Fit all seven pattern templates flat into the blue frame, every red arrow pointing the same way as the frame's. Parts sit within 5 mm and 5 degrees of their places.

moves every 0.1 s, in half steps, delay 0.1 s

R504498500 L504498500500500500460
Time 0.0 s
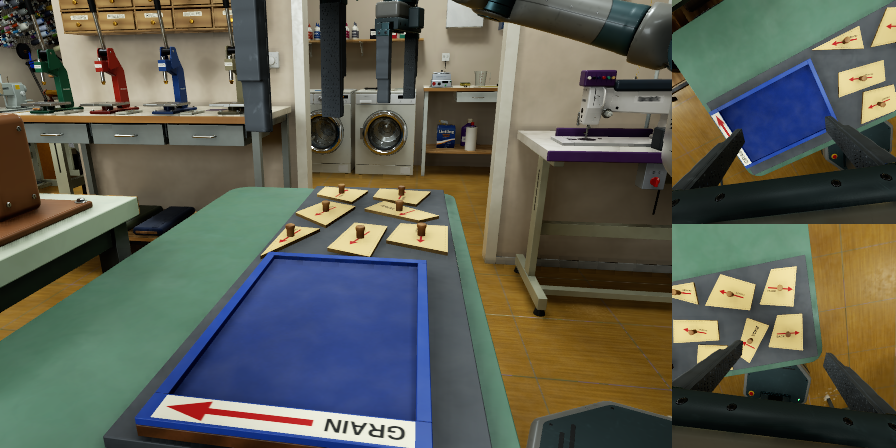C519 R533523495500600500548500588128e598468549 L493520373500600500548500588128e551469314

R503498506 L503500506500500500460
R507498515 L505502515500500500460
R511498533 L505508533500500500460
R515498554 L507516553500500500460
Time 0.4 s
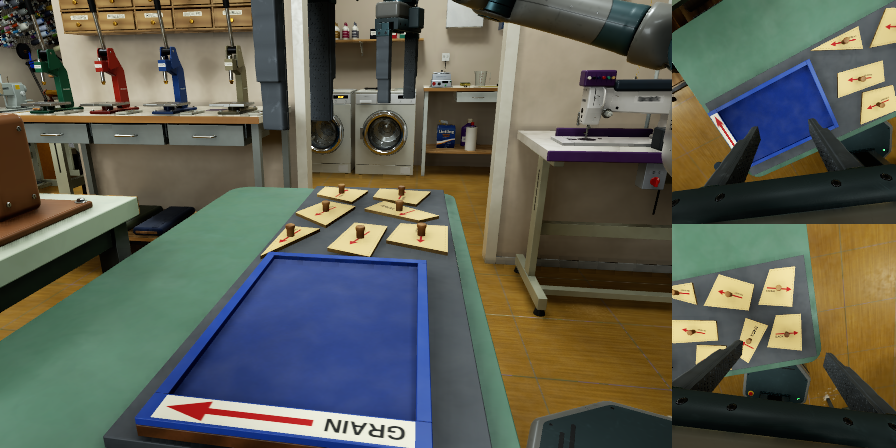C519 R533523497500600500548500588128e598468550 L493520374500600500548500588062e551468314

R520498580 L510526581500500500488
R526498603 L513536606e456490556
R528498619 L514540620
R530498626e560510566 L513544626
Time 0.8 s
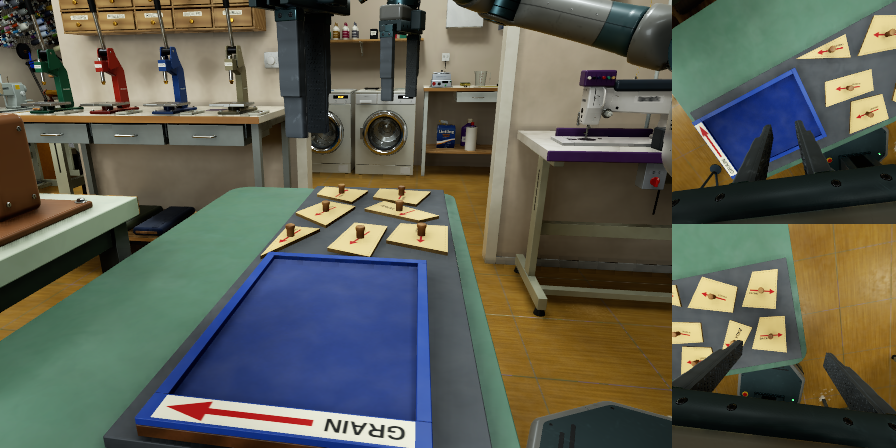C519 R537523513500600500548500588128e607470561 L494527392501600499548500588036e544466323

R531498628e560510562 L513542628
R531498626e560510558 L513542628
R531498628e559514554 L515540630
R531500628e557514550 L513540630
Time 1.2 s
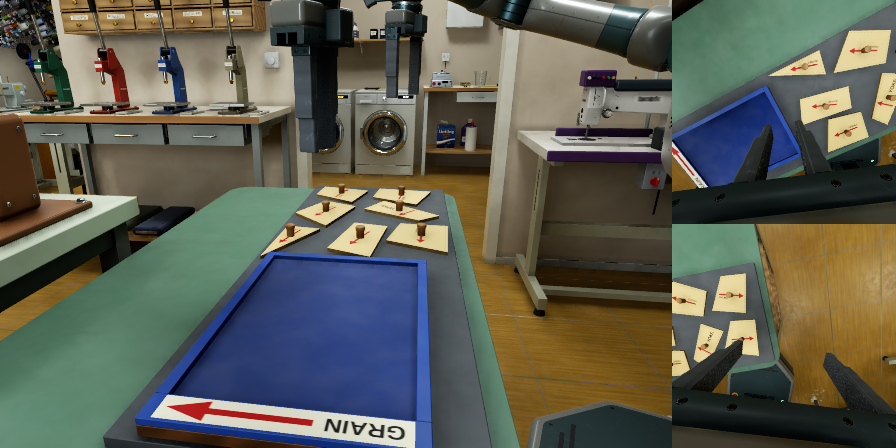C519 R542522535500600500548500588128e618471572 L496534414501600499548501588036e536462339

R531500628e552514543 L513540630
R531498628e552512539 L513540628
R528498617 L513538628
R526498599 L513536628
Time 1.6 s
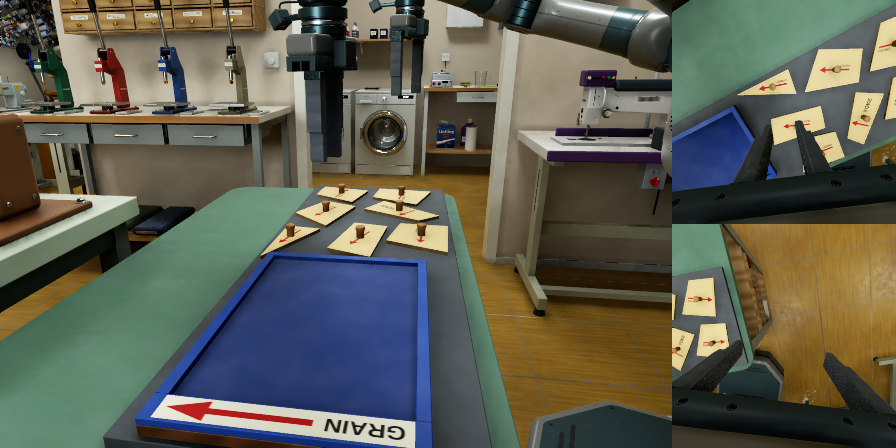C519 R547523557500600500548500588128e628473579 L498542436501600499548501588036e529460358

R521498572 L513536630
R513498550 L513536628e475512624
R507498529 L511534628e483512627
R505498513 L511532628502500502500e489514628
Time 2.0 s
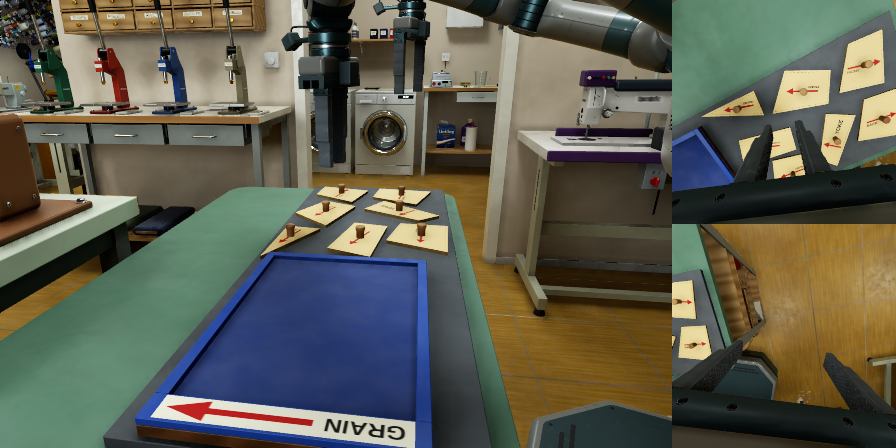C519 R550523568500600500548500588128e632474582 L501548459501600499548500588036e524462379

L513530626e493522628
L513528626e497528626
L513528626e503532627
L511528626e509538630
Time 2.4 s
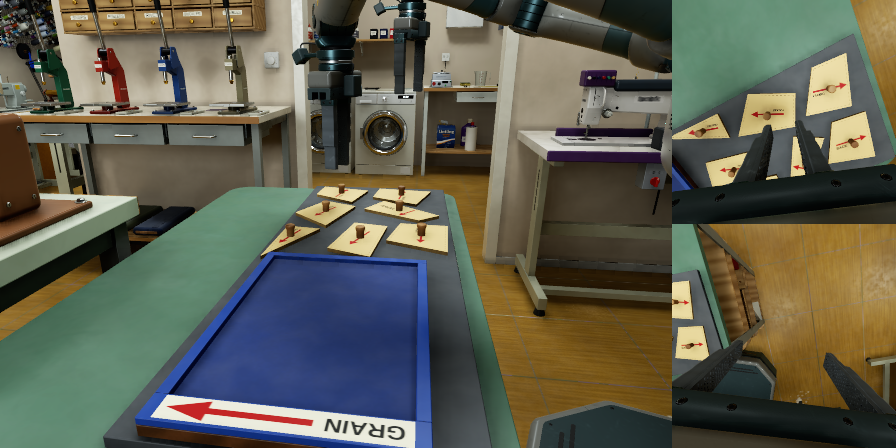C519 R550523569500600500548500588128e632474582 L503554481500600499548501588036e524465401

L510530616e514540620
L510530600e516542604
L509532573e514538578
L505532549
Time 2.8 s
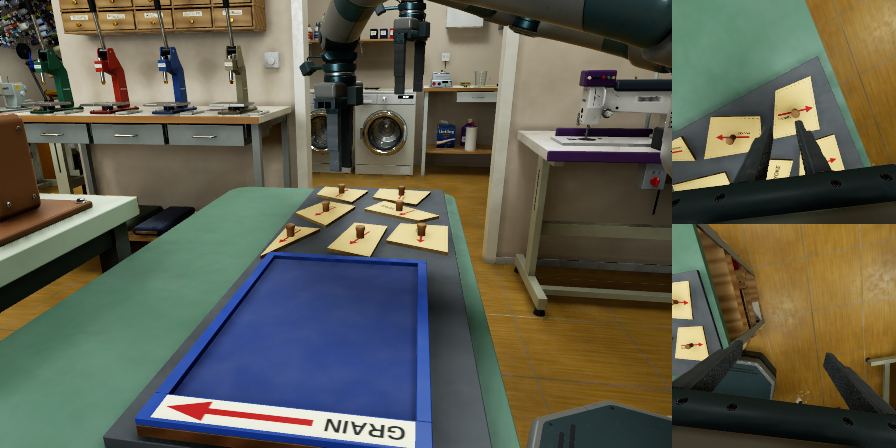C519 R550523569500600500548500588128e632474582 L505559500501600499548501588036e527472420

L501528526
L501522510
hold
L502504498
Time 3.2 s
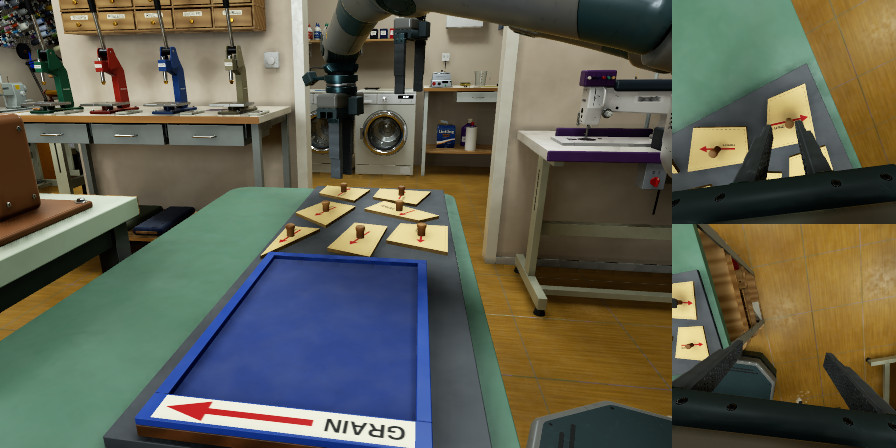C519 R550523569500600500548500588128e632474582 L505564503500600499548500588036e527475423

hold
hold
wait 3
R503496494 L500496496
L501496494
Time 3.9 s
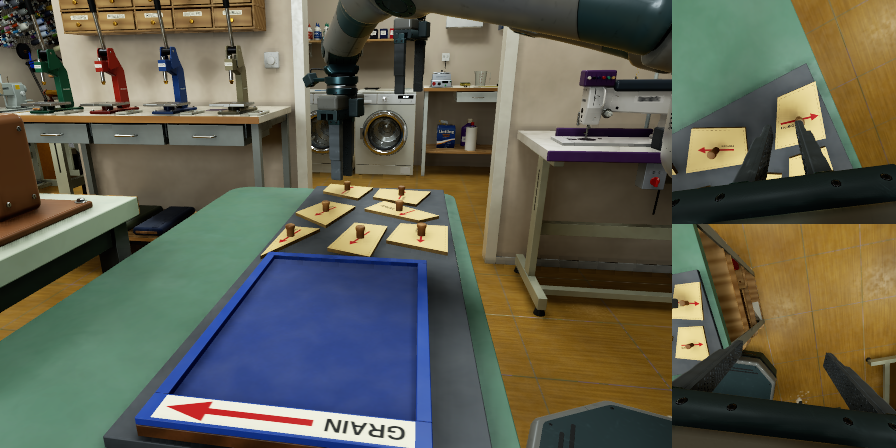C519 R550523569500600500548500588128e632474582 L505564503500600500548500588036e527475423

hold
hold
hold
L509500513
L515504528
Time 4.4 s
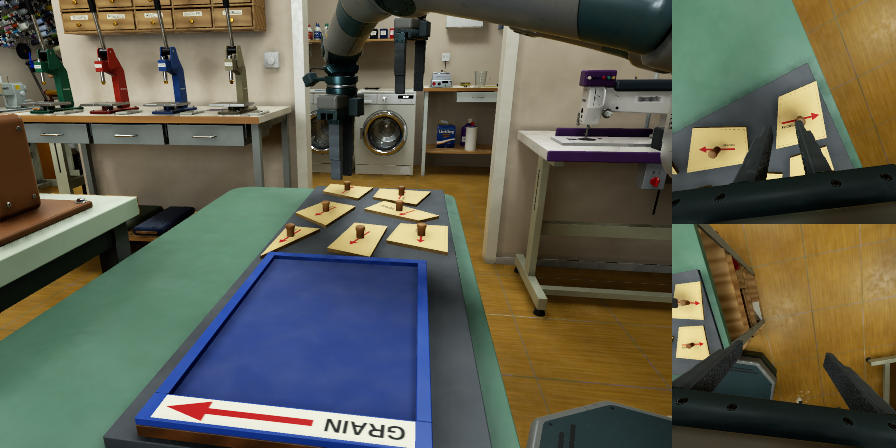C519 R550523568500600500548500588128e632474582 L505564503500600500548500588036e527475423

L520508536
L517514532
L512524521
L505534509
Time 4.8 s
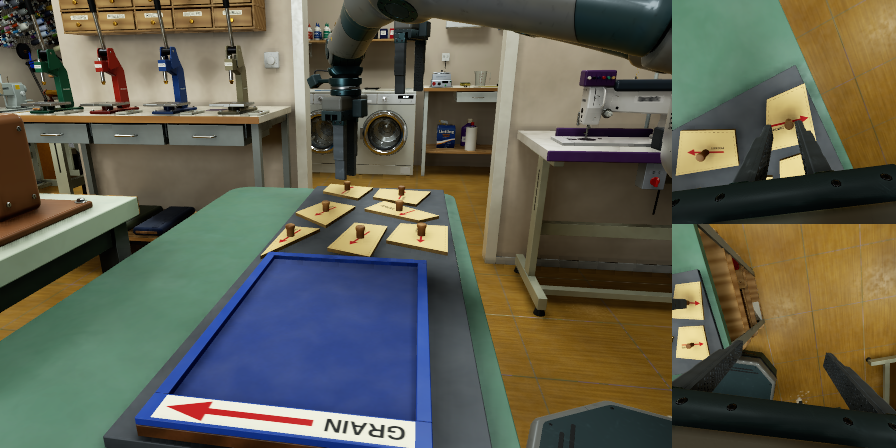C519 R550523569500600500548500588128e632474582 L508566509500600499548500588036e529478429

R500496496 L502532500e501522514
L500522498
L502512498
hold
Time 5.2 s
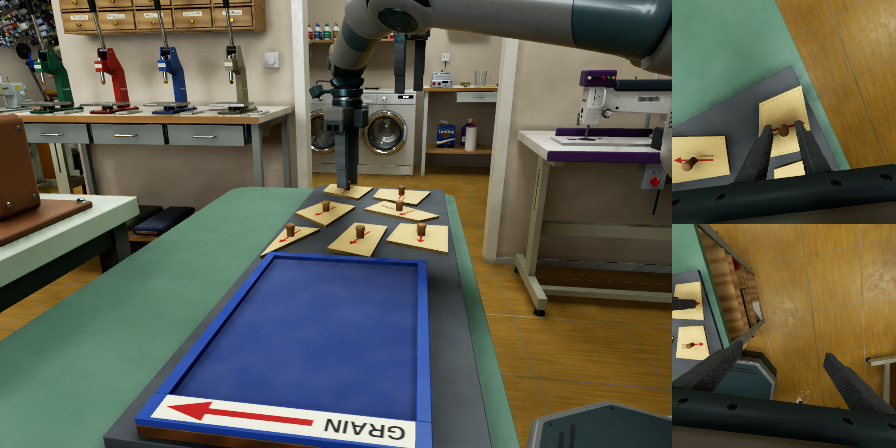C519 R550522568500600500548500588128e632474582 L508571510500600500548500588036e529480430

hold
hold
L500498496500500500464
hold
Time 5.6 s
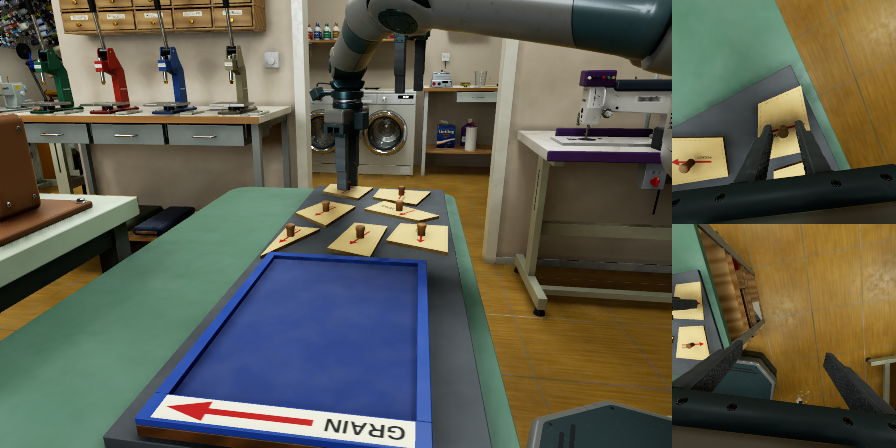C519 R550522568500600500548500588128e632474582 L508572510500600500548500588034e529480430

hold
hold
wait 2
L502486498
L500472496
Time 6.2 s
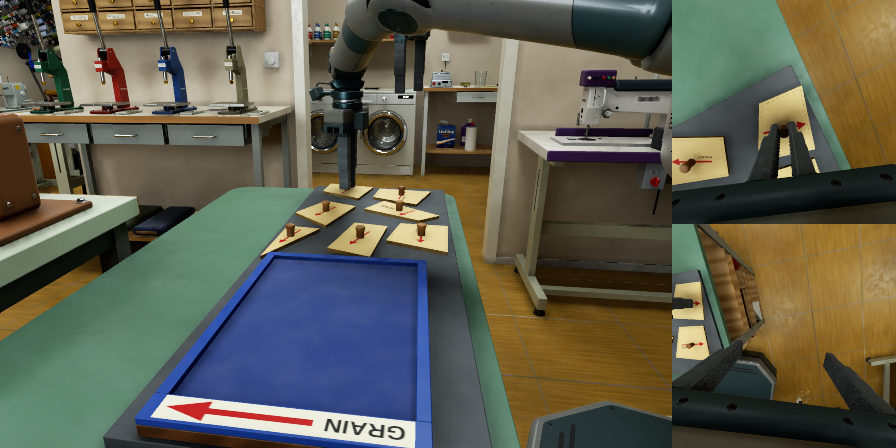C519 R550522568500600500548500588128e632474582 L508571509500600499548501588014e529480430

L501454490502496500500
L500444480500492500500
L496440463500486500500
L492446445500478500500e493460453
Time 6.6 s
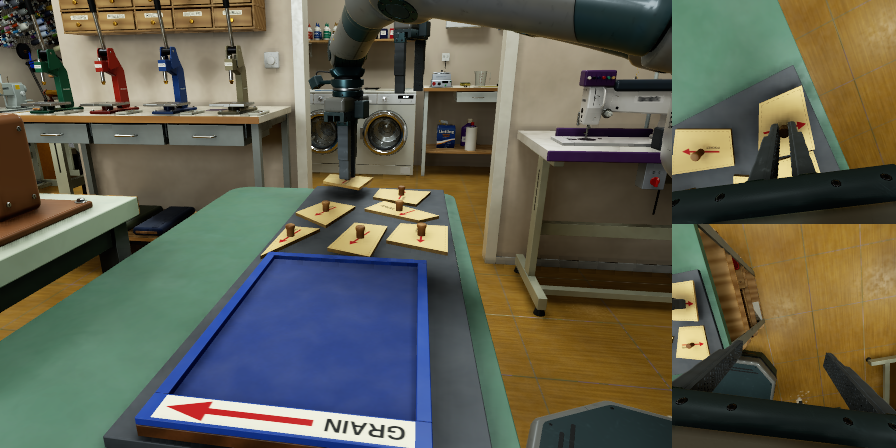C519 R550522568500600500548500588128e632474582 L508563507500600500544500590014e529475426

L490460423500468500500e487460432
L488472402500460498500e484462418
L485484392500456498500
L483492388500454498500
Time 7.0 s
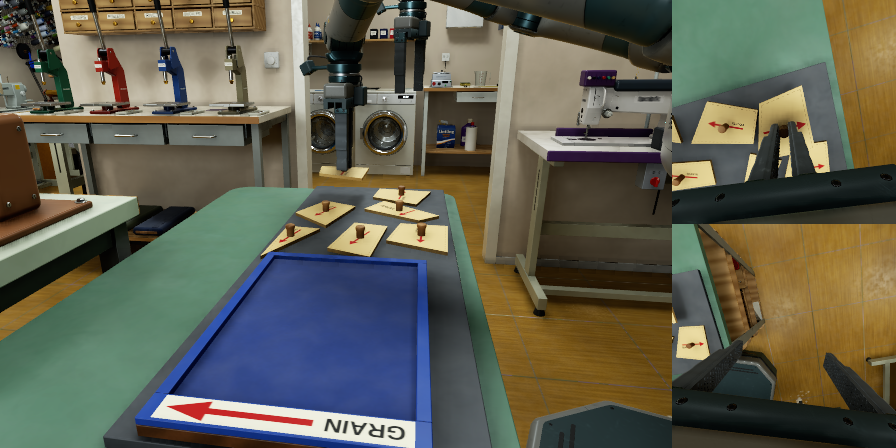C519 R550522568500600500548500588128e632474582 L505557492500600500523500597014e526467412

L485496390500454500500
L485498390498454500500
L485498390498454498500e497484413
L485498390500454498500e499488411
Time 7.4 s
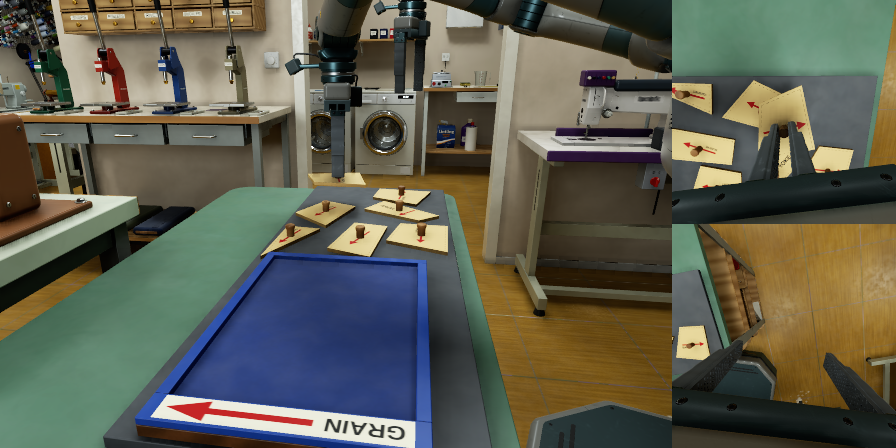C519 R550522568500600500548500588128e632474582 L502557476499600500499500600014e524464399

L485498390500454498500e496506403
L485498390500454500500e496516401
L485498390498454500500e500518403
L485498390498452500500e502528402
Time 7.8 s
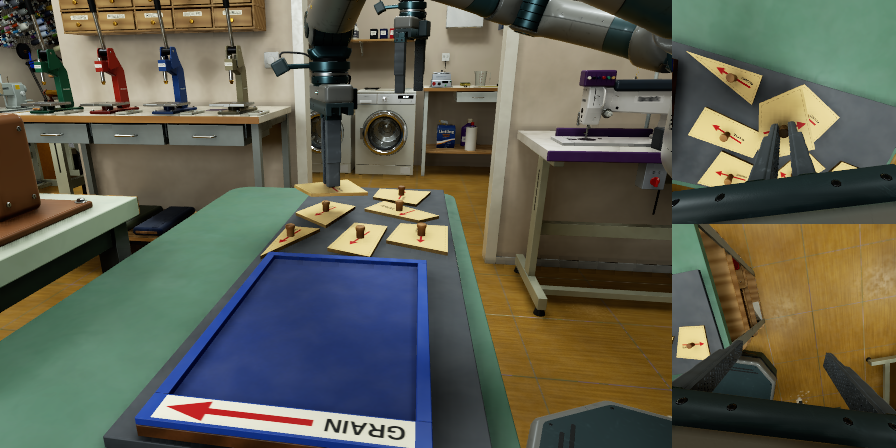C519 R550522568500600500548500588128e632474582 L499557454500600500468500595014e524464376

L487498392498454500500e506528402
L485498390500454500500e511522407
L485498392500454500500e517516411
L485498392500454500500e519528407
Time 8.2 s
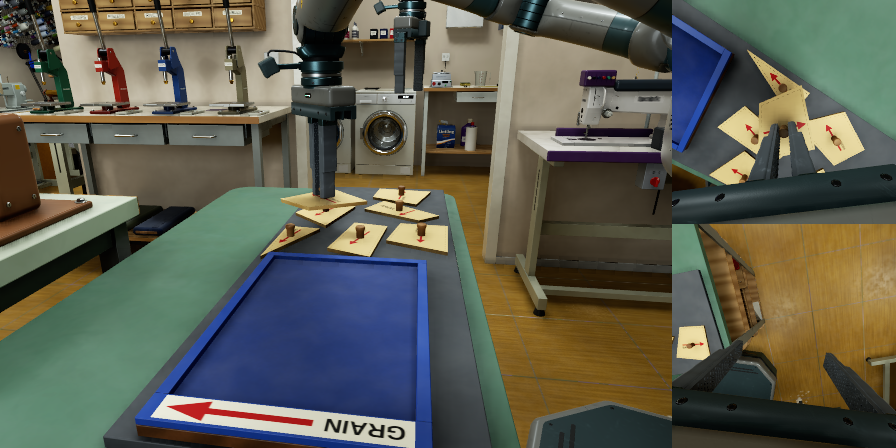C519 R550522568500600500548500588128e632474582 L495557435500600500443500582014e526467358

L487498392498454500500e521534412
L485500392498454500500e525530416
L485498392498454500500e528522420
L485498392500454500500e530530421
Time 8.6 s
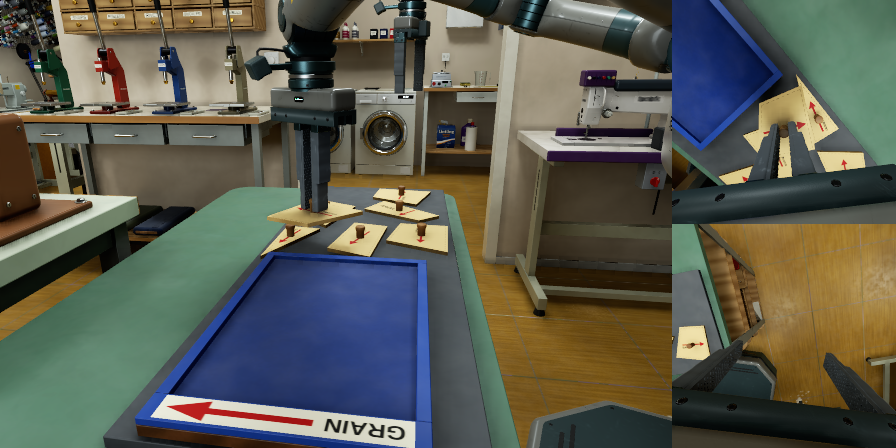C519 R550522568500600500548500588128e632474582 L493557419500600500424500566014e529471346

L487500392500454500500e532538421
L487504394500454500500
L487510406498460500500
L490518423498466500500
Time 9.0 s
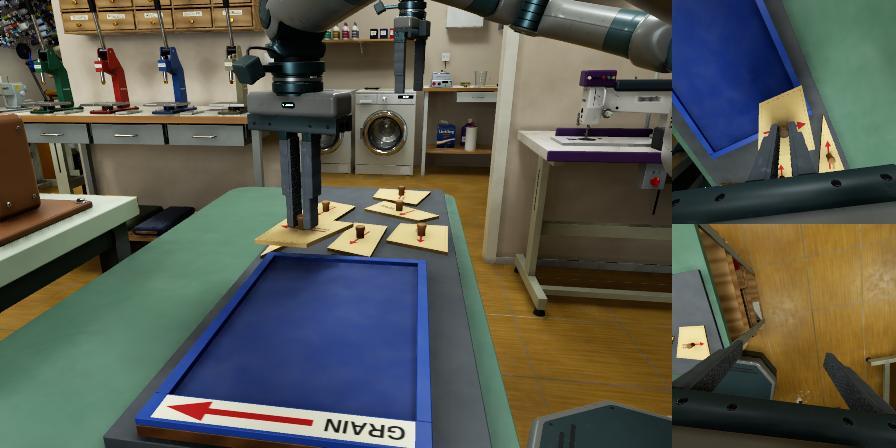C519 R550522568500600500548500588128e632474582 L489558398500600501408500539014e537478328

L493526445498476500500
L498530464500484500500
L500526482
L501520492
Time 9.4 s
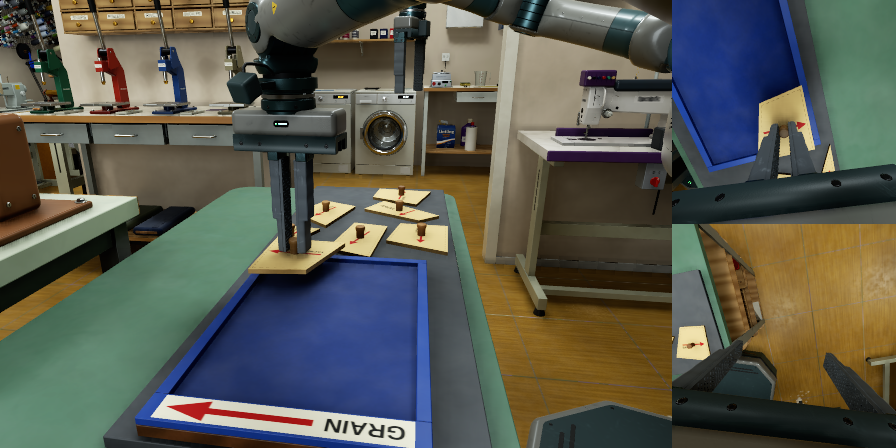C519 R550522568500600500548500588128e632474582 L488563391500600500404500529014e539482323

hold
hold
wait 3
L504498502
L504496504
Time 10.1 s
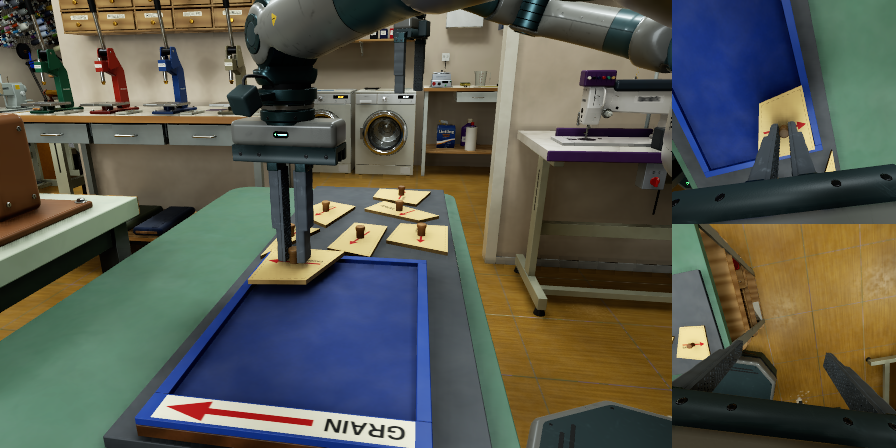C519 R550522568500600500548500588128e632474582 L488565390500600500404500528014e539483323

L504496504
hold
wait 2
L502502500500496500500
L502506498500494500500
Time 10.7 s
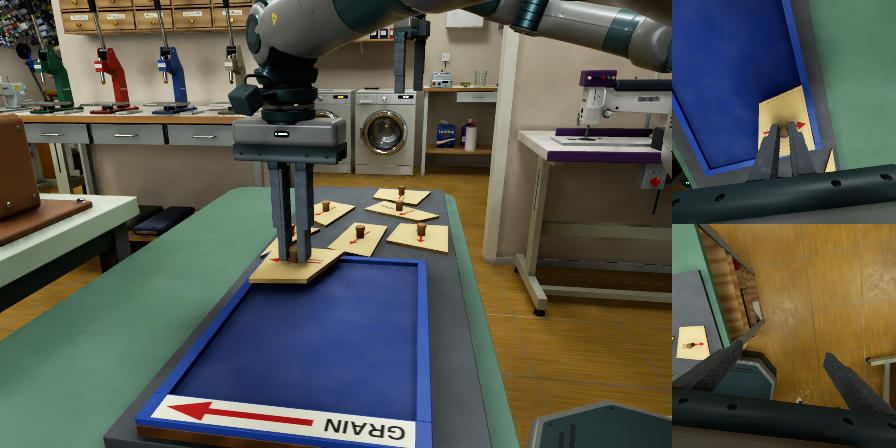C519 R550522568500600500548500588128e632474582 L488565391500600500404500528014e539483323

L502510498
L502510500
L502508500
L502506502
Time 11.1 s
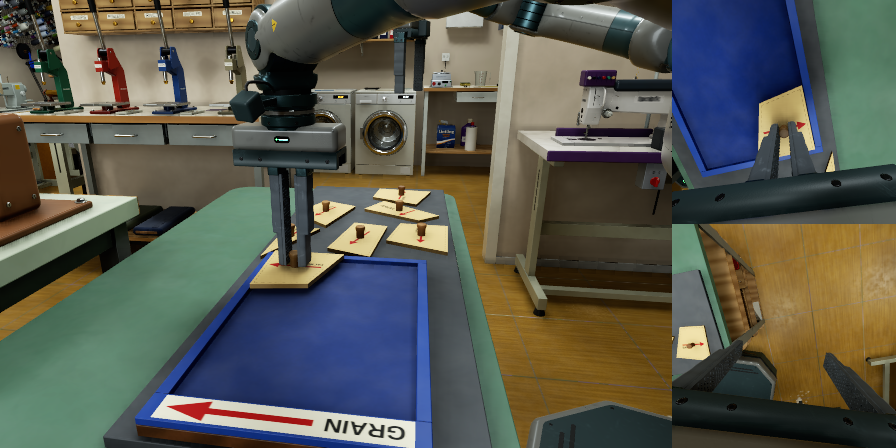C519 R550522568500600500548500588128e632474582 L488567391500600500403500526014e539483323

L500502504
L500500504
L500500502
L502500502
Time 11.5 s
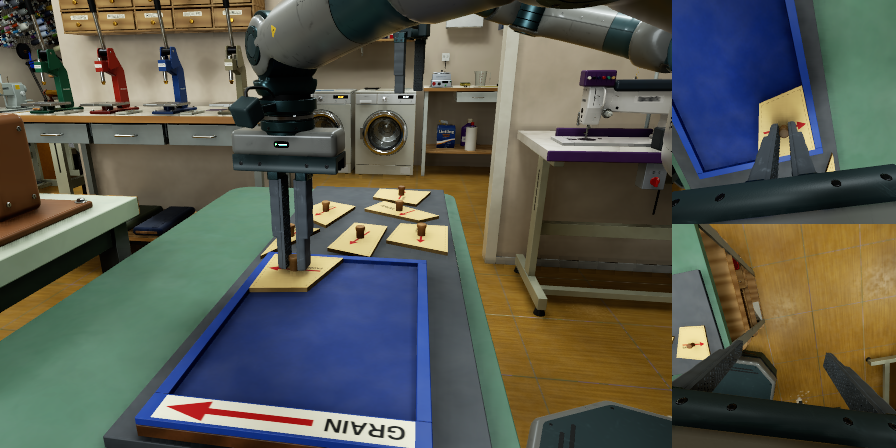C519 R550522568500600500548500588128e632474582 L488568391500600500403500526014e538483324

hold
hold
L502500500500500502522
hold
hold
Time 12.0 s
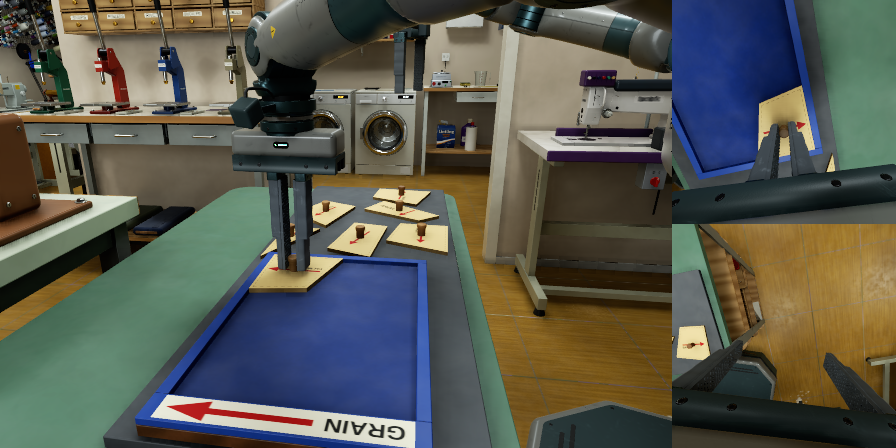C519 R550522568500600500548500588128e632474582 L487568391500600500403500526036e538484324

hold
L504492500
L504482500
L503470506
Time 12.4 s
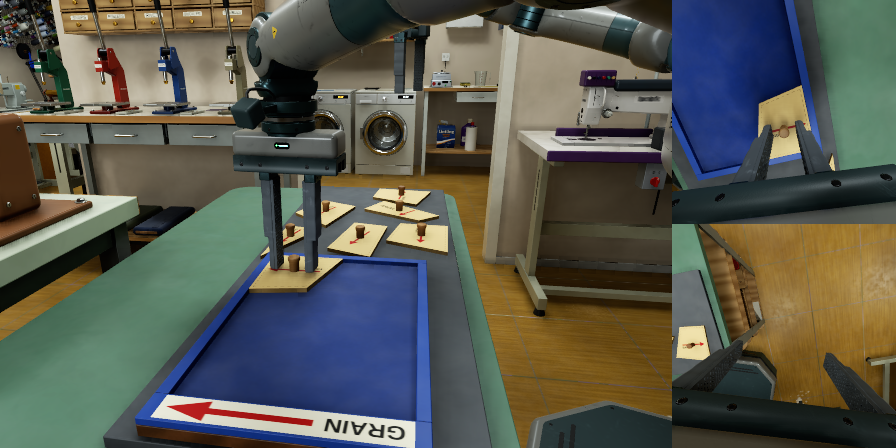C519 R550522568500600500548500588128e632474582 L488568391500600500403500526036e538484324

L503458514e495478514
L505454533
L507456555
L512464582
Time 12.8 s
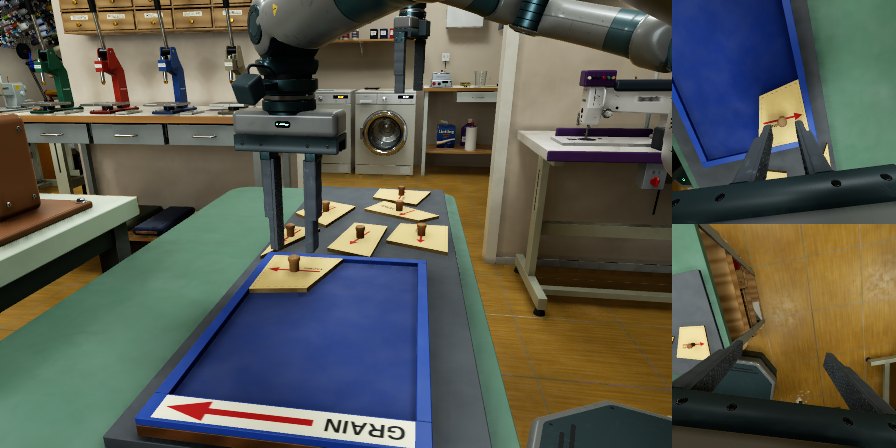C519 R550522568500600500548500588128e632474582 L488561396500600500403500526036e537480327

L513472606
L516482624e452468602
L517490634
L518496637
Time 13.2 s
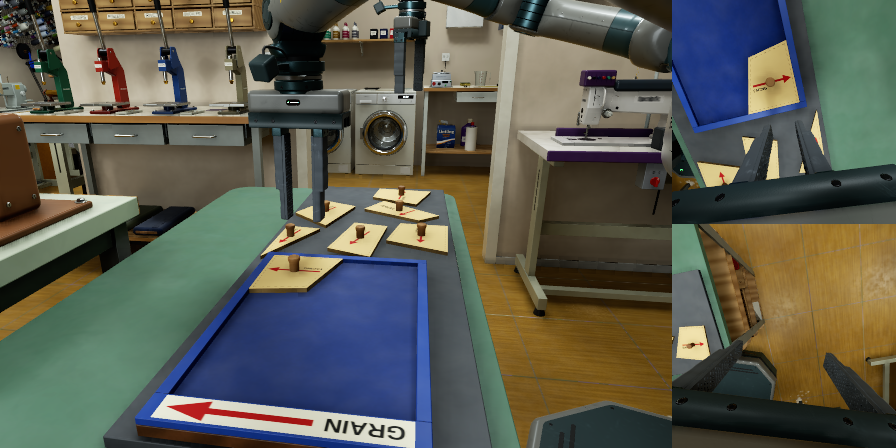C519 R550522568500600500548500588128e632474582 L490557416500600500403500526036e530474342

L519498635
L519498635e464486621
L517498634e469488626
L516498636e475490628
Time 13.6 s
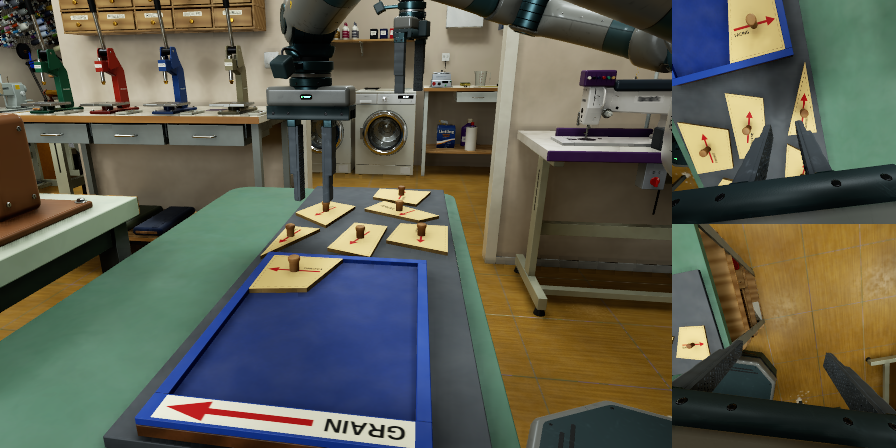C519 R550522568500600500548500588128e632474582 L493557439500600499403500526036e524471362

L516500636
L515504626
L513512608
L510520579
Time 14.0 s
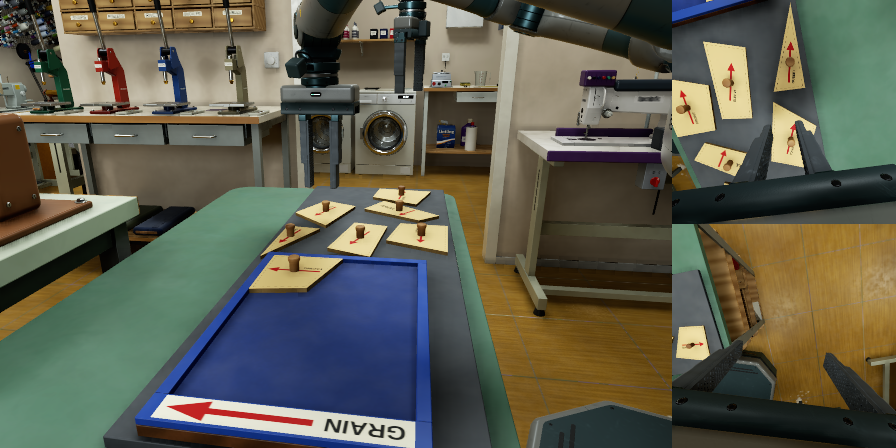C519 R550522568500600500548500588128e632474582 L496558462500600499403500526036e521471382

L509528553
L505526531
L505522515
L502512504
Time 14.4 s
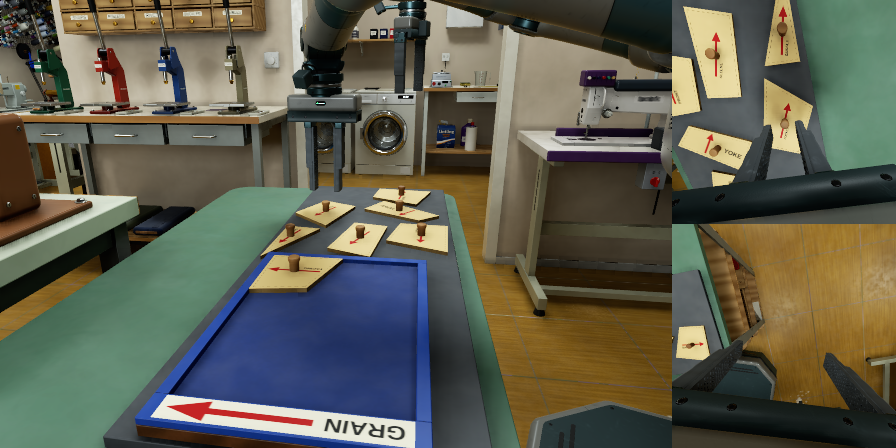C519 R550522568500600500548500588128e632474582 L497563469500600500403500526036e520474390

hold
L502502498
hold
hold
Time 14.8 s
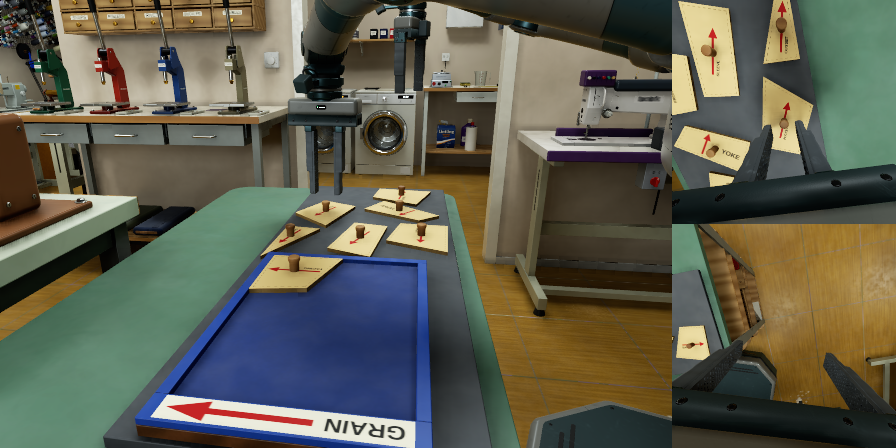C519 R550522568500600500548500588128e632474582 L497564469500600500403500526036e520475390

L500498498
hold
hold
L500498498
L500498496
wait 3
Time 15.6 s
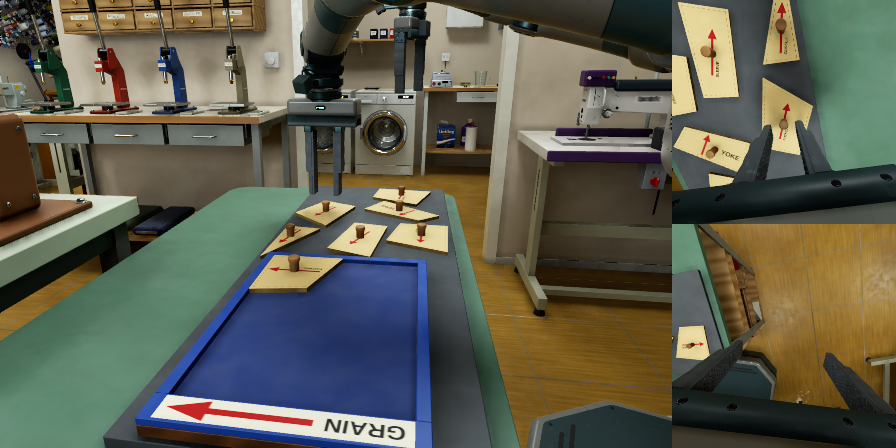C519 R550522568500600500548500588128e632474582 L496564469500600500403500526036e520475389

L500510498e499504510
L500520498
L500530498
L500534498
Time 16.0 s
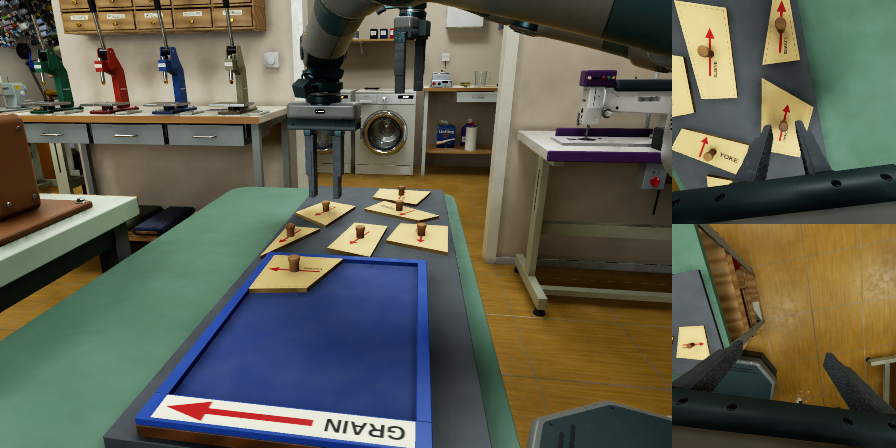C519 R550522568500600500548500588128e632474582 L496567469500600500403500526036e520476390

L500528498
L500520498
hold
L502504498
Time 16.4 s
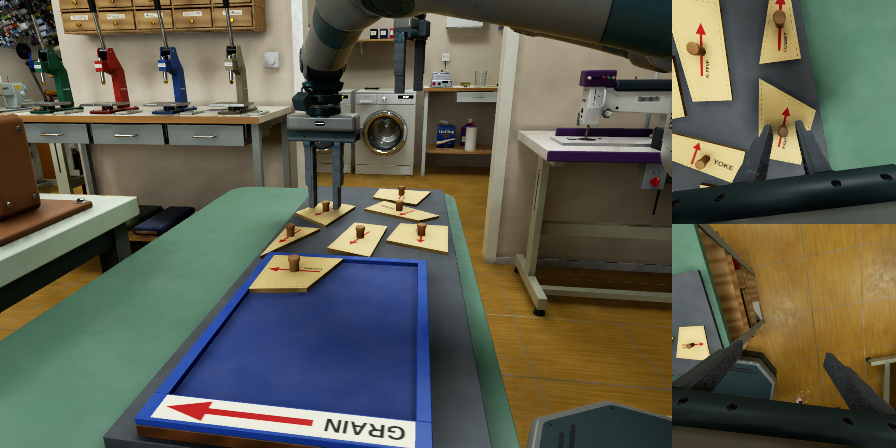C519 R550522568500600500548500588128e632474582 L496571469500600500403500526036e520478390

hold
L502500498500500500464
hold
hold
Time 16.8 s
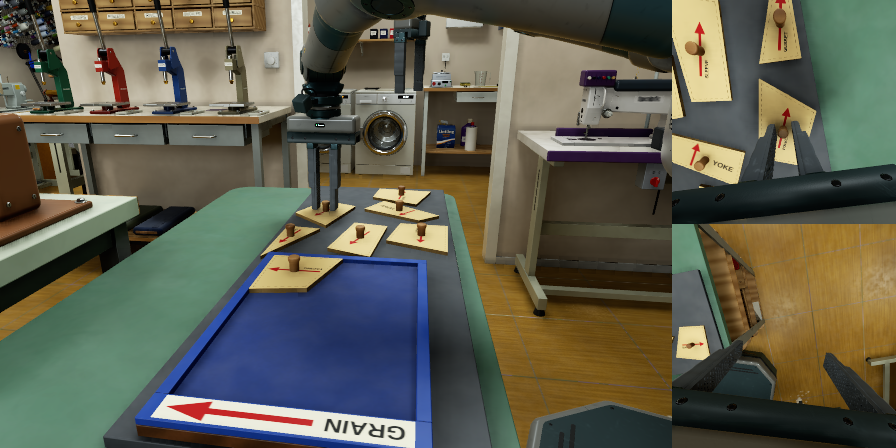C519 R550522568500600500548500588128e632474582 L496572469500600500403500526014e519478390

hold
L502496498
L502486498
L502472498
L503454490500502500500
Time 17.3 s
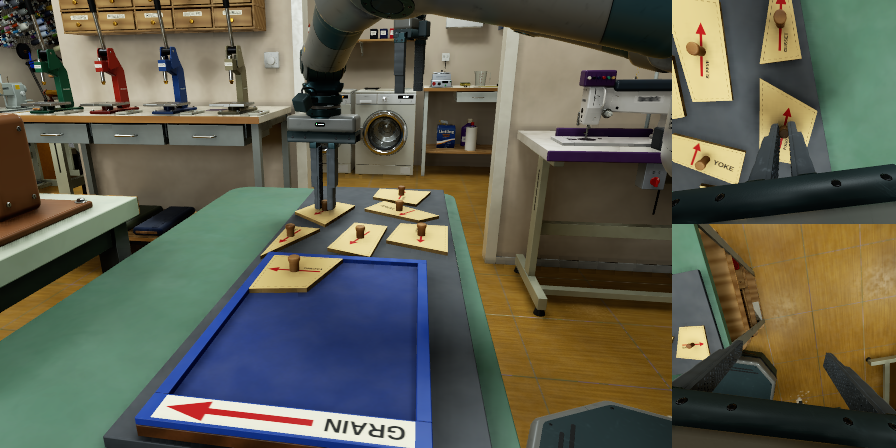C519 R550522568500600500548500588128e632474582 L496570469500600500403500526013e520478390

L506444481500506500500
L510440461500514500500
L514446439500524500500e508472442
L519460413500534498500e510478419
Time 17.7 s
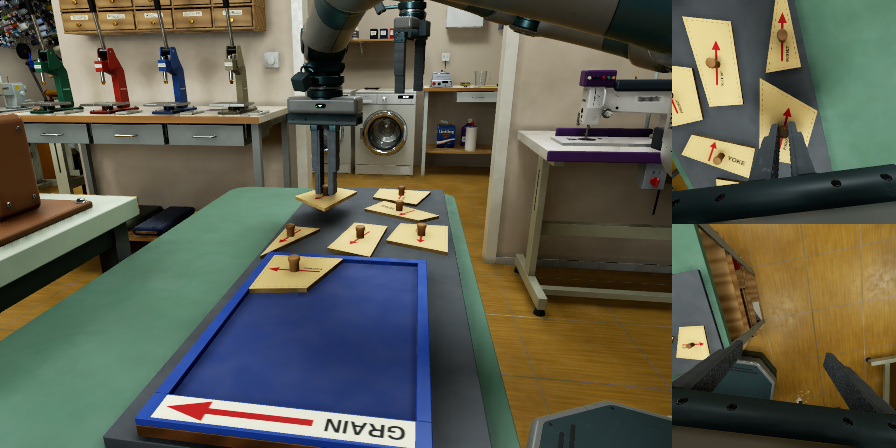C519 R550522568500600500548500588128e632474582 L497562465499600500405499531013e520474386

L523472392498540498500
L526484380498544498500
L527492376498546500500
L527498376500548500500
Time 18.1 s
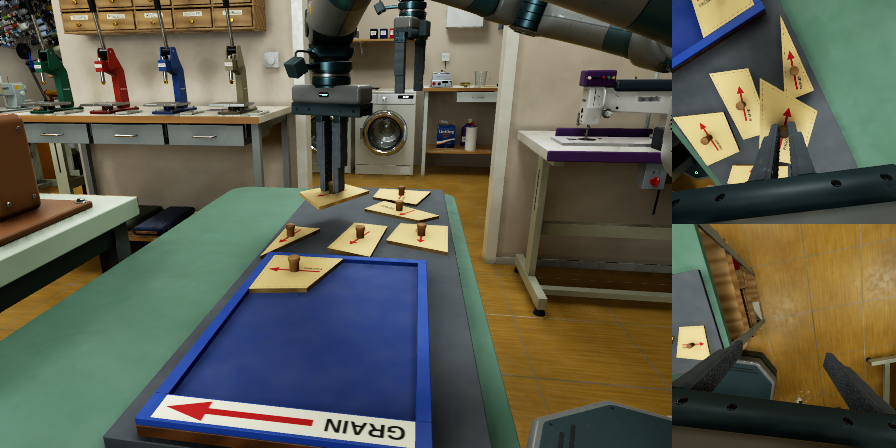C519 R550522568500600500548500588128e632474582 L501557444500600500417500556013e523471363

L527500376500548500500
L528498378498548498500e538516387
L526498378498546498500
L528498378498546498500
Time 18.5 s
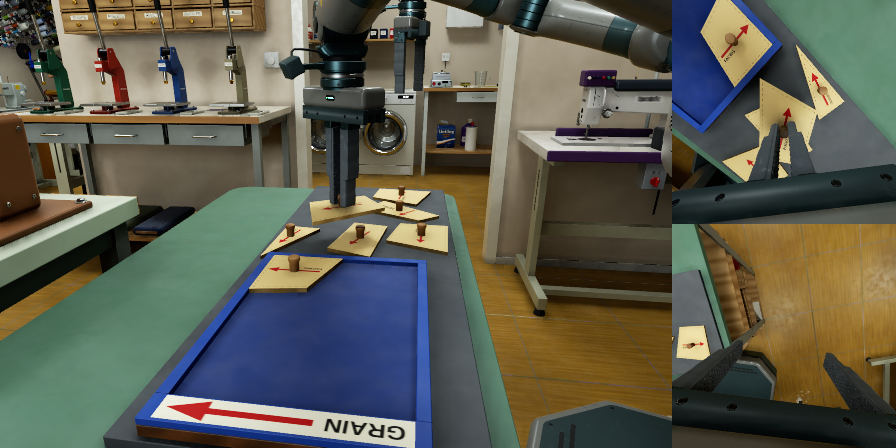C519 R550522568500600500548500588128e632474582 L505557422500600501437499577013e530475341

L526498378498546500500
L526500378498548500500
L526504380498546500500
L525510394498540500500
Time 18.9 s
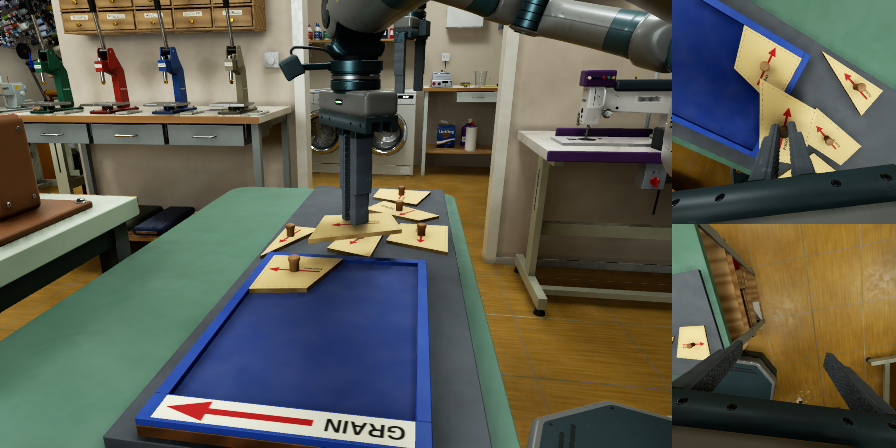C519 R550522568500600500548500588128e632474582 L509558401500600500461500592013e540481322

L521518414500534500500
L516526439498524500500e535526455
L510532461498516500500e518516478
L506528481
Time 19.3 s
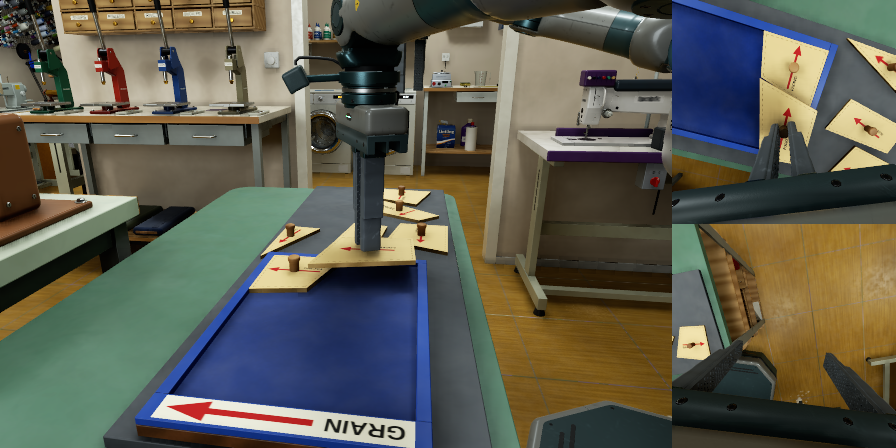C519 R550522568500600500548500588128e632474582 L511562388500600500477500597013e548487311

L503520492
L502510498
hold
hold
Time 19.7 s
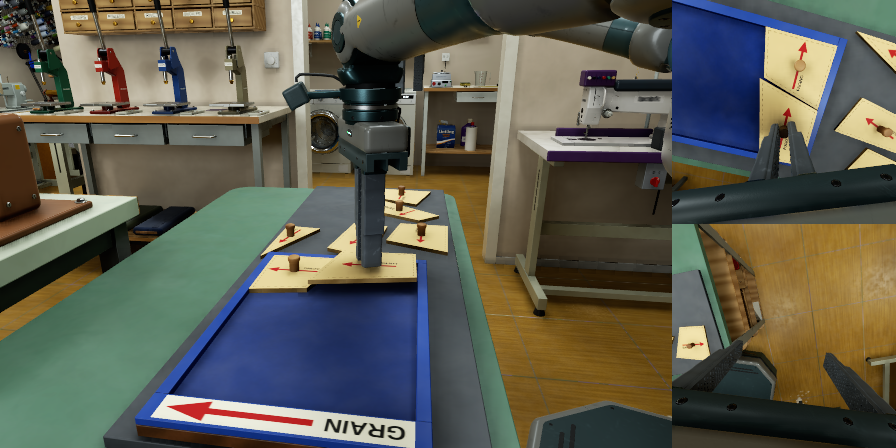C519 R550522568500600500548500588128e632474582 L511565387500600500478500598013e548488311

hold
hold
hold
L504496502
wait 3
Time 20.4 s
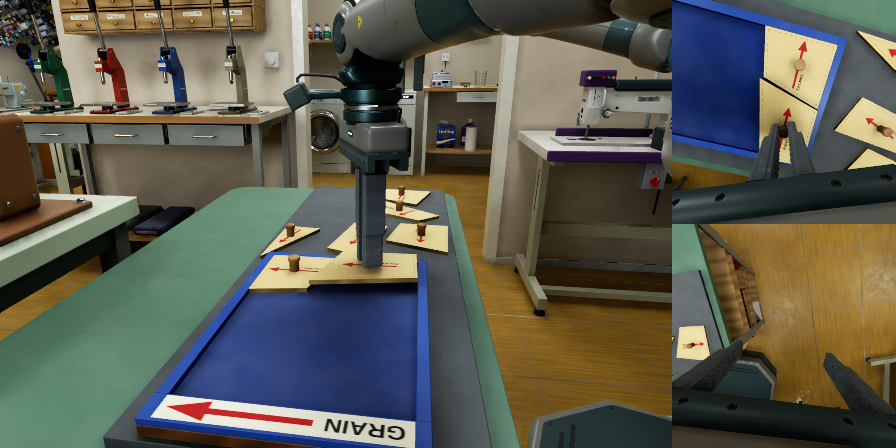C519 R550522568500600500548500588128e632474582 L512565387500600500478500598013e548488311

L502500500500504500500
L500504498500506500500
L500508498
L502510500
L502508502
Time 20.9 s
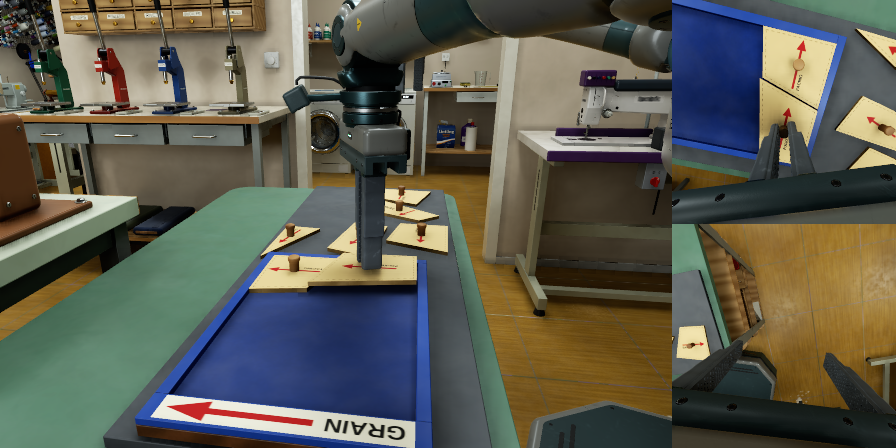C519 R550522568500600500548500588128e632474582 L512566387500600500481500598013e548488311

L502506504
L502502504
L502502504
hold
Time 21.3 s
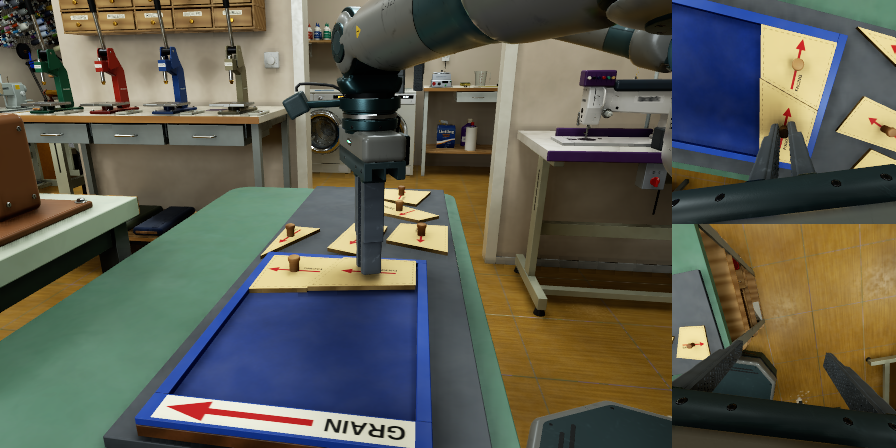C519 R550522568500600500548500588128e632474582 L511568388500600500481500598013e547488312

L504500502
hold
hold
hold
L502498500502500500523
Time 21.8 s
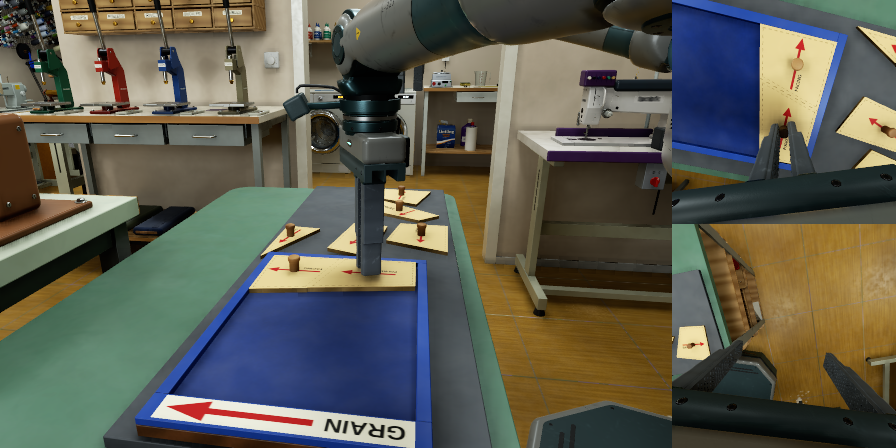C519 R550522568500600500548500588128e632474582 L511568388500600499481501598013e547488312

hold
L502498500
hold
L502494500
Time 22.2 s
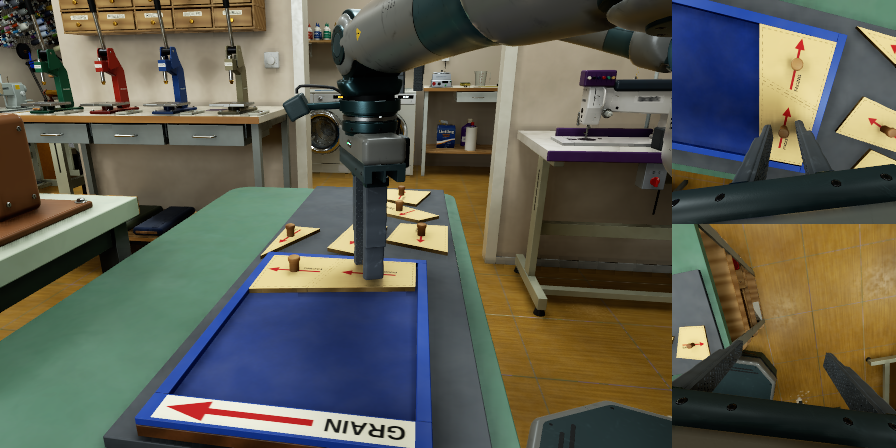C519 R550522568500600500548500588128e632474582 L511568388500600500481500598036e548489311

L504484500
L504472504
L507460513
L509454529
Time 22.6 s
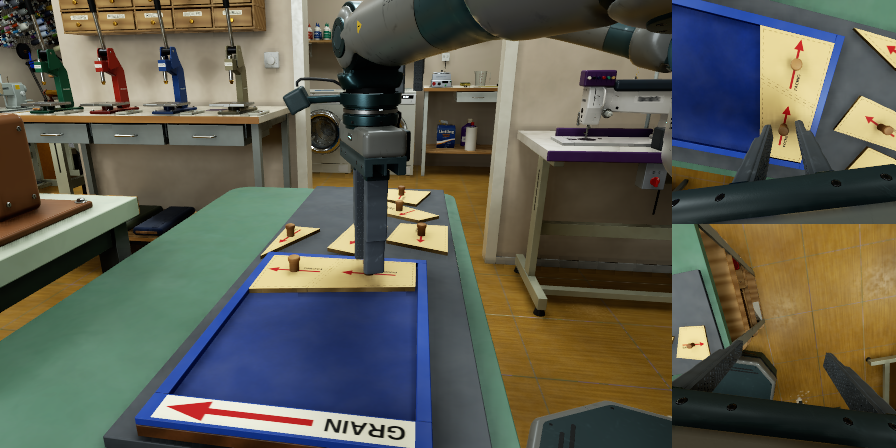C519 R550522568500600500548500588128e632474582 L512565388500600500481500598036e548488311

L513456550
L519464572e458458558
L526474597
L531482612
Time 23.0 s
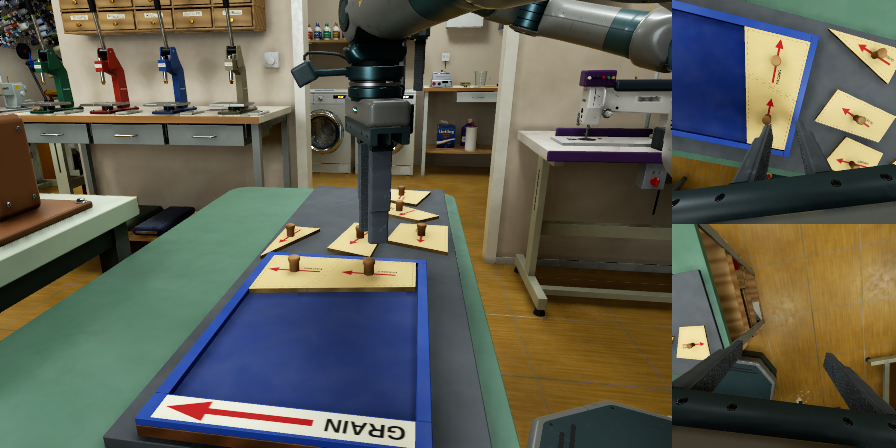C519 R550522568500600500548500588128e632474582 L514558400500600500481500598036e542482319

L534490620
L532496622e440458613
L532498622500500500500e444462615
L532498622
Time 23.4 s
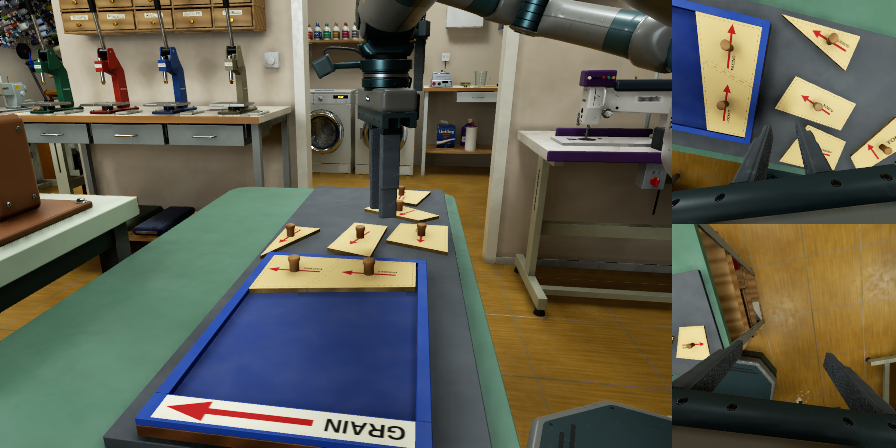C519 R550522568500600500548500588128e632474582 L520557421500600499481500598036e532474338

L534498622
L534498622
L532498622e467482625
L532500622e473484628
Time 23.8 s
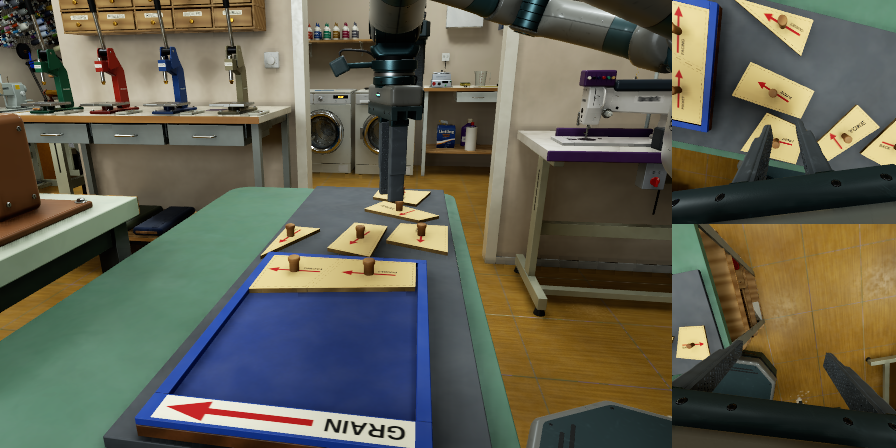C519 R550522568500600500548500588128e632474582 L525557442500600499481501598036e525470359

L532502620e479488629
L531506612e484498619
L527512595e490504603
L521520572
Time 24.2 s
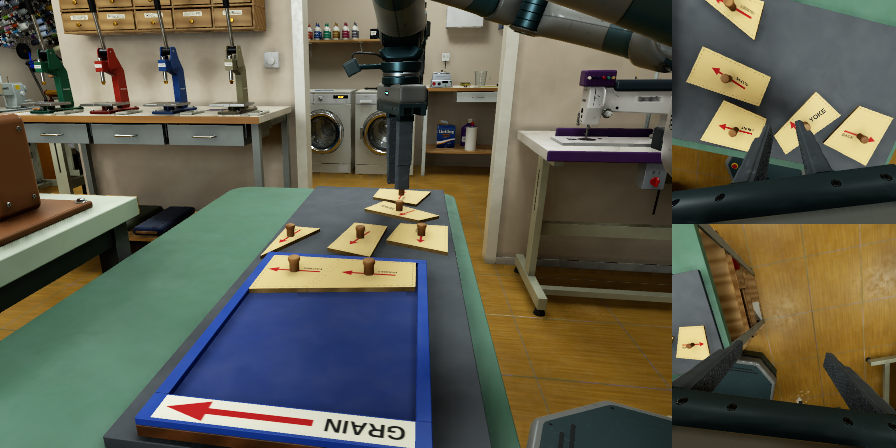C519 R550522568500600500548500588128e632474582 L530558462500600499481501598036e522469380

L513526550
L509526529
L505522513
L502514504
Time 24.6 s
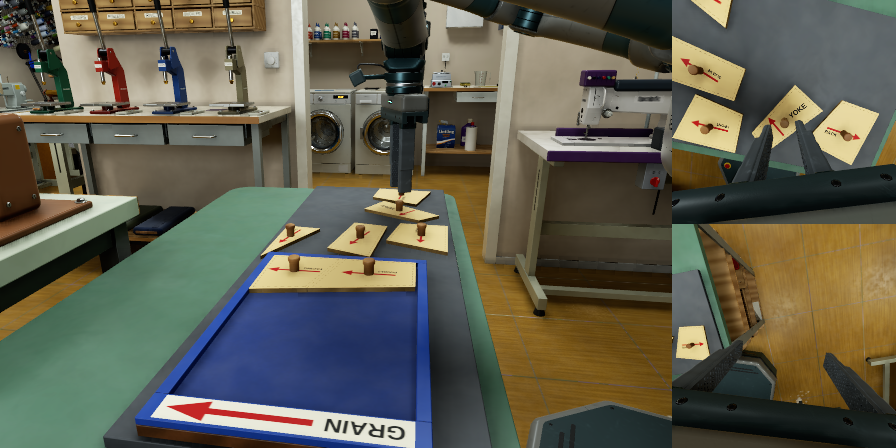C519 R550522568500600500548500588128e632474582 L532563469500600499481501598036e521471388

hold
hold
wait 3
L500500496
hold
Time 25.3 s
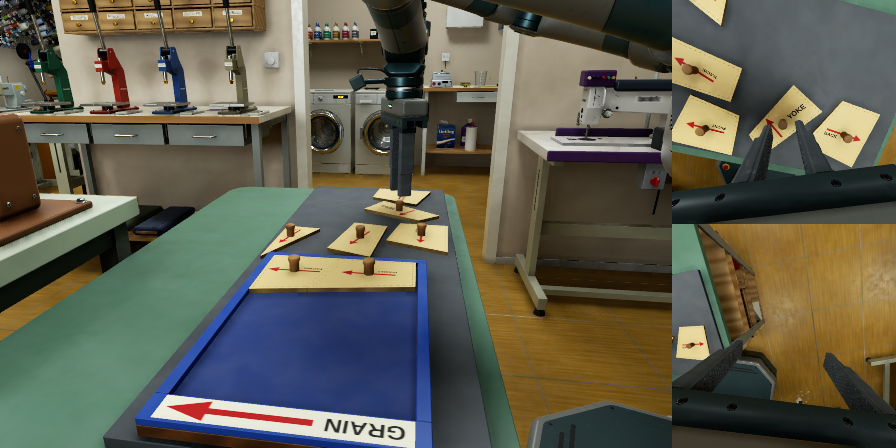C519 R550522568500600500548500588128e632474582 L532564469500600500481500598036e521472388

hold
hold
L500508498
L500520498
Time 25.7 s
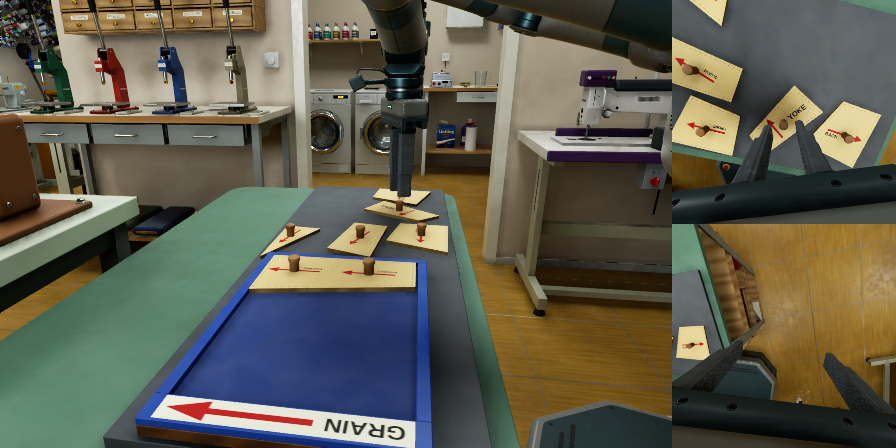C519 R550522568500600500548500588128e632474582 L532564468500600500481500598036e521472388

L500530498
L500534498
L500528498
L502518498
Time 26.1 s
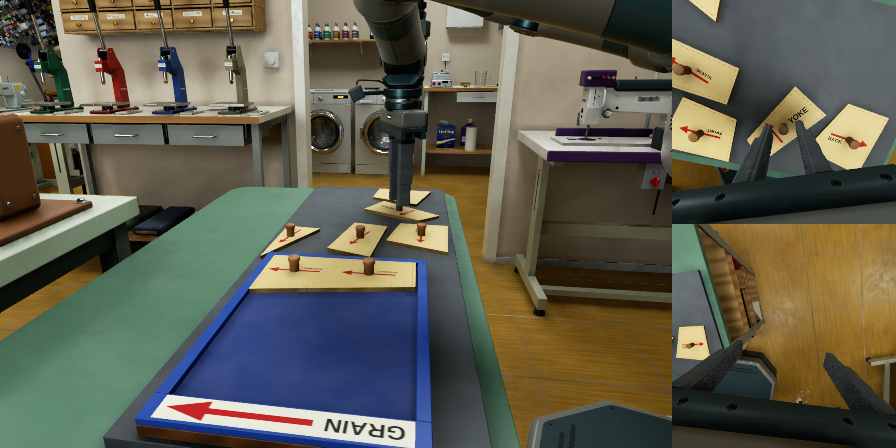C519 R550522568500600500548500588128e632474582 L532570468500600500481500598036e520475389

L502510498
hold
hold
hold
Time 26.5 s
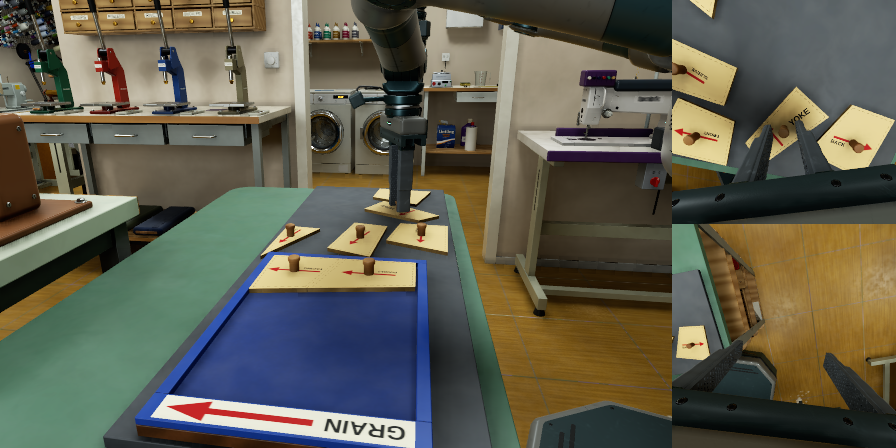C519 R550522568500600500548500588128e632474582 L532572468500600500481500598036e520476389

L500498498500500500464
hold
hold
L502498500
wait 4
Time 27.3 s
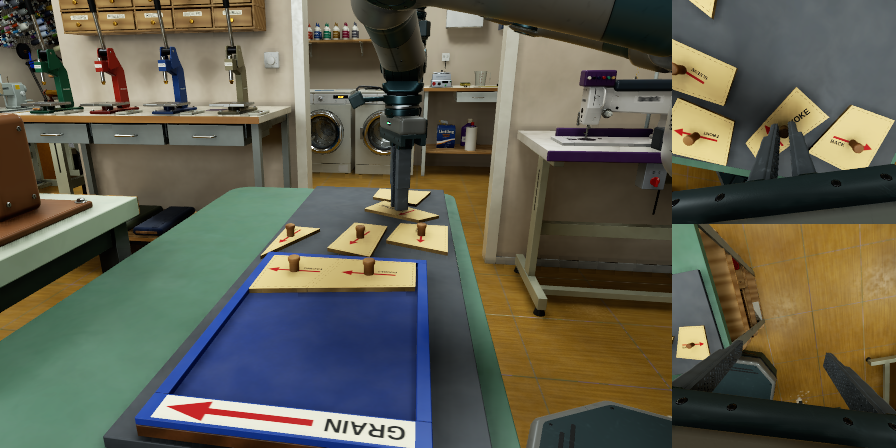C519 R550522568500600500548500588128e632474582 L532572469500600500481500598014e520476389

L502492498
L502480498
L501464494500502500500e505478492
L499450486500504500500
L497442468500508500500
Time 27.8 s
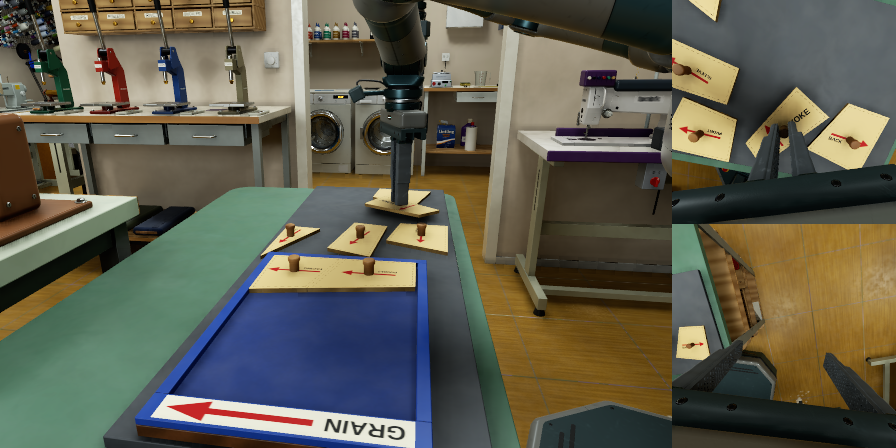C519 R550522568500600500548500588128e632474582 L532567468500600500482500598014e521473387

L495444447500512500500
L490454423500516500500
L486468398500522500500
L484480382500526500500e518502383
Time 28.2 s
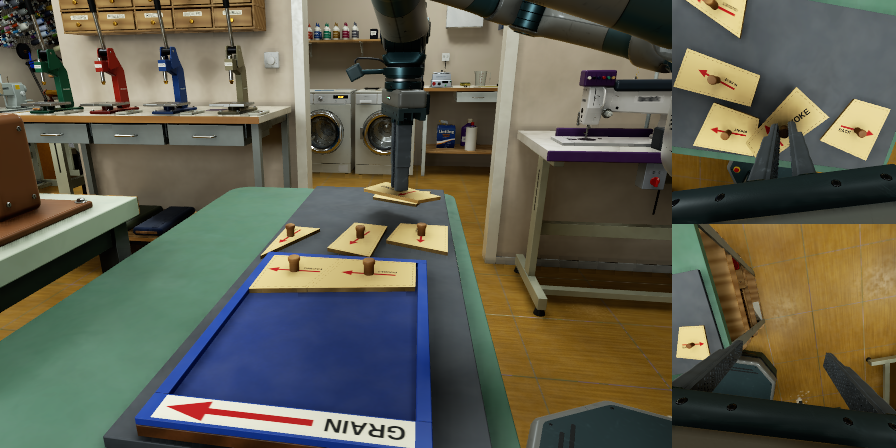C519 R550522568500600500548500588128e632474582 L530559456500600500491500600014e522470374

L485490374498530500500
L485494372498530500500
L485498372498530500500
L483498374498530500500
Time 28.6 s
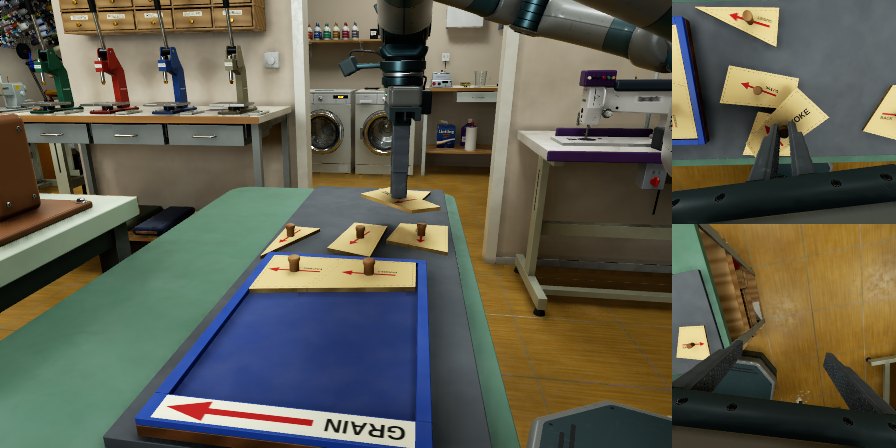C519 R550522568500600500548500588128e632474582 L527557434500600501509499600014e527473350

L483500374498530500500e546530380
L485498374498528500500e554528385
L485498374498528500500
L485498374498530500500
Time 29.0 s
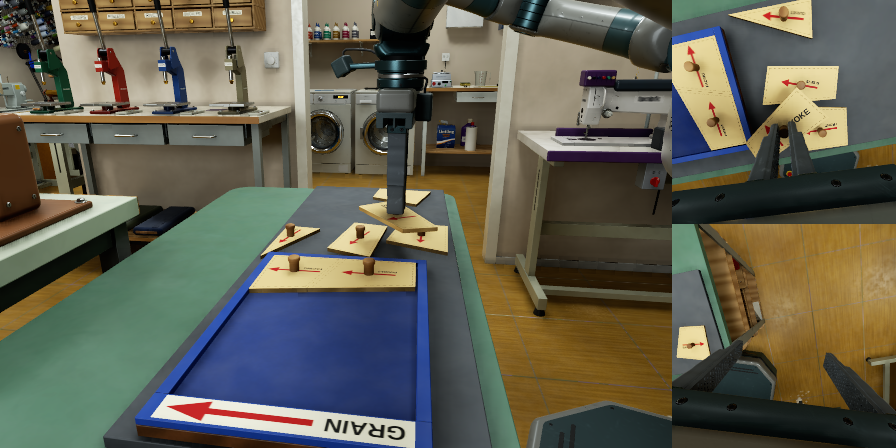C519 R550522568500600500548500588128e632474582 L523557412500600500526500596014e536478328

L483498374498530500500
L483498374498530500500
L483498374498528502500
L483498374500528502500
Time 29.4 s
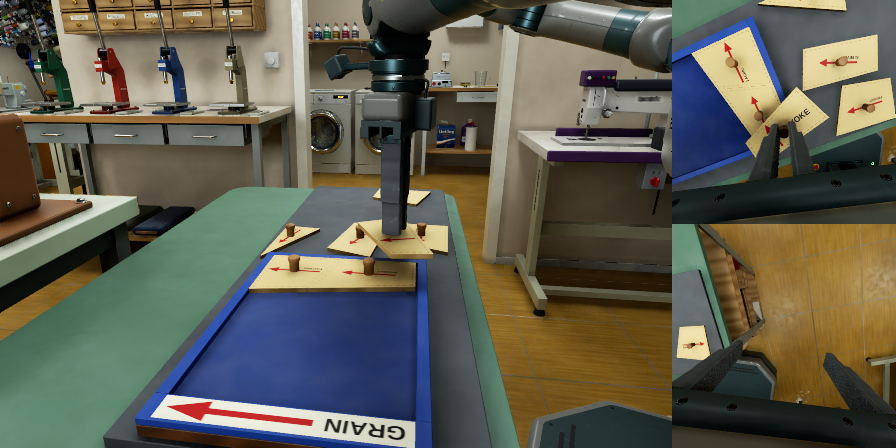C519 R550522568500600500548500588128e632474582 L520558390500600501544499590014e549487310

L483500374498530502500
L486506382498528500500
L488514398498524500500
L490524423498518500500
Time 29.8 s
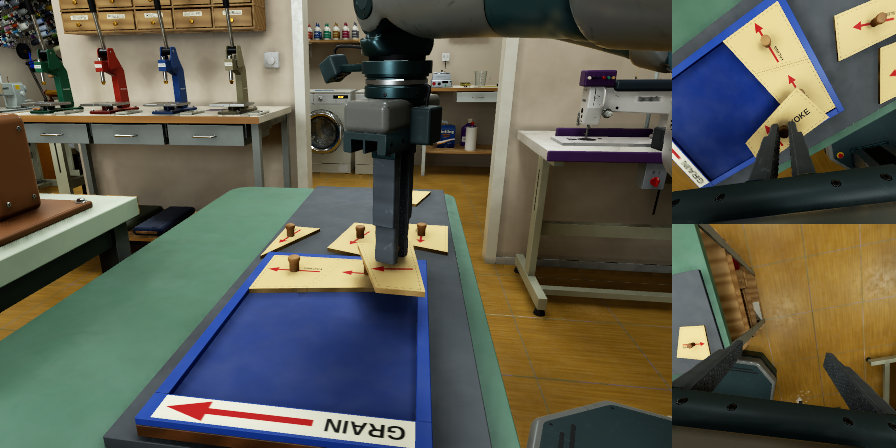C519 R550522568500600500548500588128e632474582 L516559369500600501558499581014e563497298

L493530449498512502500
L497528472
L499524486
L501514494
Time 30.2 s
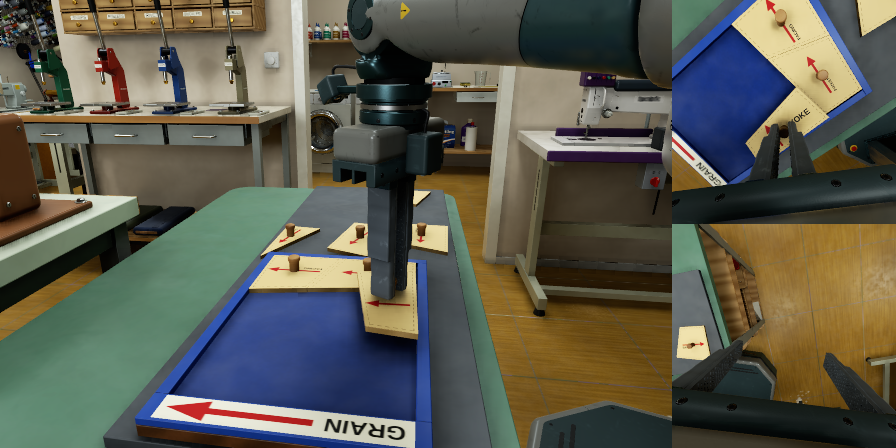C519 R550522568500600500548500588128e632474582 L515564362500600500562500578014e567500295

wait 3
L504498502
hold
L502500500500502500500
L500502500500506500500
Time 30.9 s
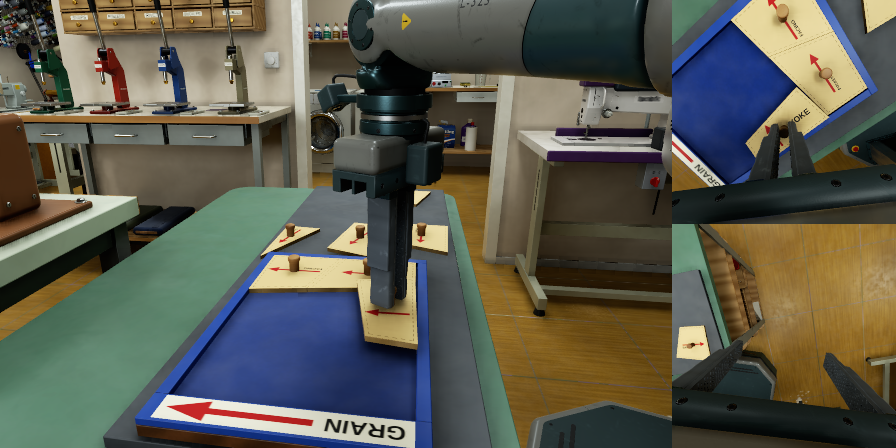C519 R550522568500600500548500588128e632474582 L515565362500600500562500578014e567500295

L500506500
L502510500500504500500
L504510500
L504506500
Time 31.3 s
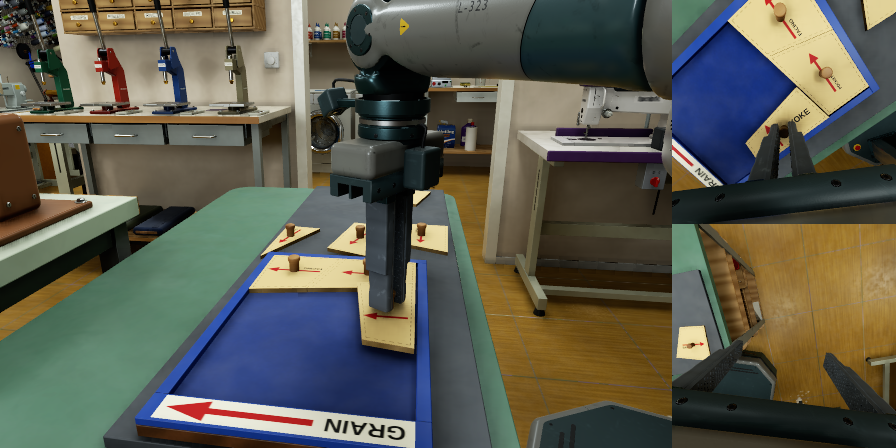C519 R550522568500600500548500588128e632474582 L515567362500600500564500576014e567500295

L504502502
L506500503
L506500503
L504500502
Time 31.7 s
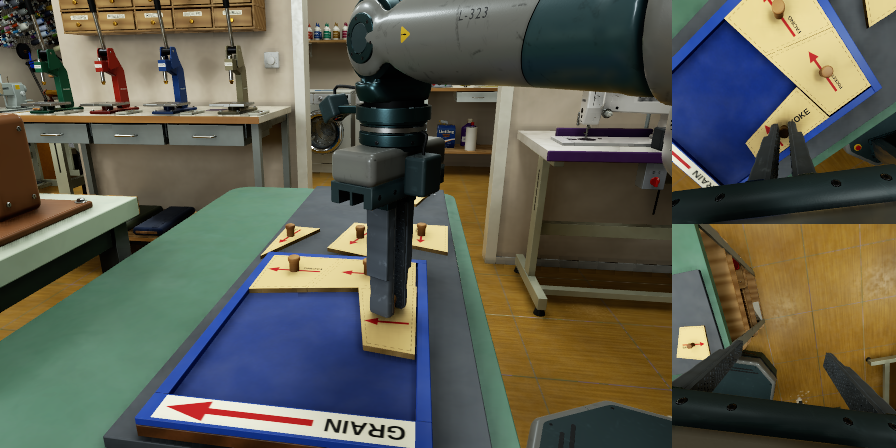C519 R550522568500600500548500588128e632474582 L515568362500600500565500576014e567500295

hold
L502500500
hold
hold
L502500500500500500522
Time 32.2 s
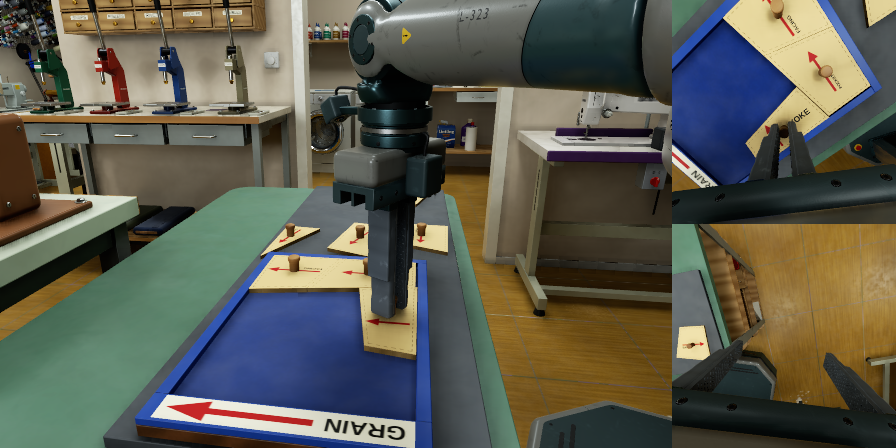C519 R550522568500600500548500588128e632474582 L515568362500600500565500576014e567500295

hold
hold
hold
L504492502
L504482502
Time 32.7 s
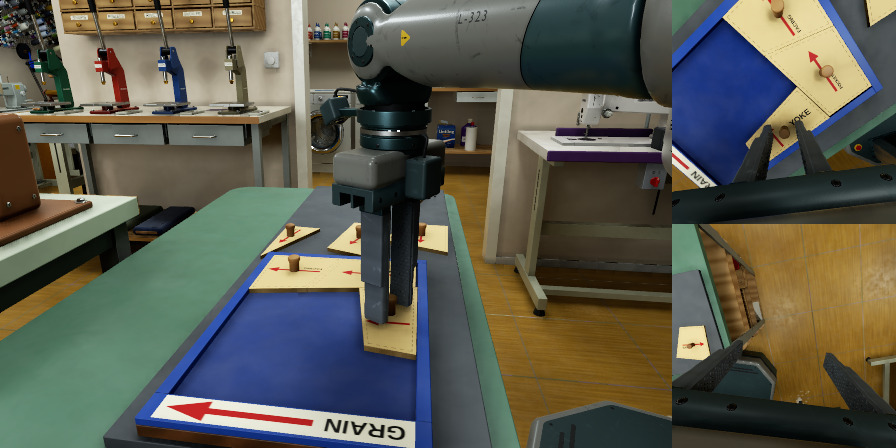C519 R550522568500600500548500588128e632474582 L515568362500600500565500576036e567500295

L503470506
L501460512500498500500
L501456528500492500500
L499456546500488500500
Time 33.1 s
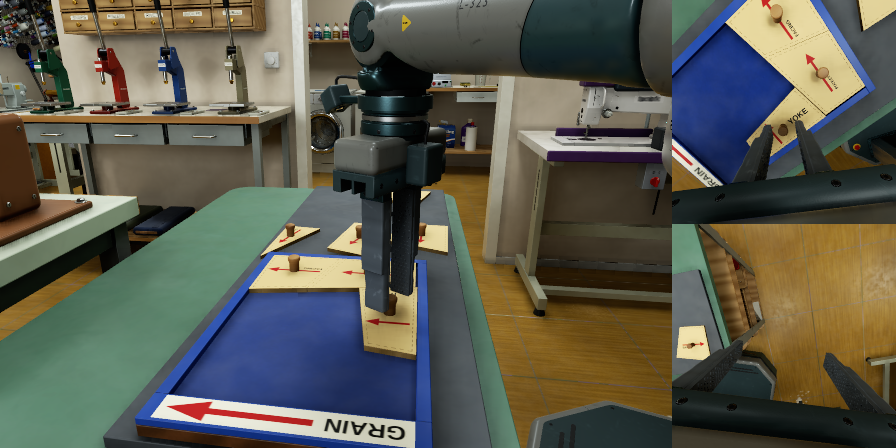C519 R550522568500600500548500588128e632474582 L515564363500600500564500577036e566499296

L497464570500482500500e446458541
L497472594500476500500e430446555
L495482610500472500500e421438568
L494490618500472500500
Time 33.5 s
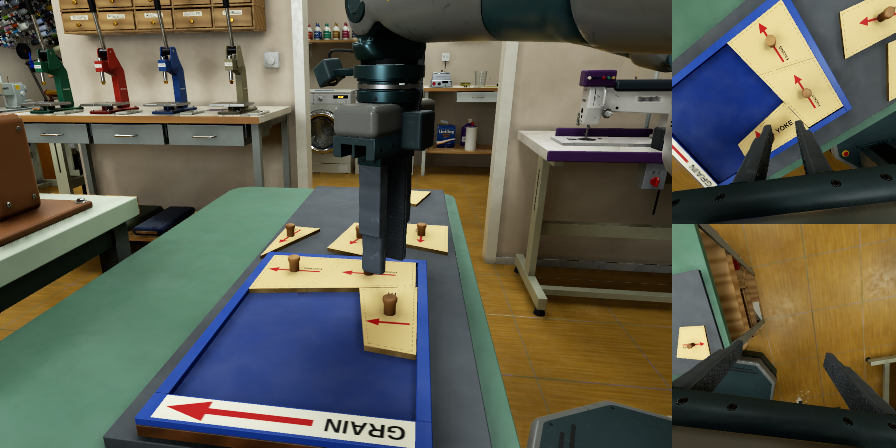C519 R550522568500600500548500588128e632474582 L515558376500600500555500584036e555491304

L494494618500470500500
L494498618502470500500
L494498618502470500500
L494498620502470500500e429460605
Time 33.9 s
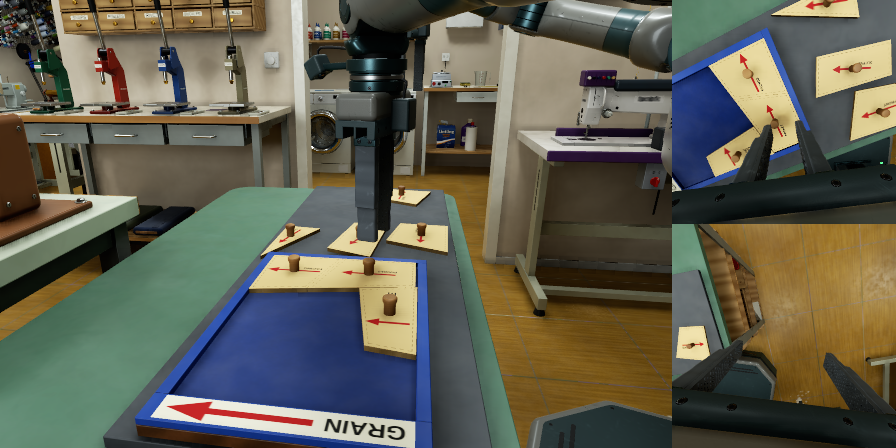C519 R550522568500600500548500588128e632474582 L513557397500600499539501592036e541482320

L496498620502470500500e435462608
L494500620502470500500e441466611
L495506610502474500500
L496512594502478500500
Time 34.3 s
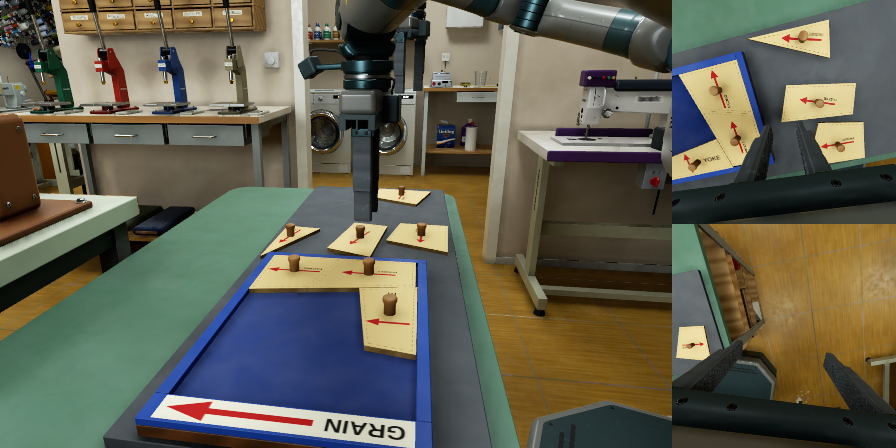C519 R550522568500600500548500588128e632474582 L512558418500600499521501598036e531476339

L497520572502482502500
L499526550502488502500
L499526528502492500500
L501520512
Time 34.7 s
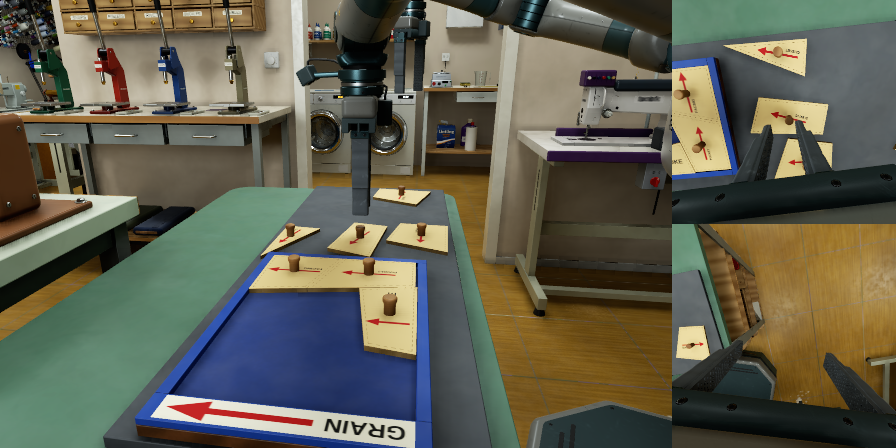C519 R550522568500600500548500588128e632474582 L511562430500600499511501599036e527476349

L502514504
L502506500
hold
hold
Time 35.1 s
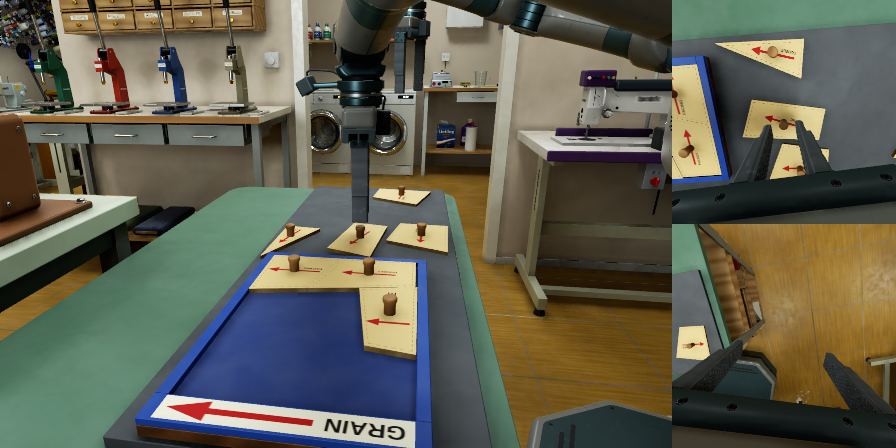C519 R550522568500600500548500588128e632474582 L511564431500600500510500600036e526477349

L500508500
L500520500
L500530500
L502534500
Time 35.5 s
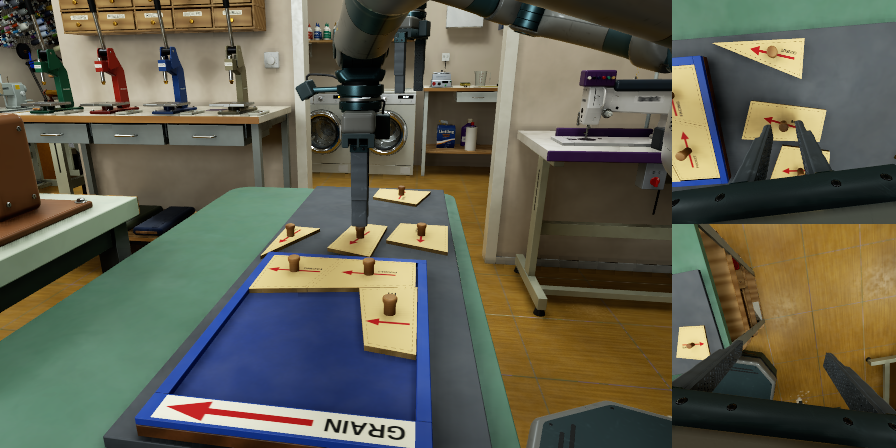C519 R550522568500600500548500588128e632474582 L511567431500600500510500600036e526479349

L502528498
L502518498e495506512
L502510498
hold
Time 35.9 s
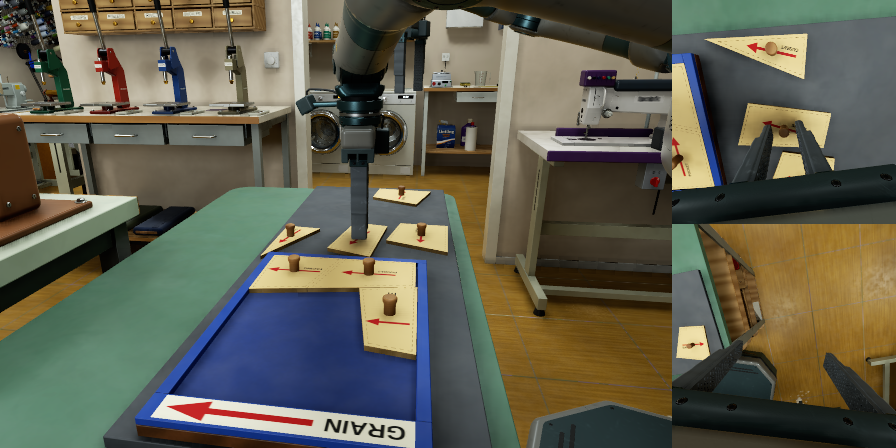C519 R550522568500600500548500588128e632474582 L511571431500600500510500600036e525480350

hold
hold
L502498500500500502464
hold
hold
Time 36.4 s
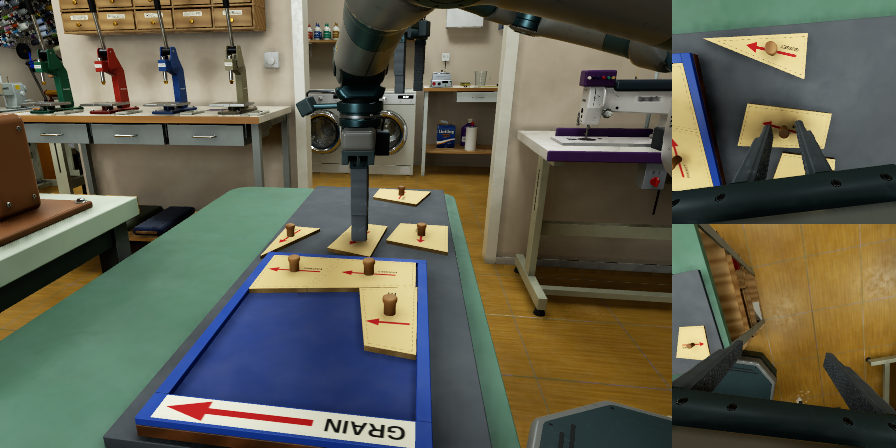C519 R550522568500600500548500588128e632474582 L511572431500600500510500600017e525480350

hold
L502496500
L502486500
L502472498
L501456494500504500500
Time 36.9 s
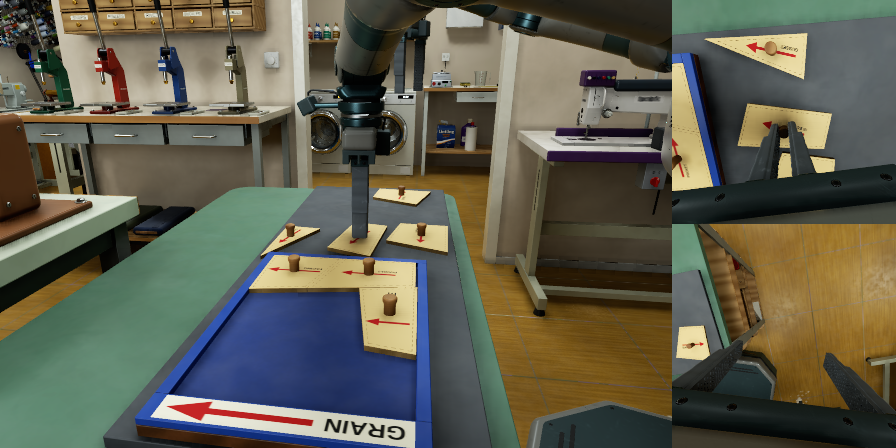C519 R550522568500600500548500588128e632474582 L511571431500600500510500600014e525480350

L497444486500508500500
L493442473500514500500
L488448459500522500500
L484460442498530500500e523490454
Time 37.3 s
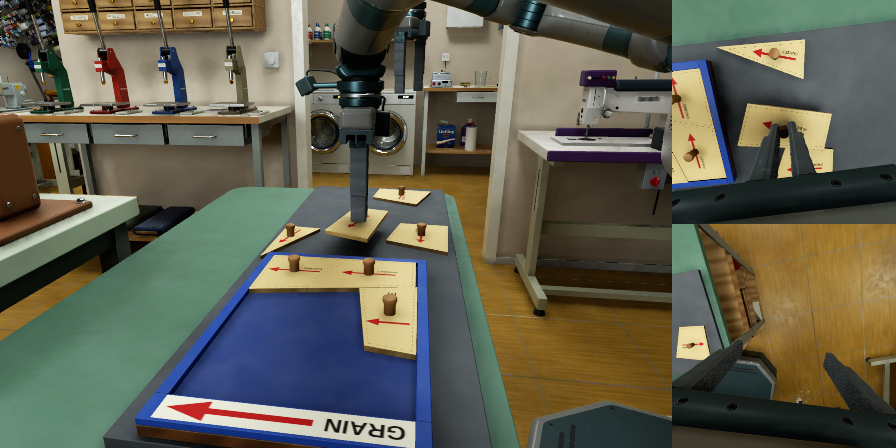C519 R550522568500600500548500588128e632474582 L510562428500600500516500599014e528477345

L479472428498538500500
L476484419498542500500
L474492417500544500500
L474496417500546500500
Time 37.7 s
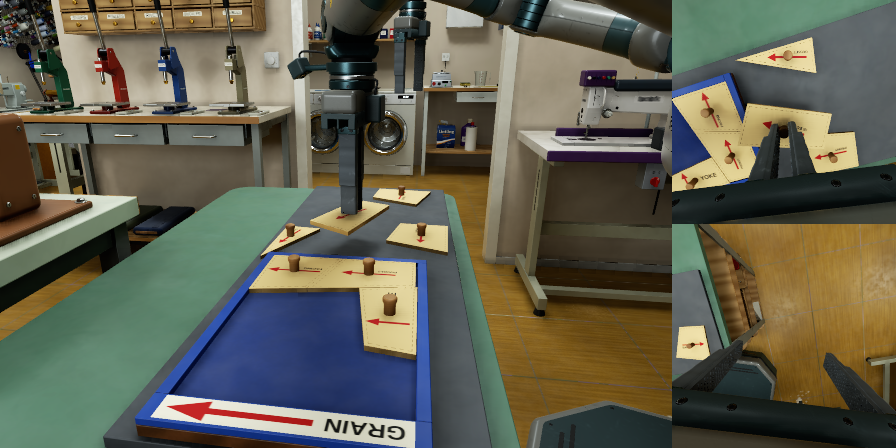C519 R550522568500600500548500588128e632474582 L506558416500600500538500593014e533478334

L476498417500546500500
L476498417498546500500
L476498417498544502500e531516451
L474498419498544502500e531514455
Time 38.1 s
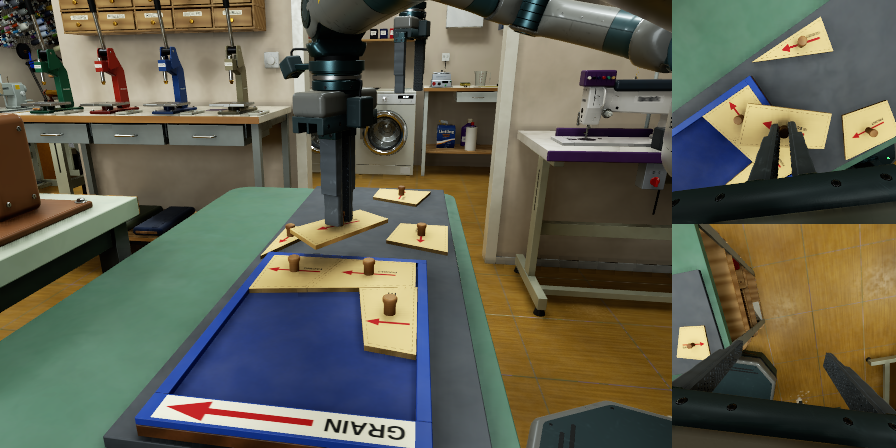C519 R550522568500600500548500588128e632474582 L501557401500600501562499579014e539482323

L476498417500544502500e533514455
L476498417500544500500
L476498417500546500500
L474500417498546500500
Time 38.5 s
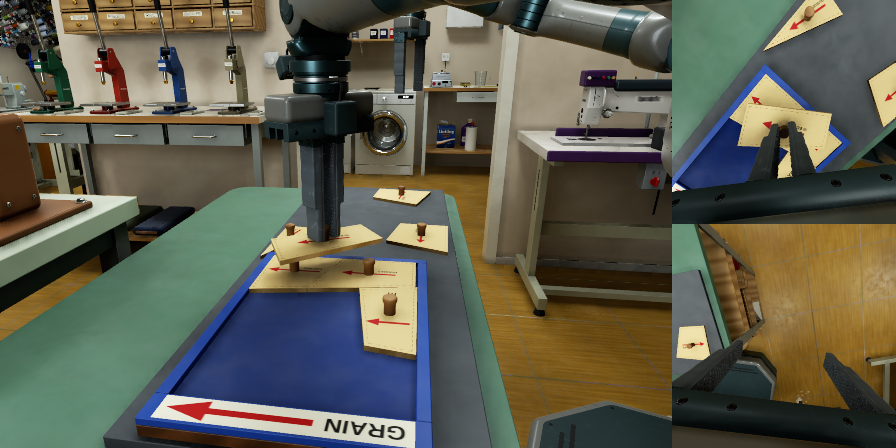C519 R550522568500600500548500588128e632474582 L496558387500600501580499560014e545486315

L476502421498544502500
L479510430498538502500
L484518442500532502500
L488526459500524500500
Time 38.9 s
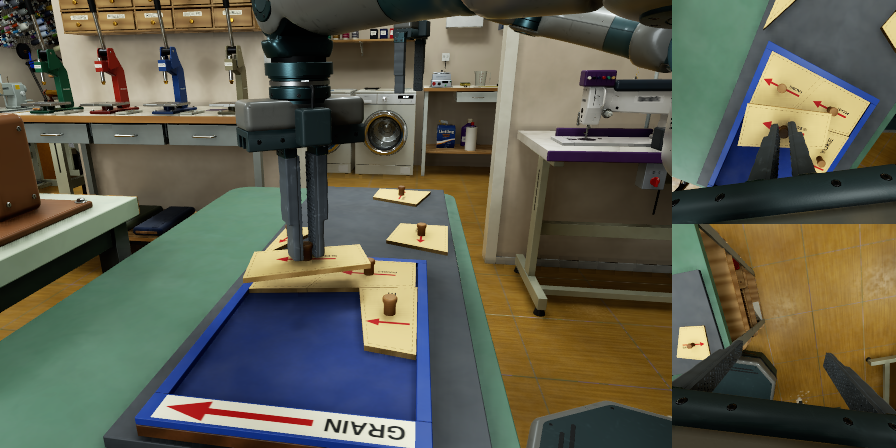C519 R550522568500600500548500588128e632474582 L492559373500600500593500537014e549489310

L493530473500516500500
L497526486
L501520494
hold
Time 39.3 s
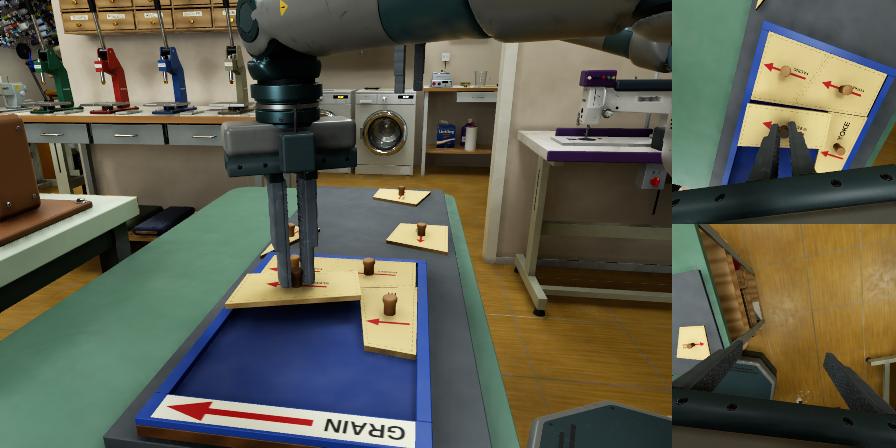C519 R550522568500600500548500588128e632474582 L490564369501600500596499529014e550491308

L504502500500500502500
hold
hold
L502496502
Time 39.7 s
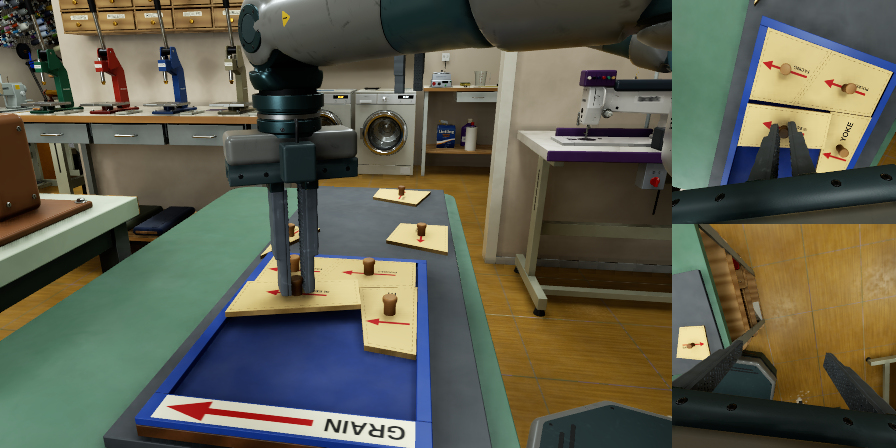C519 R550522568500600500548500588128e632474582 L490565369500600500596500529014e551492308

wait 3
L504496502
hold
hold
L502496502
hold
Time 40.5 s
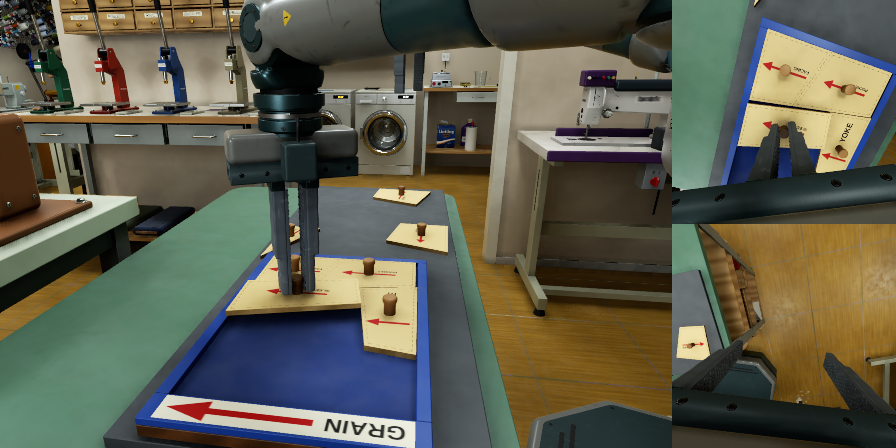C519 R550522568500600500548500588128e632474582 L490565369500600500596500529014e550491308

hold
L502500500500502500500
L502504498500506500500
L502508498
L502510498
L502510500
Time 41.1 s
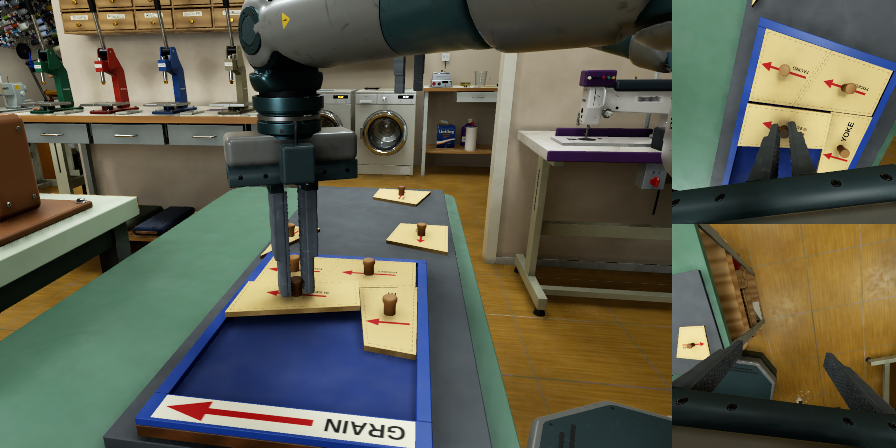C519 R550522568500600500548500588128e632474582 L490566369500600500596500526014e550492308

L504506502
L504502504
L506500505
L504500504
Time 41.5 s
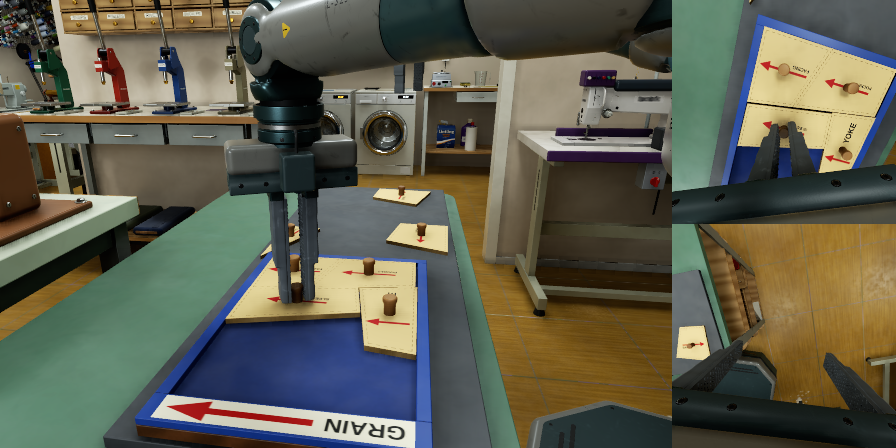C519 R550522568500600500548500588128e632474582 L490568369500600500597500526014e550492308

L504500502
hold
hold
hold
L502498500500500500522
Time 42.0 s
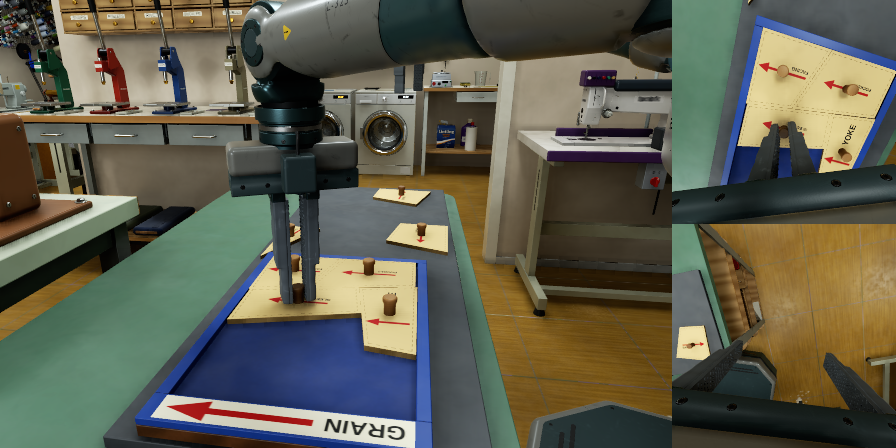C519 R550522568500600500548500588128e632474582 L490568369500600500597500526014e550492309

hold
hold
hold
hold
L504488500
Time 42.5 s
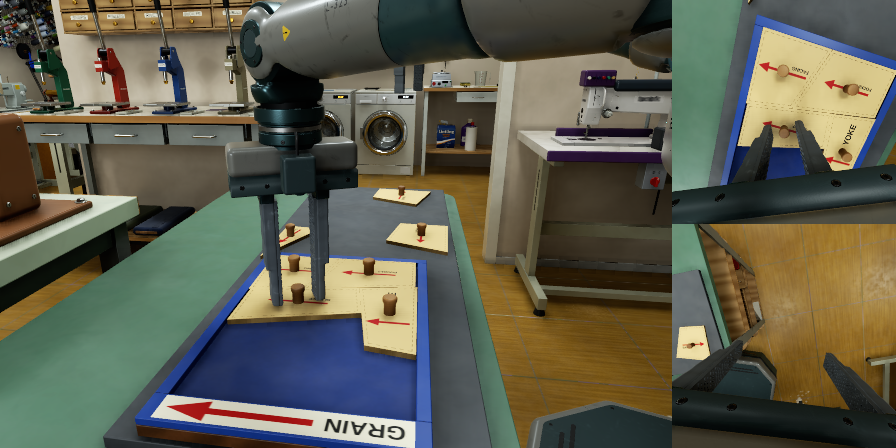C519 R550522568500600500548500588128e632474582 L490568369500600500597500526036e550492309

L504478502
L501464510500498500500e491482511
L500456522500494500500
L496454542500486500500
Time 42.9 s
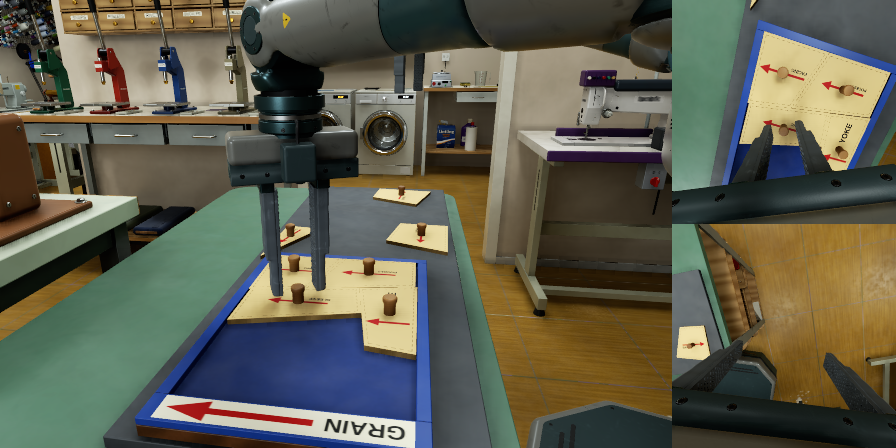C519 R550522568500600500548500588128e632474582 L490564371500600501596500527036e549490309

L494458564498480500500
L491468594498472500500
L488478615500466500500
L485486629500460500500e434466592
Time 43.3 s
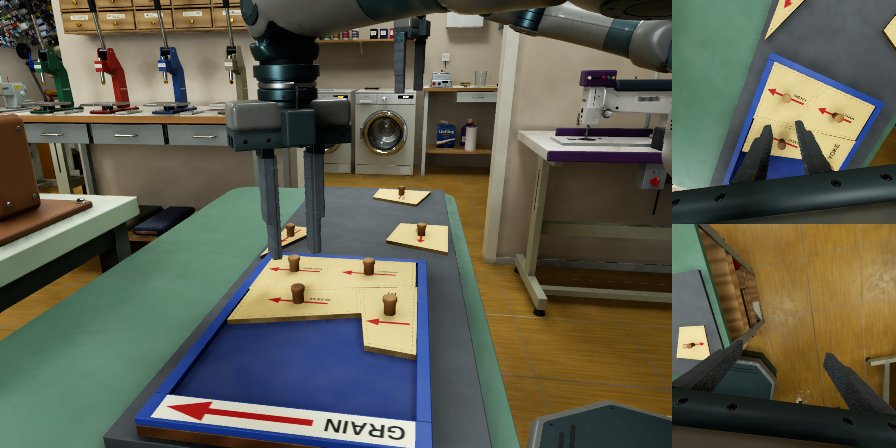C519 R550522568500600500548500588128e632474582 L488558385500600500591500542036e542485319

L485492633500458500500e435462602
L485496633500458500500
L487498633500460502500
L487498633502460502500
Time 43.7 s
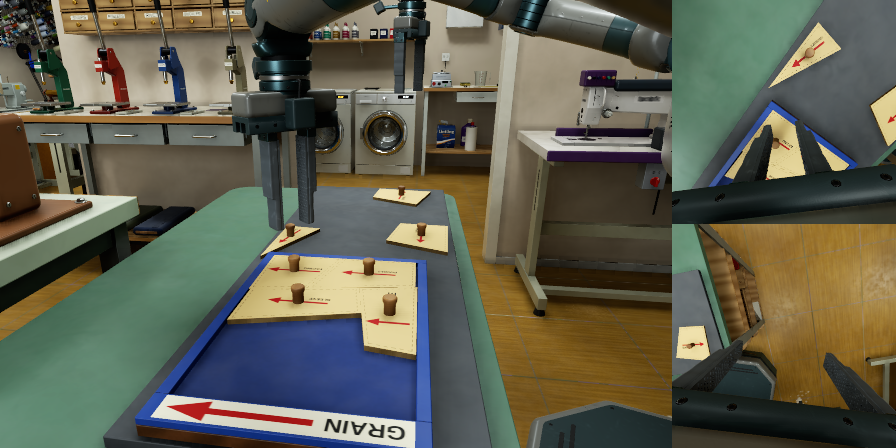C519 R550522568500600500548500588128e632474582 L485557408501600499578500563036e531479337

L487502629502460502500
L489510613502464500500e461492605
L490516596502470500500
L493522568502480500500
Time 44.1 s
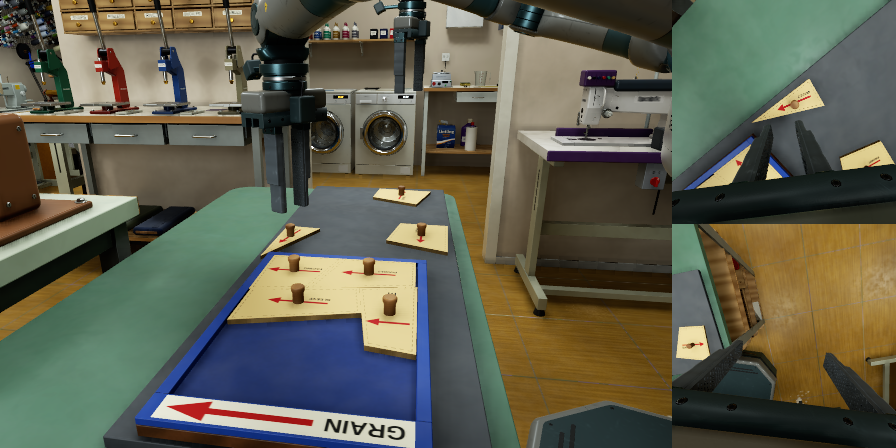C519 R550522568500600500548500588128e632474582 L483559429500600500562500579036e524477355

L496526544502488502500
L498524522500494502500
L501518508
hold
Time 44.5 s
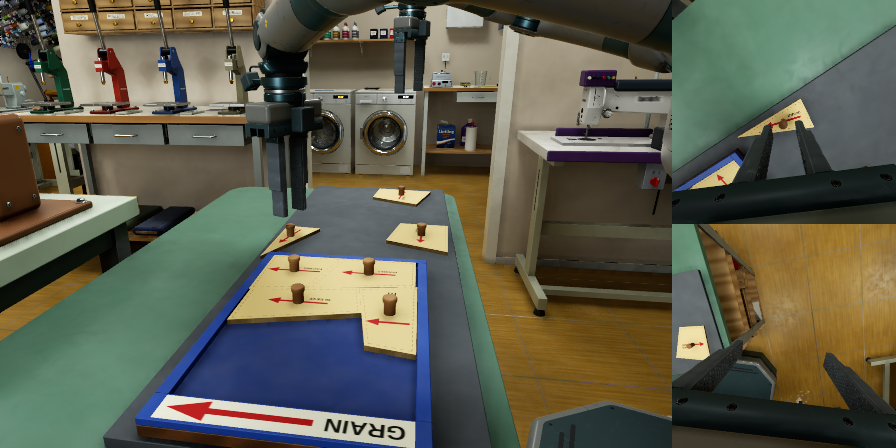C519 R550522568500600500548500588128e632474582 L482563435500600499557500582036e522479361

L502502500
L502500498502500500500
hold
hold
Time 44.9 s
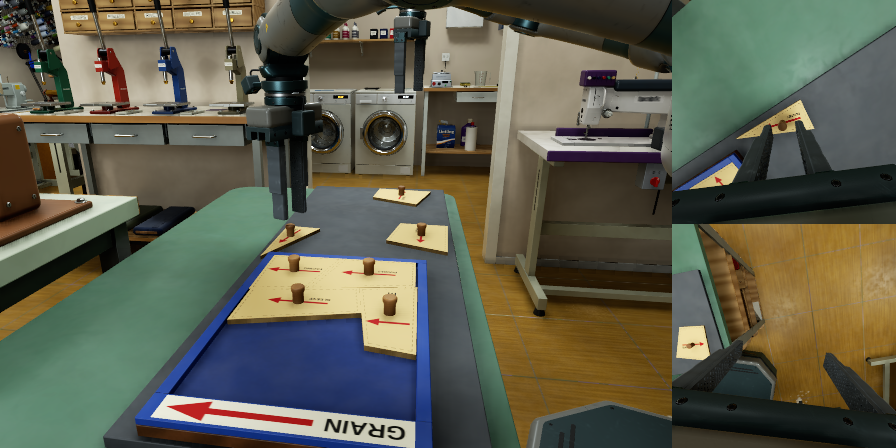C519 R550522568500600500548500588128e632474582 L482564434500600500557500582036e522479360

hold
hold
hold
L502498498
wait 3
L502508500
L502520498
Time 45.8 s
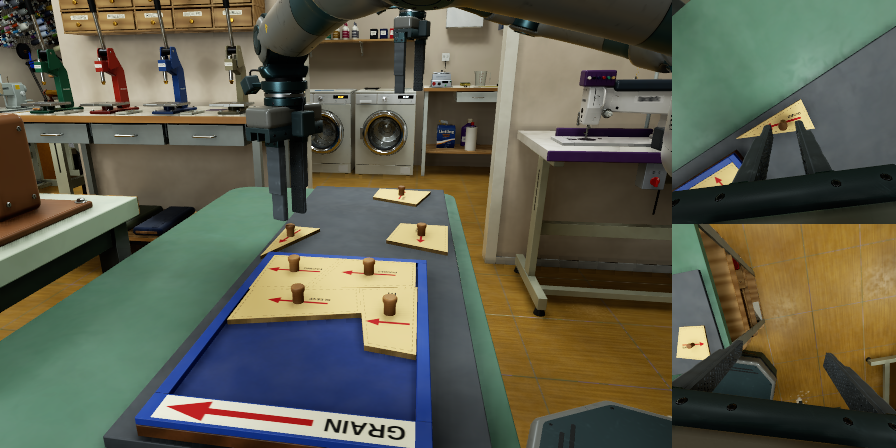C519 R550522568500600500548500588128e632474582 L482564434500600500557500582036e522480360

L502530498
L502534498
L502528500
L502518500
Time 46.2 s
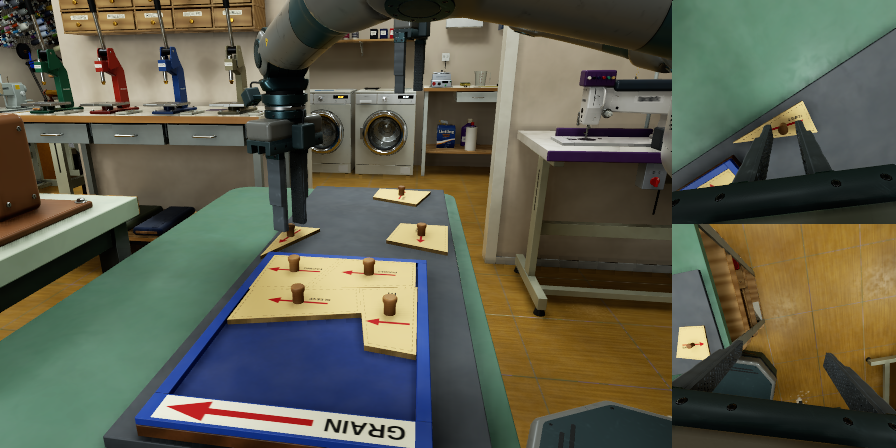C519 R550522568500600500548500588128e632474582 L482570434500600500557500582036e522483360

L502510500
hold
hold
hold
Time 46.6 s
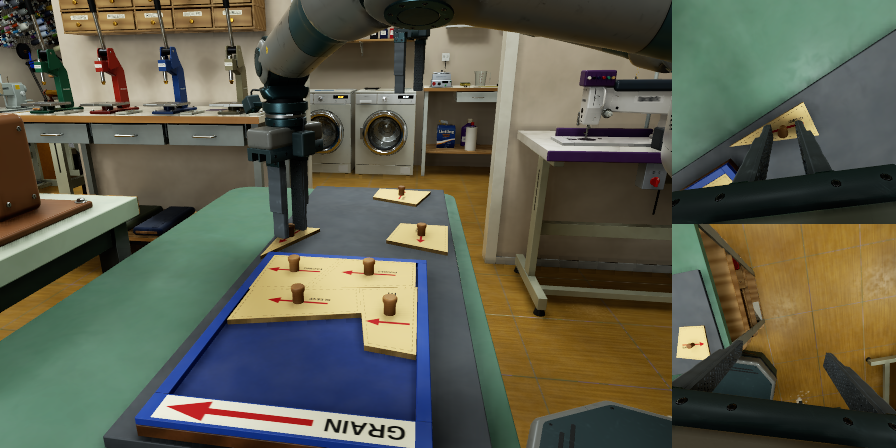C519 R550522568500600500548500588128e632474582 L482572434500600500557500582036e521483361

L502498500500500500464
hold
hold
hold
L502492498
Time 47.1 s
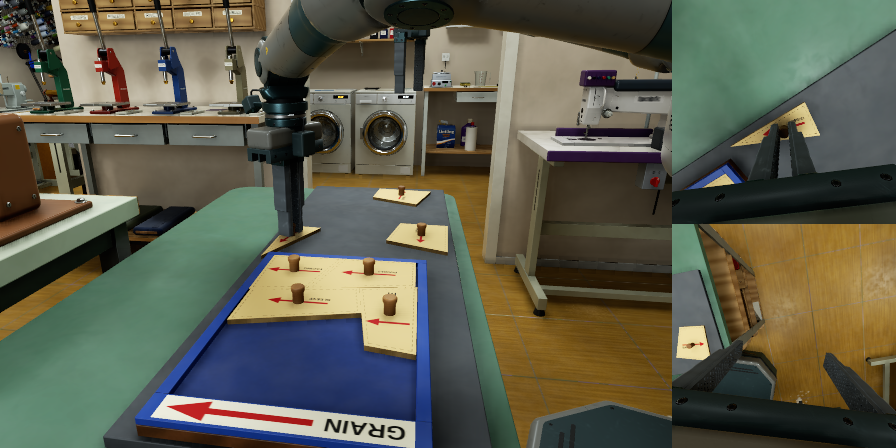C519 R550522568500600500548500588128e632474582 L482572434500600500557500582014e521483361

L502480498e502486504
L502462496
L505448490500504500500
L506442479500510500500
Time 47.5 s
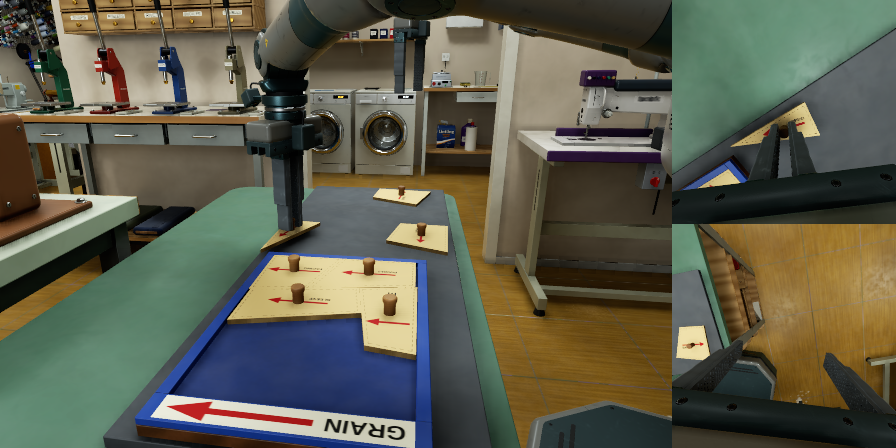C519 R550522568500600500548500588128e632474582 L483567434500600500557500582014e522480360

L508444463500518500500
L512454443498526500500
L515466427498534500500
L519478415500540500500
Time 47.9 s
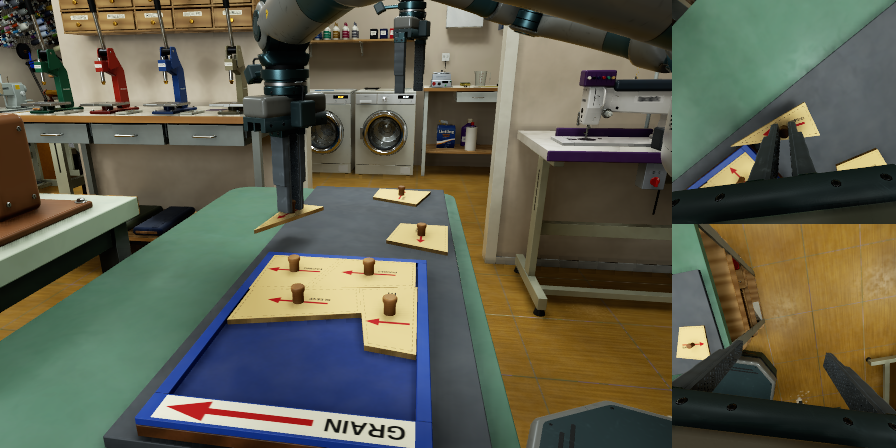C519 R550522568500600500548500588128e632474582 L484559425500600500569500573014e525478351

L519488409500542500500e530506425
L519494407500542500500e532510425
L519498407498542500500e533512429
L519498407498542500500e535516429
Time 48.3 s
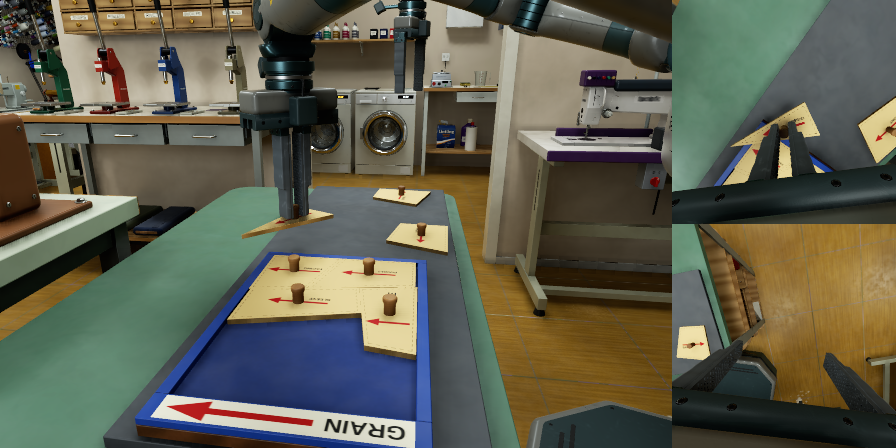C519 R550522568500600500548500588128e632474582 L487557409500600500585500553014e531479336

L520500405498544500500e539516430
L519498407500544500500
L519498407500544500500
L519498407500542500500
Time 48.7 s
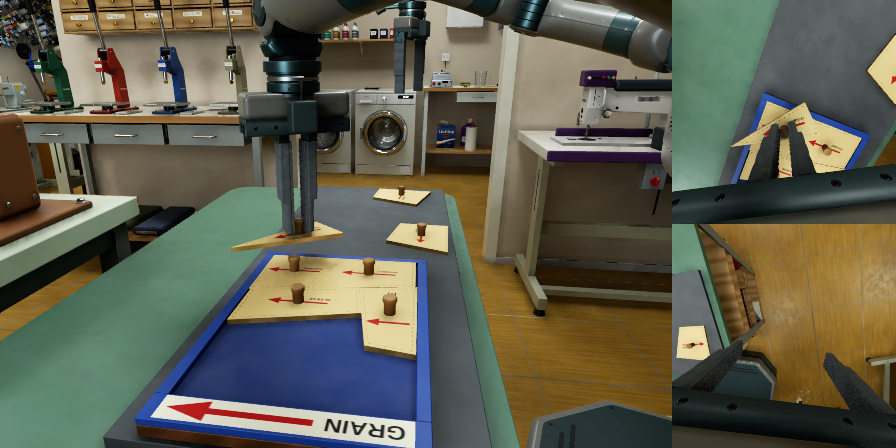C519 R550522568500600500548500588128e632474582 L490558393500600501596500529014e539483323

L519498407498542500500
L519496409498542500500
L519496409498544500500
L519498407500544500500
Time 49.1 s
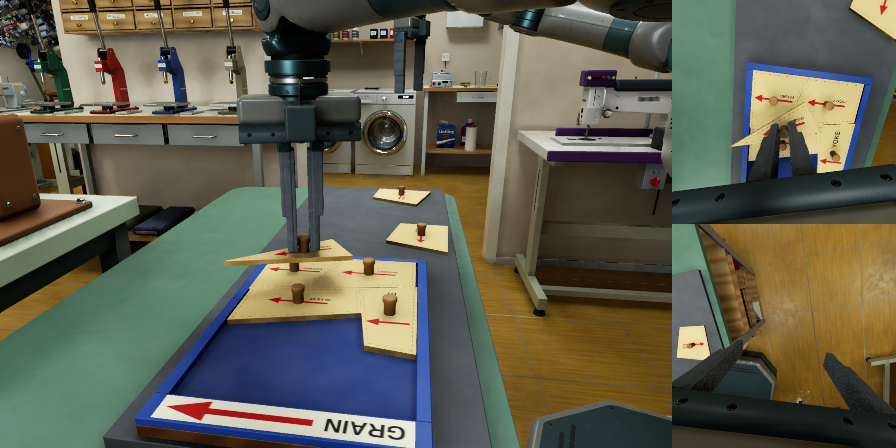C519 R550522568500600500548500588128e632474582 L492557377500600500600500503014e548488311

L519502407500544500500
L519506415500540500500
L515514427498534500500
L512522445498526500500
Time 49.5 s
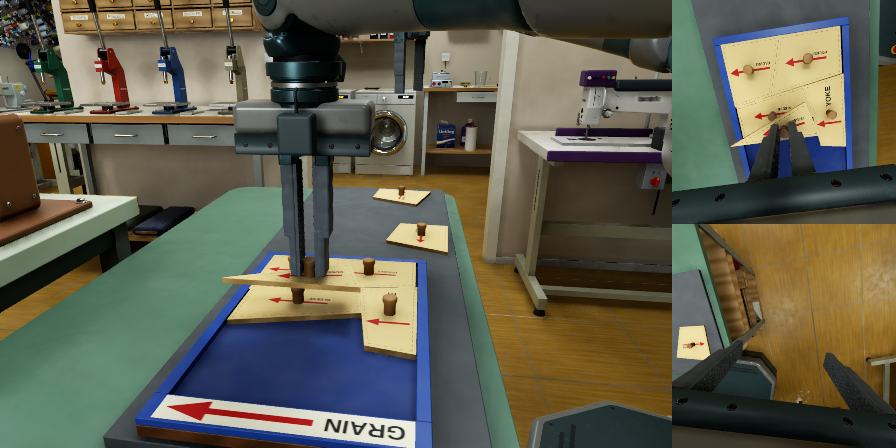C519 R550522568500600500548500588128e632474582 L495559362500600501598500479014e557494302

L510530463498518500500
L506530479
L505524488
L502514496500502502500
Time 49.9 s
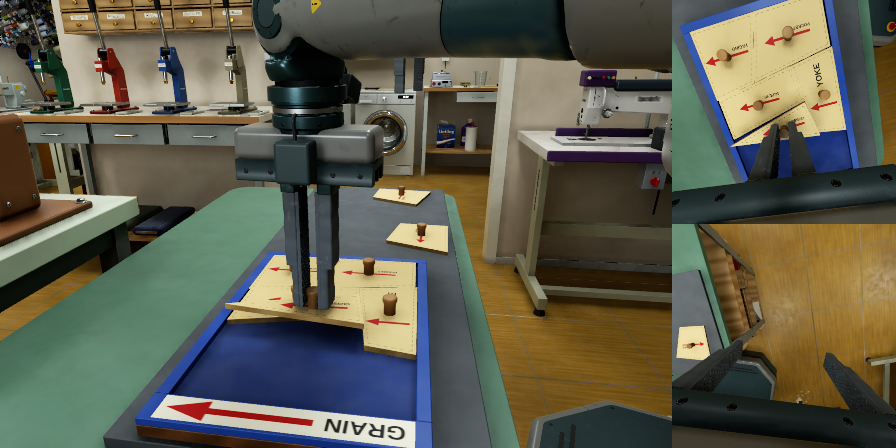C519 R550522568500600500548500588128e632474582 L496564356500600500596500471014e560496300

hold
hold
L504498500500500500500
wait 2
L502500500500502500500
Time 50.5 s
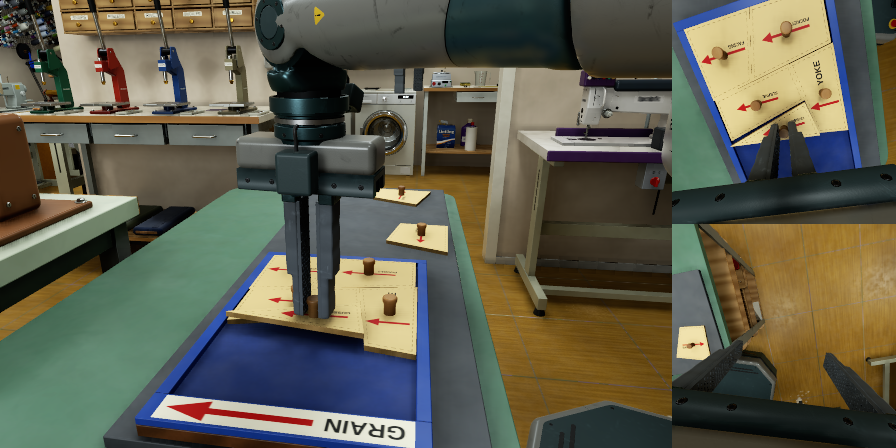C519 R550522568500600500548500588128e632474582 L496565356500600500596500470014e560496300

L502504500500506500500
L502508500
L502510500
L502508500
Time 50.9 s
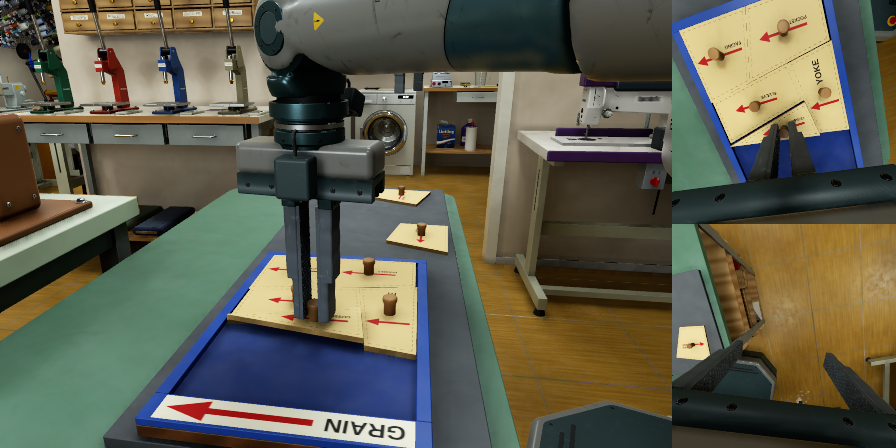C519 R550522568500600500548500588128e632474582 L496567356500600500595500468014e560497300

L502506502
L504502502
L504500502
L504500502
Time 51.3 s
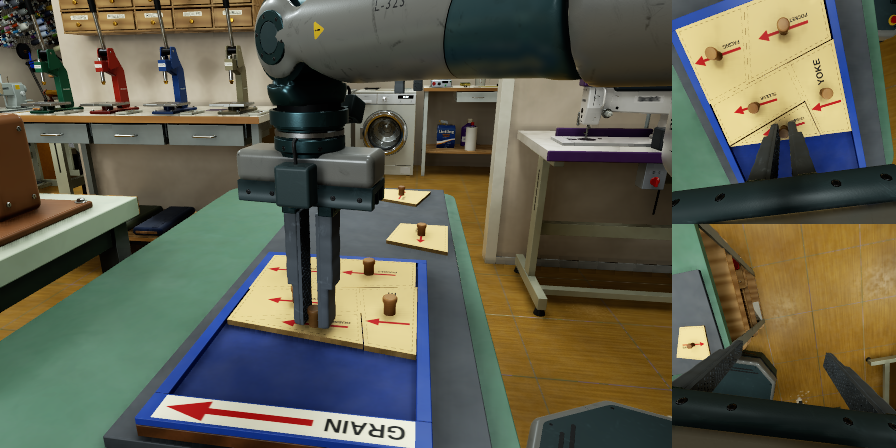C519 R550522568500600500548500588128e632474582 L496568356500600500595500468014e560497300

L504500502
hold
hold
hold
L502500500500500500522
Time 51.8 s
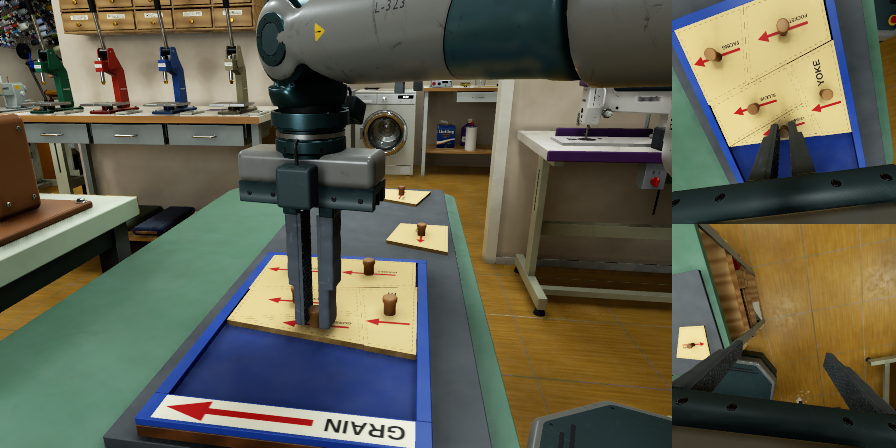C519 R550522568500600500548500588128e632474582 L496568356500600500595500468014e560497300

hold
L502498500
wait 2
L504488500
L504478502
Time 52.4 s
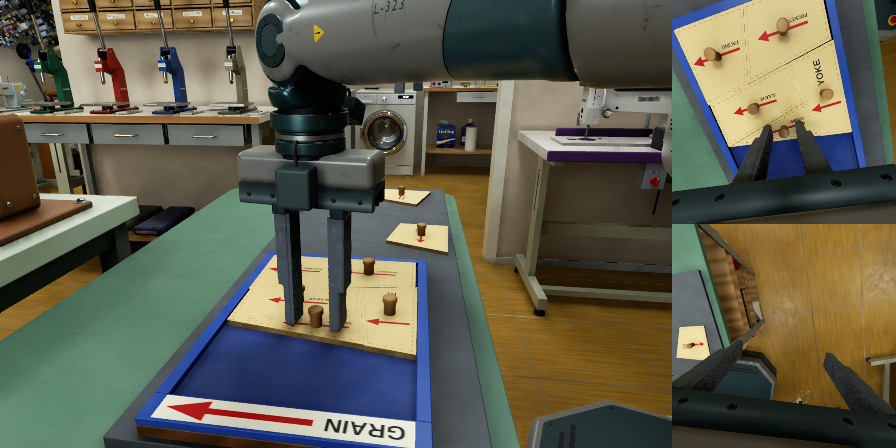C519 R550522568500600500548500588128e632474582 L496568356500600500595500468036e560497300

L507464509
L512454519500498500500
L520454538500496500500
L530458557500494500500e480478518
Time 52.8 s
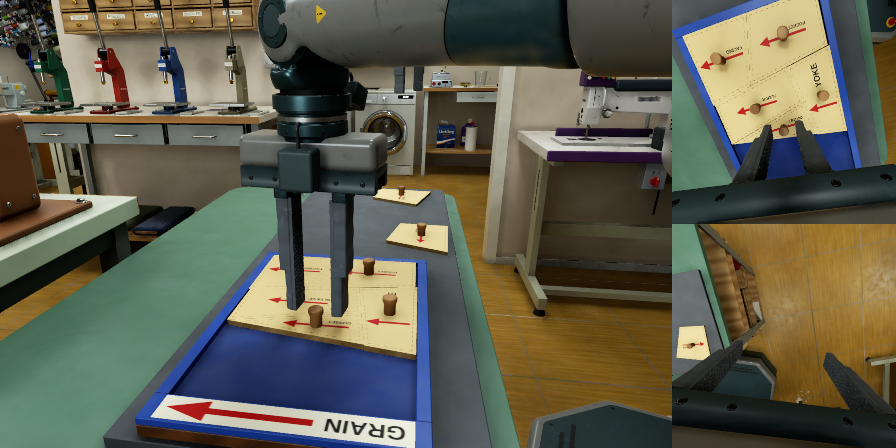C519 R550522568500600500548500588128e632474582 L497563358500600500595500468036e559496300

L544468581500492500500e471470525
L554476600500488500500e465470531
L561486611500488500500e456472540
L565494615500488498500e449470549
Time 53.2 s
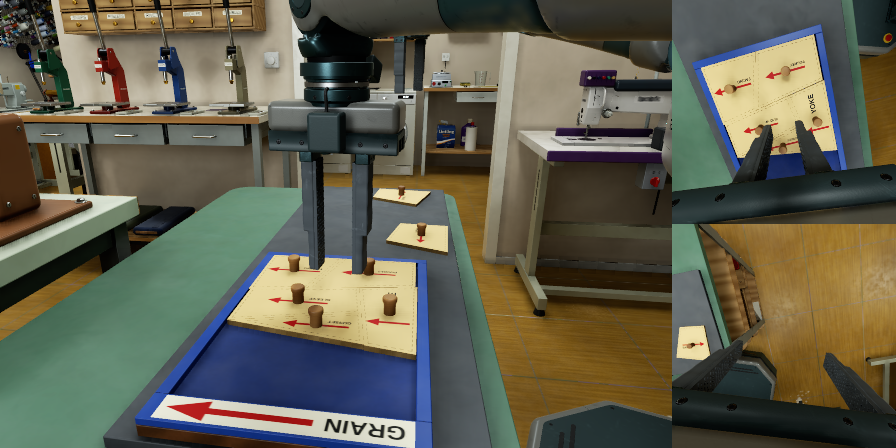C519 R550522568500600500548500588128e632474582 L504558373499600500597500474036e554491305

L565498617500488498500e444466557
L563498617502486498500e441464566
L563498617502486500500e441464570
L565498617502486500500e437464582
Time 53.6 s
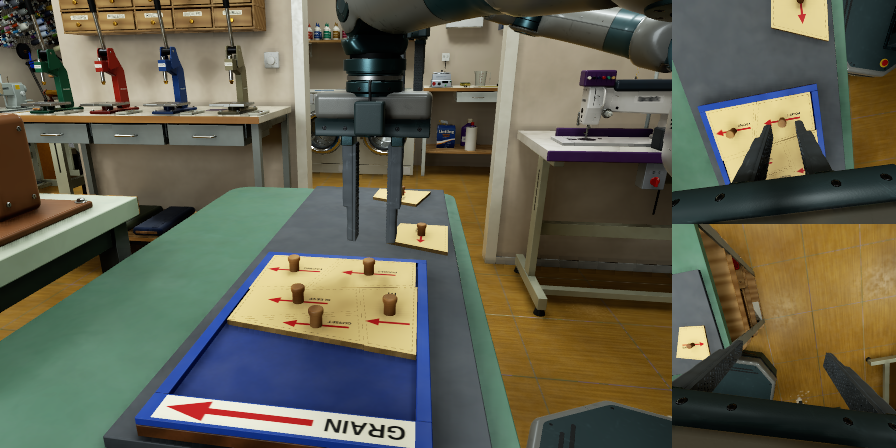C519 R550522568500600500548500588128e632474582 L515557393500600499598500482036e545485315

L565498617502488498500e436464592
L565498617502488498500e438462598
L563500617502488498500
L563502615502488500500
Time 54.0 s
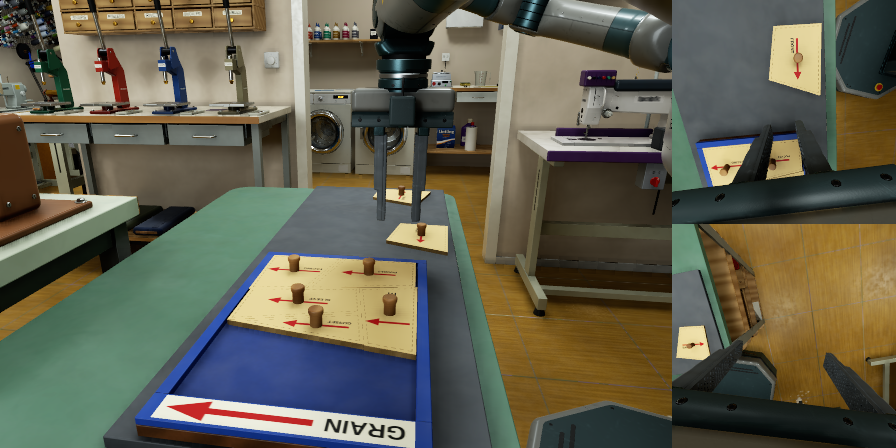C519 R550522568500600500548500588128e632474582 L526557413500600500599500489036e534478332

L554510600500488500500
L546516583502490498500
L532524558502494498500e473496568
L522528538502496498500
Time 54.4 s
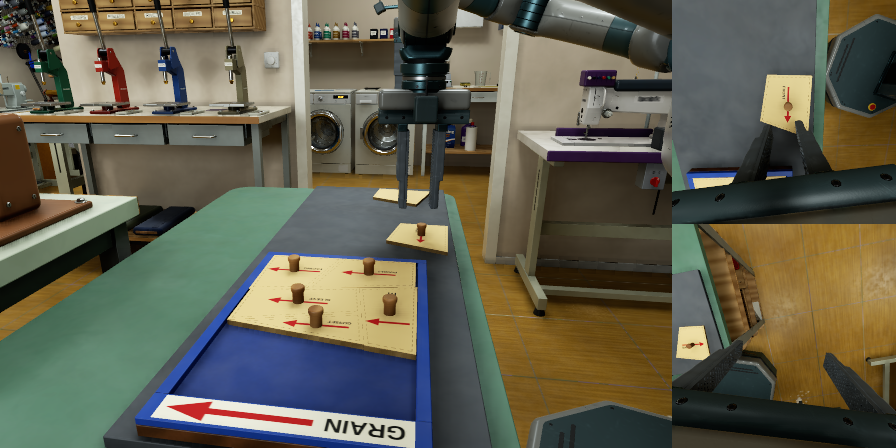C519 R550522568500600500548500588128e632474582 L535559430500600499600500496036e527475348

L512526519
L507518509
hold
hold
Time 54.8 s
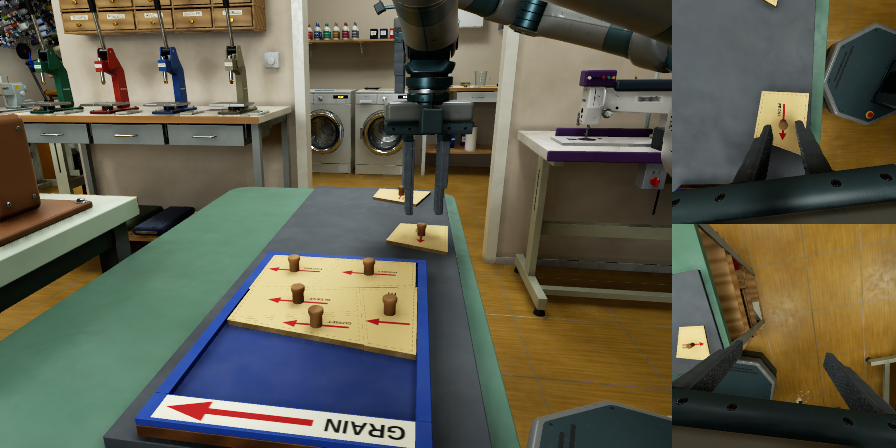C519 R550522568500600500548500588128e632474582 L537564433500600500600500497036e525476352

L502500498
hold
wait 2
L500508500
L500520500
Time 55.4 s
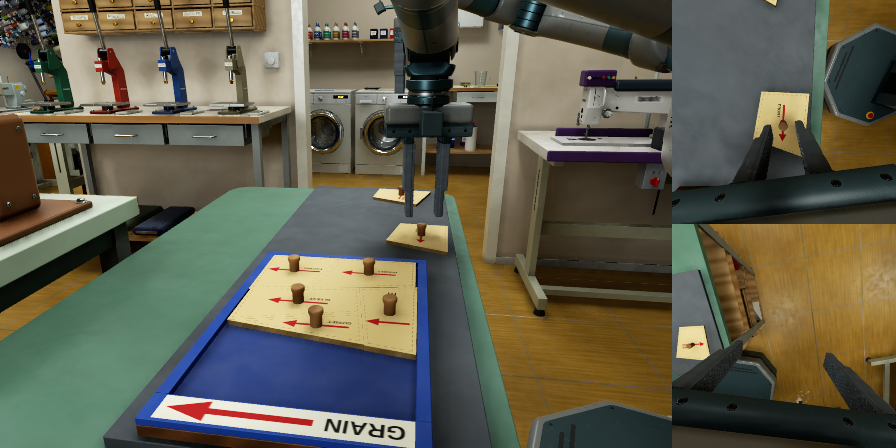C519 R550522568500600500548500588128e632474582 L537564433500600500600500497036e525477351

L500530500
L502534498
L502528498
L502520498
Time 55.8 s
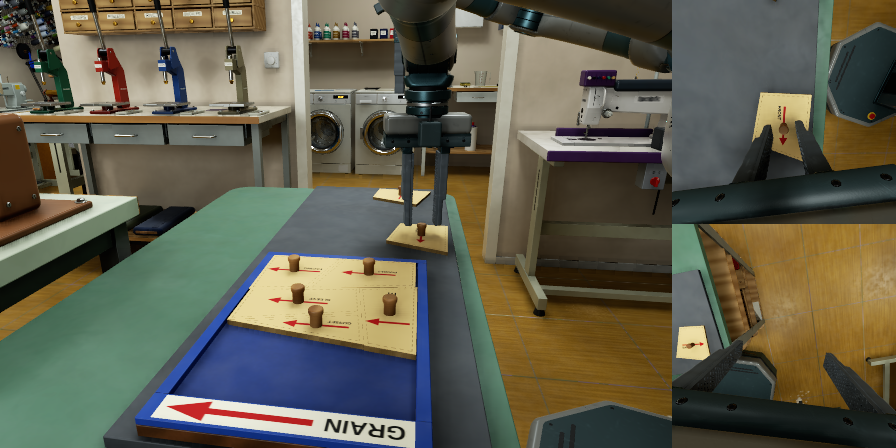C519 R550522568500600500548500588128e632474582 L537569433501600500600499497036e525479352

hold
L502504500
hold
hold
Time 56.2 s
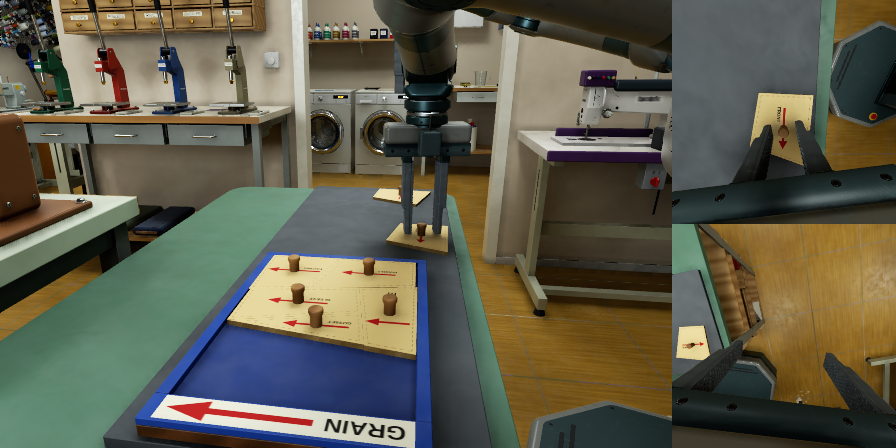C519 R550522568500600500548500588128e632474582 L537572433500600500600500497036e524481352

hold
L502498500500500502464
hold
hold
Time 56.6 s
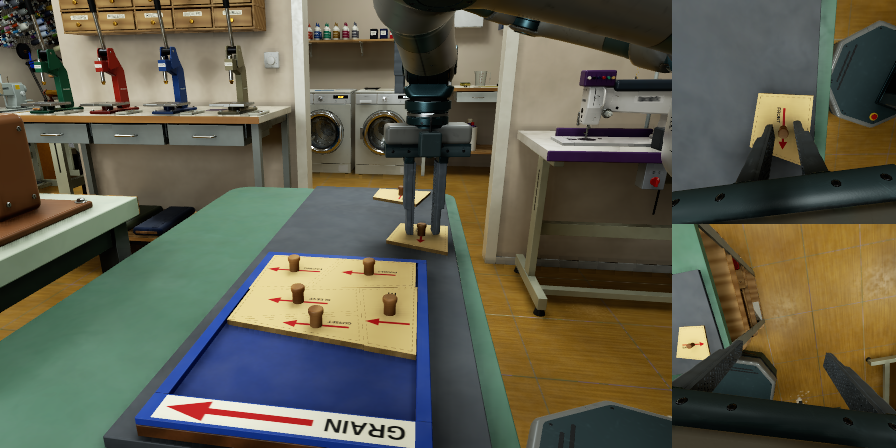C519 R550522568500600500548500588128e632474582 L537572433500600500600500497014e524481353

hold
L500492498
L502480498
L500464496500502500500
L499448490500504500500
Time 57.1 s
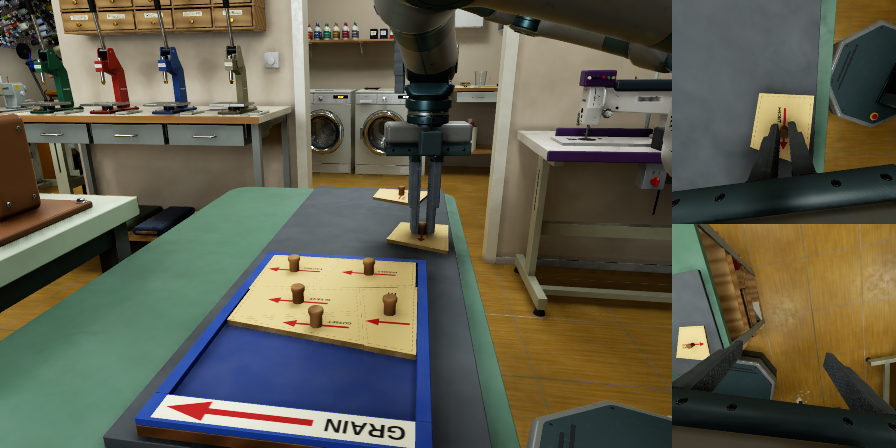C519 R550522568500600500548500588128e632474582 L537571433500600500600500497014e524480352

L494442475500510500500
L488444457500518500500e525480450
L480454436500528500500e533490429
L474466417500536500500
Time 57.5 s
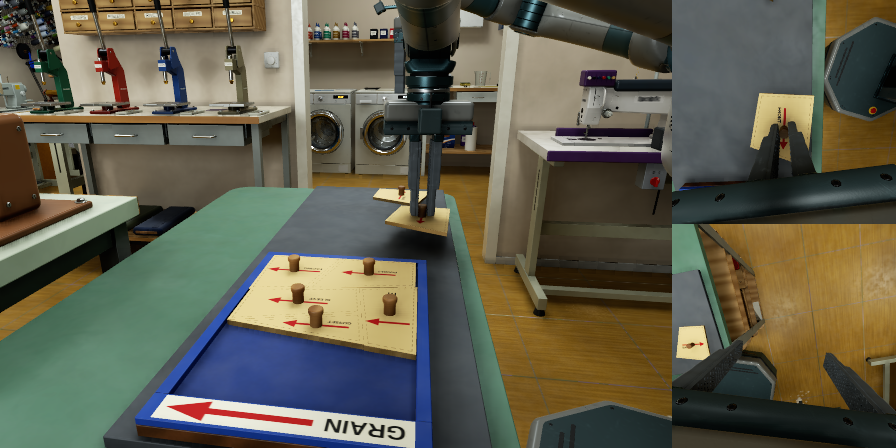C519 R550522568500600500548500588128e632474582 L535561428500600500599500490014e529476343

R502498498 L472480403500542500500
L470490396498546500500
L468496394498546500500
L466498394498546500500
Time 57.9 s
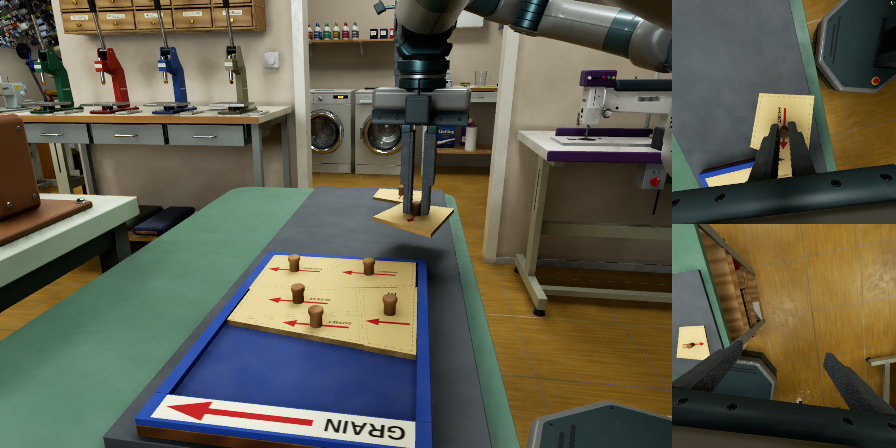C519 R550522568500600500548500588128e632474582 L530557412500600501594500465014e538481325

L466498394500546500500e561536418
L466498394500546502500e564534420
L468498394500546502500e563532430
L468498394498546502500
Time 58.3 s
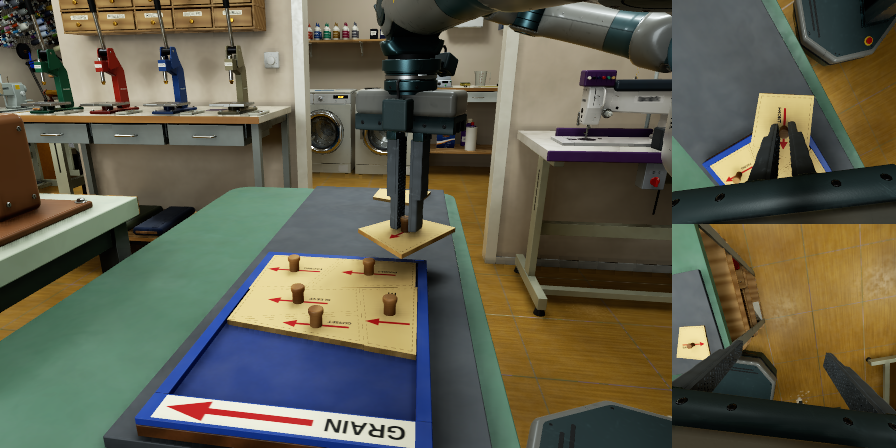C519 R550522568500600500548500588128e632474582 L523557393501600501580500441014e549488310

L468498394498546502500
L468498394498548502500
L468498396498548502500
L468498396498546502500
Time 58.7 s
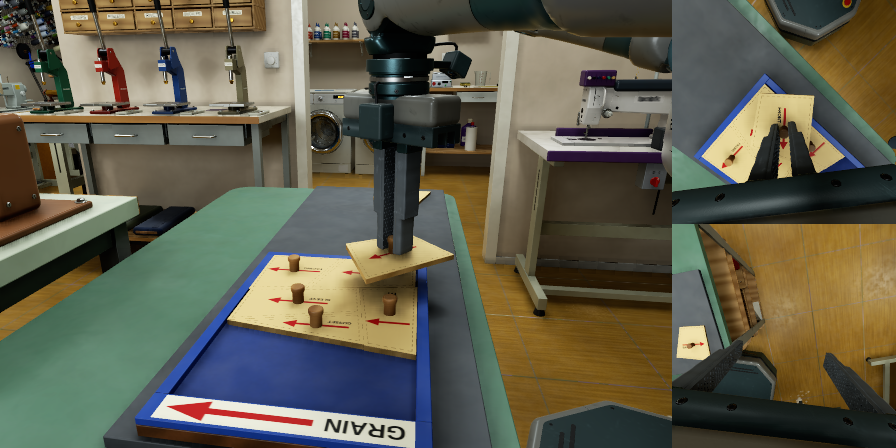C519 R550522568500600500548500588128e632474582 L517557375500600501561500420014e560495299

L468498394498546500500
L466496394500546500500
L468498394500546500500
L468500396500546502500
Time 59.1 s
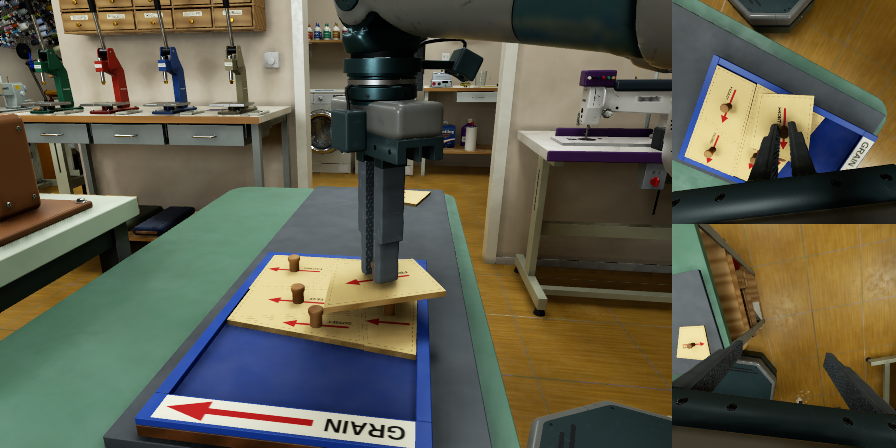C519 R550522568500600500548500588128e632474582 L511557356501600501536500407014e569500293

L470506402498544502500
L474514417498538502500
L480522438498530502500
L488528457498520502500
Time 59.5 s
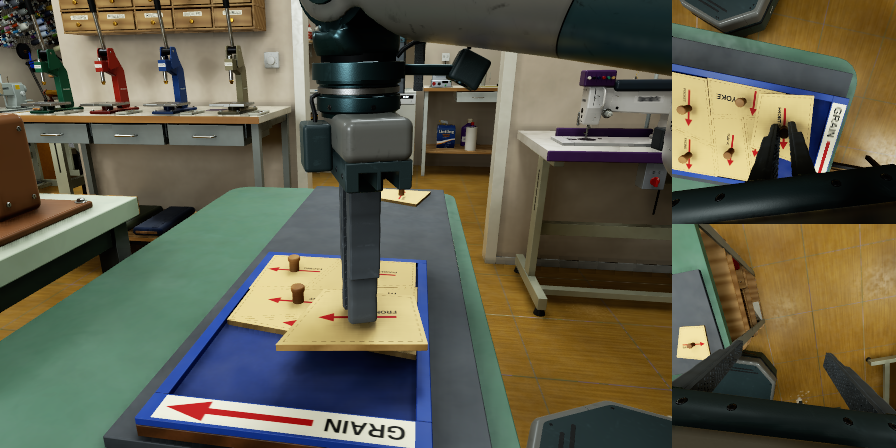C519 R550522568500600500548500588128e632474582 L505559340501600501512501401014e574503291

L494528475
L499524488
L500514496500502502500
hold
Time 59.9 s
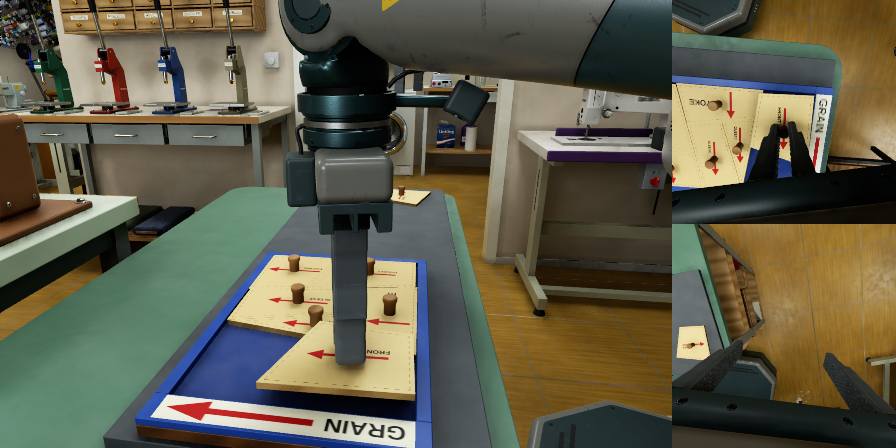C519 R550522568500600500548500588128e632474582 L504564335501600500505500400014e575504290

hold
hold
L504502500500502500500
L504506498500506500500
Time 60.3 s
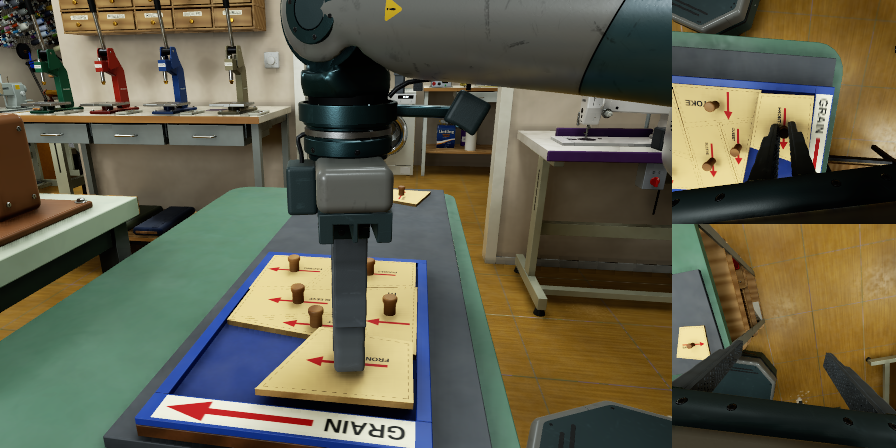C519 R550522568500600500548500588128e632474582 L504565335500600500505500400014e576504290

L504510498
L504510498e498506502
L504508500e498508504
L504504500
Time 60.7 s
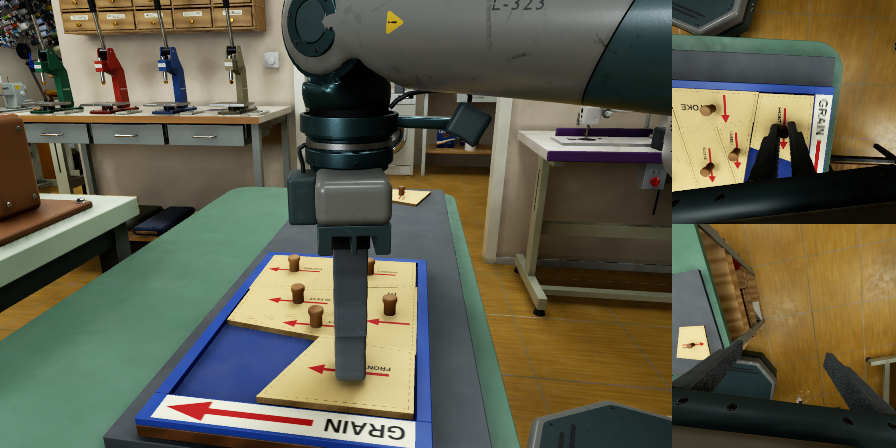C519 R550522568500600500548500588128e632475582 L504568335500600500502500400014e576505290

L504500500
L506502499
hold
L504500498
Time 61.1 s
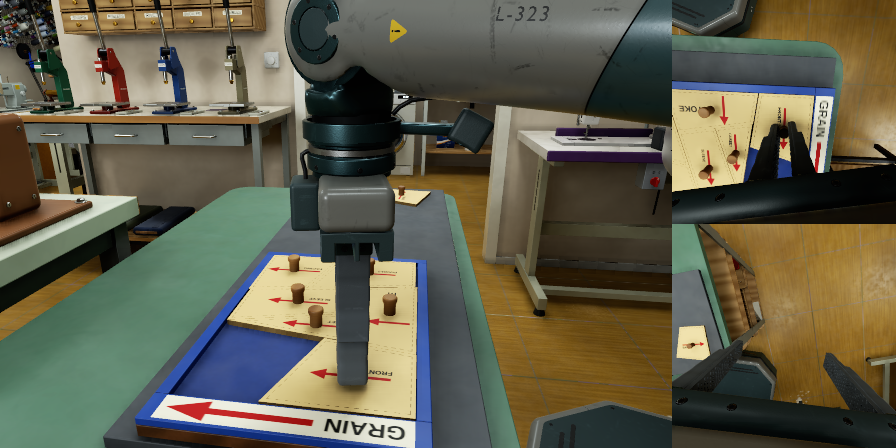C519 R550522568500600500548500588128e632474582 L505568335500600500502500400014e577506289

hold
hold
L504500500500500500522
hold
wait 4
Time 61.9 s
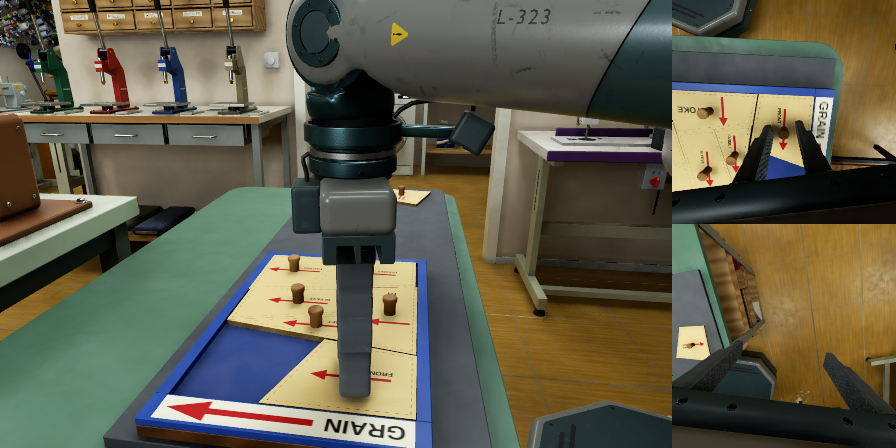C519 R550522568500600500548500588128e632474582 L505569335500600500502500400036e577506289

L502492500
L502482500
L501470506
L505458515
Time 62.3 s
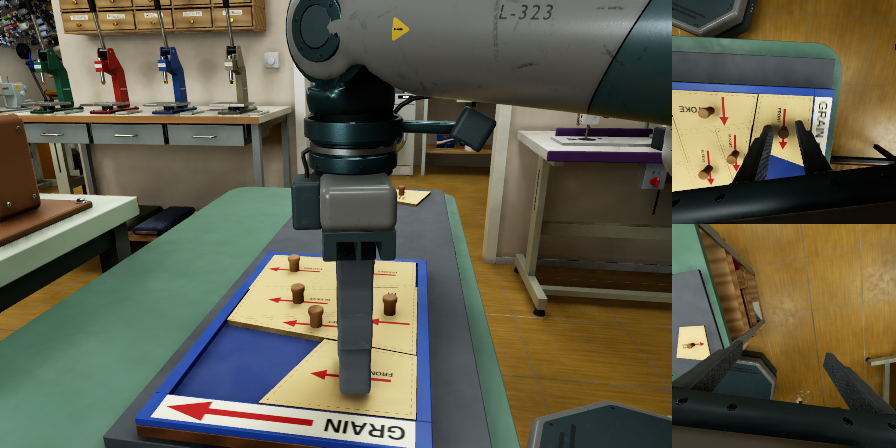C519 R550522568500600500548500588128e632474582 L505567335500600500502500400036e577506289

L509454531
L513456552
L516464576
L520472601
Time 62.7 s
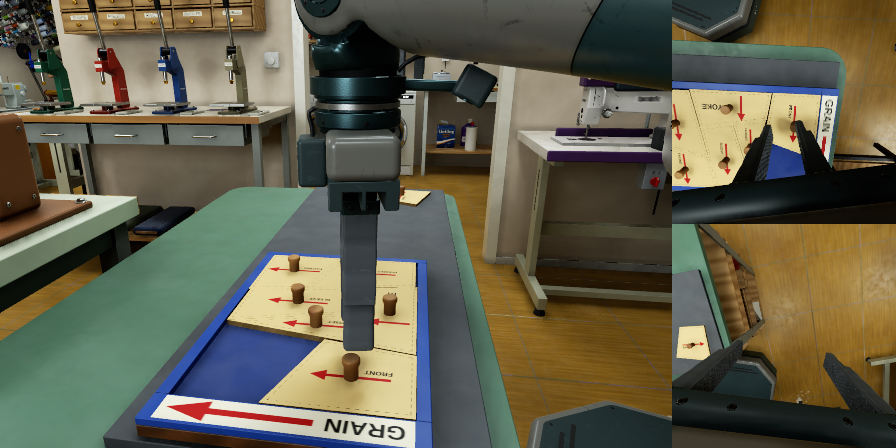C519 R550522568500600500548500588128e632474582 L506559343500600500502500400036e573503291

L524482617
L528490625
L527494627
L529496628
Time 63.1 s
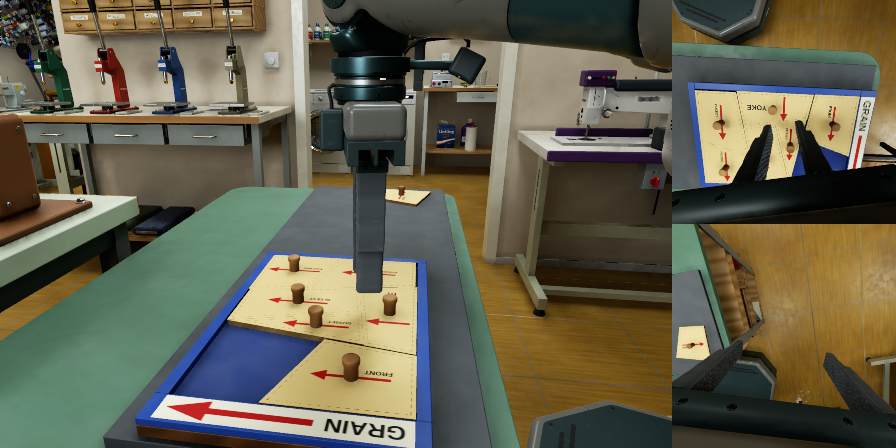C519 R550522568500600500548500588128e632474582 L510557363500600499502499400036e563497297

L527498627e426454561
L529498630e423450569
L527496627e422448579
L527496627e423452583
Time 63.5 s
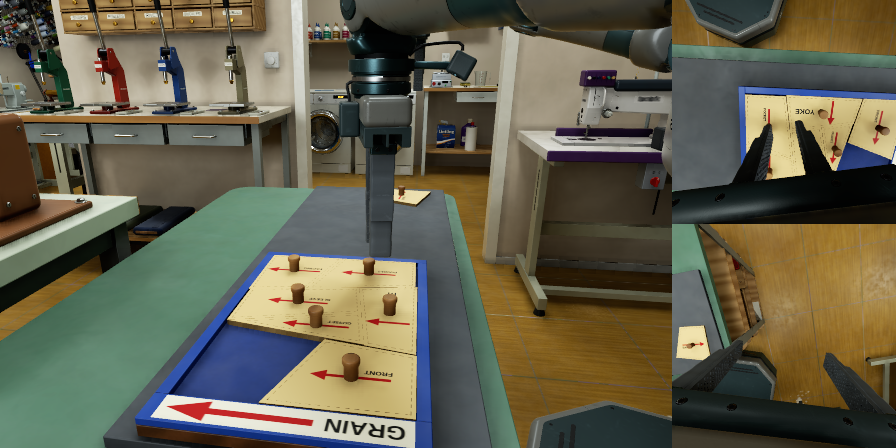C519 R550522568500600500548500588128e632474582 L515557386500600499502499400036e550489309

L527498627e422458595
L527498627e426458599
L527498629
L527498627
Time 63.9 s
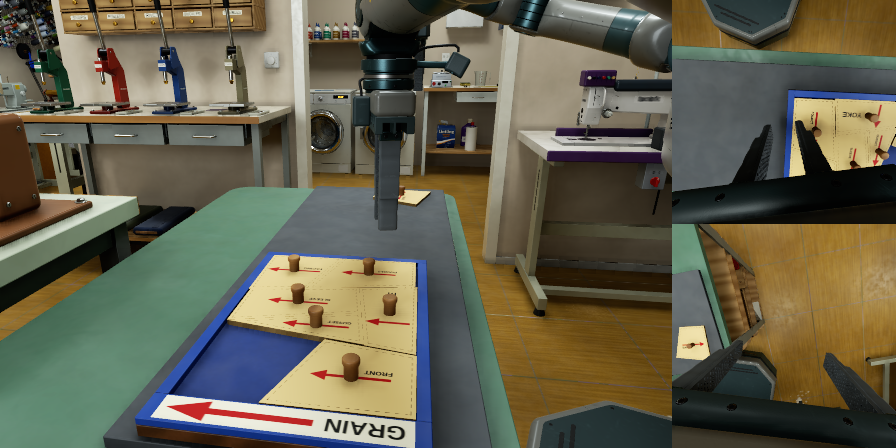C519 R550522568500600500548500588128e632474582 L519557408500600499502499400036e537481326

L527498627
L527498627e443472623
L527498627e451470628
L525498627
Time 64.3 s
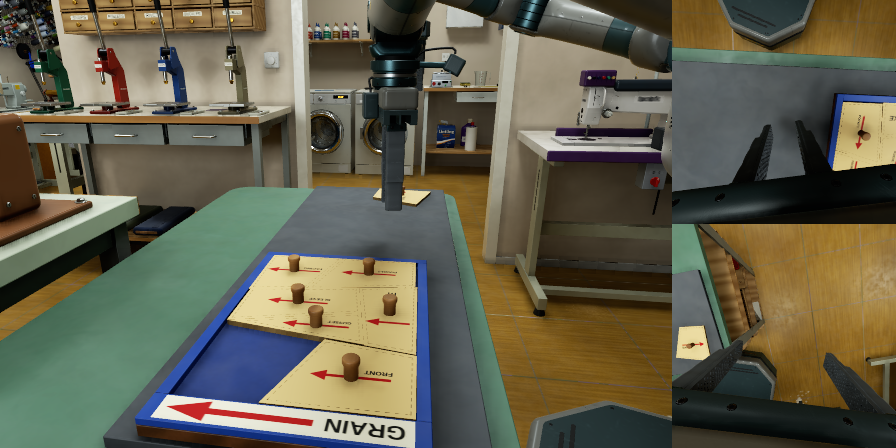C519 R550522568500600500548500588128e632474582 L524557430500600499502499400036e527475347

L525498627
L525498627
L527498627e477488632
L528498625e485488633
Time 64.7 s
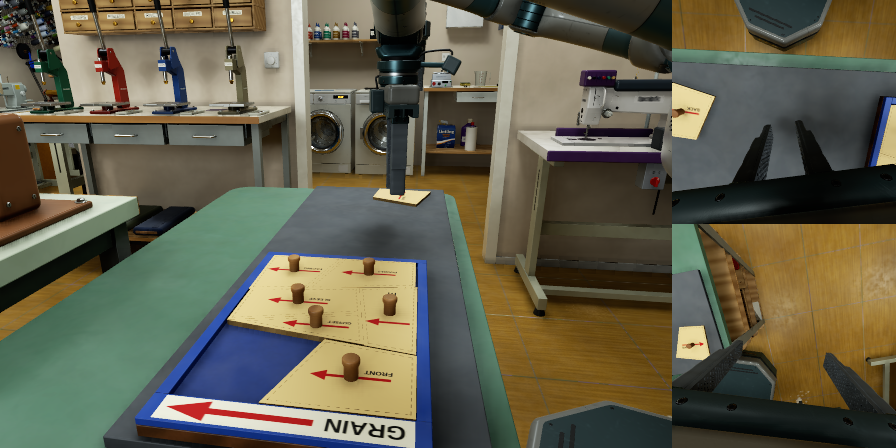C519 R550522568500600500548500588128e632474582 L528557453500600499502499400036e522473370

L528498625e491492632
L525498627e497498630
L525498627e503504631
L525500627e509508630
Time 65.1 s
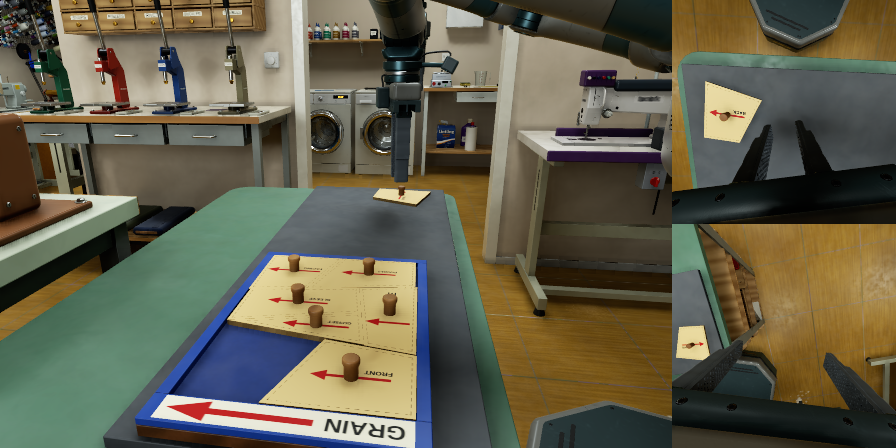C519 R550522568500600500548500588128e632474582 L532557472500600499502499400036e521471387

L525506615e512512618
L520514599e514518604
L516520576e510522575
L511526551e507524553
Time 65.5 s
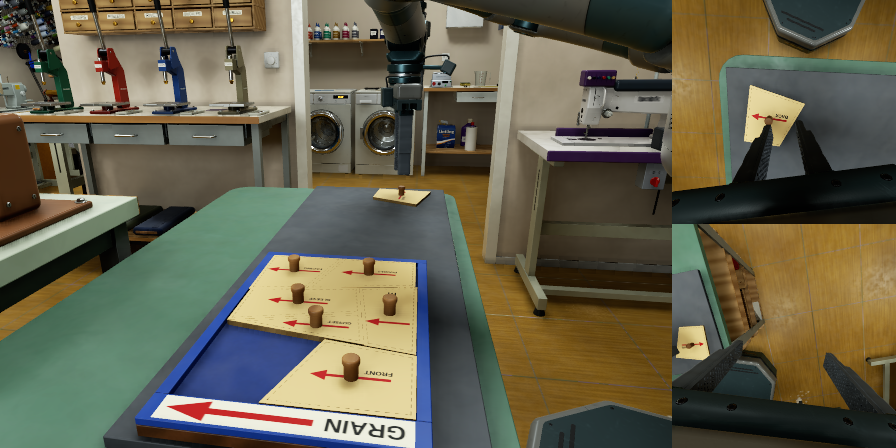C519 R550522568500600500548500588128e632474582 L537560493500600499502499400036e524473411

L507526529
L503522512
L502514502
hold
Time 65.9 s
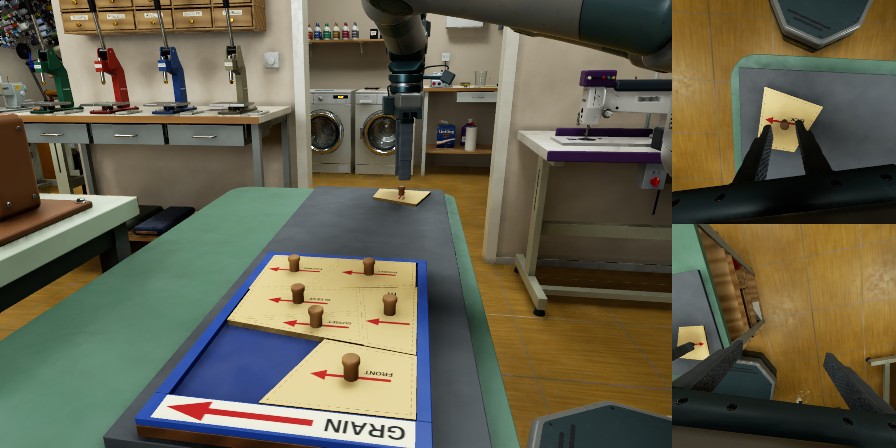C519 R550522568500600500548500588128e632474582 L537564497500600500502500400036e524475415

hold
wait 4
L500498496
hold
hold
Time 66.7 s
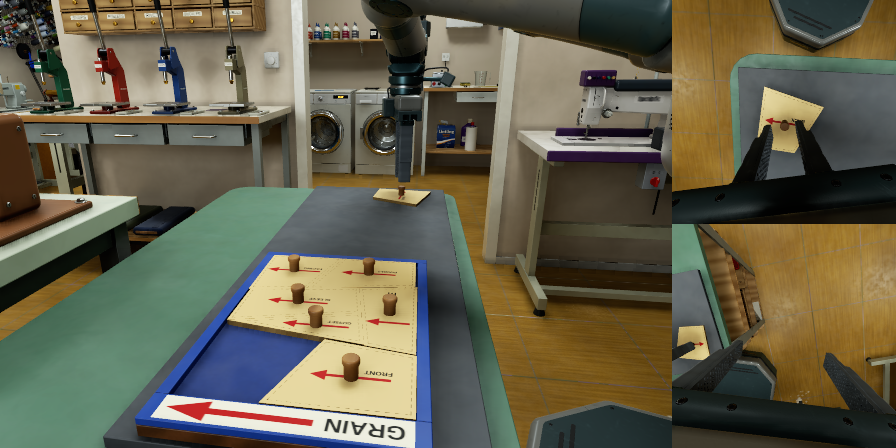C519 R550522568500600500548500588128e632474582 L537564497500600500502500400036e524476415

hold
L500510496
L500520496
L500530496
L500532498
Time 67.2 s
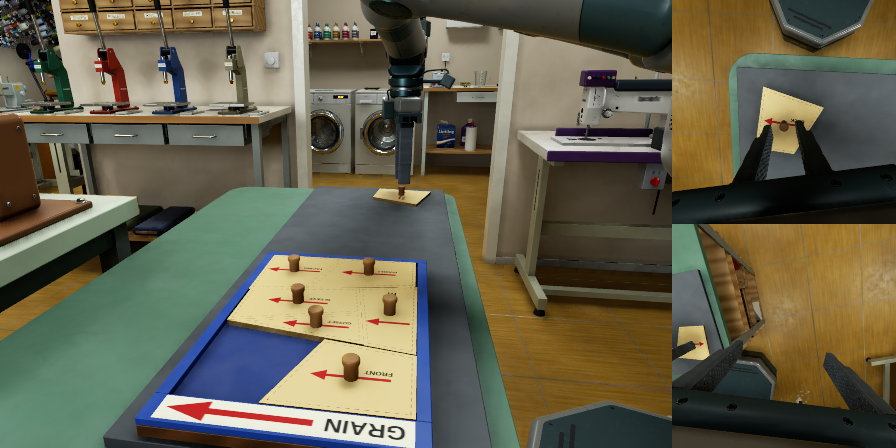C519 R550522568500600500548500588128e632474582 L537566497500600500502500400036e524478415

L500528498
L502520498
L500510498
hold
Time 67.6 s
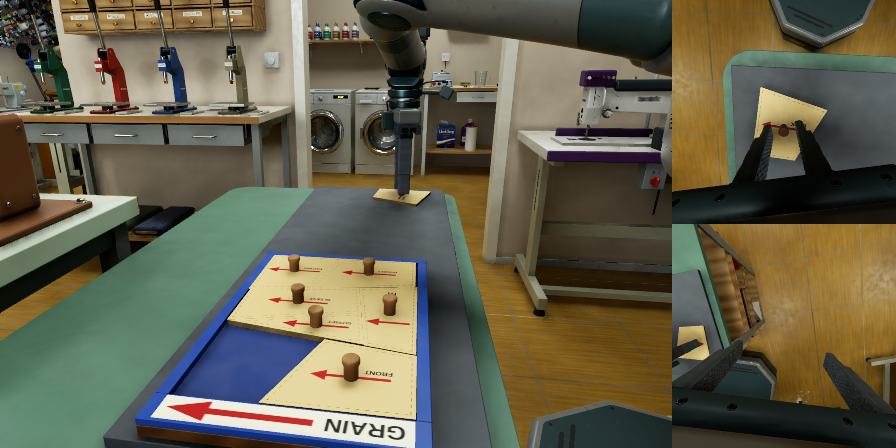C519 R550522568500600500548500588128e632474582 L537571497500600500502500400036e523481416

hold
L502500498500500500464
hold
hold
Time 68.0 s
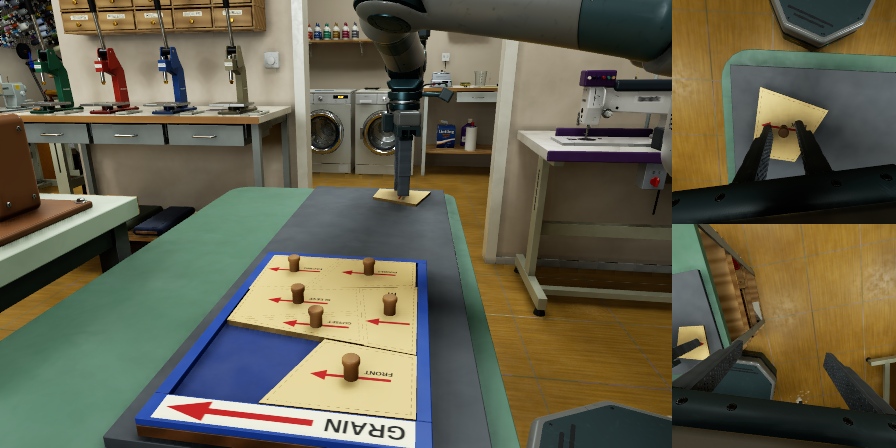C519 R550522568500600500548500588128e632474582 L537572497500600500502500400017e523481416

hold
L500496498
L500486498
L500472496e502484496
L499456490500498500500e503472490
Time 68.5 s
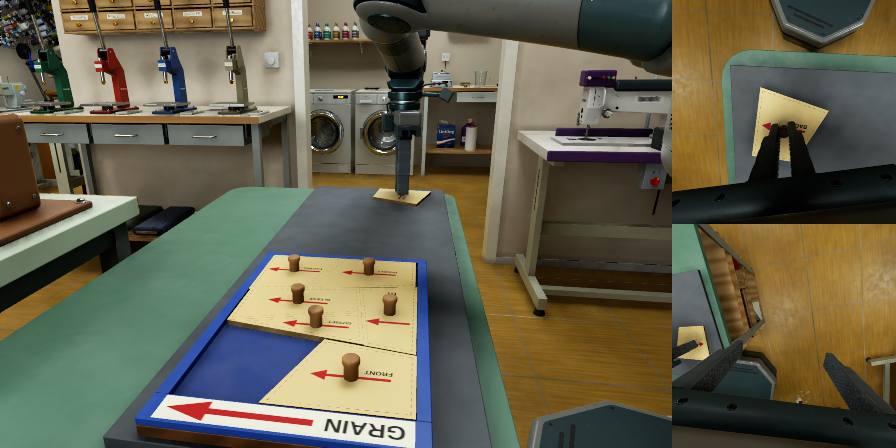C519 R550522568500600500548500588128e632474582 L537571497500600500502500400013e524480416

L494444479500494500500
L488442459500488500500
L480448438500482500500
L471460413500474500500
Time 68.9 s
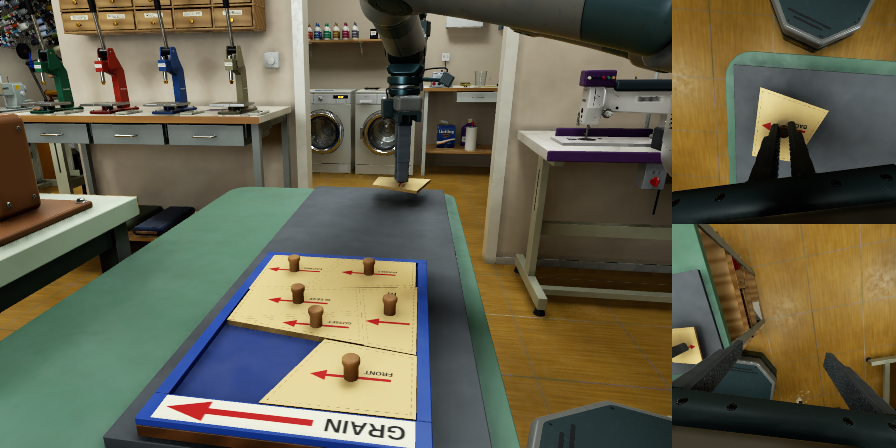C519 R550522568500600500548500588128e632474582 L535562493500600500507500400013e523474409

L464472394500468498500e488484396
L460484381500464498500e491488387
L460492377498462498500e496494383
L460496377498462500500e500500385
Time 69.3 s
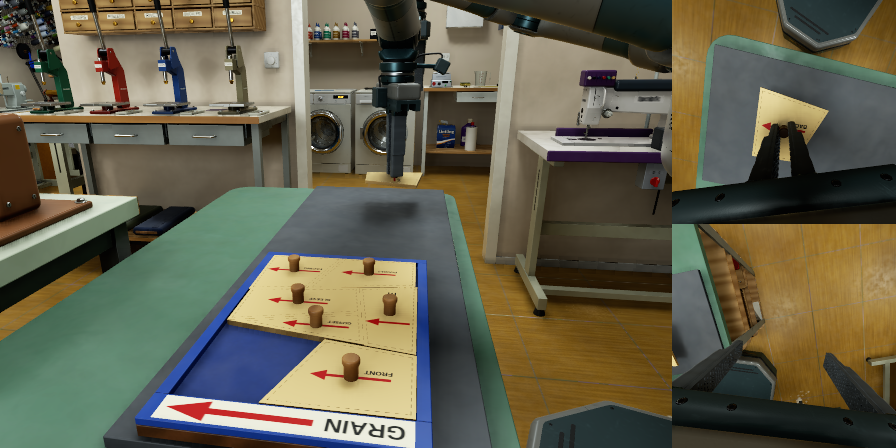C519 R550522568500600500548500588128e632474582 L529557475500600501526501403013e521471389

L460498377498462500500e505502388
L458498377498464500500
L458498377500464500500
L458500377500462500500
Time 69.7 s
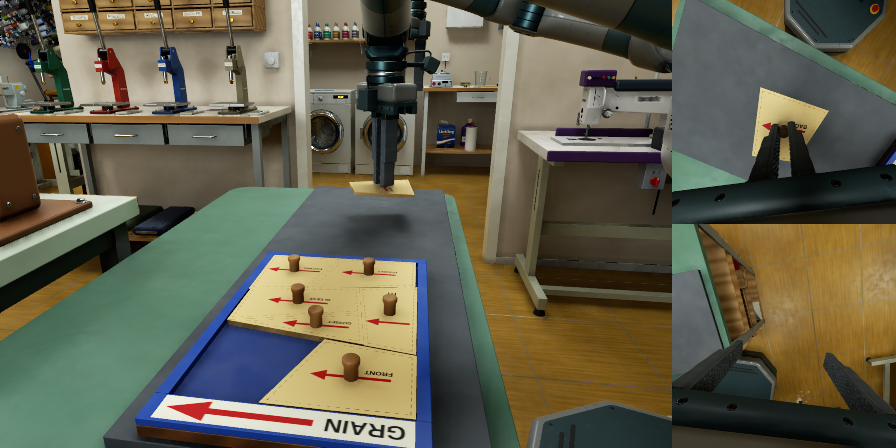C519 R550522568500600500548500588128e632474582 L521557454500600500547500412013e523472367

L458498379498462500500e525510388
L460498379498462500500e528514398
L460498379498462500500e535512397
L460498379498462500500
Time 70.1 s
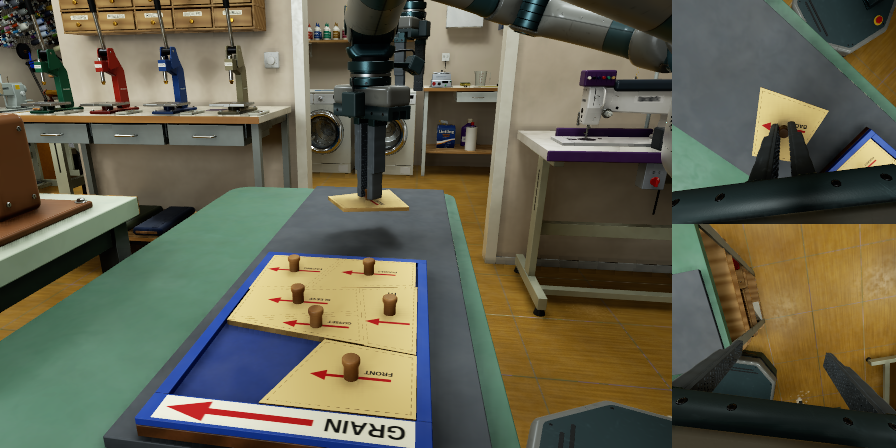C519 R550522568500600500548500588128e632474582 L513557433500600501566500425013e528474347

L460498379498464500500
L460498379498464502500
L458498379500462502500
L458498377498462502500e546524420
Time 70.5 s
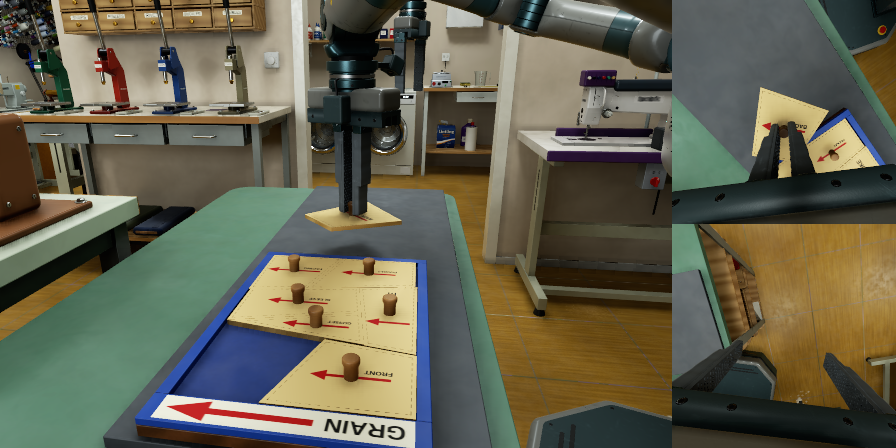C519 R550522568500600500548500588128e632474582 L506557412500600500581500441013e535479330

L460498379498462500500e545522428
L460498379498462500500e545522436
L460498381500462500500e544526440
L460498379498462500500
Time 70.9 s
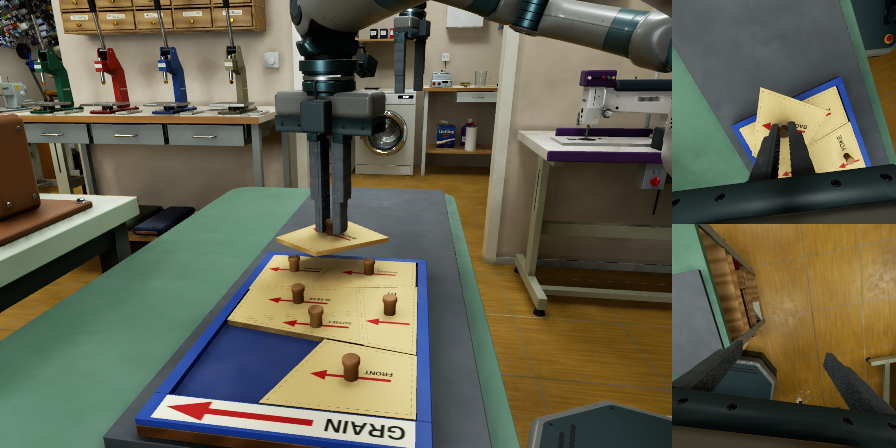C519 R550522568500600500548500588128e632474582 L498557390500600501592500462013e544483316

L460496379498464502500
L460498379498464502500
L460498381498464502500
L460500379498462500500
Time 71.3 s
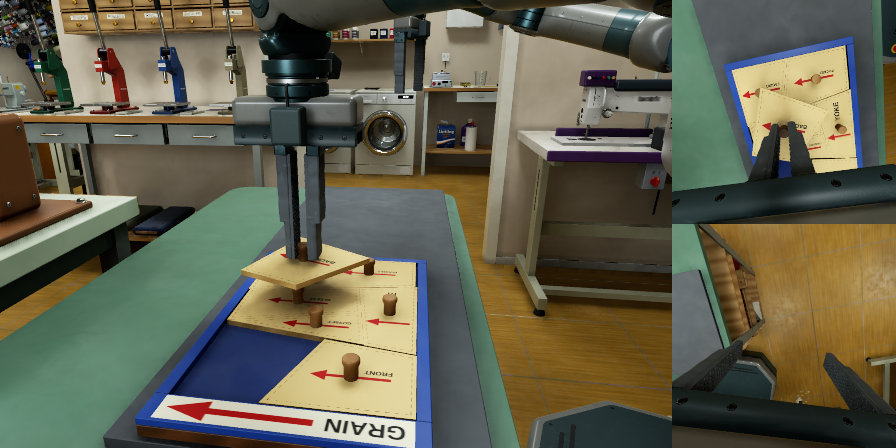C519 R550522568500600500548500588128e632474582 L491557372500600501598500480013e550487309

L460502383498462500500
L466510396498468500500
L472516415498474502500e513506489
L480526440498482502500
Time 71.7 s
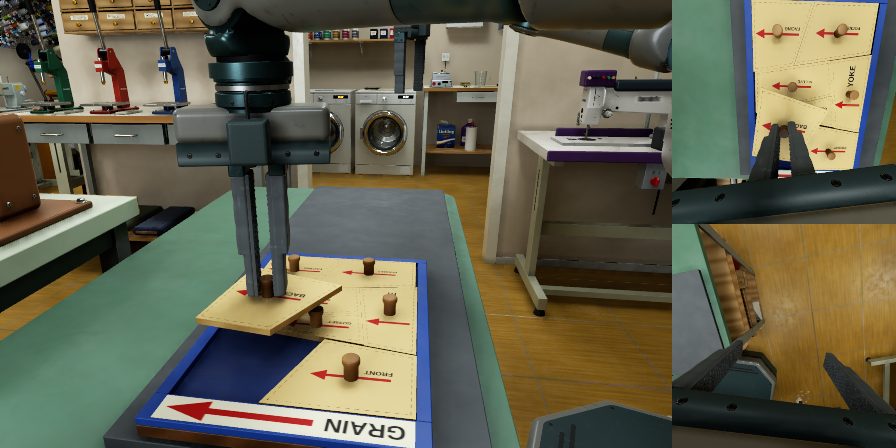C519 R550522568500600500548500588128e632474582 L483559350501600501600499504013e555492304

L486528462500488502500
L494526479
L499518492500496502500
L502508498
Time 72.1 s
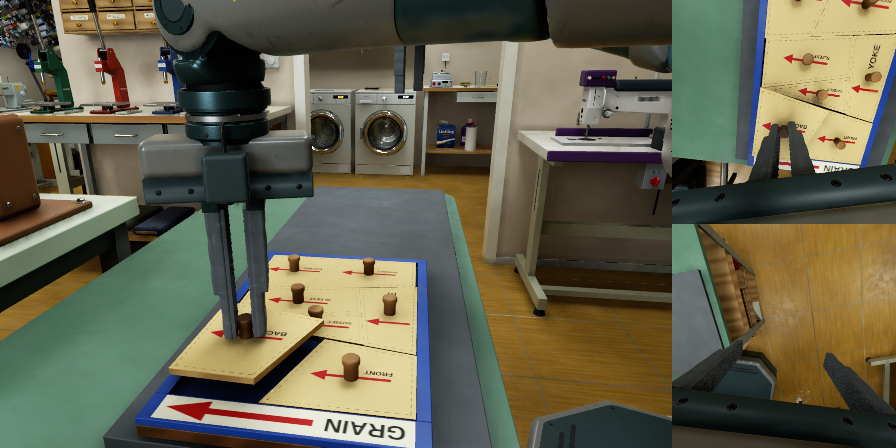C519 R550522568500600500548500588128e632474582 L480564343500600500599499511013e556493303

hold
hold
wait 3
L504496504
hold
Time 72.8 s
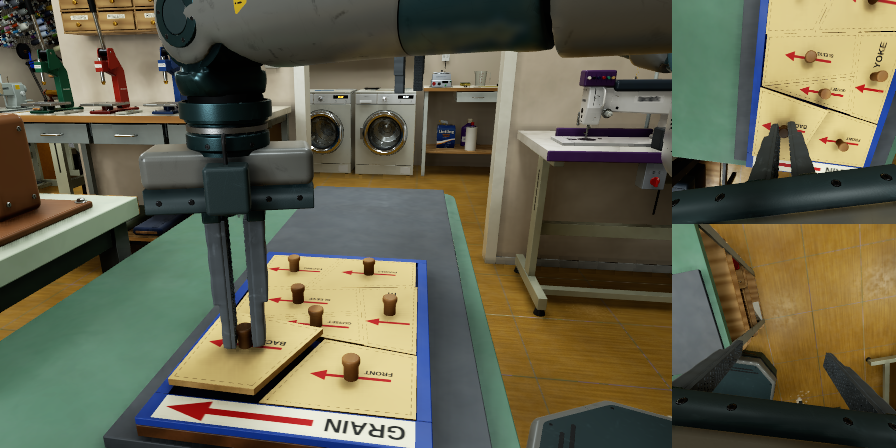C519 R550522568500600500548500588128e632474582 L481565343500600500599500512013e556493303

hold
hold
hold
L504500500500498500500
L504504498500494500500
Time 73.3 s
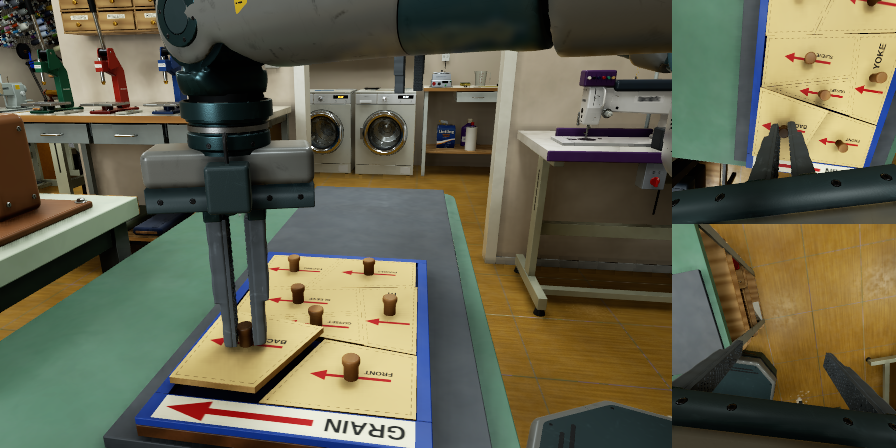C519 R550522568500600500548500588128e632474582 L481565343500600500599500512013e556493303

L504508498
L502510498
L502508500
L502506500
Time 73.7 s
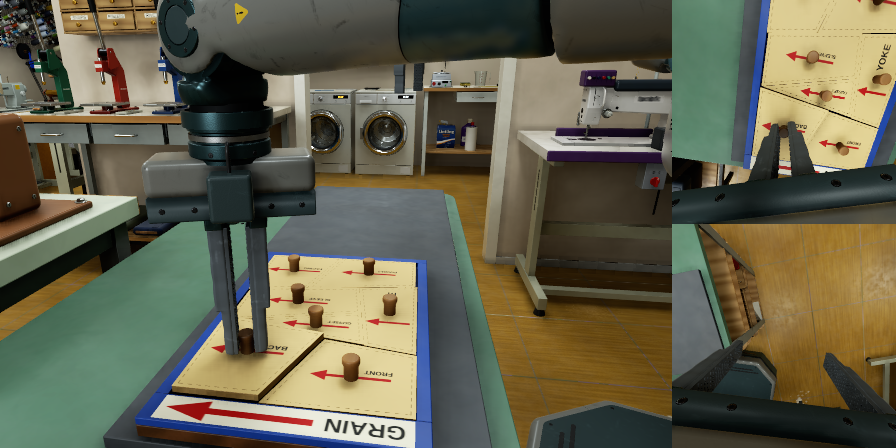C519 R550522568500600500548500588128e632474582 L481567343500600500599500515013e556494303

hold
hold
L504500500
hold
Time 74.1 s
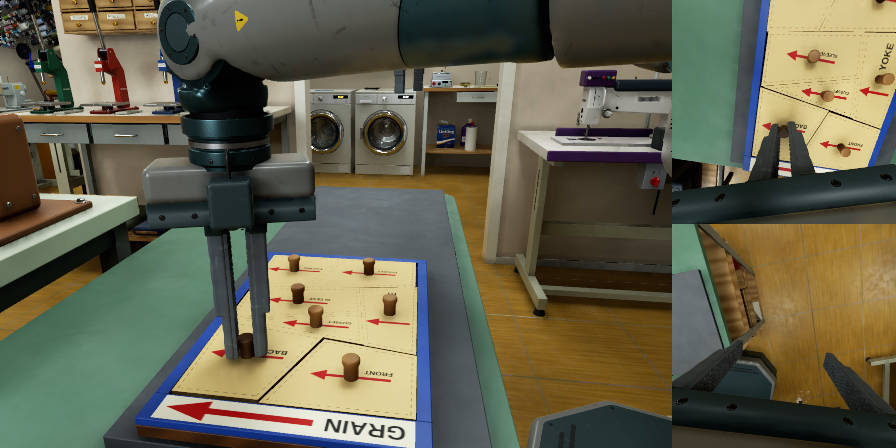C519 R550522568500600500548500588128e632474582 L481568343500600500599500515013e556494303

hold
L502498502
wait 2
L502498500500500500522
hold
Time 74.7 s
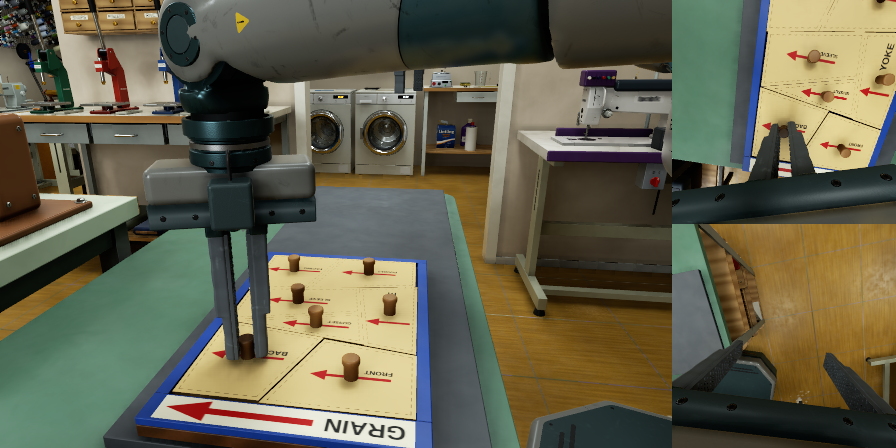C519 R550522568500600500548500588128e632474582 L481568343500600500599500515019e556494303

hold
hold
L504492500
L504482500
L504466500
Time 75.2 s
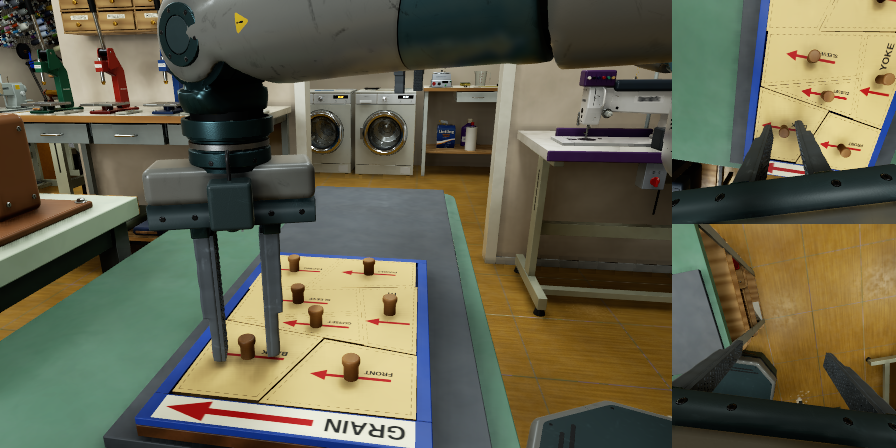C519 R550522568500600500548500588128e632474582 L481567343500600500599500515035e556494303

L502446502
L506424499500500500535
L515404493
L527390489500500500540
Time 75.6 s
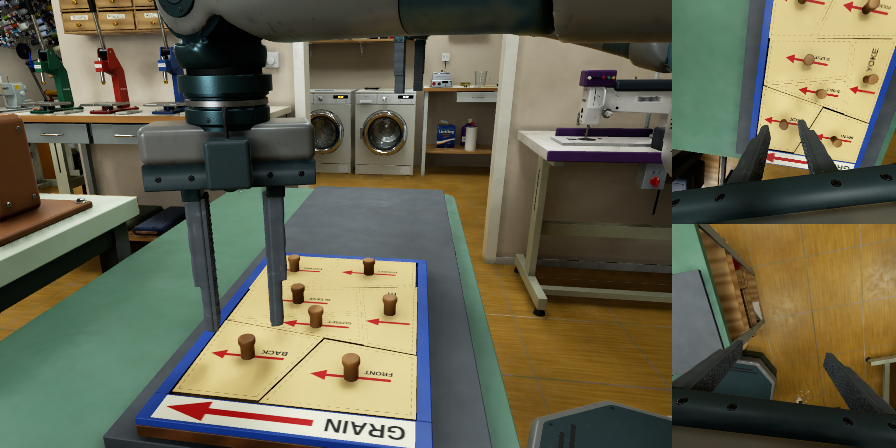C519 R550522568500600500548500588128e632474582 L481556343500600500599500515071e557492302

L536384484500500500529
L542390480
L545404476
L542426480
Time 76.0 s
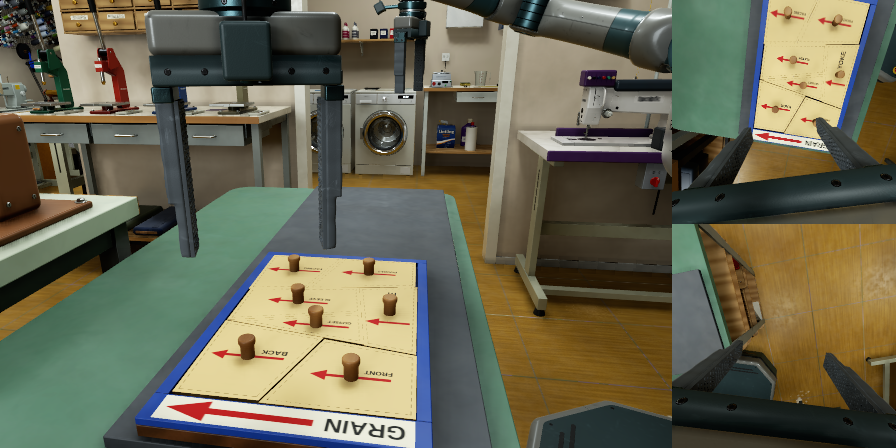C519 R550522568500600500548500588128e632474582 L488537339499600501599500515100e561492300

L532448485
L521468492
hold
hold
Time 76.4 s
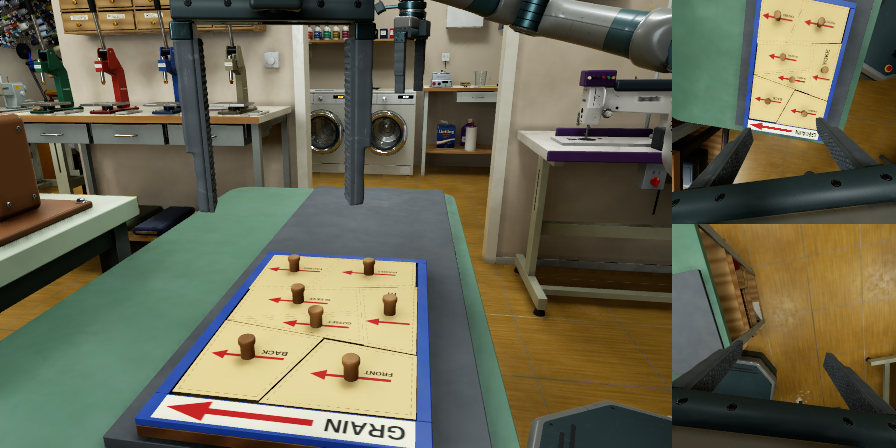C519 R550522568500600500548500588128e632474582 L492531337500600500599500515100e562492298

hold
hold
L504498500
hold
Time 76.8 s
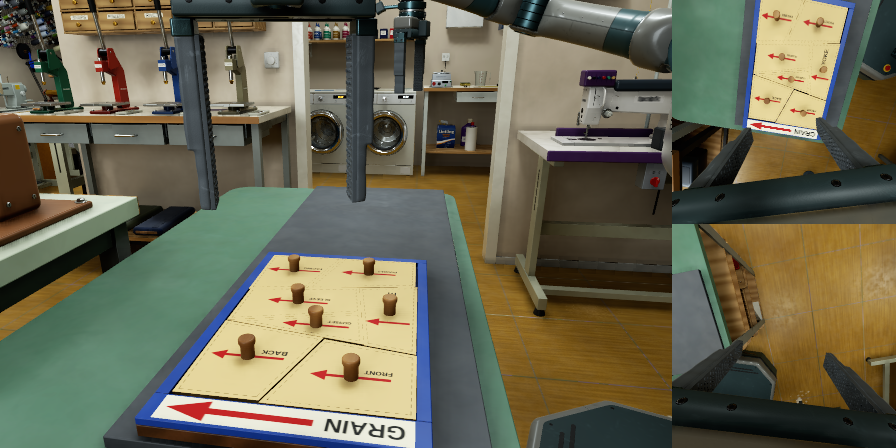C519 R550522568500600500548500588128e632474582 L492531337500600500599500515100e562492298

hold
hold
hold
hold
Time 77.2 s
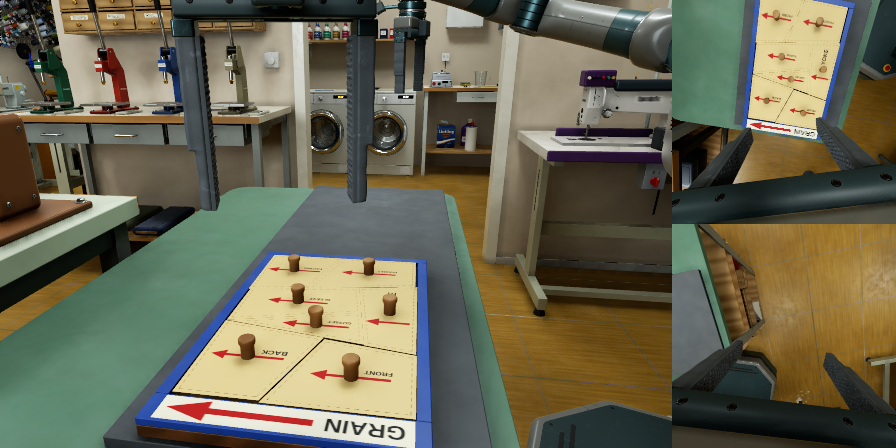C519 R550522568500600500548500588128e632474582 L492531337500600500599500515100e562492298

done
